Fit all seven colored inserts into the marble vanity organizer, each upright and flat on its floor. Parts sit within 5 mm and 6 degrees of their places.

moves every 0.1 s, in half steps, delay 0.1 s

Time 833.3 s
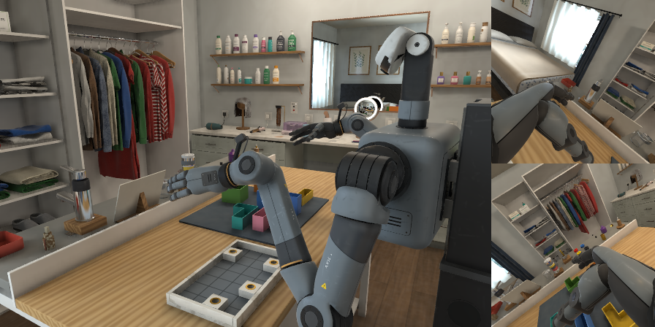C514 R553556592415538462461504592096t517487622i529606624m506607625r482607621e666590546 L463569481467548581593502537096t517513622i529394624m506393625r482393621e538616406

hold
L500488500
L500472500e485500533
L498456499e485502573
L500444500e478496589
L502446501e467488569
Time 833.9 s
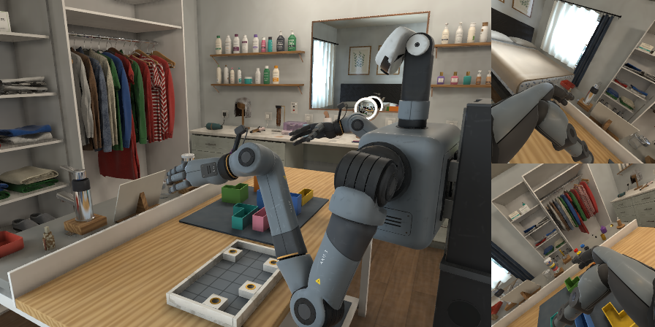C514 R553556592415538462461504592096t517487622i529606624m506607625r482607621e666590546 L463560481467548581593502537096t517513622i529394624m506393625r482393621e535616419

L502456501
L499474497
hold
L500498500
hold
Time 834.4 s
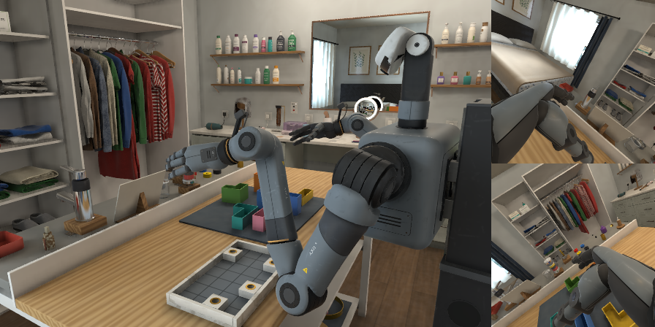C514 R553556592415538462461504592096t517487622i529606624m506607625r482607621e666590546 L463554481467548581593502537096t517513622i529394624m506393625r482393621e529613424

hold
R500496500 L500498500
R500488500e500488500 L500490500e501488498
R500476500e501476498 L500476500e502476497
R501466498e501464498 L500466500e504464498
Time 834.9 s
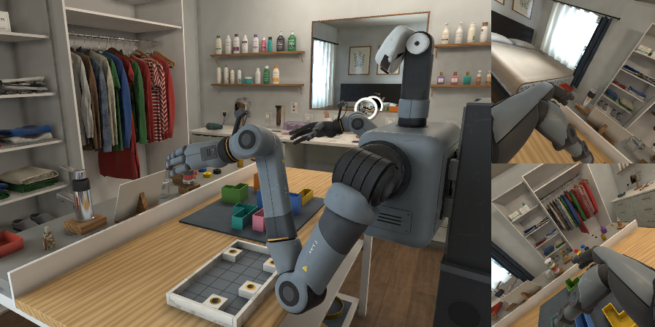C514 R553553593415538462461504592096t517487622i529606624m506607625r482607621e666587547 L463551481466548581593502537096t517513622i529394624m506393625r482393621e529611424

R501458498e500458500 L501458498e499458502
R500450500e498454503 L501448498e491454507
R500446500e497454505 L500446500e489452507
R500454500e499456502 L500454500e495456504
R500456500e500458500 L500458500e500458500
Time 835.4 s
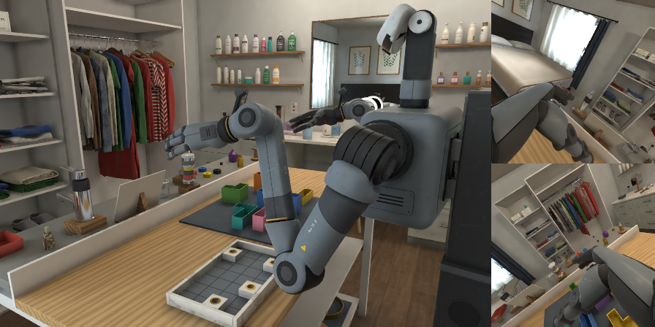C514 R553540593416538462461504592096t517487622i529606624m506607625r482607621e666575547 L463538481467548581593502537096t517513622i529394624m506393625r482393621e527599425

R500458500e500458500 L500458500e500458500
R500460500e501460498 L500462500e503460499
R500460500e500460500 L500460500e503460499
R500458500e500458500 L500458500e500458500
R500460500e501460498 L501460498e501460498
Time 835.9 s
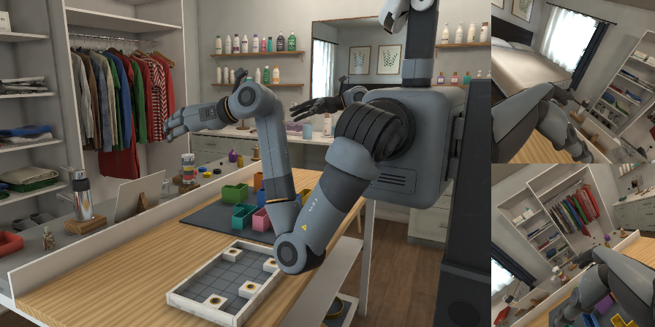C514 R553529593416538462461504592096t517487622i529606624m506607625r482607621e666564547 L463527481467548581593502537096t517513622i529394623m506393625r482393621e528587425

R501460498e501460498 L501460498e501460498
R501460498e500460500 L500458500e500458500
R500460500e500460500 L500460500e500460500
R500462500e500460500 L500462500e503462499
R500460500e500460500 L500460500e503460499
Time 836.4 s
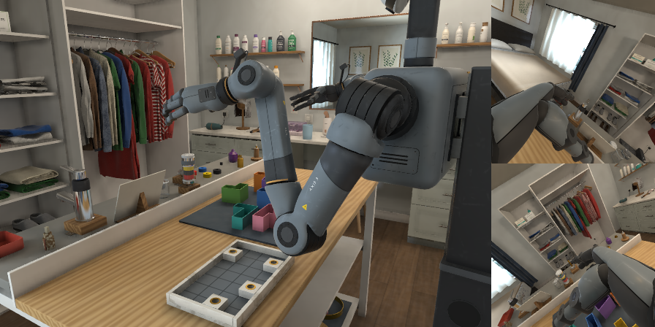C514 R553518593416538462461504592096t517487622i529606624m506607625r482607621e666553547 L463516481466548581593502537096t517513622i529394624m506393625r482393621e528577425

R500460500e500460500 L500460500e501460498
R500460500e500460500 L500460500e501460498
R498462499e501460498 L500462500e504460498
R498470499e501462494 L500470500e511464493
R500480500e501474494 L500480500e511474493
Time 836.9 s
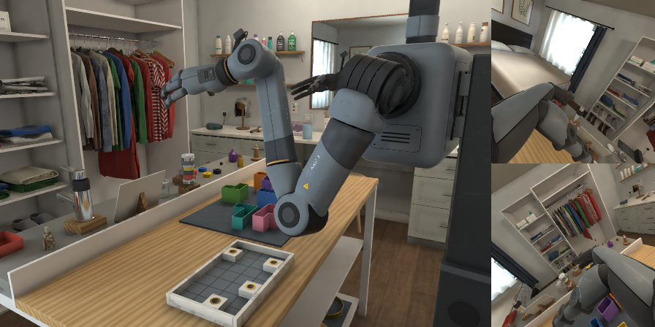C514 R553508593416538462461504592096t517487622i529606624m506607625r482607621e666542547 L463506481467548581593502537096t517513622i529394624m506393625r482393621e529566424

hold
hold
R500498500
hold
hold
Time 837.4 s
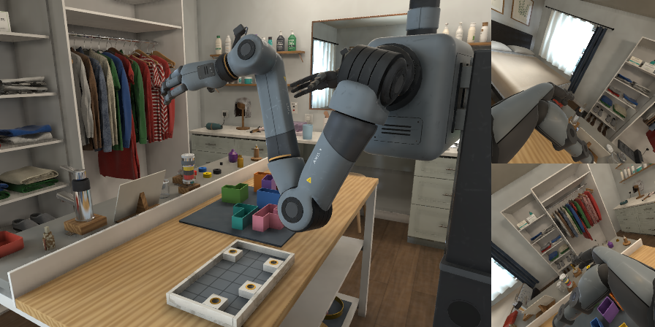C514 R553507593415538462461504592096t517487622i529606624m506607625r482607621e666541546 L463505481467548581593502537096t517513622i529394624m506393625r482393621e530565424

hold
B500500505
B499500513
B499500524
R497500498 L498500496e519502534 B498500534
L499500495e520502537 B498500543
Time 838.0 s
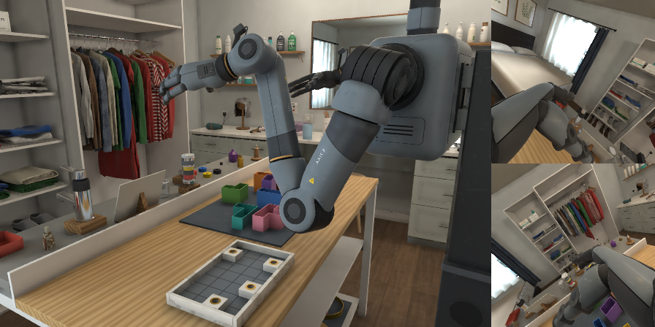C514 R547507590417538458457504590096t517487622i529606623m506607625r482607621e661541549 L462505475463548579591502541096t517513622i529394624m506393625r482393621e533565422

B498500551
R498498499 L499498497 B497500558
B497500564
L500500496 B496500569
B496500574
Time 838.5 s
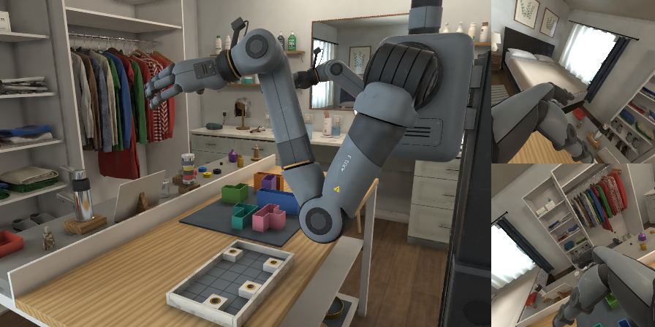C514 R519507573428538442439504579096t517487622i529606623m506607625r482607621e638541558 L461505443447548570580502559096t517513622i529394623m506393625r482393621e542565408

R501498498 Le502500508 B496500579
B496500582
B496500582
B496500584
B496500583
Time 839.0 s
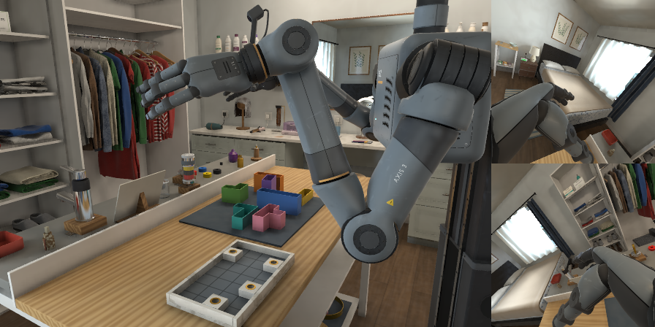C514 R489507541448538423418504558096t517487622i529606623m506607625r482607621e606541562 L471505399429548552560502580096t517513622i529394623m506393625r482393621e559565390

B496500581
B496500578
B496500573
B497500567
B497500560
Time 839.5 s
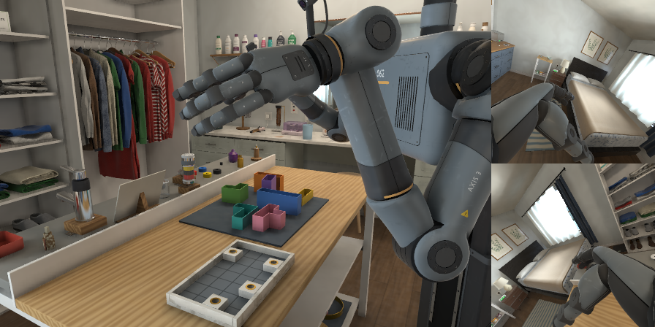C514 R469507502472538412405504532096t517487622i529606623m506607625r482607621e576541556 L492505361417548529534502594096t517513622i529394623m506393625r482393621e579565379

B497500554
B497500546
R501500503 B498500538
R501500503 L499500502e502500492 B499500528
R501500503 Le503500490 B499500519
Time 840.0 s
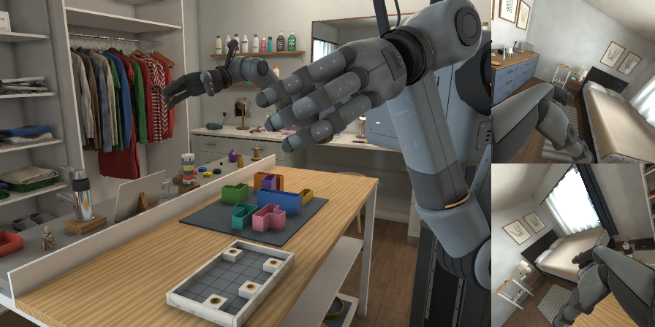C514 R462507476488538408401504515096t517487622i529606624m506607625r482607621e560541549 L511505342413548514517502599096t517513622i529394623m506393625r482393621e592565374

L496500502 B499500509
R500500504 Le521496464
hold
R502500501
L500500500
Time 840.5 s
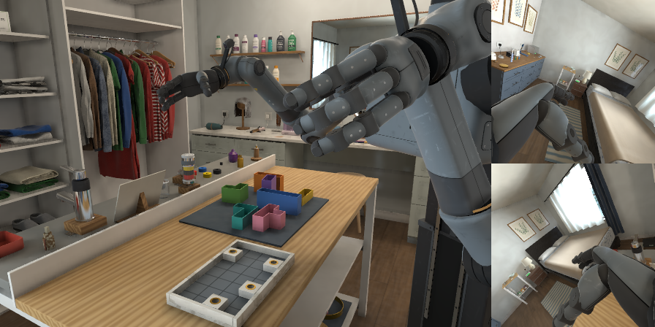C514 R462507473490538408401504512096t517487622i529606623m506607625r482607621e559541548 L513505339413548512514502599096t517513622i529394623m506393625r482393621e596565368

hold
hold
hold
hold
R501500503
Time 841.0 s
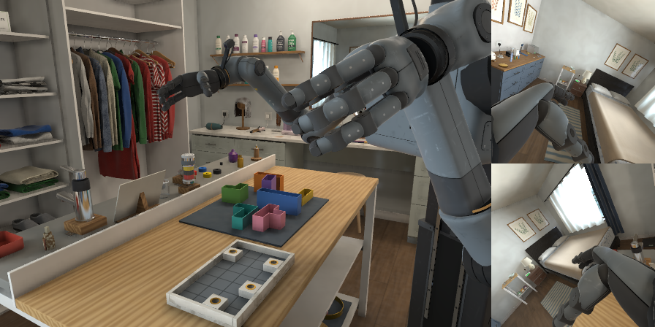C514 R462507474490538408401504512096t517487622i529606623m506607625r482607621e559541548 L513505340413548512514502599096t517513622i529394623m506393625r482393621e596565368

R500508516504496500500t500506502i499494501m500494500r501494500
R496520535512492500500t500511502i499489501m500488500r501488500
R496532558522488499500t500512501i499488501m500488500r501488500
R498540578532486500500t500512500i499488500m500488500r501489500
R503546590542484504500t500510500i499490500m500489500r501490500
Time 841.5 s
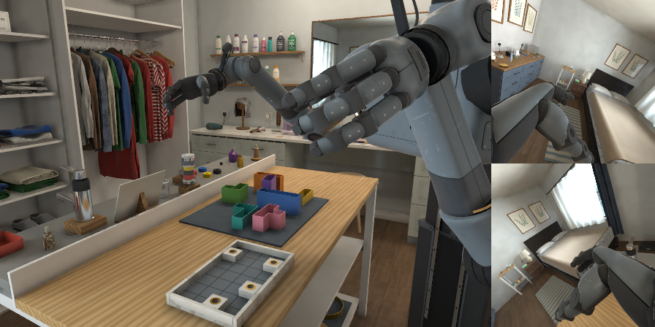C514 R462514485497551414400503505075t517501624i528592625m506593625r483593621e561538551 L513505340413548512514502599096t517513622i529394623m506393625r482393621e596565368

R509550596551484509500t500504500i500496500m500495500r500495500
R514554594555486514500m500500499r500496500
R519552590554488515500t500510500i500496500m500498500
R525552589554486518500t500501500i500498500
R529552584553484520500t500507500i500496500m500497500
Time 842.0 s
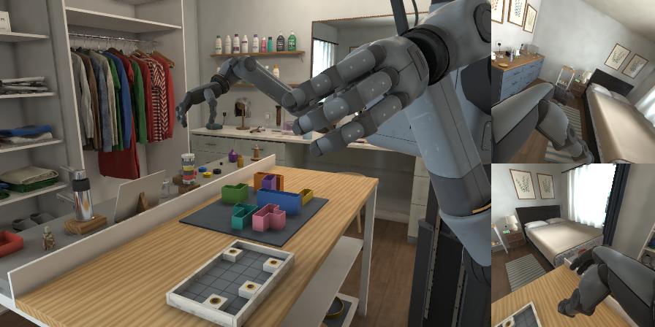C514 R466529512498585448401492491059t517510624i527585625m506586624r484586621e570532557 L513505340413548512514502599096t517513622i529394623m506393625r482393621e596565368

R534554585551482520500t500498500i500501500m500499500
R537558587549478519500
R544560586545474515500
R549560587540474512500
R554562585534472506500
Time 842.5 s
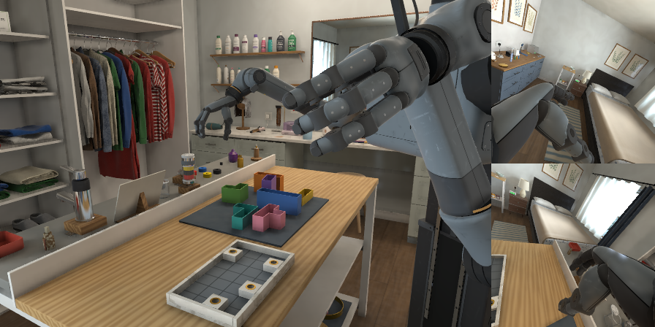C514 R476545536489598486407485466060t517509624i527585625m506585624r484586621e587533556 L513505340413548512514502599096t517513622i529394623m506393625r482393621e596565368

R558564583528470500500
R562562580521470496500
R564562577517470494500
R568564574512472491500
R572564570510472492500
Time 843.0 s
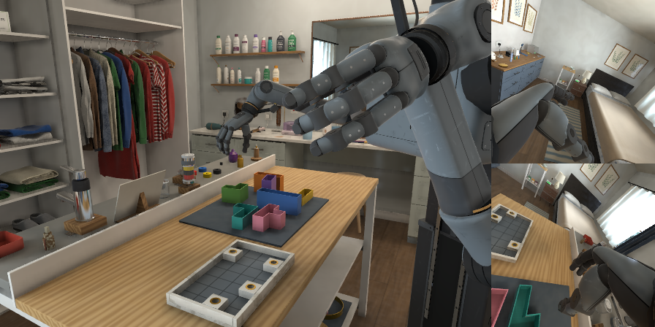C514 R494563558494600503420497440060t517509624i527585625m506585624r484586621e599532554 L513505340413548512514502599096t517513622i529394623m506393625r482393621e596565368

R579564567509472493500
R582562562508474498500e538492490
R585566557509474505500
R585568552510474511500
R583572544511476516500
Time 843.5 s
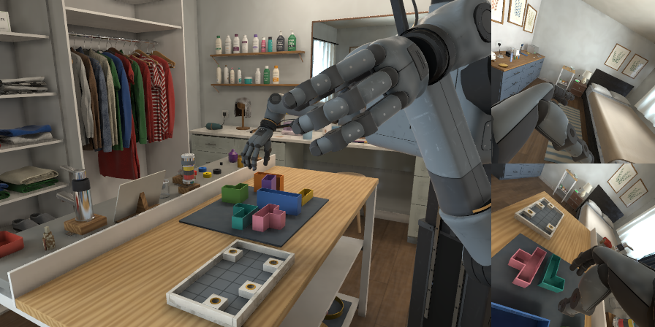C514 R516581575490599509437501422060t517509624i527585625m506585624r484586621e610533549 L513505340413548512514502599096t517513622i529394623m506393625r482393621e596565368

R578576537510478518500
R562574525510482515500
R544568516507488511500
R523554509506492506500
R511540504503496502500
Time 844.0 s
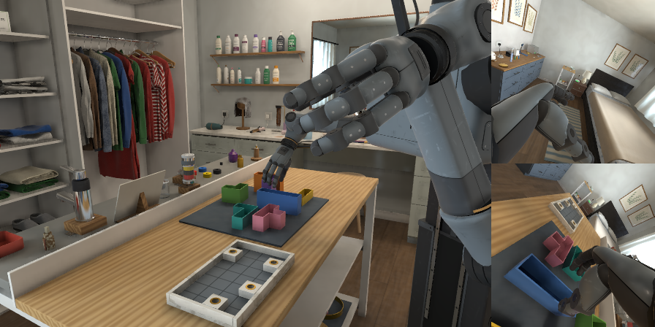C514 R530599581476596514449500414060t517509624i527585625m506585624r484586621e617538541 L513505340413548512514502599096t517513622i529394623m506393625r482393621e596565368

R504520500
R500506500
hold
hold
R498510499t500501500i500498500m500497500r500497500
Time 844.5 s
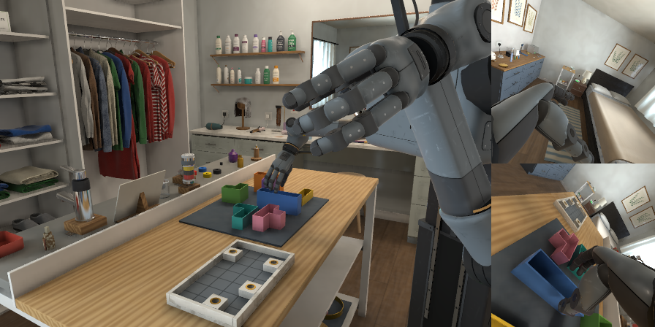C514 R530602582476596514449500414060t517509624i527585625m506585624r484586621e616539541 L513505340413548512514502599096t517513622i529394623m506393625r482393621e596565368

R496522500t500503500i500496500m500495500r500495500
R496536500501502498500i500496500m500495500
R497542498t500503500i500495500m500495500r500495500
R498536499t500503500i500495500m500495500r500495500
R500524500t500503500i500495500m500495500r500495500
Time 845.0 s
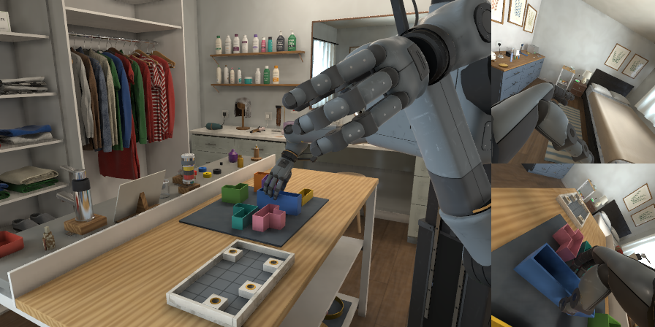C514 R529611581477596515449501414050t517512624i526579625m506578624r485579621e613542540 L513505340413548512514502599096t517513622i529394623m506393625r482393621e596565368

Rt500504500i500495500m500495500r500495500
R500502500t500504500i500495500m500495500r500495500
Rt500504500i499494500m500495500r500495500
Rt500505500i499494500m500495500r500495500
Rt500501500i500499500m500499500r501494500
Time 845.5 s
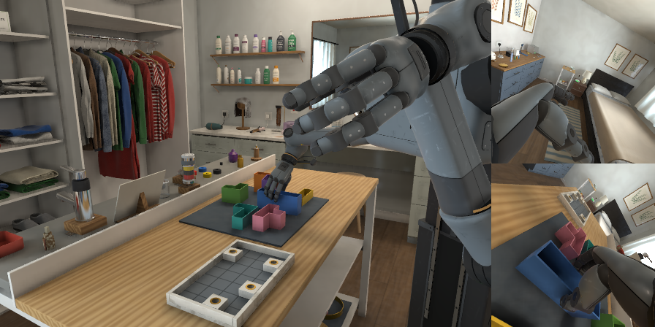C514 R529612582477596515449501414040t517515624i526572625m506572625r485572621e613542540 L513505340413548512514502599096t517513622i529394623m506393625r482393621e596565368

Rt501516497i499492498m500497499r500498499
Rt502532491i499484495m500493497r500496499
Rt504543485i498478493m500489496r500494498
R500496500t503541486
R501490498t504541485i498475492m500486496
R501480498
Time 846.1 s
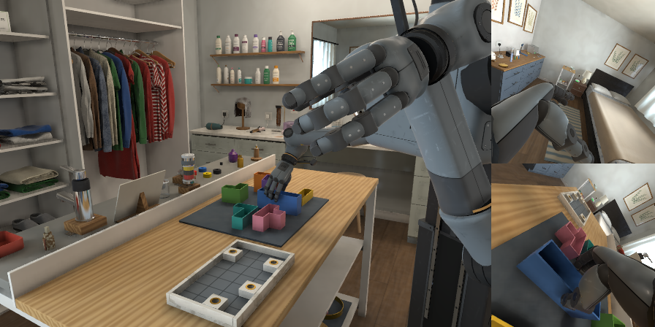C514 R530612582477596515449501414036t517518624i526571625m506571624r485571621e613542540 L513505340413548512514502599096t517513622i529394623m506393625r482393621e596565368

R500472500
R500470500
R500474500
R500484500
hold
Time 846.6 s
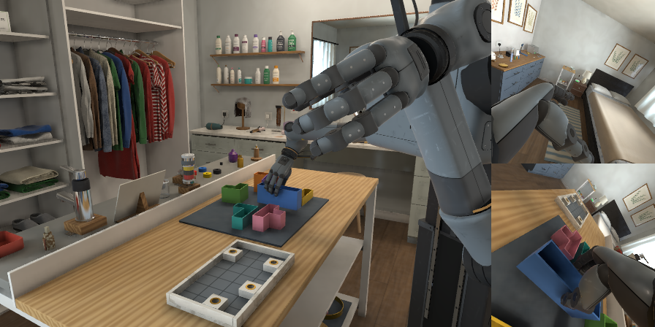C514 R530605582477596515449501414036t517518624i526571625m506571625r485571621e615540541 L513505340413548512514502599096t517513622i529394623m506393625r482393621e596565368

hold
R496482495
R490462489
R474448473
R456446453500498500500
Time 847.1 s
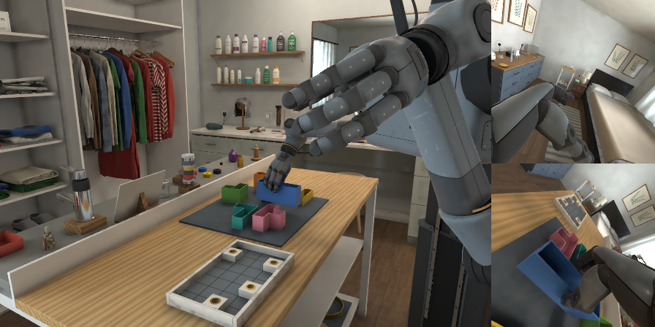C514 R528600580477596515449501414036t517518624i526571625m506571625r485571621e616538541 L513505340413548512514502599096t517513622i529394623m506393625r482393621e596565368

R440456432
R430470415
R431484404499498502500
R439492399e483512502
R448496395497498501500
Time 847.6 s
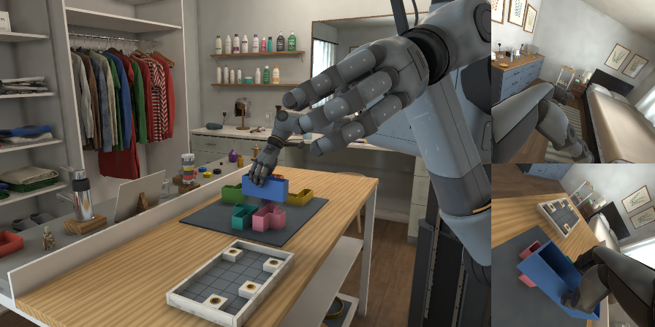C514 R511591559477596515450501413036t517518624i526571625m506571625r485571621e613540542 L513505340413548512514502599096t517513622i529394623m506393625r482393621e596565368

R455500390
R462502387500498500500
R470502385
R481502382499498502500
R493502382e495526474
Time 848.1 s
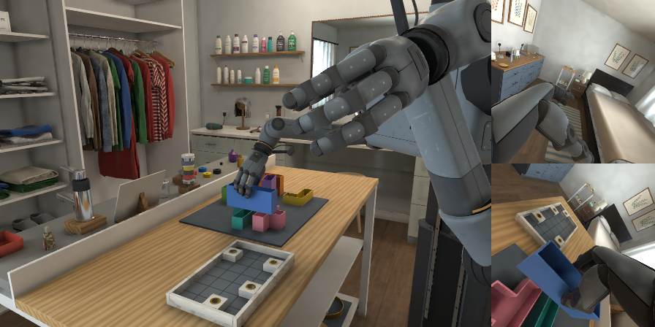C514 R500592529477596514451501413036t517518624i526571625m506571625r485571621e609546539 L513505340413548512514502599096t517513622i529394623m506393625r482393621e596565368

R503502381499496502500e499526469
R513504380e502524469
R522512388498498499500e509522466
R527522398498498499500e513520461
R528534421
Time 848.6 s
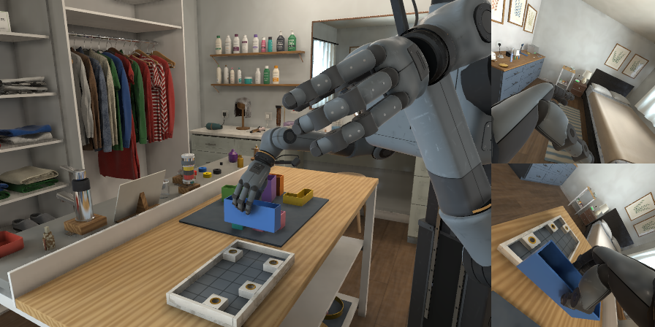C514 R503594498476596513453500412036t517518624i526571625m506571625r485571621e610552530 L513505340413548512514502599096t517513622i529394623m506393625r482393621e596565368

R523544444
R514544471
R506536490
R503520499
hold
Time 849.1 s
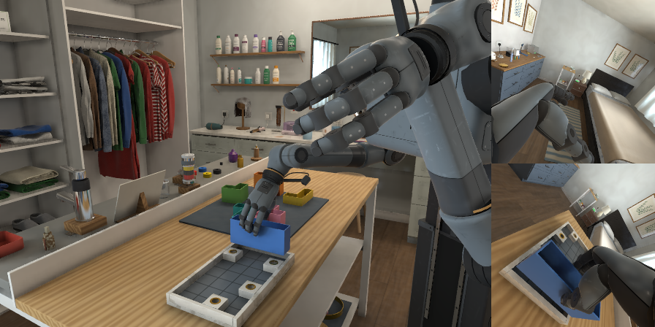C514 R507604488476596513453500412036t517518624i526571625m506571625r485571621e613553525 L513505340413548512514502599096t517513622i529394623m506393625r482393621e596565368

hold
hold
R500500500
R500504500503500499500
R500506500
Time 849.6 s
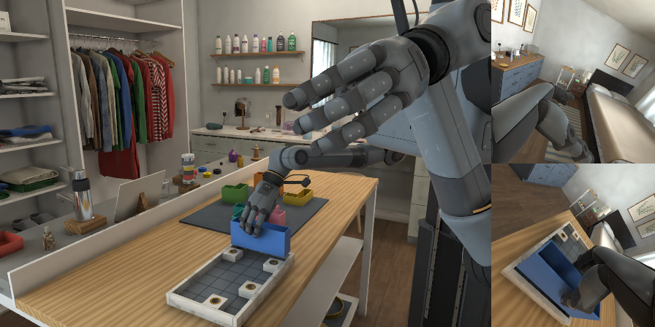C514 R507605488476596513453500412036t517518624i526571625m506571625r485571621e613554525 L513505340413548512514502599096t517513622i529394623m506393625r482393621e596565368

R500508500
R500510500
R500510500
R500510500
R500510500
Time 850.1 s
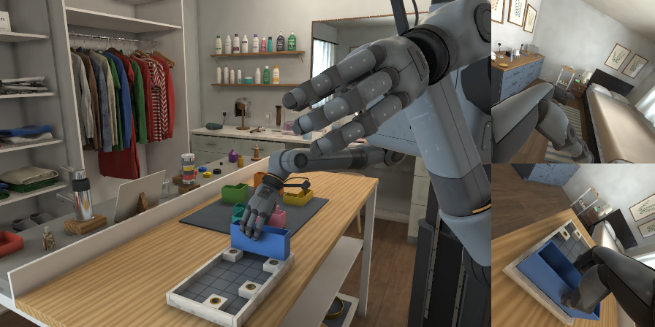C514 R507607488476596514453501412036t517518624i526571625m506571625r485571621e612554525 L513505340413548512514502599096t517513622i529394623m506393625r482393621e596565368

R500510500
R500510500
R500510500
R503512499
R503510499
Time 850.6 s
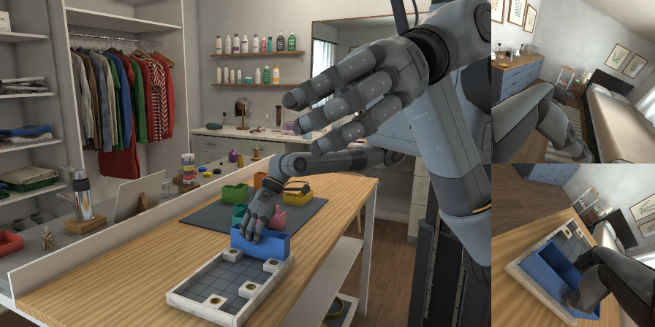C514 R507610488476596514453501412036t517518624i526571625m506571625r485571621e612554525 L513505340413548512514502599096t517513622i529394623m506393625r482393621e596565368

R500504500
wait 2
Rt502536488i498479494m500488496r500495499
Rt501516497i499491498m500495498r500498500
R500498500t500499500i500501500m500501500r500501500
Rr500501500
Rt500499500i500502500m500502500r500502500
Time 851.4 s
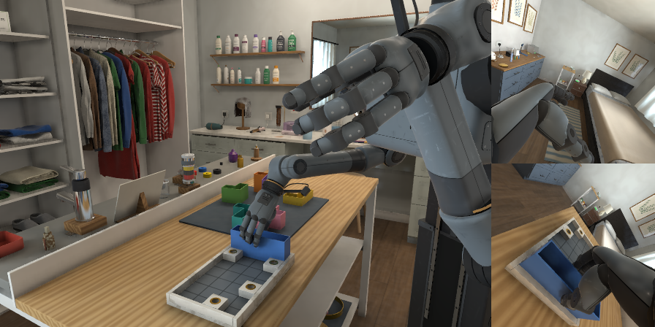C514 R507611488477596514453501412040t517516624i526572625m506572625r485572621e612554525 L513505340413548512514502599096t517513622i529394623m506393625r482393621e596565368

R500496500t500499500i500502500m500502500r500502500
R499478502t500496500i500504500m500504500r500504500
R496456507500502500500t500492499i501509500m500509500r499509500e503498499
R488436521499510502500t500491500i501512500m500512500r499512500
R476424541496518502500t500495500i501508500m500508500
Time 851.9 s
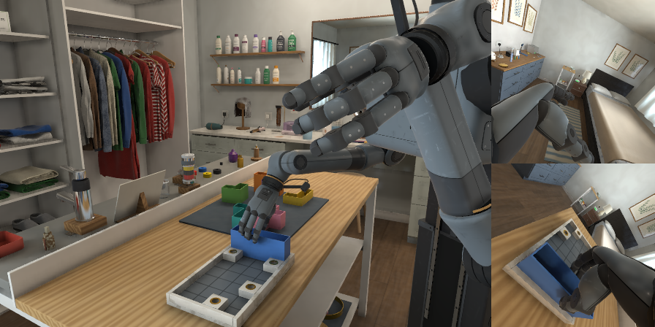C514 R506605489476596514452501412053t517510623i527580625m506580625r485579621e613554525 L513505340413548512514502599096t517513622i529394623m506393625r482393621e596564368

R465430572495528504500m500504500
R458448599496536507500
R463472615497540510500t500501500e506504490
R472488623496540511500e510504483
R484496625497540512500
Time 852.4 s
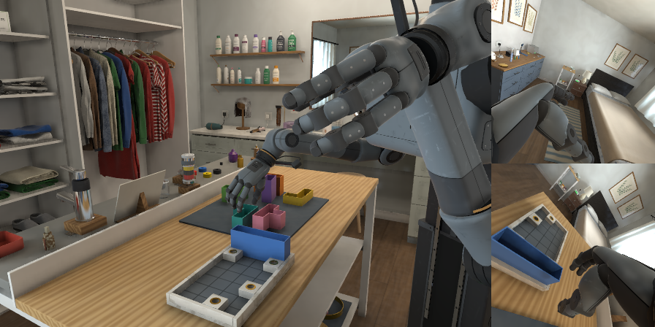C514 R497591512475595517429494430062t517507624i527586625m506586625r484586621e613554525 L513505340413548512514502599096t517513622i529394623m506393625r482393621e596565368

R497500628498540511500
R509502626499538509500
R518504627502538508500e524480510
R528504623503536506500e524478510
R536502621504536505500
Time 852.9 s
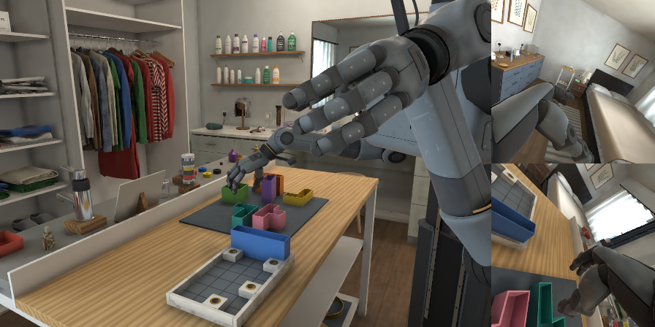C514 R499591547474593525410486460062t517507624i527586625m506586625r484586621e618550525 L513505340413548512514502599096t517513622i529394623m506393625r482393621e596565368

R547502618502536504500
R553502615502536501500
R562502608502534501500
R570502606503534499500
R577502601501534498500
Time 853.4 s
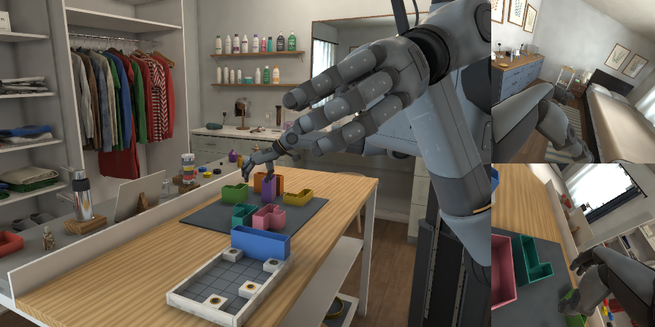C514 R513591578482593533402484491062t517507624i527586625m506586625r484586621e623548523 L513505340413548512514502599096t517513622i529394623m506393625r482393621e596565368

R582502594501532498500
R589504589501532498500e516494484
R595506583500532500500e515496483
R597510576500530500500
R602518571500530500500
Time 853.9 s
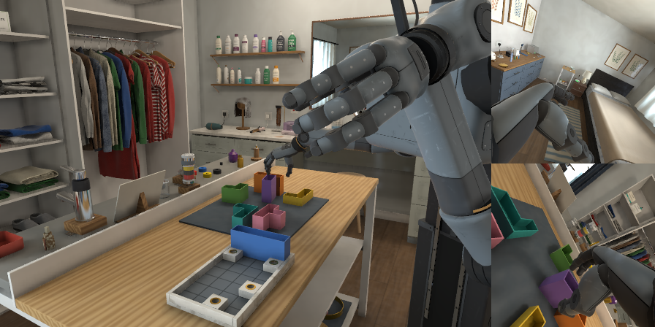C514 R537593602493593536403484521062t517508624i527586625m506586625r484586621e628545519 L513505340413548512514502599096t517513622i529394623m506393625r482393621e596565368

R602530562502528501500
R597540552502526501500
R580550538502520501500
R556558523503514499500
R532554512501508498500
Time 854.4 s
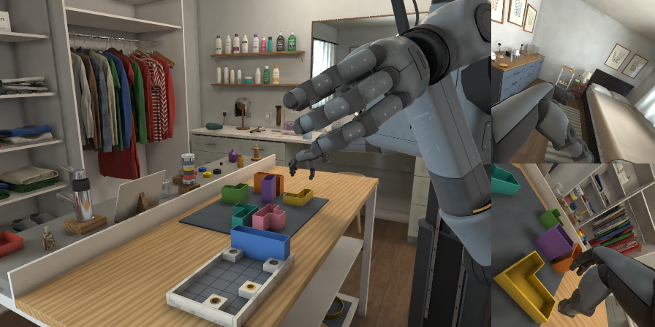C514 R562603617500593538411483542062t517507624i527586625m506586625r484586621e630545516 L513505340413548512514502599096t517513622i529394623m506393625r482393621e596565368

R513540505
R502522501
hold
hold
hold
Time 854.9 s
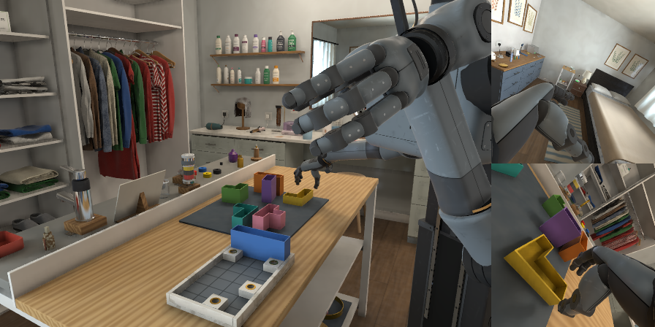C514 R565610618502593538412484544062t517507624i527586625m506586625r484586621e628546516 L513505340413548512514502599096t517513622i529394623m506393625r482393621e596565368

hold
R502510501500502500500t500503500i500498500m500497500r500498500
R502522501t500505500i500496500m500495500r500495500
R503534499498502499500i500496500m500495500
R501540498t499504500i500495500m500495500r500495500
R500534500t499504500i500495500m500495500r500495500
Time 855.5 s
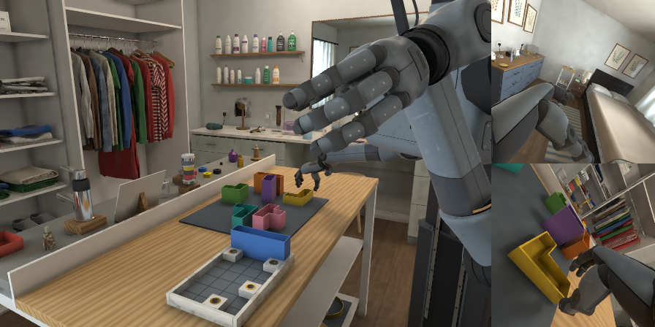C514 R565616618503593537412485545053t517512624i527582625m506581625r484582621e626548516 L513505340413548512514502599096t517513622i529394623m506393625r482393621e596565368

R500522500t500504500i500495500m500495500r500495500
R500510500t500504500i500495500m500495500r500495500
Rt500504500i500495500m500495500r500494500
Rt500504500i499494500m500494500r500494500
Rt500499500i499494500m500499500r501494500
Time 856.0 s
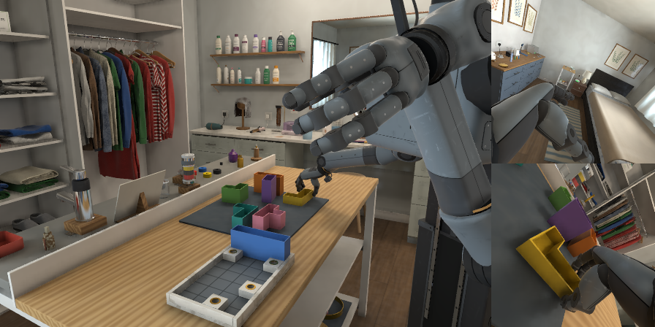C514 R565620618503593537412484545041t517516624i526574625m506574625r485573621e625549517 L513505340413548512514502599096t517513622i529394623m506393625r482393621e596565368

Rt501507499i500496499m500498499r500495500
Rt502524495i499489497m500494498
Rt504539488i499482494m500489496
Rt504541486i498478494m500488496
R500496500t505541485i498476492m500485495r500499500
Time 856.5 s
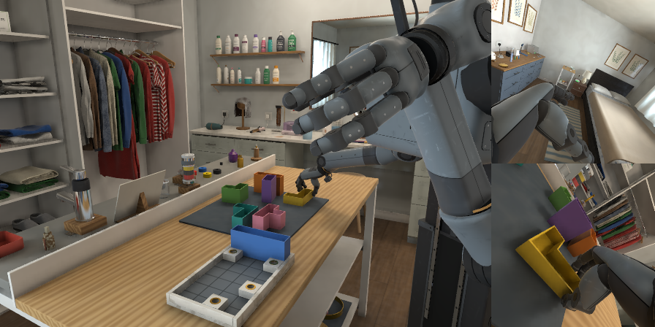C514 R565620618503593537412485545037t516519623i526572625m506573625r486567621e625549517 L513505340413548512514502599096t517513622i529394623m506393625r482393621e596565368

R500490500r500498500e498506492
R500480500e501502491
R498472499e507496495
R503470499
R501476498
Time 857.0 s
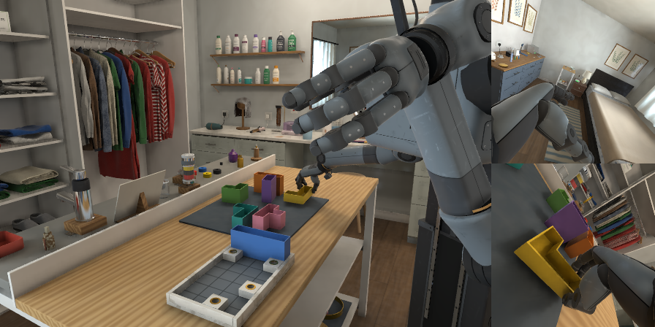C514 R565615618503593537412485545037t515520623i526572625m506573625r486566621e626549515 L513505340413548512514502599096t517513622i529394623m506393625r482393621e596565368

R500484500
hold
hold
hold
R500480500
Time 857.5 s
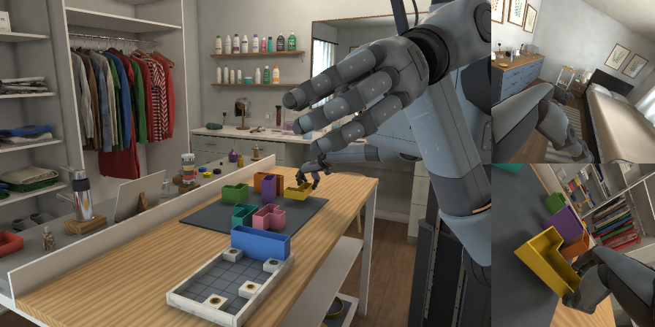C514 R565613618503593537412485545037t515520623i526572625m506573625r486566621e627548515 L513505340413548512514502599096t517513622i529394623m506393625r482393621e596565368

R500456500
R494432499t508540485
R480418495500496500500
R448416490500490500500
R417430484500486500500
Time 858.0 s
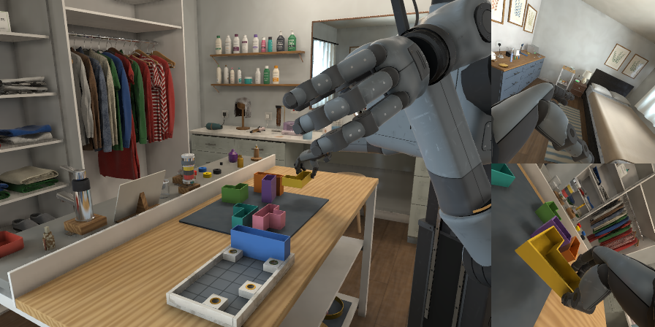C514 R560595617502593537411485542037t517520623i526572625m506573625r486565621e631544517 L513505340413548512514502599096t517513622i529394623m506393625r482393621e596565368

R396452476497482501500
R388472466497478501500
R384484460500478500500e459518530
R386492454499478502500e454524524
R388500446499476502500
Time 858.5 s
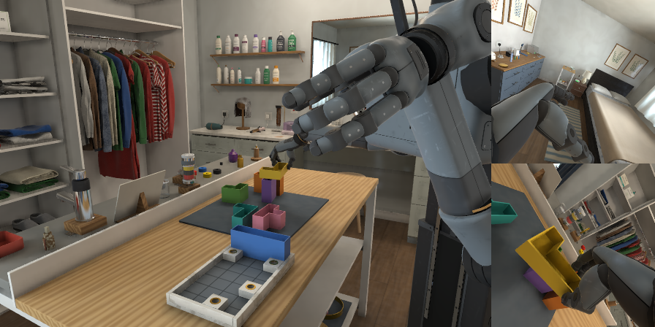C514 R530588607494593536404485525037t517520623i526572625m506573625r486565621e622547525 L513505340413548512514502599096t517513622i529394623m506393625r482393621e596564368

R394506440499476502500
R397506435499478502500
R399506431499478502500
R401506423500476500500
R407508418500476500500
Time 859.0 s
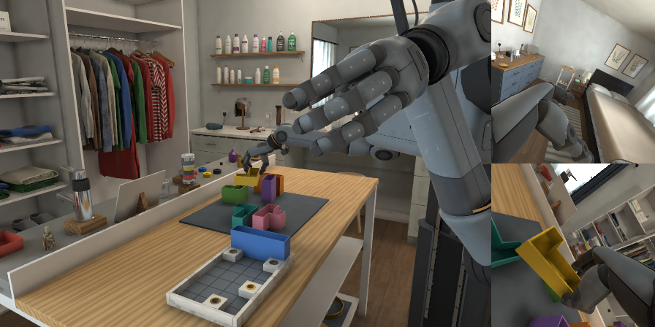C514 R502589590487593534401485503037t517520623i526572625m506573625r486565621e609552530 L513505340413548512514502599096t517513622i529394623m506393625r482393621e596565368

R412508413499476502500
R416508409499478502500e454522496
R424506404499478502500e454524492
R429506400499476502500
R433506396499476502500
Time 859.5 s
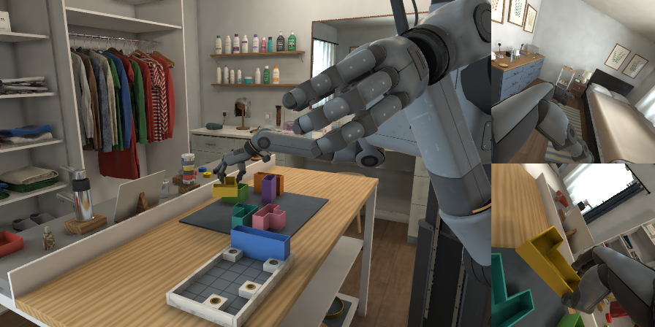C514 R479592565479593530403484482037t517520623i526572625m506573625r486565621e597558530 L513505340413548512514502599096t517513622i529394623m506393625r482393621e596565368

R440508393500476500500
R446508390498476499500
R453508387498476499500
R460508386499476502500
R465508382499476502500
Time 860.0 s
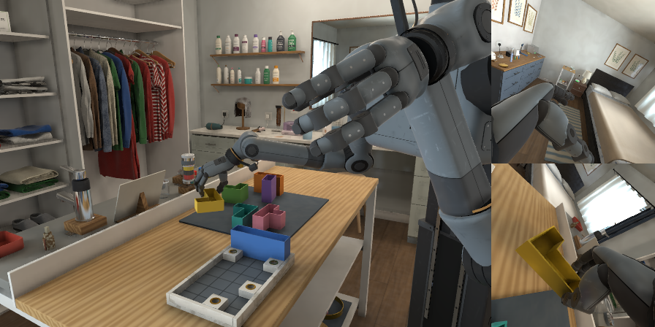C514 R465594535473593525409484461037t517520623i526572625m506573625r486565621e587562527 L513505340413548512514502599096t517513622i529394623m506393625r482393621e596565368

R475506381497476501500e470514476
R480506379498474499500e474514473
R488508377500474500500e476512474
R495510379500476500500
R502508378498476499500
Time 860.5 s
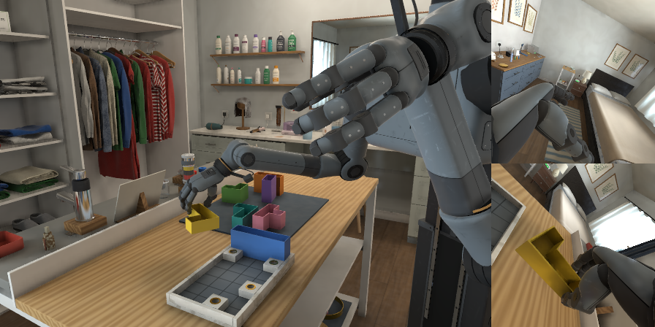C514 R460596502468593518420484441037t517520623i526572625m506573625r486565621e580565520 L513505340413548512514502599096t517513622i529394623m506393625r482393621e596565368

R509508378498476499500
R517508380497476501500
R523508381497474501500
R532508382498474499500
R537510385498474499500e499510469
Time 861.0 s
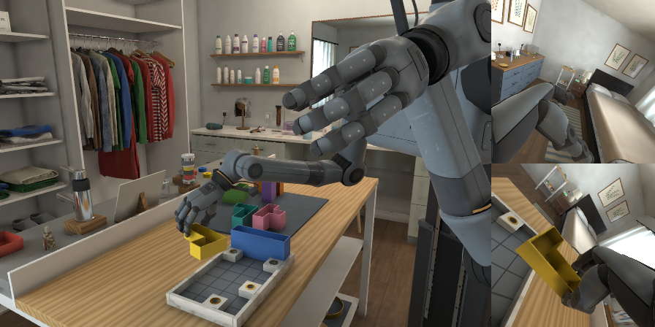C514 R465599469465593510436484425037t517520623i526572625m506573625r486565621e577567514 L513505340413548512514502599096t517513622i529394623m506393625r482393621e596565368

R542518388498476499500
R546526397500476500500
R541538422500480500500
R532548445498486499500e502500497
R520546470e499498502
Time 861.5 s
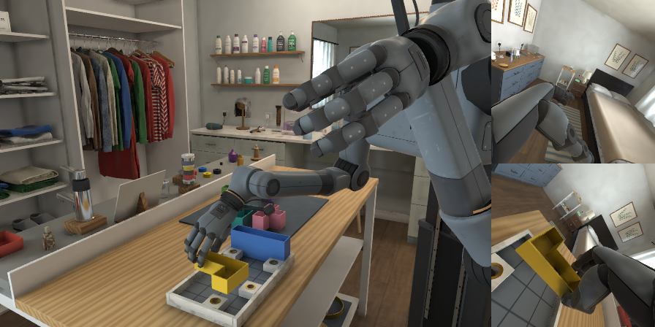C514 R475607444464593503451484414037t517520623i526572625m506573625r486565621e579569508 L513505339413548512514502599096t517513622i529394623m506393625r482393621e596565368

R509536489498496499500
R504522498
R501508498500500500500
hold
hold
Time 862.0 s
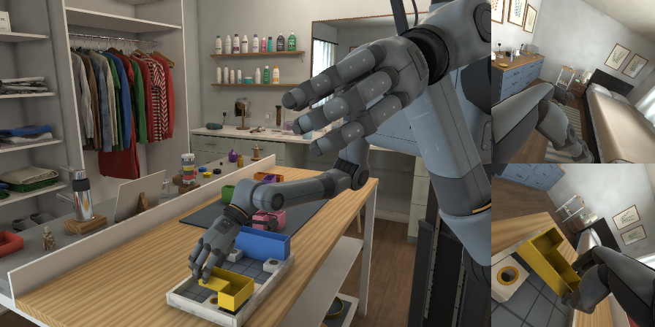C514 R476612443464593502453484413037t517520623i526572625m506573625r486565621e579569508 L513505340413548512514502599096t517513622i529394623m506393625r482393621e596565368

hold
R499500502501498498500
R498502503502496497500
hold
R499502502501498498500
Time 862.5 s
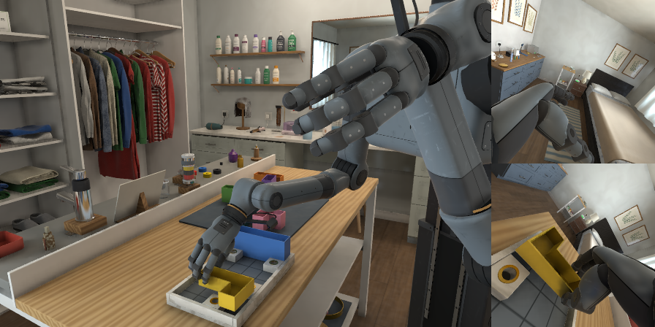C514 R476613443466594503454486412037t517520623i526572625m506573625r486565621e577569509 L513505340413548512514502599096t517513622i529394623m506393625r482393621e596565368

R500506500
R500508500
R500510500
R500510500
R501510498
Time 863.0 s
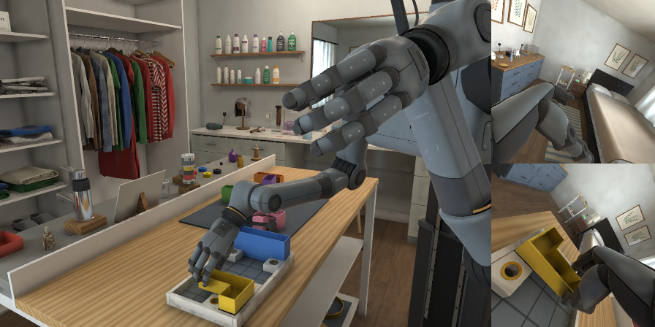C514 R476615443466594503454486412037t517520623i526572625m506573625r486565621e577569509 L513505340413548512514502599096t517513622i529394623m506393625r482393621e596565368

R501510498
R500512500
R502512501
R500510500
R500510500t505540485i498476493
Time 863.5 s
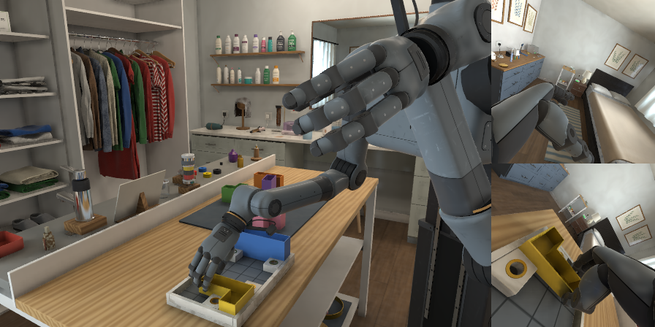C514 R476618443466594503454486412037t517520623i526572625m506573625r486565621e577569509 L513505340413548512514502599096t517513622i529394623m506393625r482393621e596565368

hold
R502502501
hold
R500500500
Rt505535489i498479494m500487497
Rt502515497i499491498m500494499
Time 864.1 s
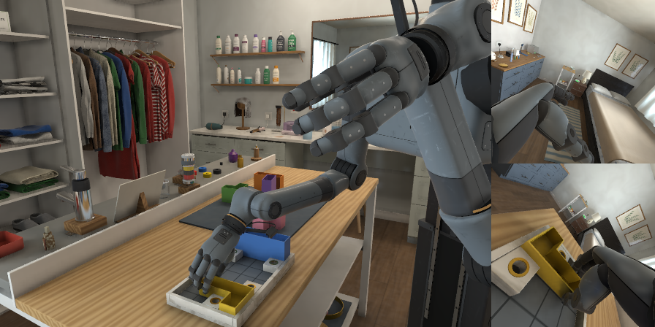C514 R476619443466594503454486412037t516520623i526573625m506573625r486565621e577569509 L513505340413548512514502599096t517513622i529394623m506393625r482393621e596565368

R500498500t500499500i500501500m500500499
Rt500499500i500501500m500501500r500501500
Rt500499500i500502500m500502500r500503500
Rt500499500i500502500m500502500r500504500
R500498500t500497500i500504500m500504500r499506500
R498482503502502501500t501491500i501509500m500509500r499515500
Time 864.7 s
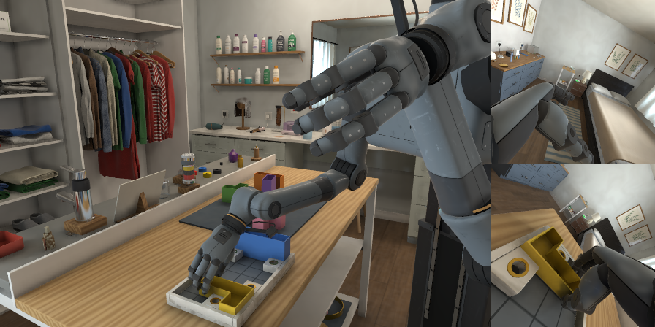C514 R476619443466594503454486412043t516516624i526576625m506576625r485569621e577569509 L513505340413548512514502599096t517513622i529394623m506393625r482393621e596565368

R495464509t501490500i501511500m500511500r499516500
R481450528499508497500t500494500i501506500m500507500
R463444555499514497500t500498500m500502500
R452452581499520497500e487496518
R447466599498524496500e488494521
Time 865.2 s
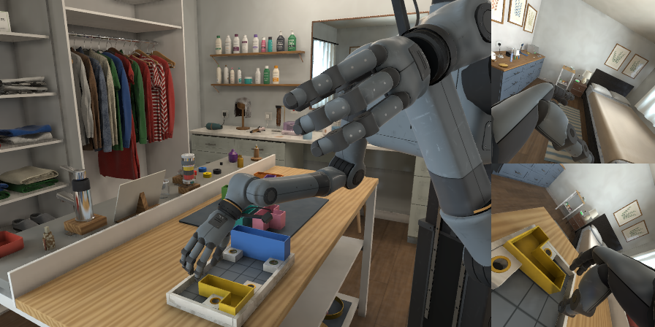C514 R470608452467594506448487416062t517507624i527585625m506586625r484585621e575568512 L513505339413548512514502599096t517513622i529394623m506393625r482393621e596565368

R450476610496524500500e491492527
R454482614495524501500e498490531
R462484619495524501500e502488532
R469484621496524502500
R478484621497524505500
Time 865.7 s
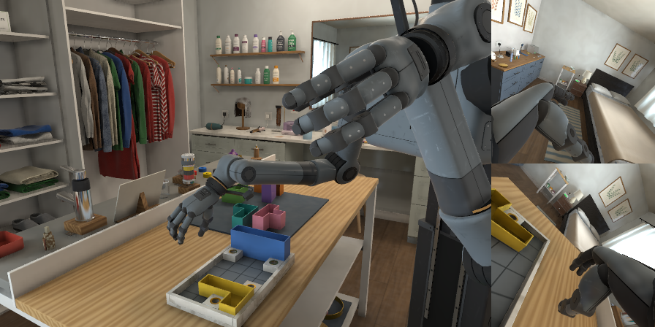C514 R458602482469595508430483430062t517507624i527585625m506586625r484586621e574565520 L513505340413548512514502599096t517513622i529394623m506393625r482393621e596564368

R485486624497524505500
R493486623499524506500
R499486625499524506500
R507486622500524504500e526490520
R513484621501524503500
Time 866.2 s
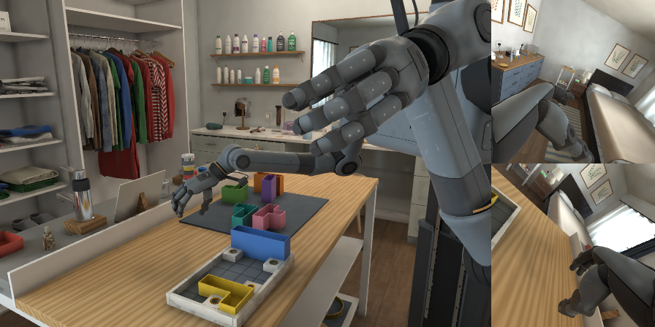C514 R456598515467593513418478448062t517507624i527585625m506586625r484586621e580561528 L513505340413548512514502599096t517513622i529394623m506393625r482393621e596565369

R519486622502524501500
R524486621500524500500
R532486619499526497500
R539486616500526496500
R544486614500524493500
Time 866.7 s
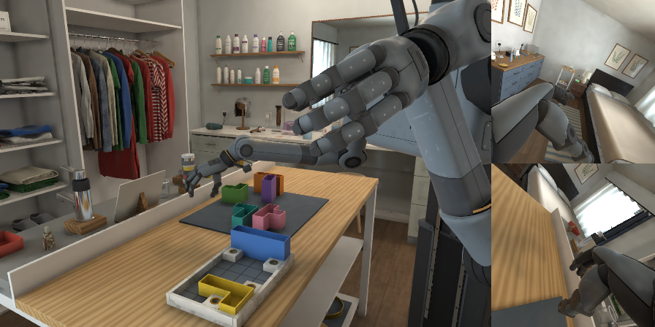C514 R463594548471594520408478468062t517507624i527585625m506586625r484586621e587557534 L513505340413548512514502599096t517513622i529394623m506393625r482393621e596565368

R552484614498524492500e523482520
R556484610496524491500
R561486605497526489500
R568486602495526488500
R573486601493524489500
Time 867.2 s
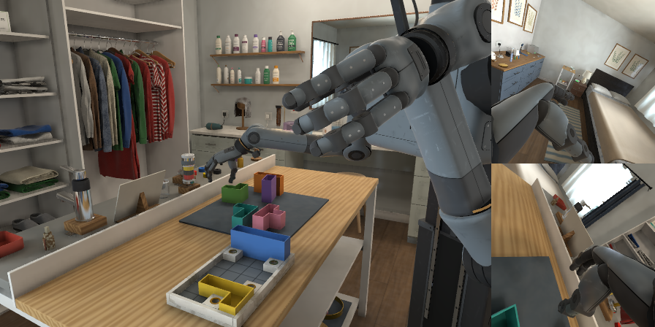C514 R478590578484596522401486491062t517507624i527585625m506586625r484586621e593551540 L513505340413548512514502599096t517513622i529394623m506393625r482393621e596565368

R578484597493524489500
R583486592493524489500
R587486588492524490500
R592488584491524492500
R596494577491522492500
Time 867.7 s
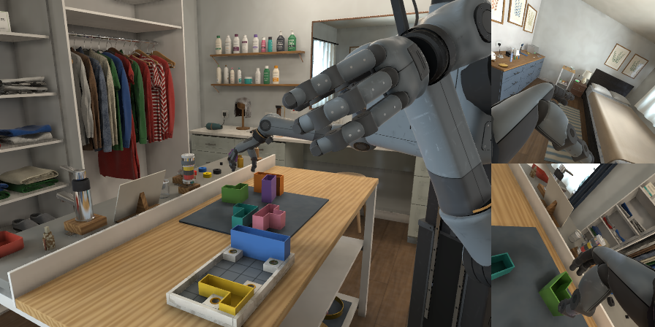C514 R501587603497599516401495514062t517507624i527585625m506586625r484586621e601544545 L513505340413548512514502599096t517513622i529394623m506393625r482393621e596565368

R597504571491522495500
R585518557495518497500
R568532542497514498500
R543536525498510499500
R519536511
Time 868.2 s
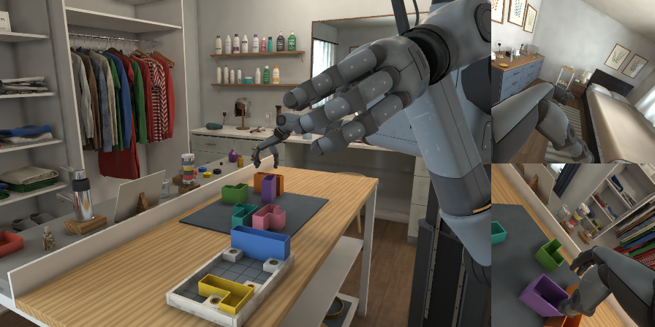C514 R523591618503599510405500530062t517507624i527585625m506586625r484586621e607542544 L513505340413548512514502599096t517513622i529394623m506393625r482393621e596565368

R505524503
hold
hold
hold
R500500500
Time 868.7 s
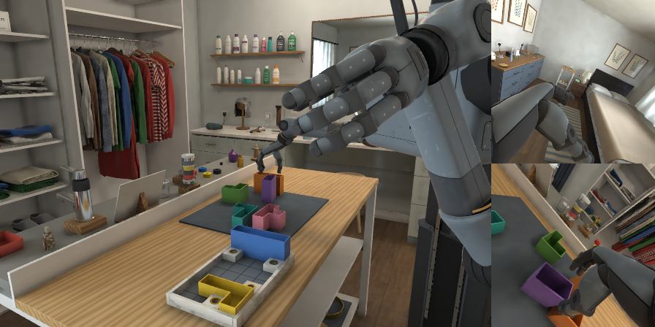C514 R525595619503599510405500531062t517507624i527585625m506586625r484586621e607543543 L513505340413548512514502599096t517513622i529394623m506393625r482393621e596565368

Rt500502500i500499500m500498500r500499500
R500506500501500498500t500505500i500496500m500495500r500495500
R500514500t500505500i500495500m500495500
R502524501499502497500t500505500i500495500m500495500r500495500
R502530501t500504500i500495500m500495500r500495500
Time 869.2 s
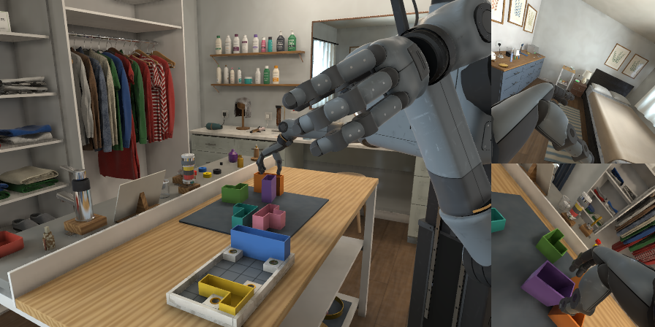C514 R525598619504599510405501532052t517512624i527581625m506581625r484581621e606543543 L513505340413548512514502599096t517513622i529394623m506393625r482393621e596565368

R500526500t500504500i500495500m500495500r500495500
R498518499t500504500i500495500m500494500r500495500
R500510500t500504500i500495500m500494500r500494500
Rt500504500i499495500m500494500r500494500
R501500498t500499500i499494500m500500499r501494500
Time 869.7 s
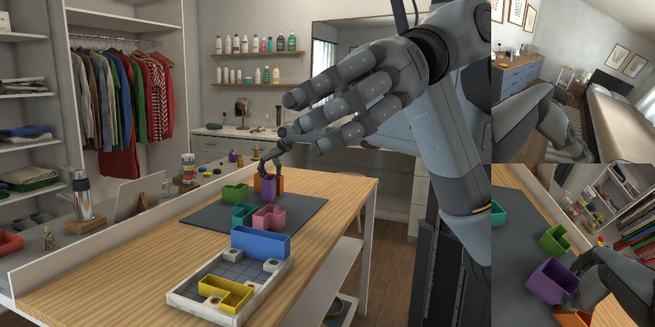C514 R525602619505599510405501532040t517516624i526573625m506573625r485572621e605545543 L513505340413548512514502599096t517513622i529394623m506393625r482393621e596565368

Rt500505499i500497499m500498499r500495500
Rt502522496i499490498m500494498
Rt503537489i499483495m500490497
Rt504541486i498478493m500487496
hold
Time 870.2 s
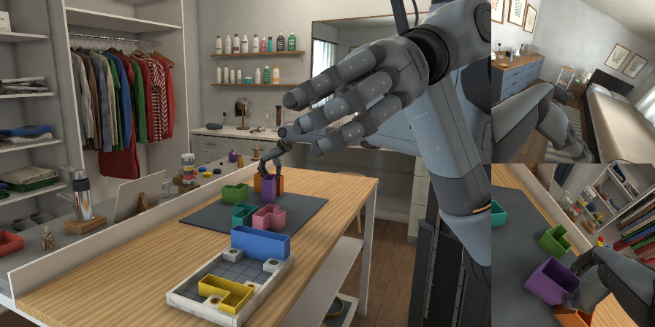C514 R525602619505599510405501532037t515520623i526572625m506573624r486567621e605545542 L513505340413548512514502599096t517513622i529394623m506393625r482393621e596565368

R500496500t506540485i498476492m500484495r500498500
R500492500
R500482500
R500472500
R500468500
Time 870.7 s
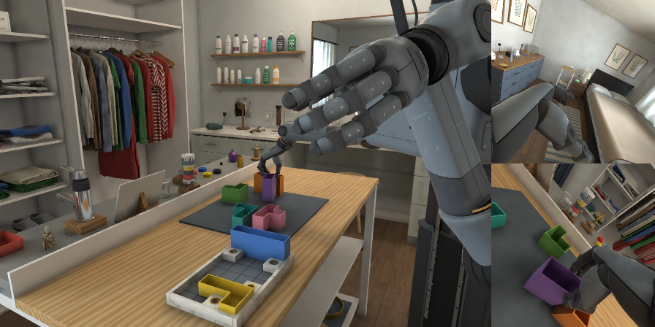C514 R525599619505599510405501532036t515520623i526572625m506573625r486565621e606544543 L513505340413548512514502599096t517513622i529394623m506393625r482393621e596565368

R500472500
R500484500
hold
R500498500
Rt508539485
hold
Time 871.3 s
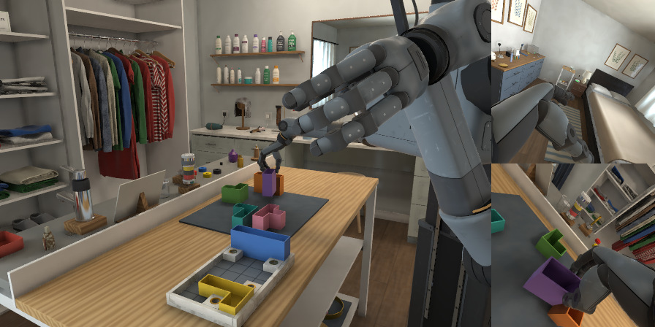C514 R525595619505599510405501532036t515520623i526572625m506573625r486565621e607543543 L513505340413548512514502599096t517513622i529394623m506393625r482393621e596565368

R498484496
R491464492500498500500
R470448476500492500500e499494506
R448440454500486500500
R428448432500480500500
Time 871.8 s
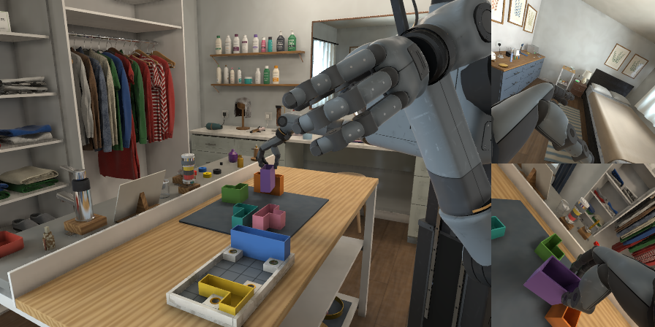C514 R521587616504599510404501528036t517520623i526573625m506573625r486565621e606541545 L513505340413548512514502599096t517513622i529394623m506393625r482393621e596565368

R417462416499476502500
R416474407499474502500
R421484401500474500500
R427490395499472502500
R434492392497472501500
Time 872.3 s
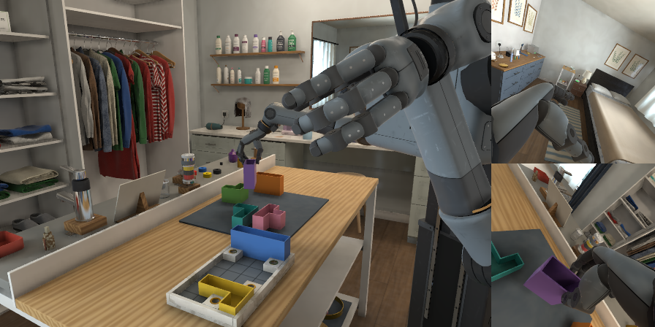C514 R499579592501599511400501506036t517520623i526573625m506573625r486565621e601543546 L513505340413548512514502599096t517513622i529394623m506393625r482393621e596565368

R439494387497472501500
R443494383499472502500
R454494380499470502500
R461492377499470502500
R470492378499470502500t505539486i498475492
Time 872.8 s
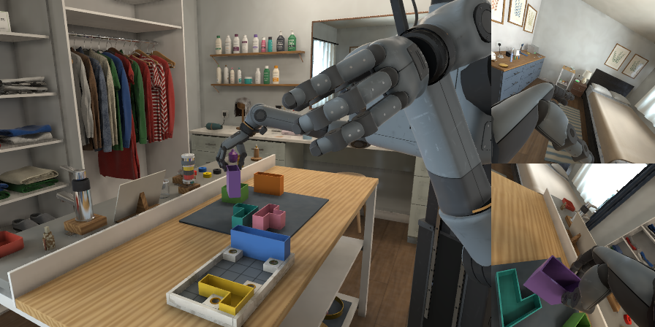C514 R484578561498599511402500479036t517520623i526573625m506573625r486565621e594545546 L513505340413548512514502599096t517513622i529394623m506393625r482393621e596565368

R478492376499468502500
R487492372497468501500
R495494374498468499500
R504494375500468500500
R514492374499466502500
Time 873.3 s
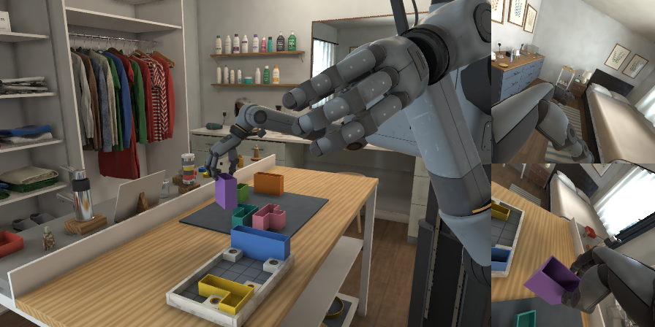C514 R480576527495599509413500451036t517520623i526573625m506573625r486565621e588546546 L513505340413548512514502599096t517513622i529394623m506393625r482393621e596565368

R526492374497464501500
R535492377498464499500
R544496382498464499500
R553504385497464501500e494506494
R554524404497466501500e503508490
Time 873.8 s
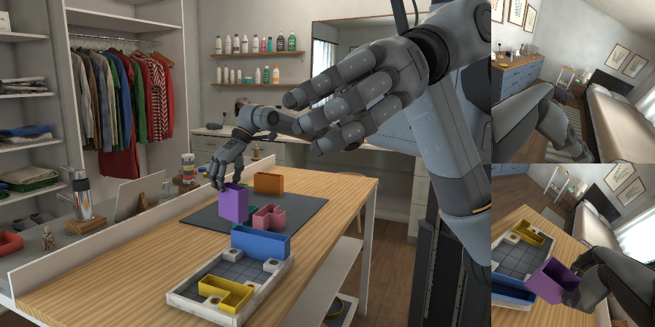C514 R488575493492599507433499426036t517520623i526573625m506573625r486565621e585547546 L513505340413548512514502599096t517513622i529394623m506393625r482393621e596565368

R549544424498472499500
R535562453498482499500
R517574480498492499500
R505568496
R502550501500498500500
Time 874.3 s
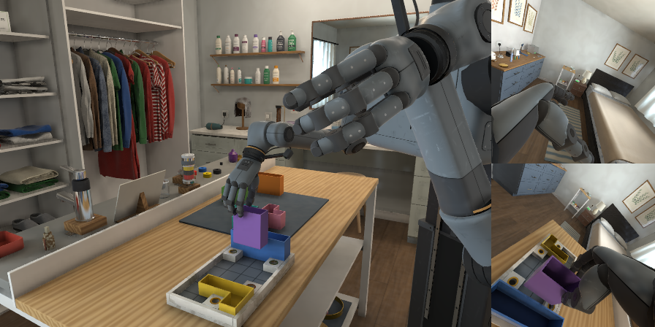C514 R497589479491599504448499415036t517520623i526573625m506573625r486565621e588549544 L513505340413548512514502599096t517513622i529394623m506393625r482393621e596565368

R502526501
R500508500
R500500500
hold
hold
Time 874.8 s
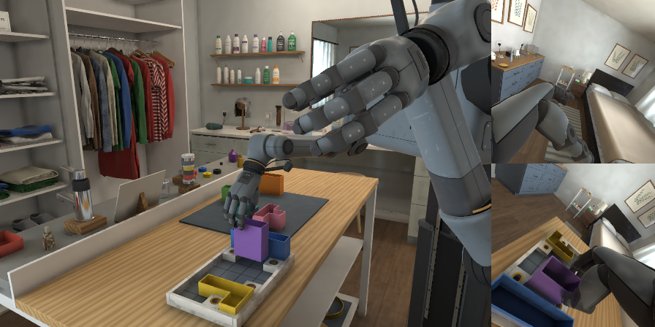C514 R497594479491599504448499414036t517520623i526573625m506573625r486565621e589550543 L513505340413548512514502599096t517513622i529394623m506393625r482393621e596565368

R501500503
R503504506
R504506509501498498500
R503504506
R502502504503498499500
R501506503
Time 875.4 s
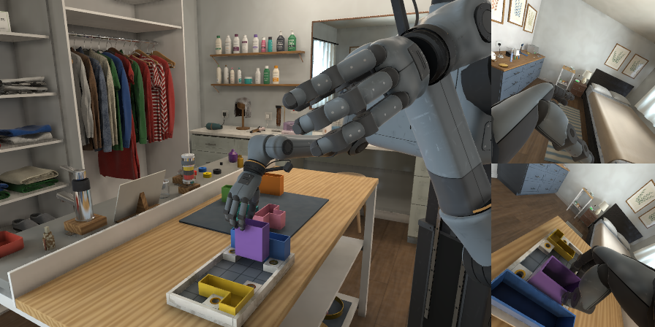C514 R498595480491599505449500414036t517520623i526573625m506573625r486565621e589549544 L513505340413548512514502599096t517513622i529394623m506393625r482393621e596565368

R500510500
R501510498
R502510501
R502510501
R502512501
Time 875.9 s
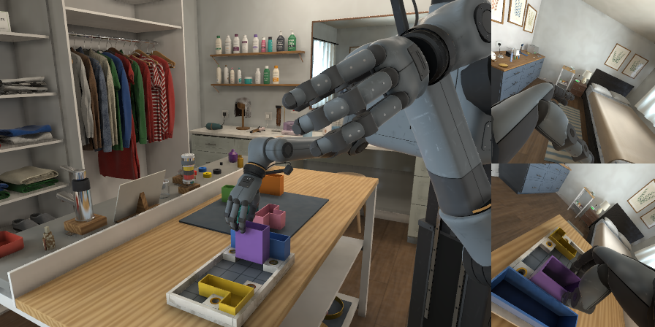C514 R498598481491599506449500414036t517520623i526573625m506573625r486565621e590549544 L513505340413548512514502599096t517513622i529394623m506393625r482393621e596565368

R500512500
R500510500
R500510500
R502510501
R502508501
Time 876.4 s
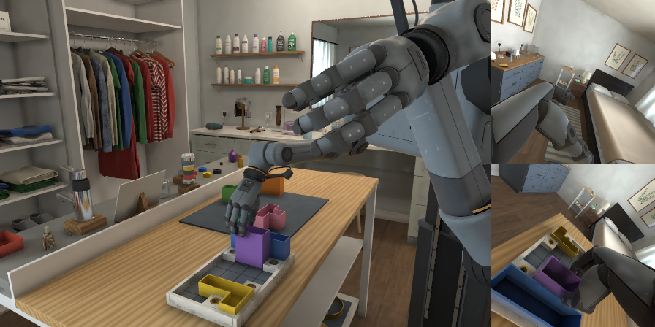C514 R498601481491599506449500414036t517520623i526573625m506573625r486565621e590549543 L513505340413548512514502599096t517513622i529394623m506393625r482393621e596565368

R500502500
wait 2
Rt504534489i498479494m500485495
Rt501515497i499491498m500494498
Rt500499500i500501500m500501500
R500498500t500499500r500501500
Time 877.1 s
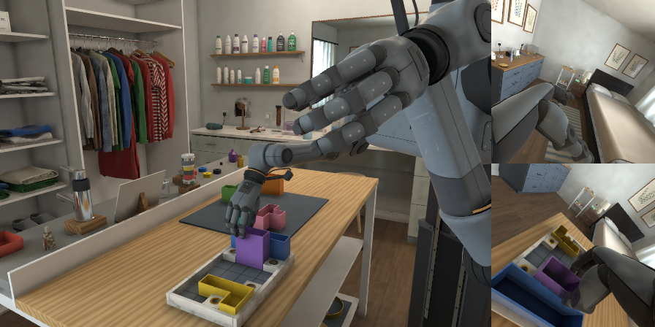C514 R498602481491599506449500414038t517519623i526574625m506574625r486565621e590549543 L513505340413548512514502599096t517513622i529394623m506393625r482393621e596565368

Rt500499500i500502500m500502500r500503500
R499496502t500499500i500502500m500502500r500504500
R500480504498498499500t500496500i500504500m500504500r499506500
R499462509499492497500t500491500i501509500m500509500r499515500
R497454528500478496500t500490500i501511500m500511500r499516500e475470531
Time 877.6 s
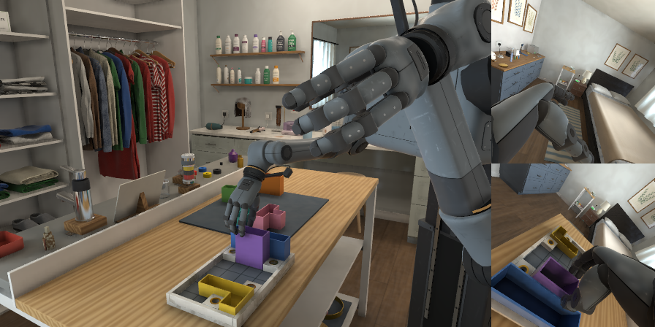C514 R498597482492600505452501412050t517513624i526579625m506580625r485574621e589548545 L513505340413548512514502599096t517513622i529394623m506393625r482393621e596565368

R495456548500462493500t500493500i501507500m500507500r499512500e464456542
R496470562502450492500t500497500i500502500m500502500e457450542
R496484570504444493500e456456535
R500494572506442494500t500501500
R504498572507442495500
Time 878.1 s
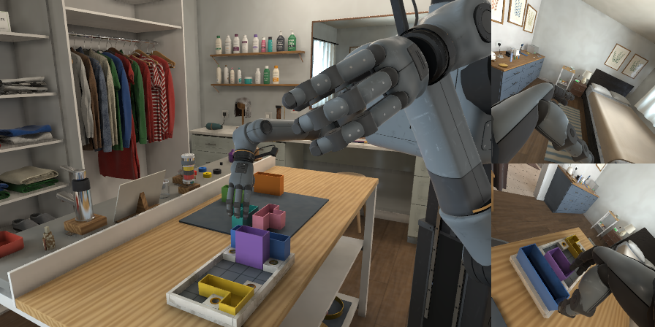C514 R498591498495600505495505400062t516507624i527586625m506586625r484586621e579536555 L513505340413548512514502599096t517513622i529394623m506393625r482393621e596565369

R508500570511442493500
R512500570512442491500
R514502566513444489500
R519504567515444486500
R522504566516446484500
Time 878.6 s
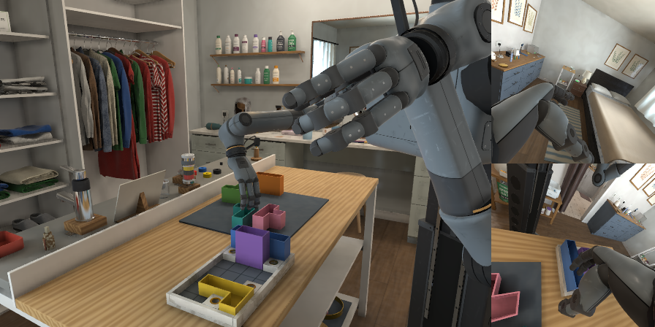C514 R501591517498599514547514413062t517508624i527586625m506586625r484586621e569527559 L513505340413548512514502599096t517513622i529394623m506393625r482393621e596565368

R525504564516446484500
R529510561516446484500
R531520558516450489500
R529534549514456492500
R526546539512466495500
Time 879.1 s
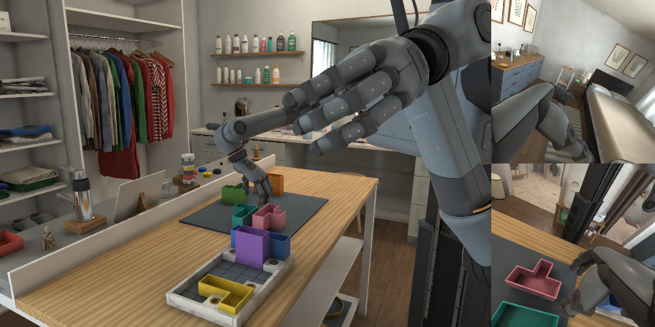C514 R509596533500596528583516446062t517508624i527586625m506586625r484586621e564520561 L513505340413548512514502599096t517513622i529394623m506393625r482393621e596565368

R515546522507480500500
R507536509502492501500
R503520502
hold
R501500498500500500500
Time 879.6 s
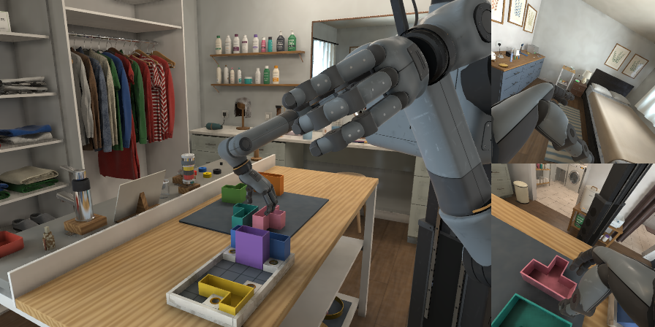C514 R511603536497595530588517455062t517508624i527586625m506586625r484586621e564522560 L513505340413548512514502599096t517513622i529394623m506393625r482393621e596565368

hold
R501502498t500503500i500498500m500497500r500498500
R499512497502500501500t500505500i500496500m500495500r500496500
R499524495i500496500m500495500r500496500
R499538495t500504500i500496500m500495500r500495500
R501546498501500503500t500504500i500495500m500495500r500495500
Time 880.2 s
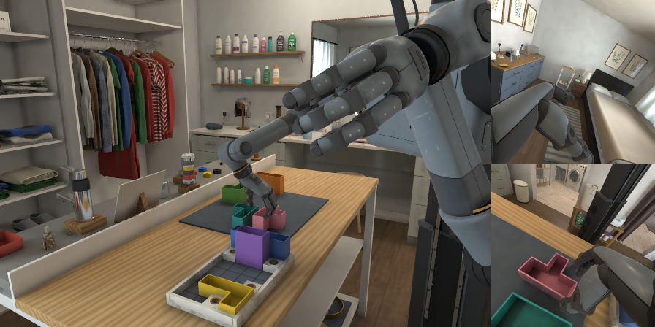C514 R511608535497595531588517455052t517513624i527581625m506581625r484581621e563525559 L513505340413548512514502599096t517513622i529394623m506393625r482393621e596565368

R501540498t500504500i500495500m500495500r500495499
R501526498t500504500i500495500m500494500r500494499
R500512500500500500500t500504500i499494500m500494500r500495500
Rt500504500i499494500m500498500r500495500
Rt500499500i499494500m500501500r500496500
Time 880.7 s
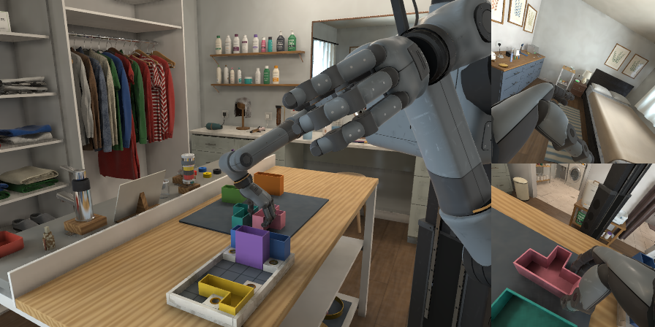C514 R511614535496595531588518455041t517516624i526574625m506574625r485573621e562528557 L513505340413548512514502599096t517513622i529394623m506393625r482393621e596565368

Rt501508499i500496499m500497499r501494500
Rt502524495i499488497m500492498
Rt504539488i498481494m500488496
Rt504541486i498478493m500487496
Rt505541486i498476493m500485496r500499500
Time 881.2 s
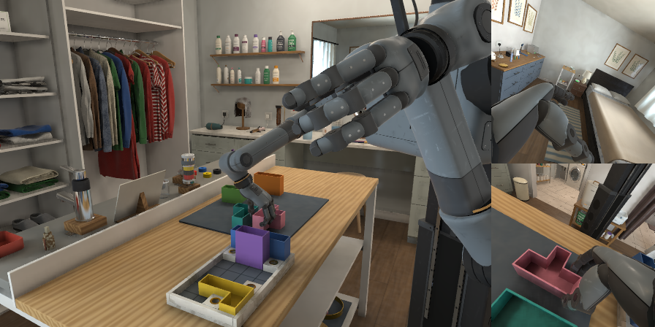C514 R511614535496595531588518455038t516519623i526572625m506573625r486567621e562528557 L513505340413548512514502599096t517513622i529394623m506393625r482393621e596565368

R500496500r500499500
R500490500r500499500
R500482500i498475492m500484495
R500472500
R500470500
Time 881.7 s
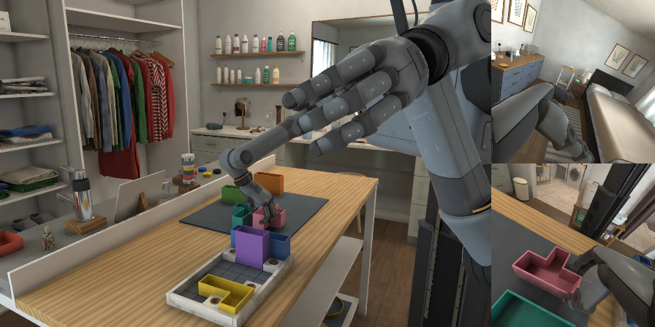C514 R511611535496595531587518455037t515520623i526573625m506574625r486566621e563526559 L513505340413548512514502599096t517513622i529394623m506393625r482393621e596565368

R500474500
R500486500
hold
hold
R497478498500502500500t507539486
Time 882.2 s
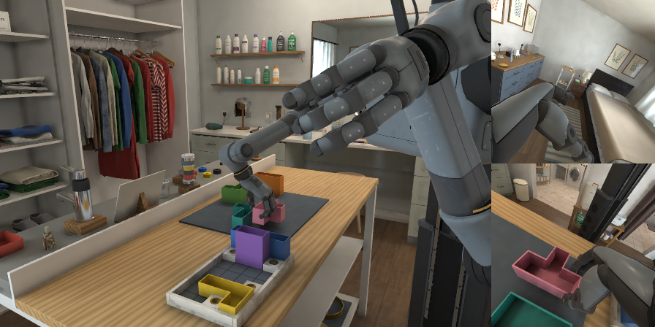C514 R511608535496595531588518455037t515520623i526573625m506574625r486566621e563524559 L513505340413548512514502599096t517513622i529394623m506393625r482393621e596565368

R492456493500506500500
R478436478501520498500
R462430459501534498500e472486497
R447436441501548498500e456486493
R441448431499556497500e454504484
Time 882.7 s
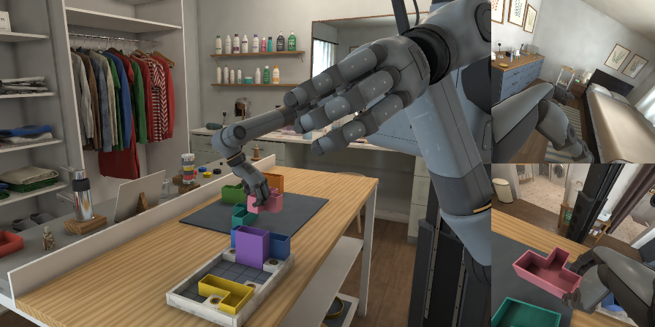C514 R504592527504595532574518436037t516520623i526573625m506574625r486566621e558520559 L513505340413548512514502599096t517513622i529394623m506393625r482393621e596565368

R443462420498558499500
R447470416498560499500
R457476415498560499500
R462478411498560499500
R467478406498560499500
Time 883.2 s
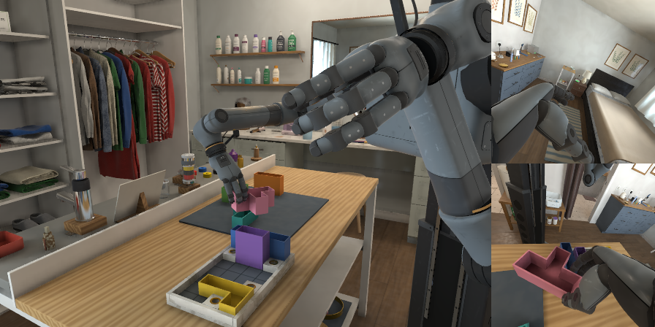C514 R491584504521595523529517406037t516520623i526573625m506574625r486566621e549527553 L513505340413548512514502599096t517513622i529394623m506393625r482393621e596565368

R472480405498560499500e492532479
R480486400498560499500e499538478
R487494400498560499500
R495508397497560501500t507539486m500483494
R500528401497558501500
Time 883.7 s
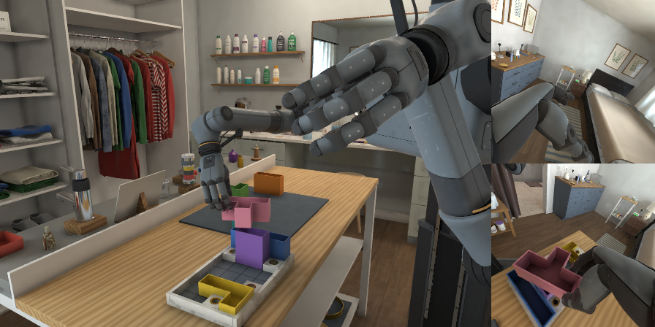C514 R486581477531595507475516404037t516520623i526573625m506574625r486566621e547535548 L513505340413548512514502599096t517513622i529394623m506393625r482393621e596565368

R505556420499546502500
R507576444499532502500
R507586469499518502500
R504584489
R503568499
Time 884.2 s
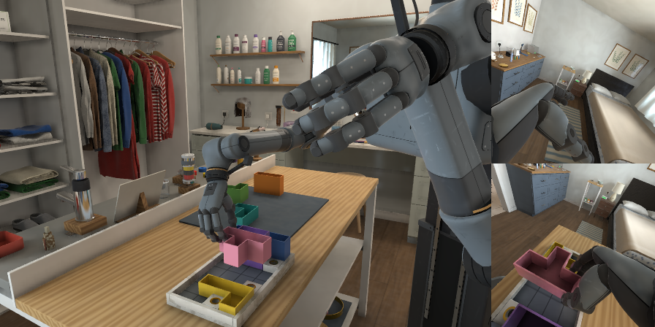C514 R486600463532595499451515414037t517520623i526573625m506574625r486566621e551545542 L513505340413548512514502599096t517513622i529394623m506393625r482393621e596565368

R502544501
R502522501
R502508501
hold
hold
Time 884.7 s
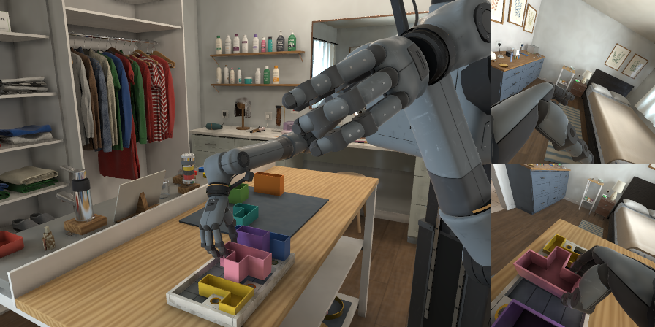C514 R487606464531595499451515414037t517520623i526573625m506574625r486566621e552546541 L513505340413548512514502599096t517513622i529394623m506393625r482393621e596565368

hold
R497502498498498499500
R494504494499494497500
R492504493499494497500
R493504496
R497504498
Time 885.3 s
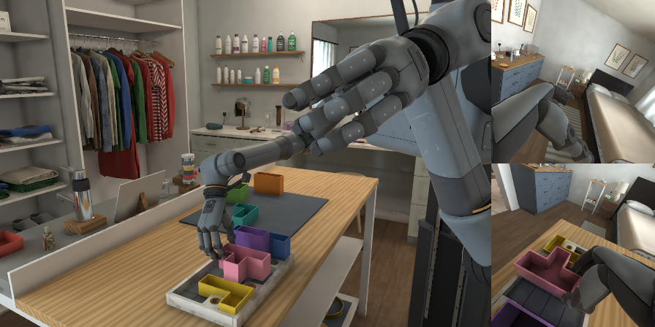C514 R485607463533594499454515412037t517520623i526573625m506574625r486566621e549547539 L513505340413548512514502599096t517513622i529394623m506393625r482393621e596565368

R500508500
R502510501
R502510501
R501510498
R501512498
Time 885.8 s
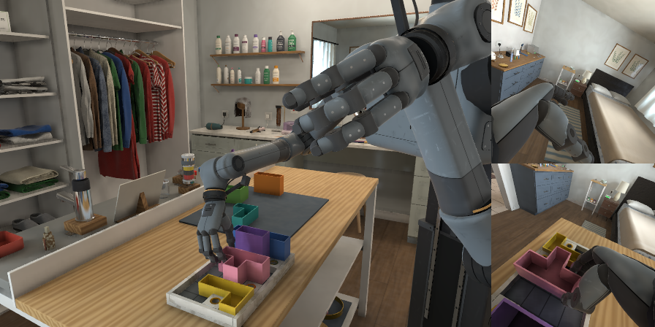C514 R485610463533594499454515412037t517520623i526573625m506574625r486566621e549548538 L513505340413548512514502599096t517513622i529394623m506393625r482393621e596565368

R501510498500498500500
R501510498
R501510498
R500510500
R500508500
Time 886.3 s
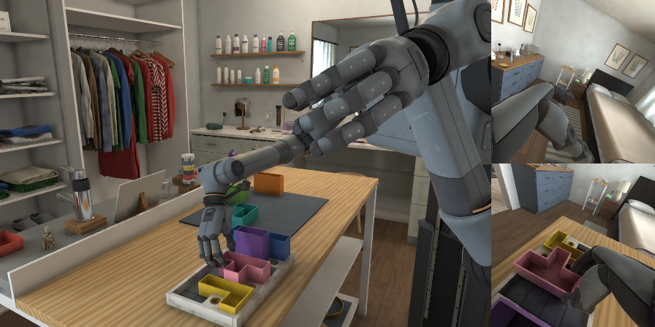C514 R485613462533594499455515412037t517520623i526573625m506574625r486566621e549548537 L513505340413548512514502599096t517513622i529394623m506393625r482393621e596565368

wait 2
Rt504535489i498477493m500486496
Rt502517497i499489498m500493499
Rt500499500i500501500m500500501
Rm500501500r500501500
Rt500499500i500502500m500502500r500502500
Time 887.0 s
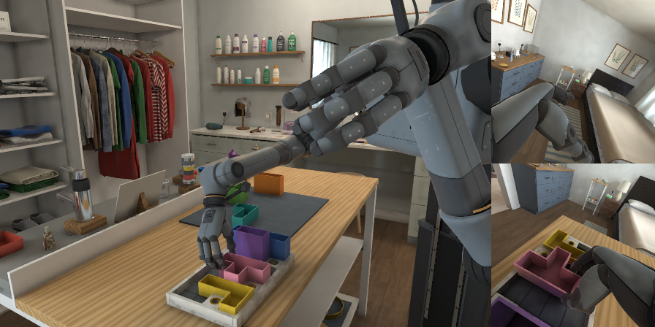C514 R485614462533595499455515412041t517517624i526575625m506575626r486566621e549549537 L513505340413548512514502599096t517513622i529394623m506393625r482393621e596565368

R500496500t500499500i500502500m500502499r500503500
R500480500t500497500i500504500m500504500r500505500
R499458502t500491499i501508499m500508499r499512500
R496434511499494502500t500490500i501509500m500510500r499513500
R492420525501484503500t500494500m500506500r499513500
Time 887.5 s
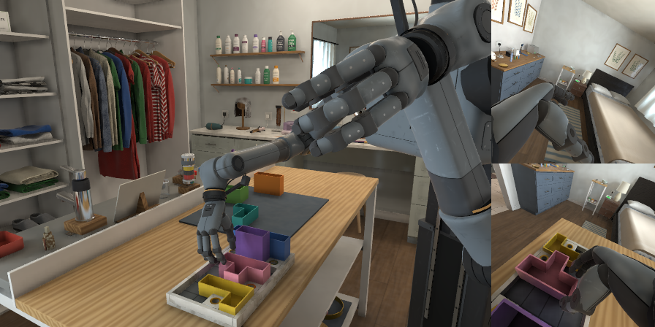C514 R485605463532595500456514411057t517509623i527583625m506583625r485578621e549546539 L513505340413548512514502599096t517513622i529394623m506393625r482393621e596565368

R487426550501468510500i500503500
R484442572502456517500
R485462581501450522500
R489478582500448523500
R494490582502448524500
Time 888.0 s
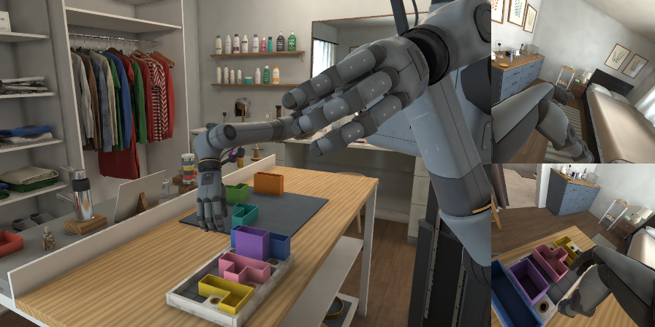C514 R481592482514599510491511401062t517507623i527586625m506586625r484585621e548535548 L513505340413548512514502599096t517513622i529394623m506393625r482393621e596565368

R499498585503446523500
R503504590506446517500
R505508594507444511500
R511508597510444503500
R516508600511442497500
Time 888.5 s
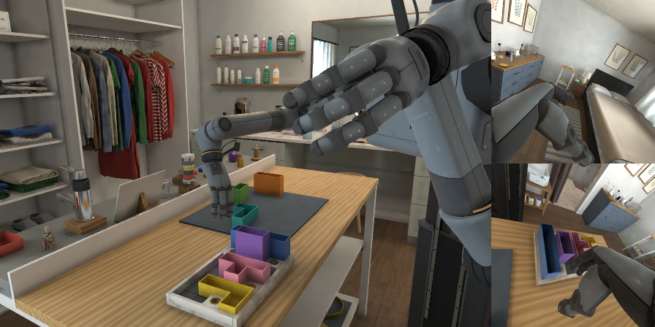C514 R481593506493598516539517410062t517507623i527586625m506586625r484585621e551527554 L513505340413548512514502599096t517513622i529394623m506393625r482393621e596565368

R522508601510442492500
R529512601507444488500
R536518597503446490500
R538528594501446494500
R534540576499456497500
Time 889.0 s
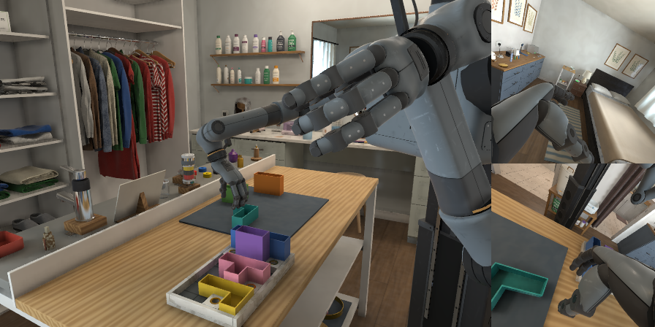C514 R489597533491598516580517442062t517507623i527586625m506586625r484585621e552520557 L513505340413548512514502599096t517513622i529394623m506393625r482393621e596565368

R529548554498466499500
R518548529498480499500
R506538513500492500500
R501520503
hold
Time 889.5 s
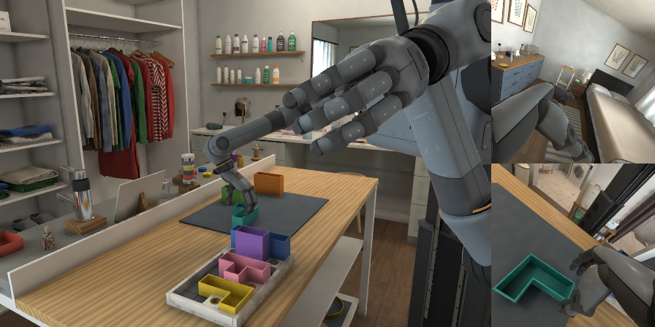C514 R493607541489599513588515456062t517507623i527586625m506586625r484585621e554522557 L513505340413548512514502599096t517513622i529394623m506393625r482393621e596565368

hold
R502500501
R502502501t500504500i500498500m500497500r500497500
R502510501501500503500t500506500i500495500m500495500r500495500
R502520501t500506500m500495500
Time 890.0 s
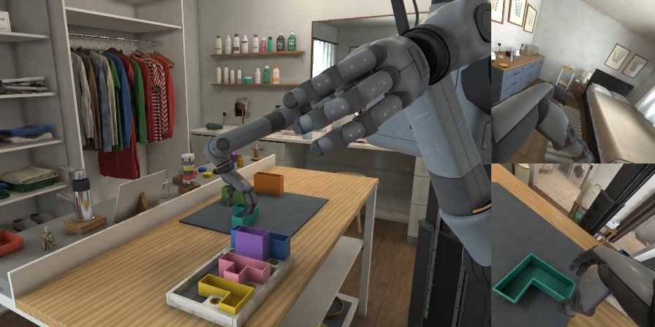C514 R494608541489598514588516456057t517510623i527584625m506583625r484583621e554523557 L513505340413548512514502599096t517513622i529394623m506393625r482393621e596565368

R500532500t500505500i500495500m500495500r500495500
R500540500t500504500i500495500m500494500r500495500
R501536498499500502500t500504500i500495500m500494500r500495500
R500522500t500504500i500495500m500494500r500495500
Rt500504500i500495500m500494500r500495500
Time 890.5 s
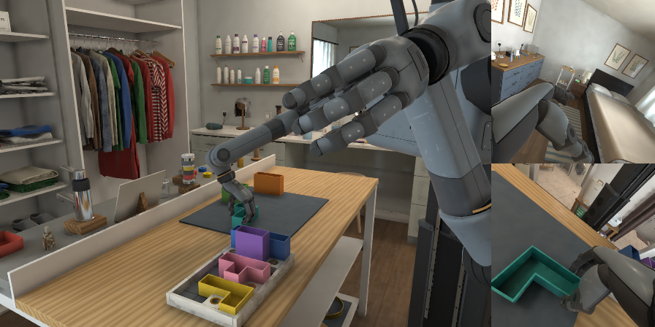C514 R493616541488598513588517456043t517516624i526576625m506575625r485576621e554527555 L513505340413548512514502599096t517513622i529394623m506393625r482393621e596565368

R502502501t500499500i499495500m500499500r500495500
Ri499495500r500495500
Rt500508499i500496499m500496499r500495500
Rt502526495i499489497m500492497
Rt503540488i499482494m500488496
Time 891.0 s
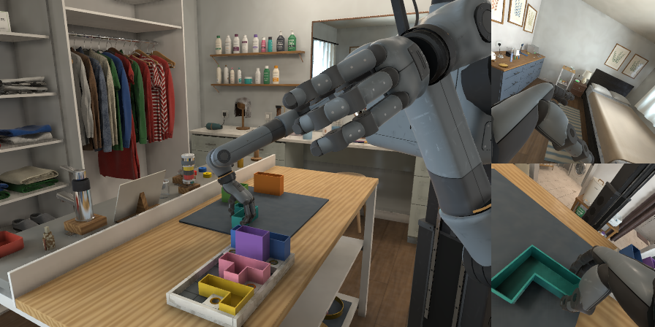C514 R494617541487598513588517456039t517517623i526572625m506573625r486568621e554527555 L513505340413548512514502599096t517513622i529394623m506393625r482393621e596565368

Rt504541486i498479494m500487496
Rt505541485i498477493m500485495r500498500
R500496500t506540486m500484495
R498492499t506539486i498476493
R500482500
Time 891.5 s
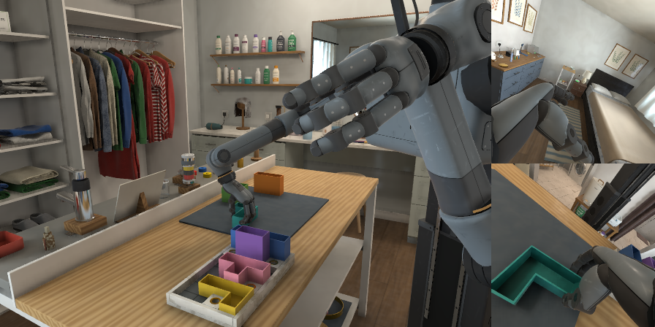C514 R494616541487598513588517456037t515519623i526573625m506574625r486566621e554527555 L513505340413548512514502599096t517513622i529394623m506393625r482393621e596565368

R500472500
R501470498
R500474500
R500486500
hold
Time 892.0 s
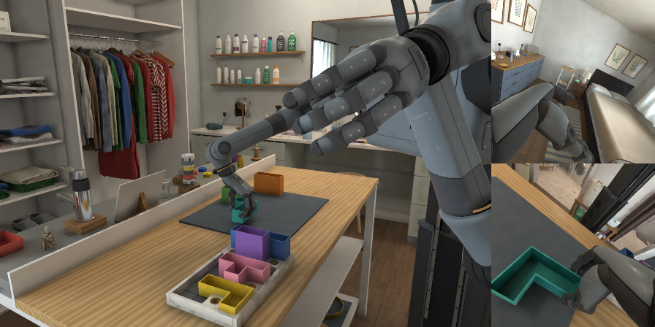C514 R494610541487598513588517456037t516520623i526573625m506574625r486566621e555523557 L513505340413548512514502599096t517513622i529394623m506393625r482393621e596565368

hold
hold
R500480500
R499456497502504501500
R496432491503514499500t507539486
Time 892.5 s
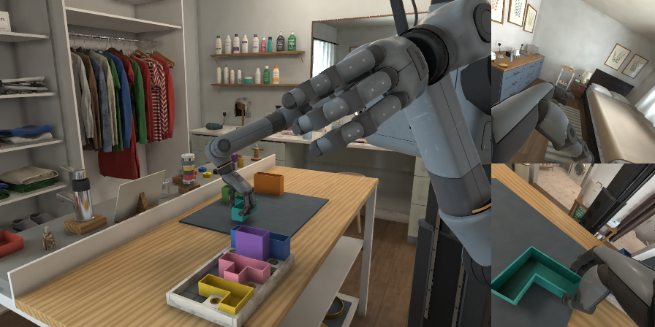C514 R493605540487598514587518455037t516520623i526573625m506574625r486566621e555521558 L513505340413548512514502599096t517513622i529394623m506393625r482393621e596565368

R491422483501528498500
R483428474500542500500
R481444466498552499500
R480464463498556499500
R478478462498556499500
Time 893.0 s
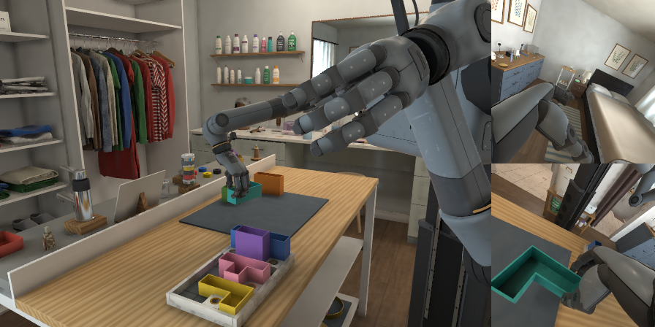C514 R489589533494598517564517425037t517520623i526573625m506574625r486566621e556516560 L513505340413548512514502599096t517513622i529394623m506393625r482393621e596565368

R478486462498558499500
R480492463500558500500
R483494462500558500500
R484496460498558499500e512504503
R486496461498558499500
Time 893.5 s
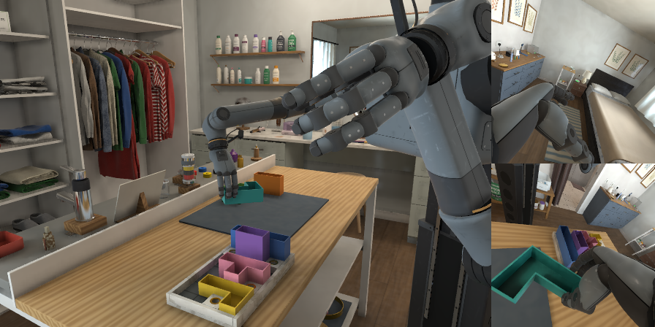C514 R484587523504598517516516403037t517520623i526573625m506574625r486566621e559519560 L513505340413548512514502599096t517513622i529394623m506393625r482393621e596565368

R486496461500556500500
R487496460500556500500
R488496461498558499500
R490496462497558501500
R490496462497558501500
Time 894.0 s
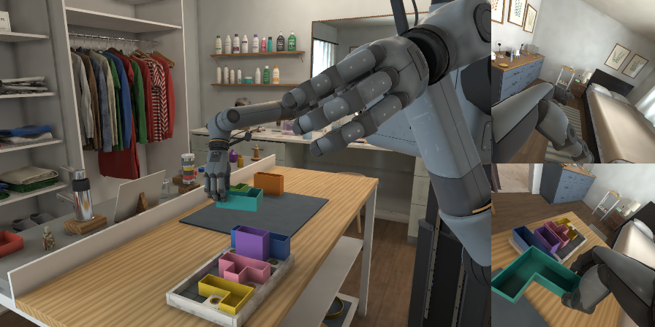C514 R481586512512599512464515408037t517520623i526573625m506574625r486566621e563520561 L513505340413548512514502599096t517513622i529394623m506393625r482393621e596565368

R491496460498558499500
R494496459498558499500
R494496459500558500500
R495498460500558500500
R497496459497558501500
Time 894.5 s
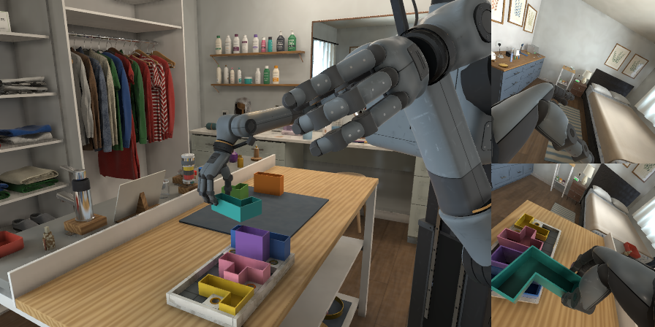C514 R479585501516599503421515440037t517520623i526573625m506574625r486566621e566523560 L513505340413548512514502599096t517513622i529394623m506393625r482393621e596565368

R498496457497558501500
R498496460500558500500
R499496458500558500500
R499498458499558502500
R501502459499558502500
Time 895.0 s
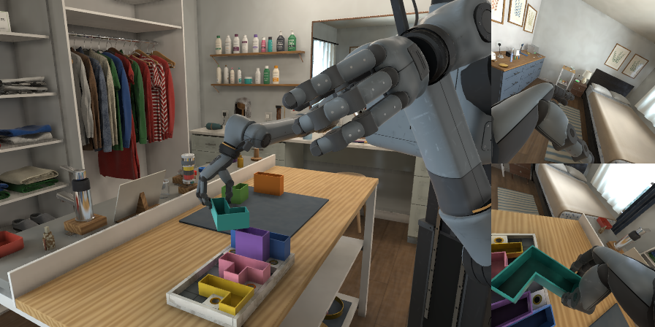C514 R479585490515599493402514489037t517520623i526573625m506574625r486566621e566535554 L513505340413548512514502599096t517513622i529394623m506393625r482393621e596565368

R504508458499558502500
R504518458500558500500
R504534461500556500500
R505548464500550500500
R506562471499538502500
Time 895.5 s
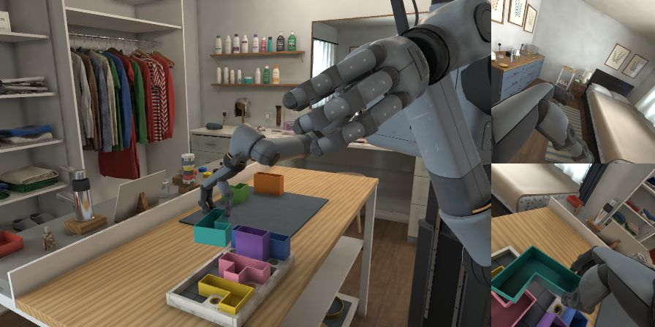C514 R479592479509599487409513540037t517520623i526573625m506574625r486566621e561551540 L513505340413548512514502599096t517513622i529394623m506393625r482393621e596565368

R505568480499524502500
R504558493500512500500
R501542498
R500522500
hold
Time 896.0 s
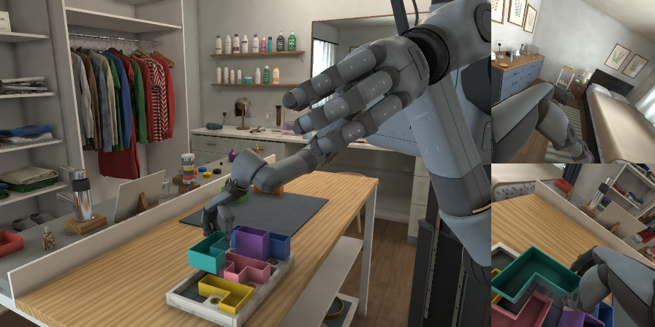C514 R480605476507599486414513550037t517520623i526573625m506574625r486566621e563556535 L513505340413548512514502599096t517513622i529394623m506393625r482393621e596565368

hold
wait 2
R502498501
R505500503497500501500
R509502505
R510502506
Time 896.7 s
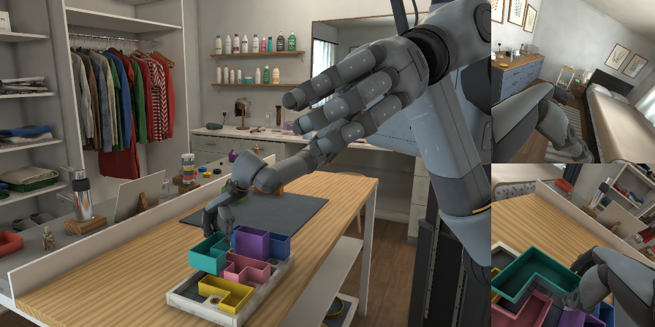C514 R480605476507599485414513550037t517520623i526573625m506574625r486566621e564555536 L513505340413548512514502599096t517513622i529394623m506393625r482393621e596565368

R510500503500498500500
R510502503
R510502503498498499500
R507504504
R503506502
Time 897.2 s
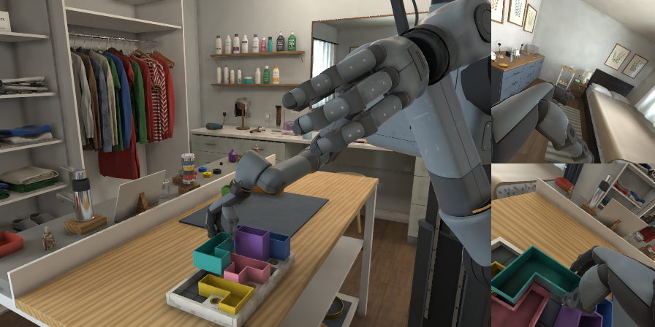C514 R483606478507599485414514549037t517520623i526573625m506574625r486566621e566555537 L513505340413548512514502599096t517513622i529394623m506393625r482393621e596565368

R502510501
R500512500
R501512498
R501512498
R501510498
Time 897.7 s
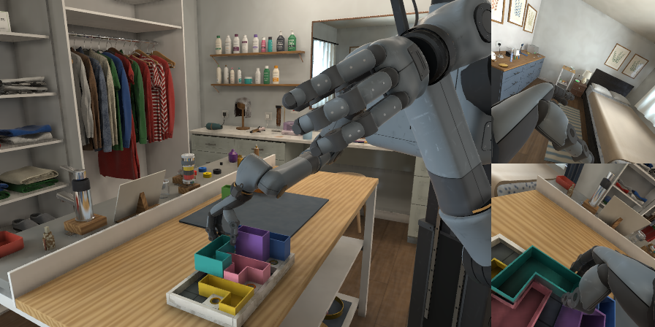C514 R483609477507599484414514549037t517520623i526573625m506574625r486566621e567555536 L513505340413548512514502599096t517513622i529394623m506393625r482393621e596565368

R501510498499500502500
R501510498
R501510498e497498501
R501512498e495498501
R500512500e498500499
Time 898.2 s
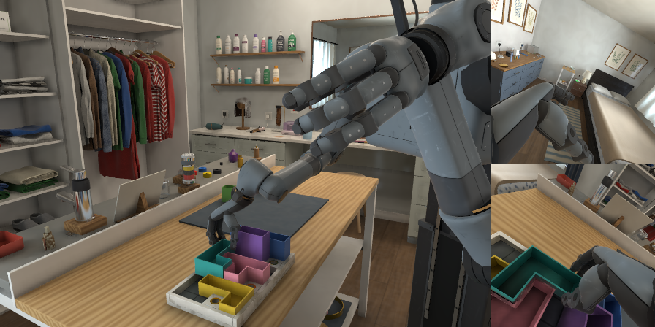C514 R483612477507599484414514548037t517520623i526573625m506574625r486566621e567555536 L513505340413548512514502599096t517513622i529394623m506393625r482393621e596565368

R499510502
R499510502
R501510503
R502510501
R500510500
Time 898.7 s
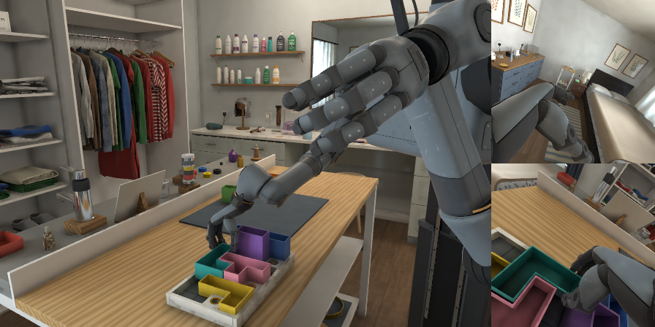C514 R483615477507599484414514548037t517520623i526573625m506574625r486566621e567556536 L513505340413548512514502599096t517513622i529394623m506393625r482393621e596565368

R500508500
hold
hold
Rt504524494i499485496m500490497
R500498500t501504500i500497500m500498500
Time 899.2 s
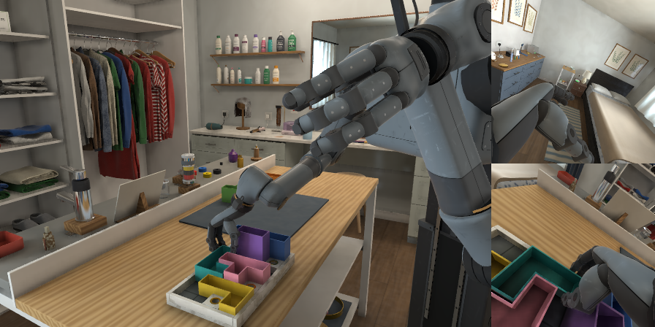C514 R483616477507599484414514549037t517519623i526573625m506574625r486566621e567556536 L513505340413548512514502599096t517513622i529394623m506393625r482393621e596565368

Rt500499500i500501500m500501500r500501500
R500498500t500499500i500501500m500502500r500502500
Rt500499500i500502500m500502500r500503500
R500496500t500499500i500502500m500502500r500503500
R500478500t500493500i501507500m500506500r499510500
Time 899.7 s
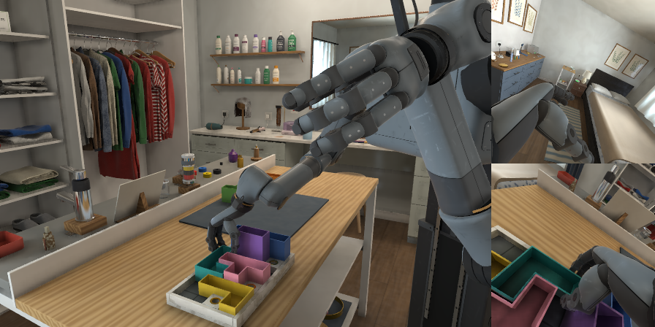C514 R483616477507598484414514548043t517516624i526576625m506576625r486568621e567556536 L513505340413548512514502599096t517513622i529394623m506393625r482393621e596565368

R500456500t500490500i501511500m500511500r499513500
R497430505500502500500i501508500m500508500r499513500
R492412514502506501500t500496500r499510500e485486514
R475416539503514502500
R457428565504524505500
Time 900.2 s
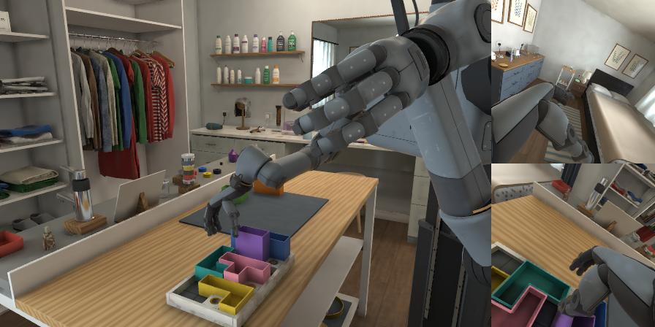C514 R481597481504599485416512553062t517507624i527586625m506586625r484585621e565553539 L513505339413548512514502599096t517513622i529394623m506393625r482393621e596565368

R447452590507534511500
R445472605509538517500t500501500e502488513
R455488613509538519500e510488515
R462494619511538520500e514490515
R470496622513538521500e517492515
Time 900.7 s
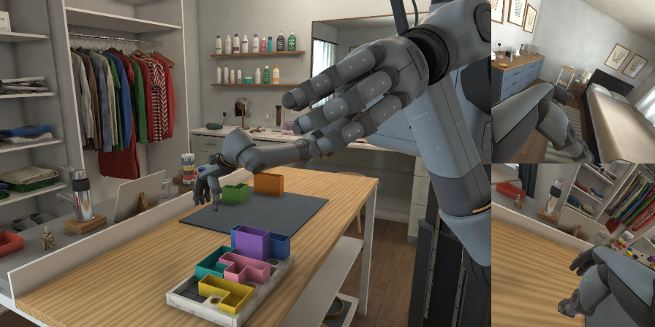C514 R467590510487599493438497578061t517508624i527586625m506586625r484586621e566550542 L513505340413548512514502599096t517513622i529394623m506393625r482393621e596565368

R477496623512536519500e516490512
R485496624511536516500e517490510
R493498623510534515500e516490512
R502498624509532512500e516492512
R509496623508532507500e513492510
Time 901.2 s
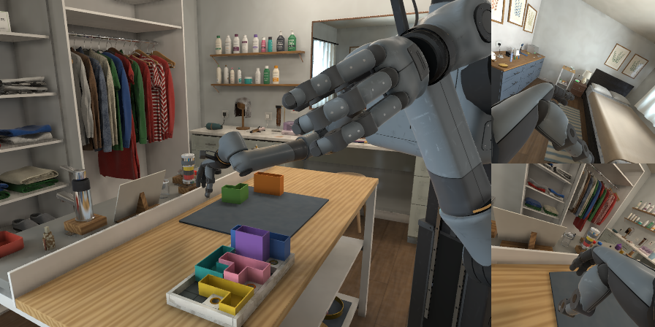C514 R464589544473596509468482593061t517508624i527586625m506586625r484586621e571548545 L513505340413548512514502599096t517513622i529394623m506393625r482393621e596565368

R514496622505532503500e510490511
R520496623503530502500e509488512
R528496623501530498500e509486512
R535494622499530497500e506486513
R541494619499530495500e506486513
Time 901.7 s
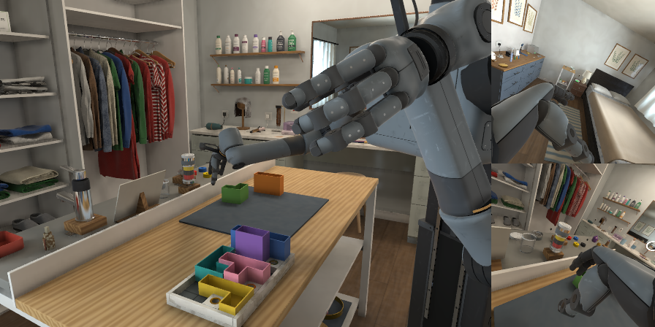C514 R470588577476596518495480598061t517508624i527586625m506586625r484586621e574544549 L513505340413548512514502599096t517513622i529394623m506393625r482393621e596565368

R548496616495528493500e505486512
R553496615495528493500e504484514
R560496614496528491500e502482513
R565494607496528491500e500484512
R571496604496528491500e499482513
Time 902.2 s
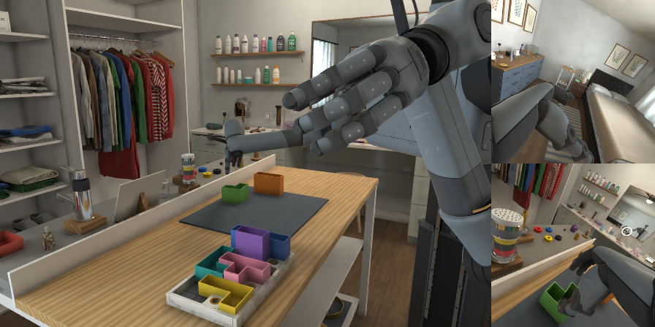C514 R486587608488598518520485597061t517508624i527586625m506586625r484586621e575540552 L513505340413548512514502599096t517513622i529394623m506393625r482393621e596564368

R576498600496528491500e502482513
R580498598497526494500e502482513
R583506592499526495500e501486510
R581514583500524496500e500490507
R573528569500520496500e496496502
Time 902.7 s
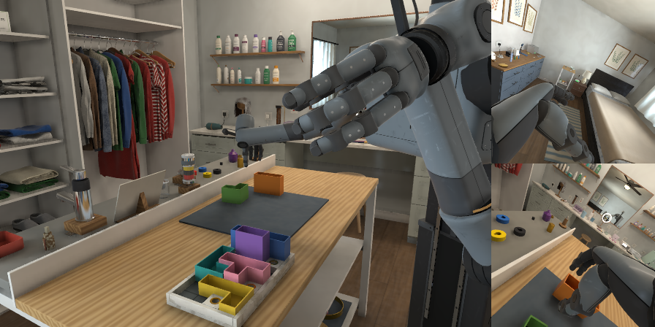C514 R507588634498599516542486590061t517508624i527586625m506586625r484586621e575536555 L513505340413548512514502599096t517513622i529394623m506393625r482393621e596565368

R557538550502516497500e492502498
R534540529504510498500e489506496
R516536512503504499500
R503520502
hold
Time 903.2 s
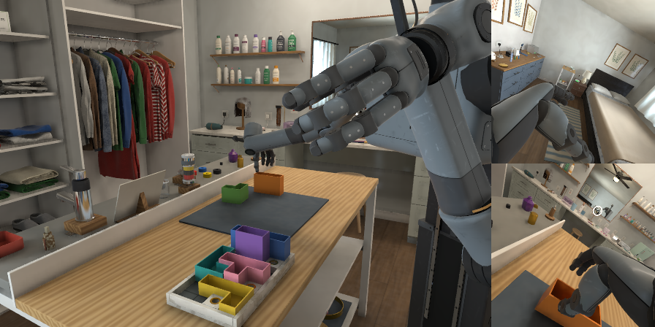C514 R516597641501599517549485586061t517508624i527586625m506586625r484586621e573537554 L513505340413548512514502599096t517513622i529394623m506393625r482393621e596565368

hold
R504510498t500503500i500499500m500497500r500497500
R504524498499502502500t500505500i500497500m500495500r500495500
R502538497m500494500
R501544498499500502500t500504500i500496500m500494500r500495500
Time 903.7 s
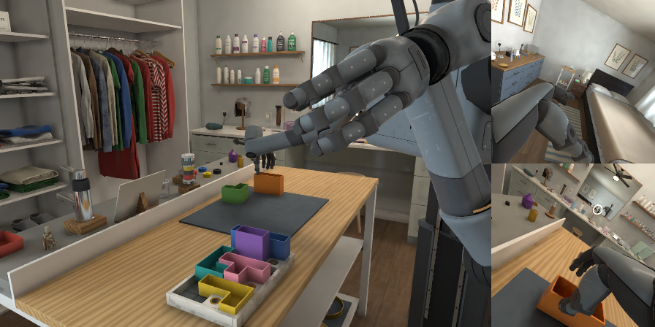C514 R517602641501599516550485586054t517512624i527583625m506581625r484582621e572539553 L513505340413548512514502599096t517513622i529394623m506393625r482393621e596565368

R501538498t500504500i500496500m500494499r500495500
R500524500i500496500m500494499r500495500
R500510500t499504500i500495500m500494500r500495500
Rt499504500i500495500m500495500r500495500
Rt500504500i499494500m500499500r500495500
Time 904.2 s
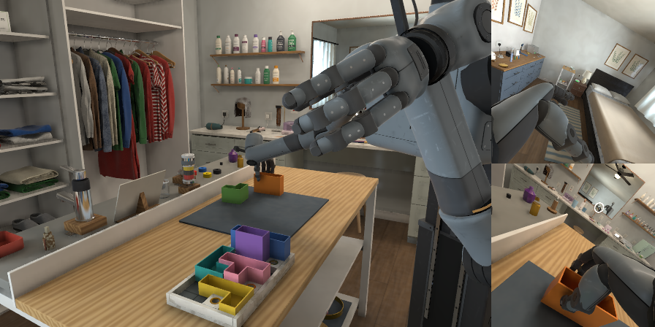C514 R517607641500599516549486586043t517516624i526577625m506573625r485575621e569540551 L513505340413548512514502599096t517513622i529394623m506393625r482393621e596565368

Rt500499500i499494500m500501500r500495500
Ri499493500r500500499
Rt500502499i500498499m500499499r500499500
Rt501519497i499492498m500494499r500498499
Rt503535491i499485495m500490497r500496499
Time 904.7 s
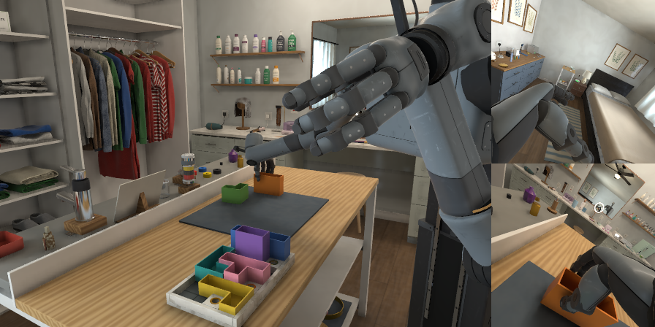C514 R517607641500599516549486586039t517516623i526572625m506572624r485573621e569540551 L513505340413548512514502599096t517513622i529394623m506393625r482393621e596565368

R500496500t504543485i498478493m500488496r500494499
R500492500t504541486i498477493
R500480500t504541485m500487496
R500470500r500493498
R502468501i498476493
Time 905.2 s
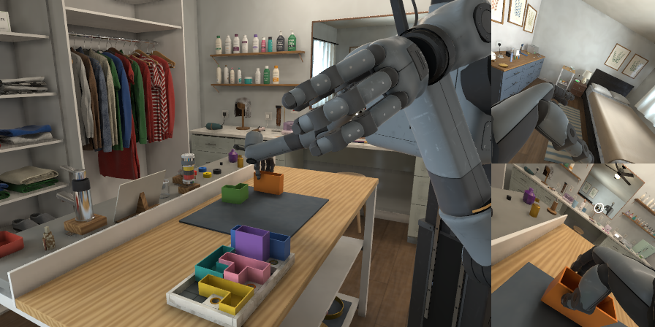C514 R517604641500599516549486586037t517518623i526571625m506572624r485572621e571540552 L513505340413548512514502599096t517513622i529394623m506393625r482393621e596565368

R501474498
R500484500
R500494500
hold
hold
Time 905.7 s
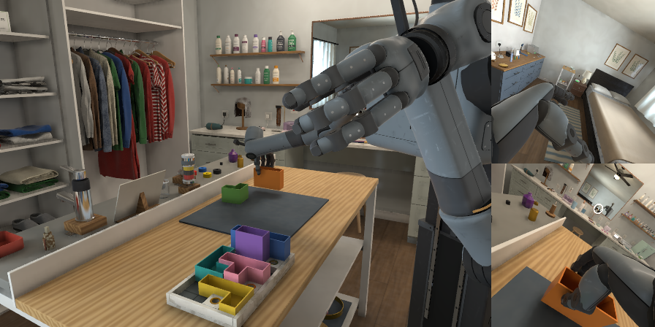C514 R517601641500599516549486586037t517518623i526571625m506572624r485572621e572539553 L513505340413548512514502599096t517513622i529394623m506393625r482393621e596565368

R496480495
R488460488500496500500
R470446473500486500500e523484511
R450444455498476499500e524486510
R430450433498468499500e519492507
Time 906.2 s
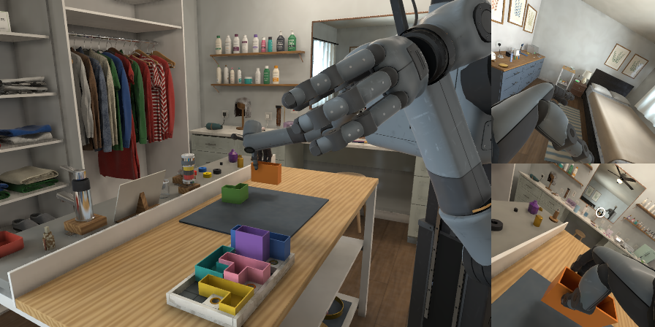C514 R510591635499599516541486590037t517518624i526571625m506572624r485572621e577536555 L513505340413548512514502599096t517513622i529394623m506393625r482393621e596564368

R420462418500464500500e515498502
R420474411500462500500e510500499
R420482407500458500500e505502499
R427488404499458502500e505502499
R431492399497456501500e505502499
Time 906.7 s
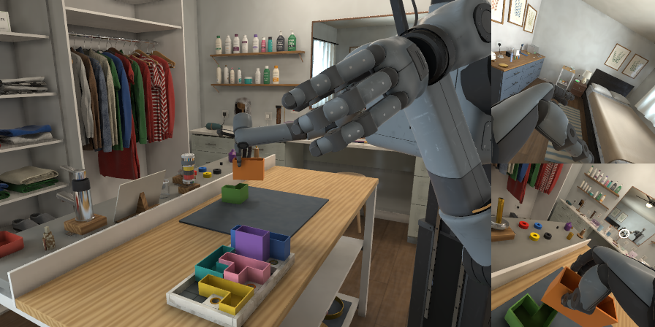C514 R489584611493599515506485599037t517518624i526571625m506572624r485572621e579536555 L513505340413548512514502599096t517513622i529394623m506393625r482393621e596565368

R436492395498456499500e503500499
R440492393500456500500e502500501
R445492391500456500500e502498501
R452492388500454500500e502498501
R458492385499452502500e501496503
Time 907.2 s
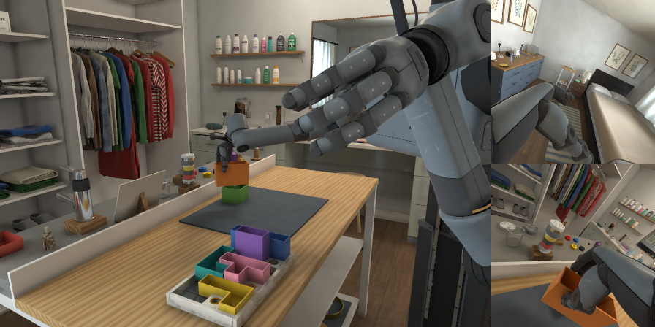C514 R473582582488599512465485593037t517518624i526571625m506571624r485572621e579536555 L513505340413548512514502599096t517513622i529394623m506393625r482393621e596565368

R465492382497452501500e501494503
R471492383498454499500e498492503
R478492380500452500500e497492505
R485492380500450500500e499492506
R490492378498448499500e496488507
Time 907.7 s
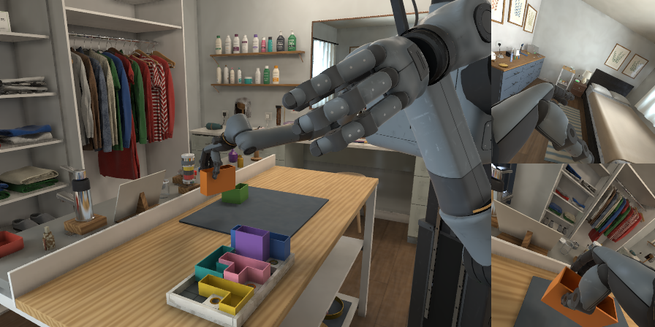C514 R466580550484599505428485568037t517518624i526571625m506571624r485572621e579534556 L513505340413548512514502599096t517513622i529394623m506393625r482393621e596565368

R497490378498448499500e495486509
R506490379500448500500e495484509
R515492379498446499500e495482509
R521492380498446499500e492478509
R529492383498444499500e491476511
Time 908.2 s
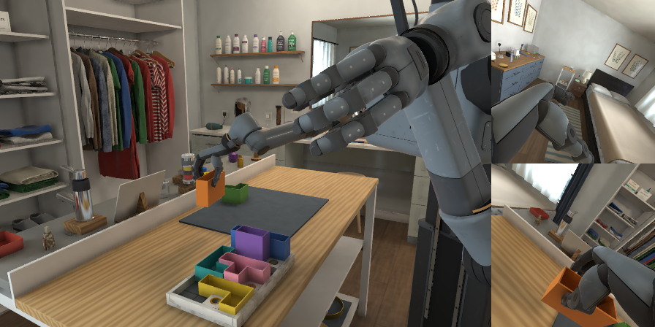C514 R468578517484599497404486526037t517518624i526571625m506571624r485572621e577530558 L513505340413548512514502599096t517513622i529394623m506393625r482393621e596564368

R536490384500442500500e487472514
R544490389500442500500e485468514
R552492391498442499500e483464513
R558492397498442499500e480458514
R563490405498440499500
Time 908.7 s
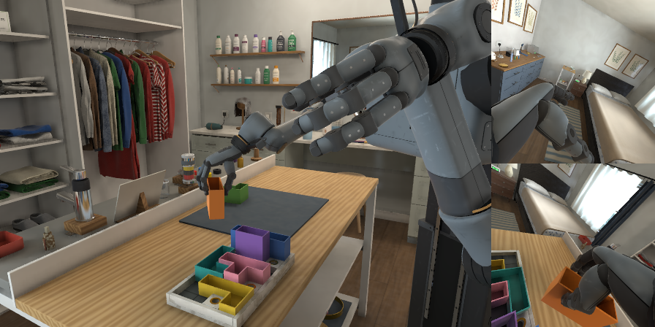C514 R480576486488599490405486473037t517518624i526571625m506571624r485572621e573521562 L513505340413548512514502599096t517513622i529394623m506393625r482393621e596565368

R568490415498440499500t505541485r500494499
R572490421500442500500
R569494434501448498500e460440505
R559496447500454500500e440406500
R557506455498456499500e428388492
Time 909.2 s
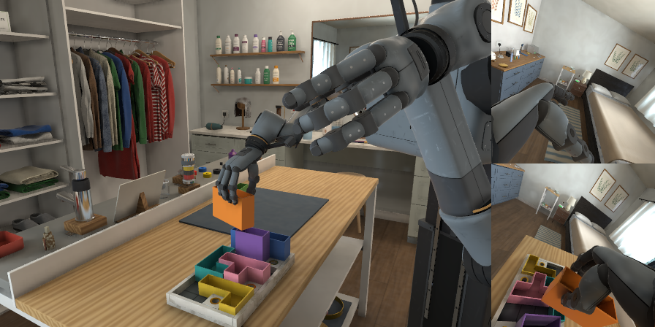C514 R499574466494599486430486430037t517518624i526571625m506571624r485572621e563504564 L513505340413548512514502599096t517513622i529394623m506393625r482393621e596565368

R560524461499456497500e439430485
R553540469501462498500e457486486
R531558483500476500500e481536493 Le501500498
R513564494498490499500e496562495
R505554499e504554498
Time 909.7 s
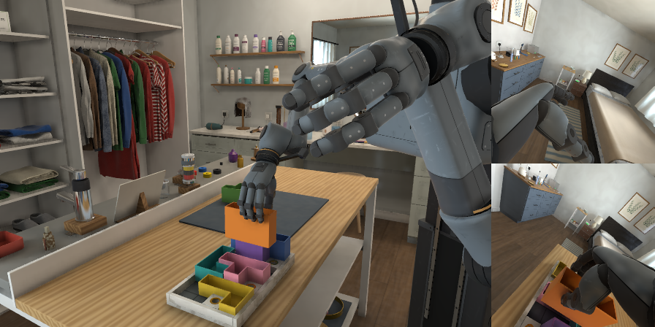C514 R510586459499599485452486414037t517518624i526571625m506571624r485572621e554503561 L513505339413548512514502599096t517513622i529394623m506393625r482393621e596565368

R502536501500500500500
R500516500
hold
hold
hold
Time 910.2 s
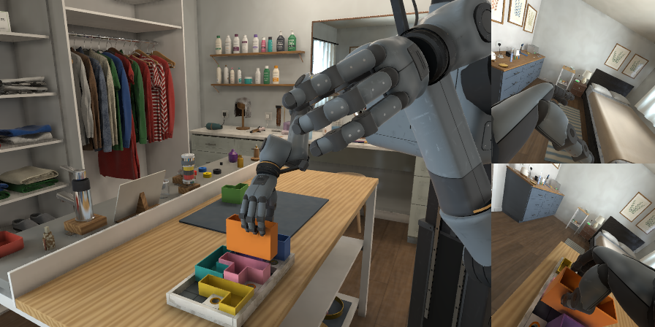C514 R510590459499599485452486414037t517518624i526571625m506571624r485572621e555508561 L513505340413548512514502599096t517513622i529394623m506393625r482393621e596565368

hold
hold
R499500502
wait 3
R501500503502500501500
R503504506
R504506509503498499500
R503504506
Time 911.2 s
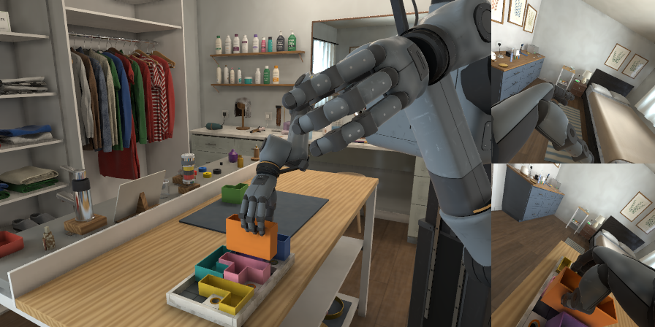C514 R510591460499599485452487413037t517518624i526571625m506571624r485572621e555507561 L513505340413548512514502599096t517513622i529394623m506393625r482393621e596565368

R501502505
R501506503
R500510500
R501510498
R500510500
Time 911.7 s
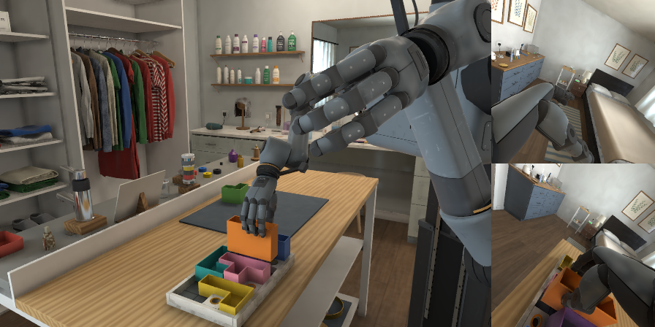C514 R510593461500599486452488413037t517518624i526571625m506571624r485572621e555508561 L513505340413548512514502599096t517513622i529394623m506393625r482393621e596565368

R500510500
R500510500
R500510500
R501510498
R501510498
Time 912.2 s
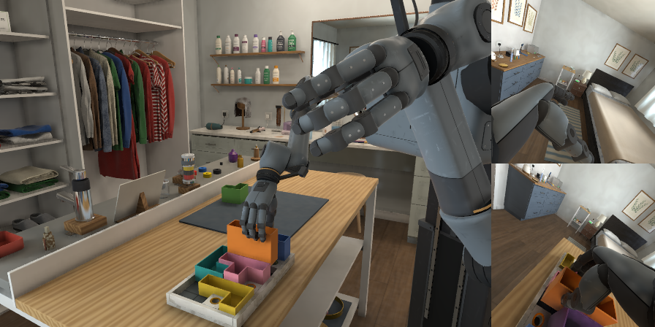C514 R510596461500599486452488413037t517518624i526571625m506571624r485572621e555511561 L513505340413548512514502599096t517513622i529394623m506393625r482393621e596565368

R500510500
R500510500
R498510499
R497510501
R499510502
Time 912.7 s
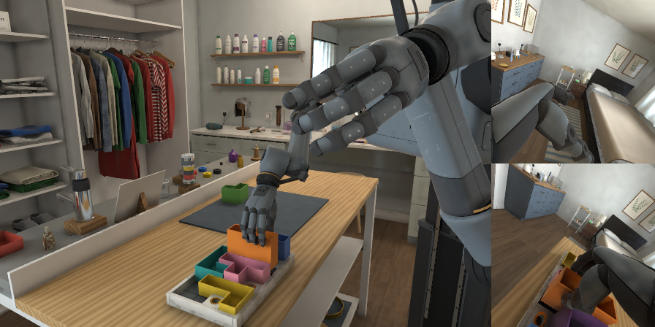C514 R510599461500599486452488413037t517518624i526571625m506571624r485572621e556514560 L513505340413548512514502599096t517513622i529394623m506393625r482393621e596565368

R500512500
R500512500
R500510500
R501510498
R501510498
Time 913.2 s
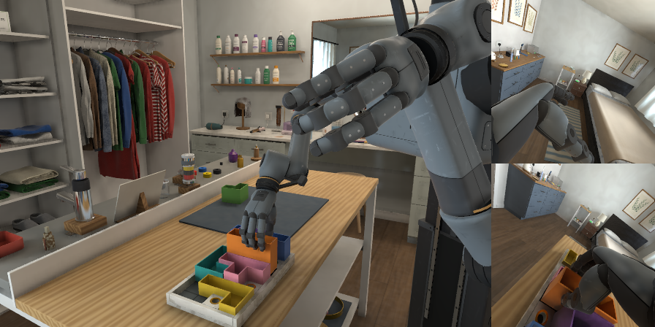C514 R510602461500599486452488413037t517518624i526571625m506571624r485572621e556517560 L513505340413548512514502599096t517513622i529394623m506393625r482393621e596565368

R500510500
R500510500
R500510500
R502510501
R502510501
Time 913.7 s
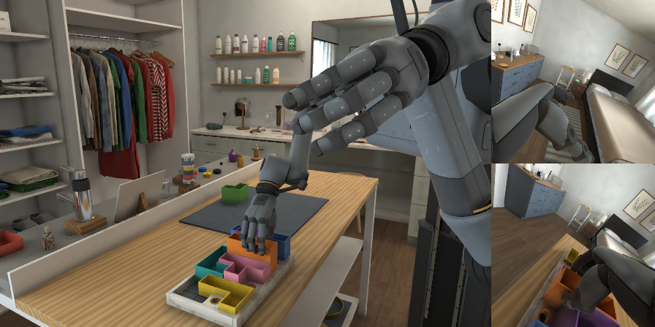C514 R510605461500599486452488413037t517518624i526571625m506571624r485572621e557519559 L513505340413548512514502599096t517513622i529394623m506393625r482393621e596565368

R502510501
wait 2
Rt504537488i498479493m500488496
Rt502518497i499490498m500495499r500498500
R500498500t500499500i500501500m500501500r500501500
hold
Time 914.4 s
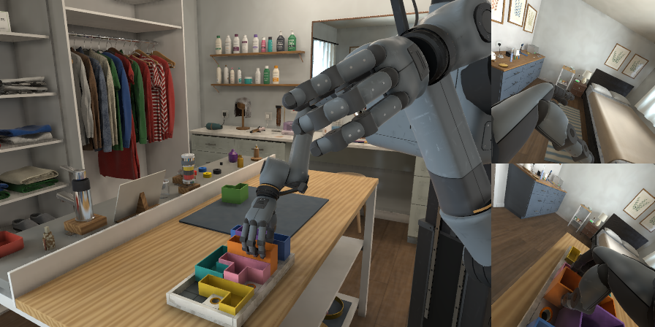C514 R510607461500599486452488413039t517517624i526572625m506572625r485572621e557520559 L513505340413548512514502599096t517513622i529394623m506393625r482393621e596565368

Rt500499500i500502500m500502500r500502500
R500498500t500499500i500502500m500502500r500502500
R500486500t500497500i500503500m500504500r500504500
R500474500t500494499i501508500m500509500r499509500
R500464500t500491500i501511500m500512500r499512500
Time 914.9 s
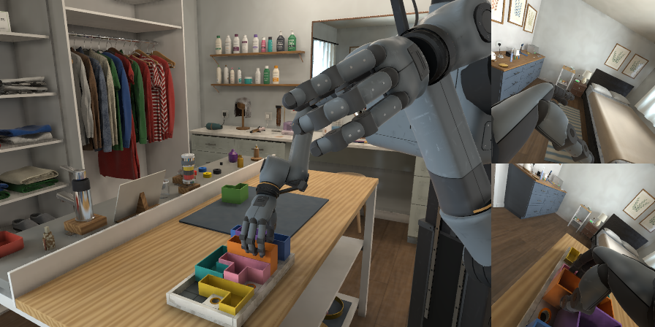C514 R510604461499599486452488413048t517513624i526577625m506578625r485578621e557518560 L513505340413548512514502599096t517513622i529394623m506393625r482393621e596565368

R501458498t500494500m500508500r499508500
R501472498
Rt500500499
R500500500t500501500
hold
R499498502t500498501i500502500m500503500r500503500
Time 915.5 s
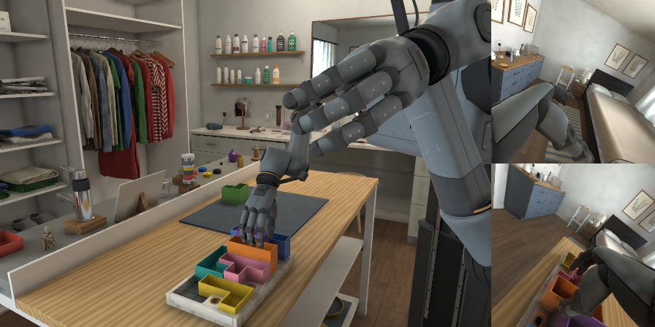C514 R510598461500599486452488413062t517507623i527586625m506586625r484586621e556513561 L513505340413548512514502599096t517513622i529394623m506393625r482393621e596565368

R496480502500504500500t500492500i501508500m500508500r499508500
R490462506500510500500t500487500i501513500m500513500r499513500
R472454516502524501500t500484499i501513500m500516500r499513500
R453456528502538501500t500487498i501510499m500514500r499512500
R442470540501550503500i501507498r499509500
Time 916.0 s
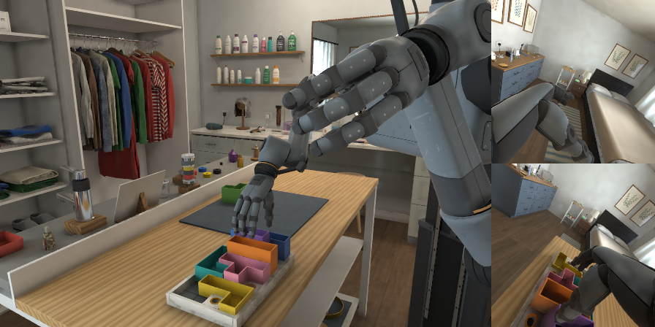C514 R504590464497599487438488422096t517490623i529602625m506604625r482602621e559510562 L513505339413548512514502599096t517513622i529394623m506393625r482393621e596565368

R436486550501556505500
R435498559501558505500
R439502561500558507500
R440506567501558510500e553572480
R444506572500558512500e549568476
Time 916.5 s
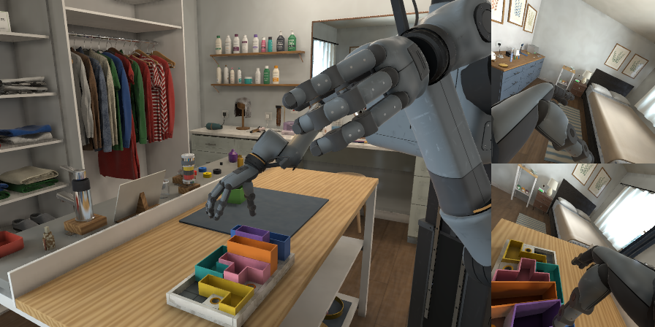C514 R487588480486599492408484464096t517487622i529603625m506607625r482607621e574525560 L513505340413548512514502599096t517513622i529394623m506393625r482393621e596565368

R448506576500558512500e545564471
R452506581498558511500e541562466
R456506588497558512500e535556465
R460506592497558512500e525550466
R465504595497558510500e516544468
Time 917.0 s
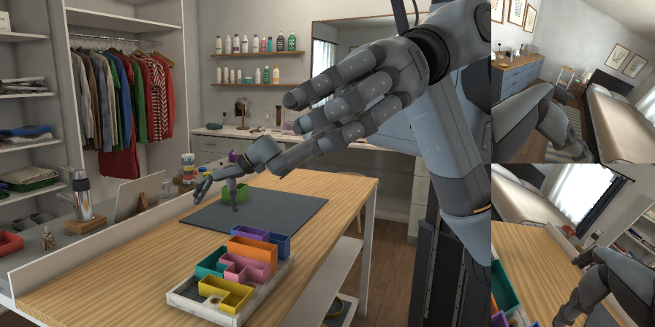C514 R474589504473596500405474516096t517487622i529603625m506607625r482607621e584540552 L513505340413548512514502599096t517513622i529394623m506393625r482393621e596565368

R469504600494558506500e509538468
R474506608494558503500e503534472
R481506612495558501500e496530475
R489506614493558500500e490524478
R494504617490558497500e485520482
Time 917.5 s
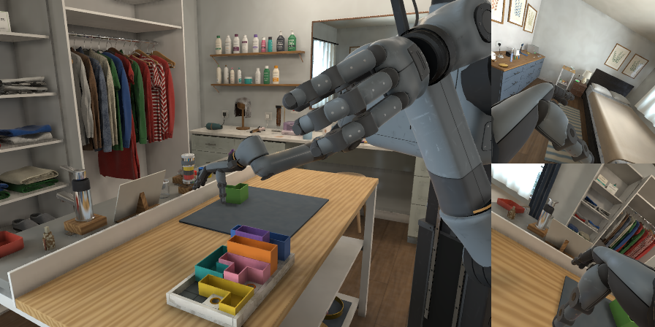C514 R468590533473596508428474565096t517487622i529603625m506607625r482607621e584548546 L513505340413548512514502599096t517513622i529394623m506393625r482393621e596565368

R500504618489558496500e479516485
R507504618488558493500e475512488
R515504620486556492500e473510491
R521506619487554490500e471506494
R528506618489554491500e470502496
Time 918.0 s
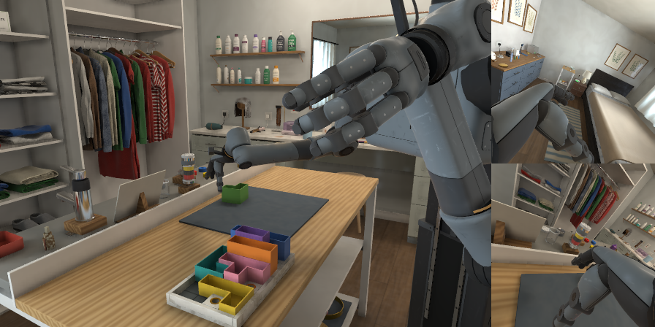C514 R472591566484598508470488595096t517487622i529603625m506607625r482607621e578551543 L513505340413548512514502599096t517513622i529394623m506393625r482393621e596565368

R533504617489554491500e468498500
R542506615488552493500e468496502
R546508611490552494500e472494504
R551514607493550496500
R553522599495546497500
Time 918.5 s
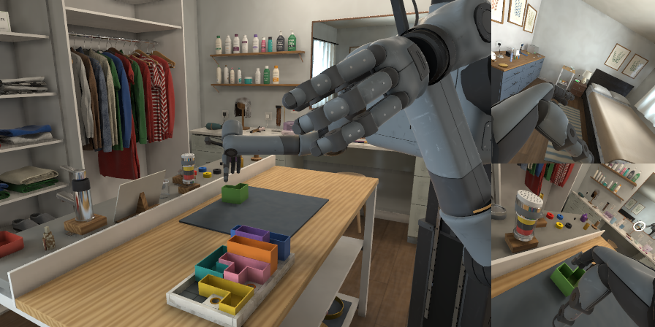C514 R484593597492600503518499598096t517487622i529603625m506607625r482607621e571549544 L513505340413548512514502599096t517513622i529394623m506393625r482393621e596565368

R548534579497538498500
R537542556499528497500
R521542531501516498500
R510534515
R504520505
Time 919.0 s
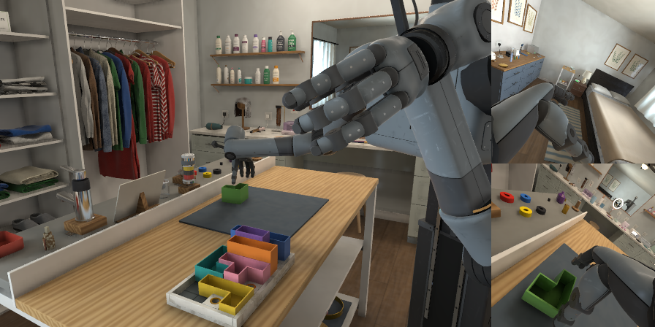C514 R492603610494600502539500592096t517487622i529603625m506607625r482607621e566549543 L513505340413548512514502599096t517513622i529394623m506393625r482393621e596565368

hold
hold
R501500498500502500500
hold
R498500499500500500500
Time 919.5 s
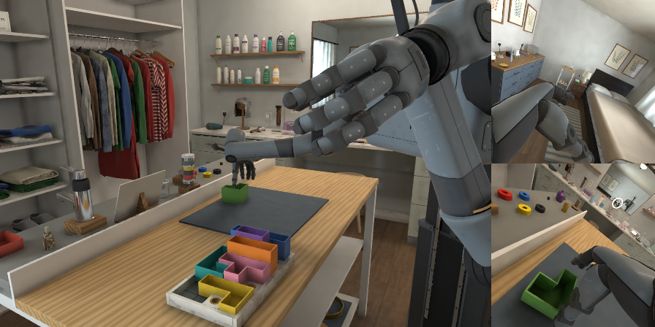C514 R492604610494600503540500592096t517487622i529603625m506607625r482607621e566549543 L513505340413548512514502599096t517513622i529394623m506393625r482393621e596565368

hold
hold
R502506501499500502500
R502514501
R502524501499500502500
R500530500499500502500
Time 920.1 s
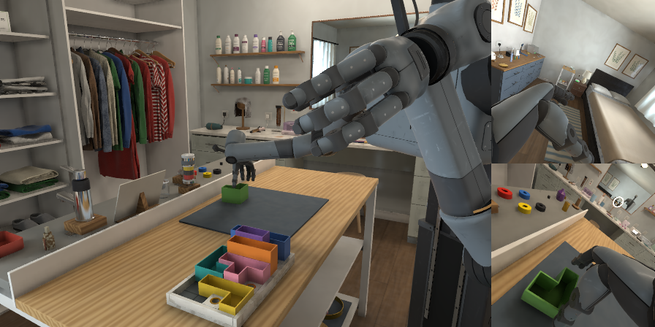C514 R492607611493600502540501592096t517487622i529603625m506607625r482607621e566550542 L513505340413548512514502599096t517513622i529394623m506393625r482393621e596565368

R499526497
R499516497
R500506500
hold
hold
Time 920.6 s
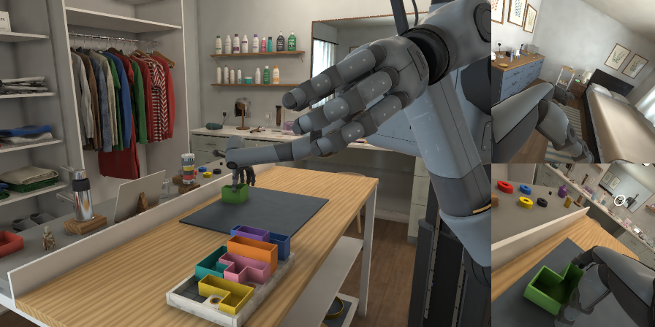C514 R492610610492600502540502592096t517487622i529603625m506607625r482607621e565551541 L513505340413548512514502599096t517513622i529394623m506393625r482393621e596565368

hold
Rt500505501i500497500m500495499r500495500
Rm500495499
Ri500497500m500495500
Rt500507501i500505499m500494501r500496500
Rt500503501m500494501r500496500
Rm500495500r500496500
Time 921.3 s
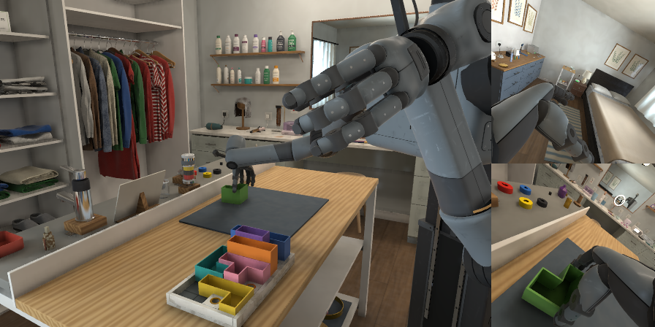C514 R492610610492600502540501592089t517494623i528598626m506599625r483601621e565551542 L513505340413548512514502599096t517513622i529394623m506393625r482393621e596565368

Rm500496500r500496500
Rm500496500r500496500
Rt500516502i500494501
Rt501534501i499484503m500493500r500498500
Rt502546498i498478503m500488500
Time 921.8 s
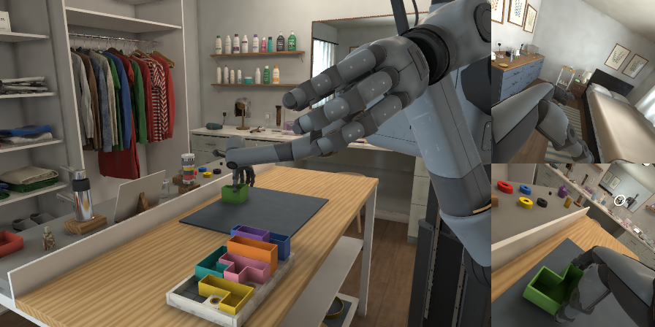C514 R492610610492600502540501592083t516497624i528598626m506596625r483595621e565551542 L513505340413548512514502599096t517513622i529394623m506393625r482393621e596565368

Rm500487499
R502500501t505543497i498478502m500486499r500499500
R500496500
R500486500t506543497
R500476500
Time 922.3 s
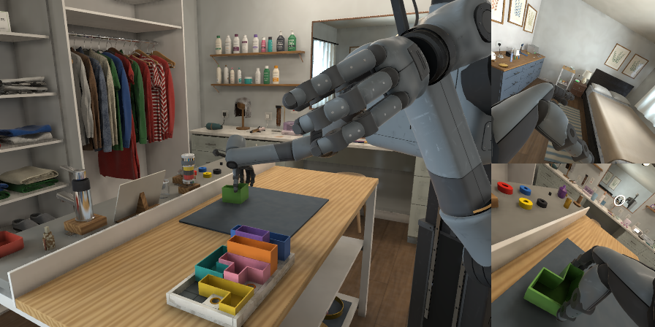C514 R492609610492600502540501592082t515498624i528597626m506596625r483594621e565550542 L513505340413548512514502599096t517513622i529394623m506393625r482393621e596565368

R500470500e507490511
R500470500
R500478500
hold
Rt507543497
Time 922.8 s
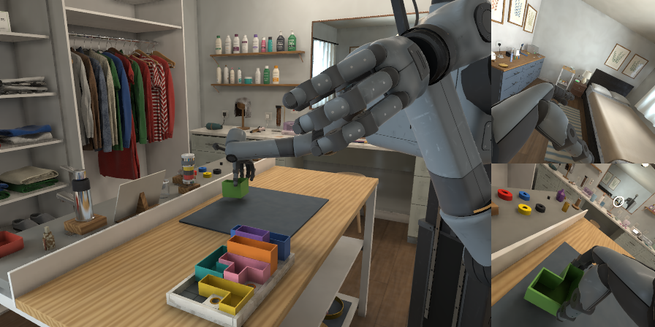C514 R492603610492600502540501592082t515498624i528597626m506596625r483594621e567549543 L513505340413548512514502599096t517513622i529394623m506393625r482393621e596565368

hold
hold
hold
R501498498
hold
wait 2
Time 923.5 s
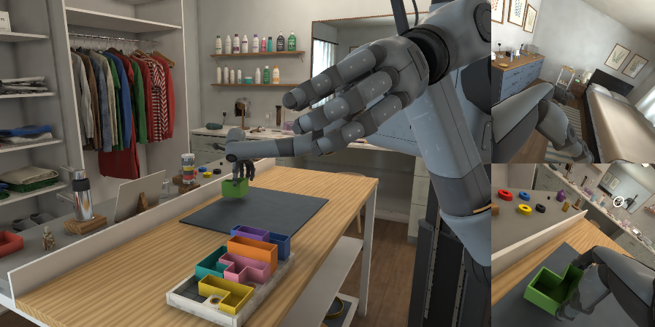C514 R492603610492600502540501592082t517498624i528597626m506595625r483594621e567549543 L513505340413548512514502599096t517513622i529394623m506393625r482393621e596565368

R490498489500492500500
R476496477500480500500
R461494463500466500500
R450494450499456502500
R440494440499446502500
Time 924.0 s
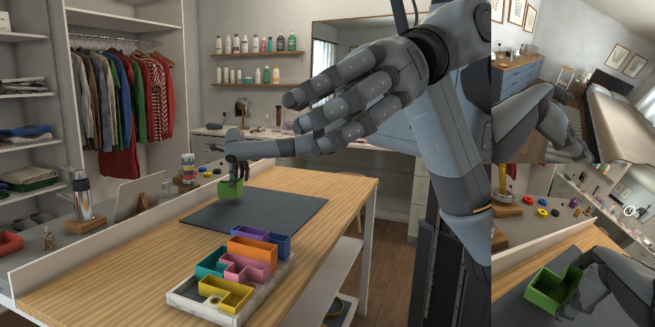C514 R484603603492600500518502598082t517498624i528597626m506595625r483594621e568550543 L513505340413548512514502599096t517513622i529394623m506393625r482393621e596565368

R439492434501442503500
R440492432501442503500e513492510
R444492430499442502500
R445492428500440500500
R447492427499442502500
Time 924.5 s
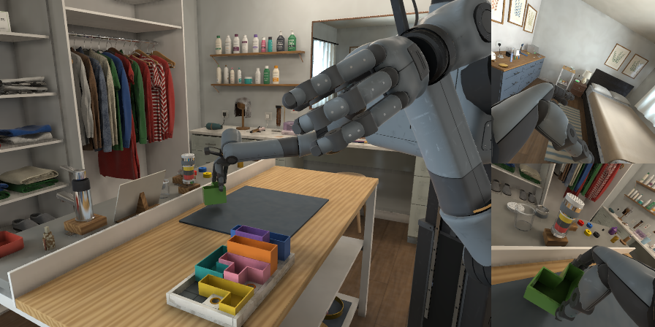C514 R469601584493600496464501593082t517498624i528597626m506595625r483594621e571548545 L513505340413548512514502599096t517513622i529394623m506393625r482393621e596564368

R448490423499440502500
R451490422499440502500
R455490423499440502500e493480517
R459492420499442502500e487478518
R461492419499442502500
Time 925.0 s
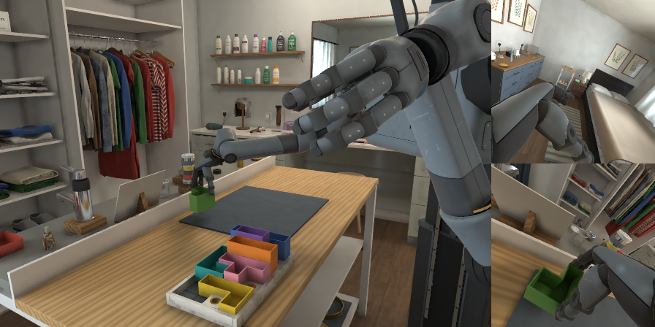C514 R456599563495600493420500560082t517498624i528597626m506595625r483594621e569544548 L513505340413548512514502599096t517513622i529394623m506393625r482393621e596565368

R462490418499440502500
R466490420499440502500
R470490417499440502500
R473490415497442501500
R475490416497442501500t503543497
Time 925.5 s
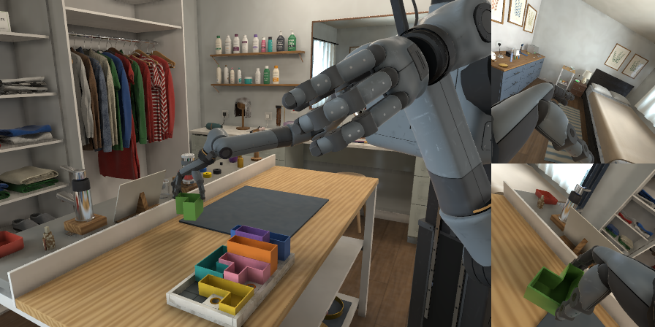C514 R447597541499600491400500509082t517498624i528597626m506595625r483594621e561538551 L513505340413548512514502599096t517513622i529394623m506393625r482393621e596565368

R478490415499440502500
R483490414500440500500
R486490413498442499500
R488490414498442499500
R492490414498440499500
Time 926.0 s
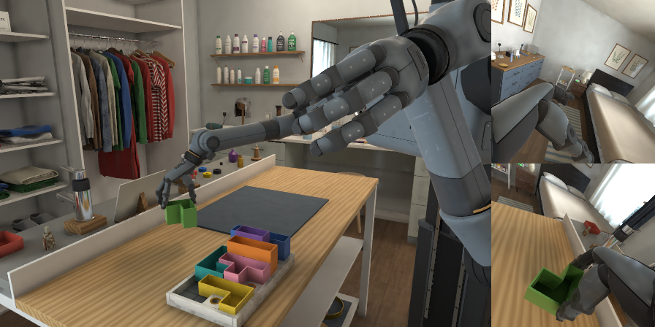C514 R443595518504600492411500455082t515498624i528597626m506596625r483594621e549533550 L513505340413548512514502599096t517513622i529394623m506393625r482393621e596565368

R494490415498440499500
R498492413498440499500t506543497m499486499
R502492413498440499500
R506492415500442500500
R507490416499442502500
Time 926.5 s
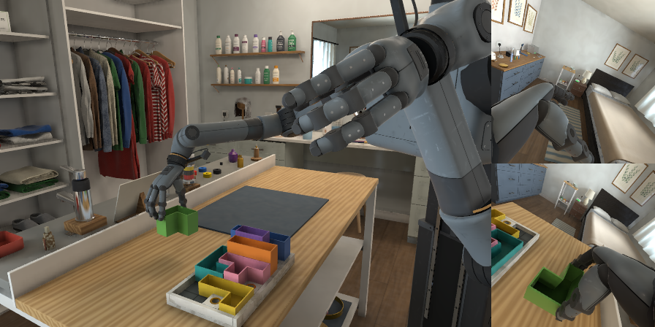C514 R443593495508600495448500414082t516498624i528597626m506595625r483594621e535534540 L513505340413548512514502599096t517513622i529394623m506393625r482393621e596565368

R510490416498442499500
R514492418498442499500
R518492418500442500500
R521492417500440500500
R523492418500442500500
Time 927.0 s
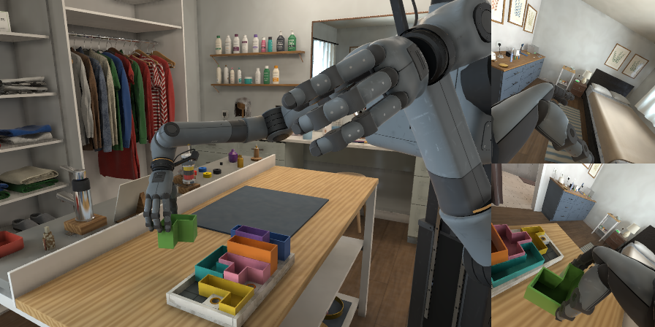C514 R447591472510600500501499400082t517498624i528597626m506595625r483594621e521534525 L513505340413548512514502599096t517513622i529394623m506393625r482393621e596565368

R526492420500442500500
R529492422501442498500
R531492423501442498500
R535494425501442498500
R536498426500440500500
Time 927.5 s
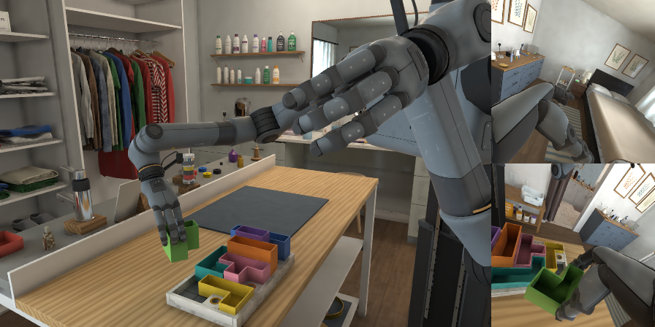C514 R455590451509599505554500416082t517498624i528597626m506595625r483594621e512532506 L513505340413548512514502599096t517513622i529394623m506393625r482393621e596565368

R539506430500442500500
R538518434501446498500
R534538446501454498500
R526550460500466500500
R515548479500482500500
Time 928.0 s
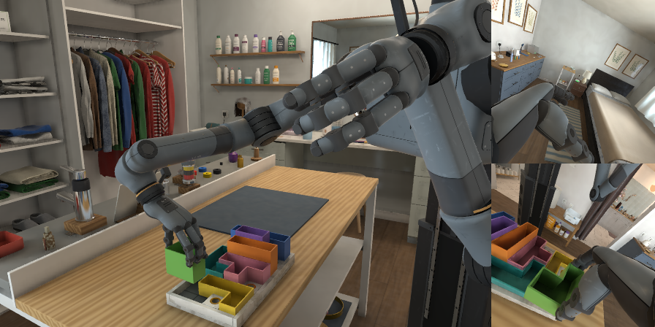C514 R463597436506599509586499448082t517498624i528597626m506595625r483594621e510531486 L513505339413548512514502599096t517513622i529394623m506393625r482393621e596565368

R507538492500492500500
R503520499
hold
hold
hold
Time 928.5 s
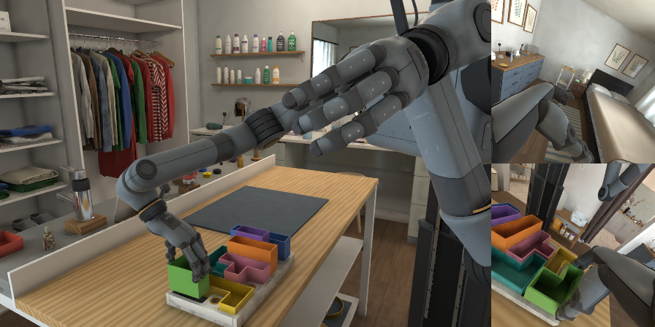C514 R464602435506599509587499451082t517498624i528597626m506595625r483594621e510531481 L513505340413548512514502599096t517513622i529394623m506393625r482393621e596565368

R500500500
R503502502
R508504502501502503500
R510506503
R507504504
R503504502
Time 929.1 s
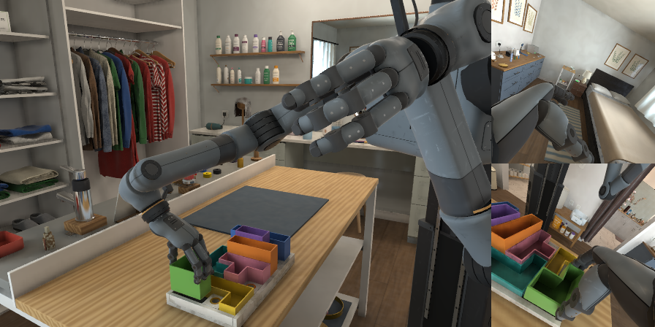C514 R466604435505599510587500451082t517498624i528597626m506595625r483594621e511533485 L513505340413548512514502599096t517513622i529394623m506393625r482393621e596565368

R501506498
R501508498
R503510499
R502510501
R499510502
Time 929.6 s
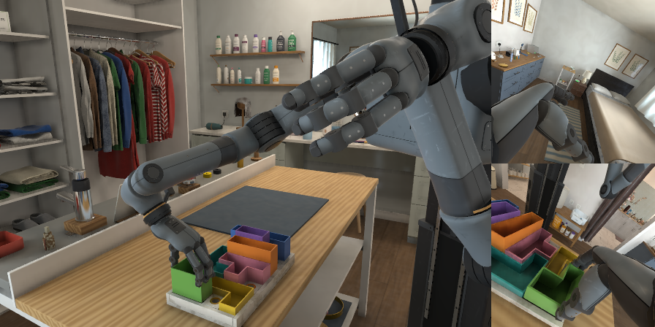C514 R466606435505599510587500451082t517498624i528597626m506595625r483594621e512534483 L513505339413548512514502599096t517513622i529394623m506393625r482393621e596565368

R500510500
R501512498
R501512498502500501500
R500510500
R500510500
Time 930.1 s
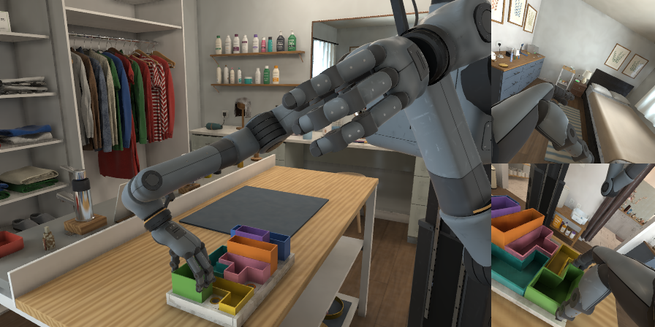C514 R466609435505599510587501451082t517498624i528597626m506595625r483594621e512534481 L513505339413548512514502599096t517513622i529394623m506393625r482393621e596565368

hold
hold
R500500500
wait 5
Rt502522501i499490502m499493500
R500498500t499500500i500501500m500499500
Rt500499500m500501500r500501500
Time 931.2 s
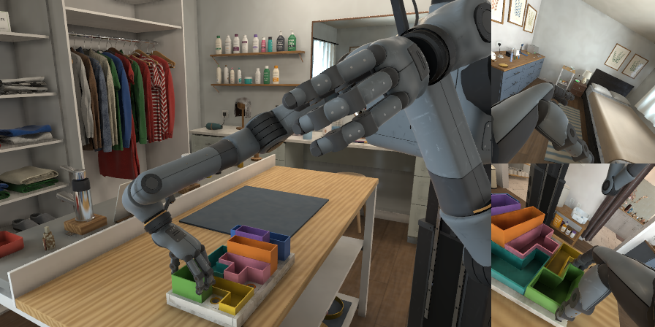C514 R466610435505599510587501450084t516496624i528597626m506596625r483594621e512533480 L513505340413548512514502599096t517513622i529394623m506393625r482393621e596565368

Rt500499500i500502499m500502500r500502500
Rt501500500i500502499m500502500r500503500
R500494500t501499500i500503499m500503500r500504500
R500478500t501494499i501506498m500509500r499508500
R499458502t500492498i501509497m500509500r499508500
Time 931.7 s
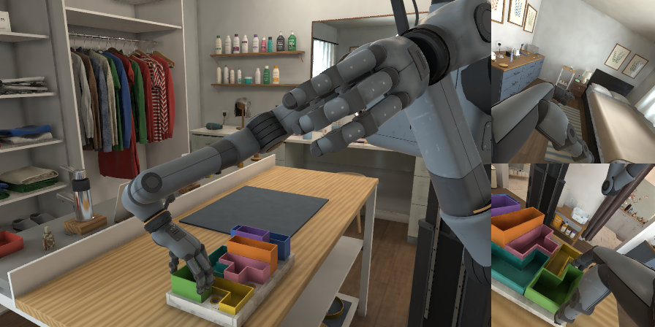C514 R466608435505599510587501451091t517492623i528599626m506601625r483599621e512533482 L513505339413548512514502599096t517513622i529394623m506393625r482393621e596565368

R499432502t500495499i501507498r499507500
R503412502497500501500
R520408509495500504500r500502500
R540418523493500508500
R564436537489500515500i500501500
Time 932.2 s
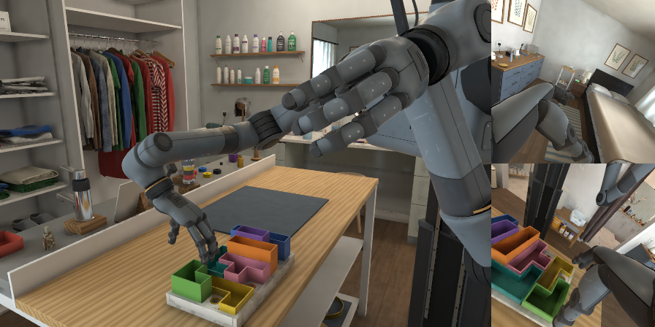C514 R470587437501600507587503451096t517488622i529605624m506607625r482607621e513535499 L513505339413548512514502599096t517513622i529394623m506393625r482393621e596565368

R582452546486500520500
R587466546486500520500e557516619
R578478541487498518500
R565488531489498515500
R547492523492498509500
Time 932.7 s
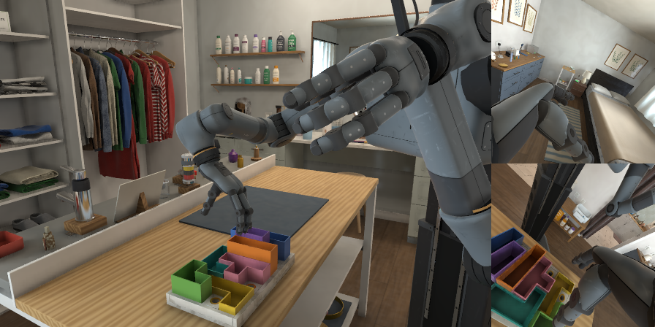C514 R490578448482598496586513450096t517488622i529605624m506607625r482607621e527539528 L513505340413548512514502599096t517513622i529394623m506393625r482393621e596565368

R525496512495500504500
R509500505
hold
hold
hold
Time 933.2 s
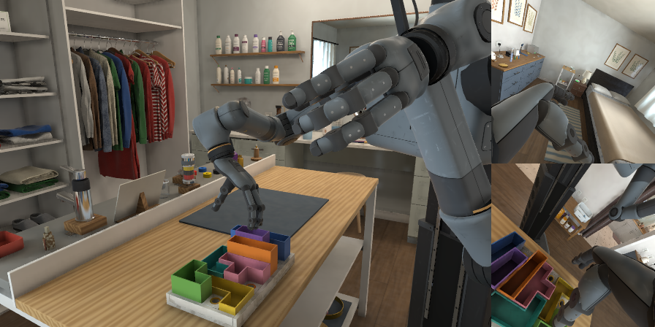C514 R493577449480598494586514450096t517488622i529605624m506607625r482607621e530539532 L513505340413548512514502599096t517513622i529394623m506393625r482393621e596565368

hold
hold
hold
hold
hold
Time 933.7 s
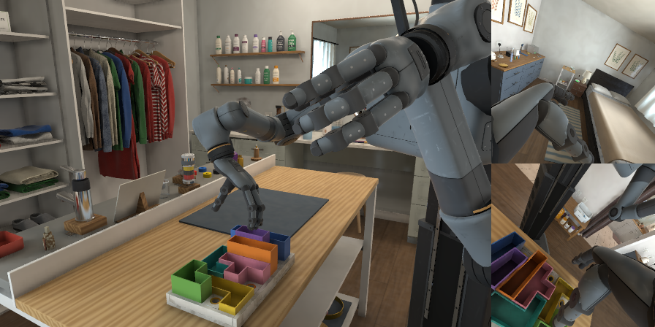C514 R493577449480598494586514450096t517488622i529605624m506607625r482607621e530539532 L513505340413548512514502599096t517513622i529394623m506393625r482393621e596565368

hold
hold
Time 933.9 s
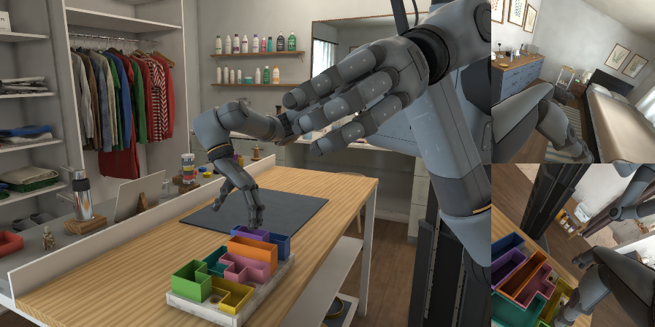C514 R493577449480598494586514450096t517488622i529605624m506607625r482607621e530539532 L513505340413548512514502599096t517513622i529394623m506393625r482393621e596565368

hold
hold
hold
hold
hold
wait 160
done
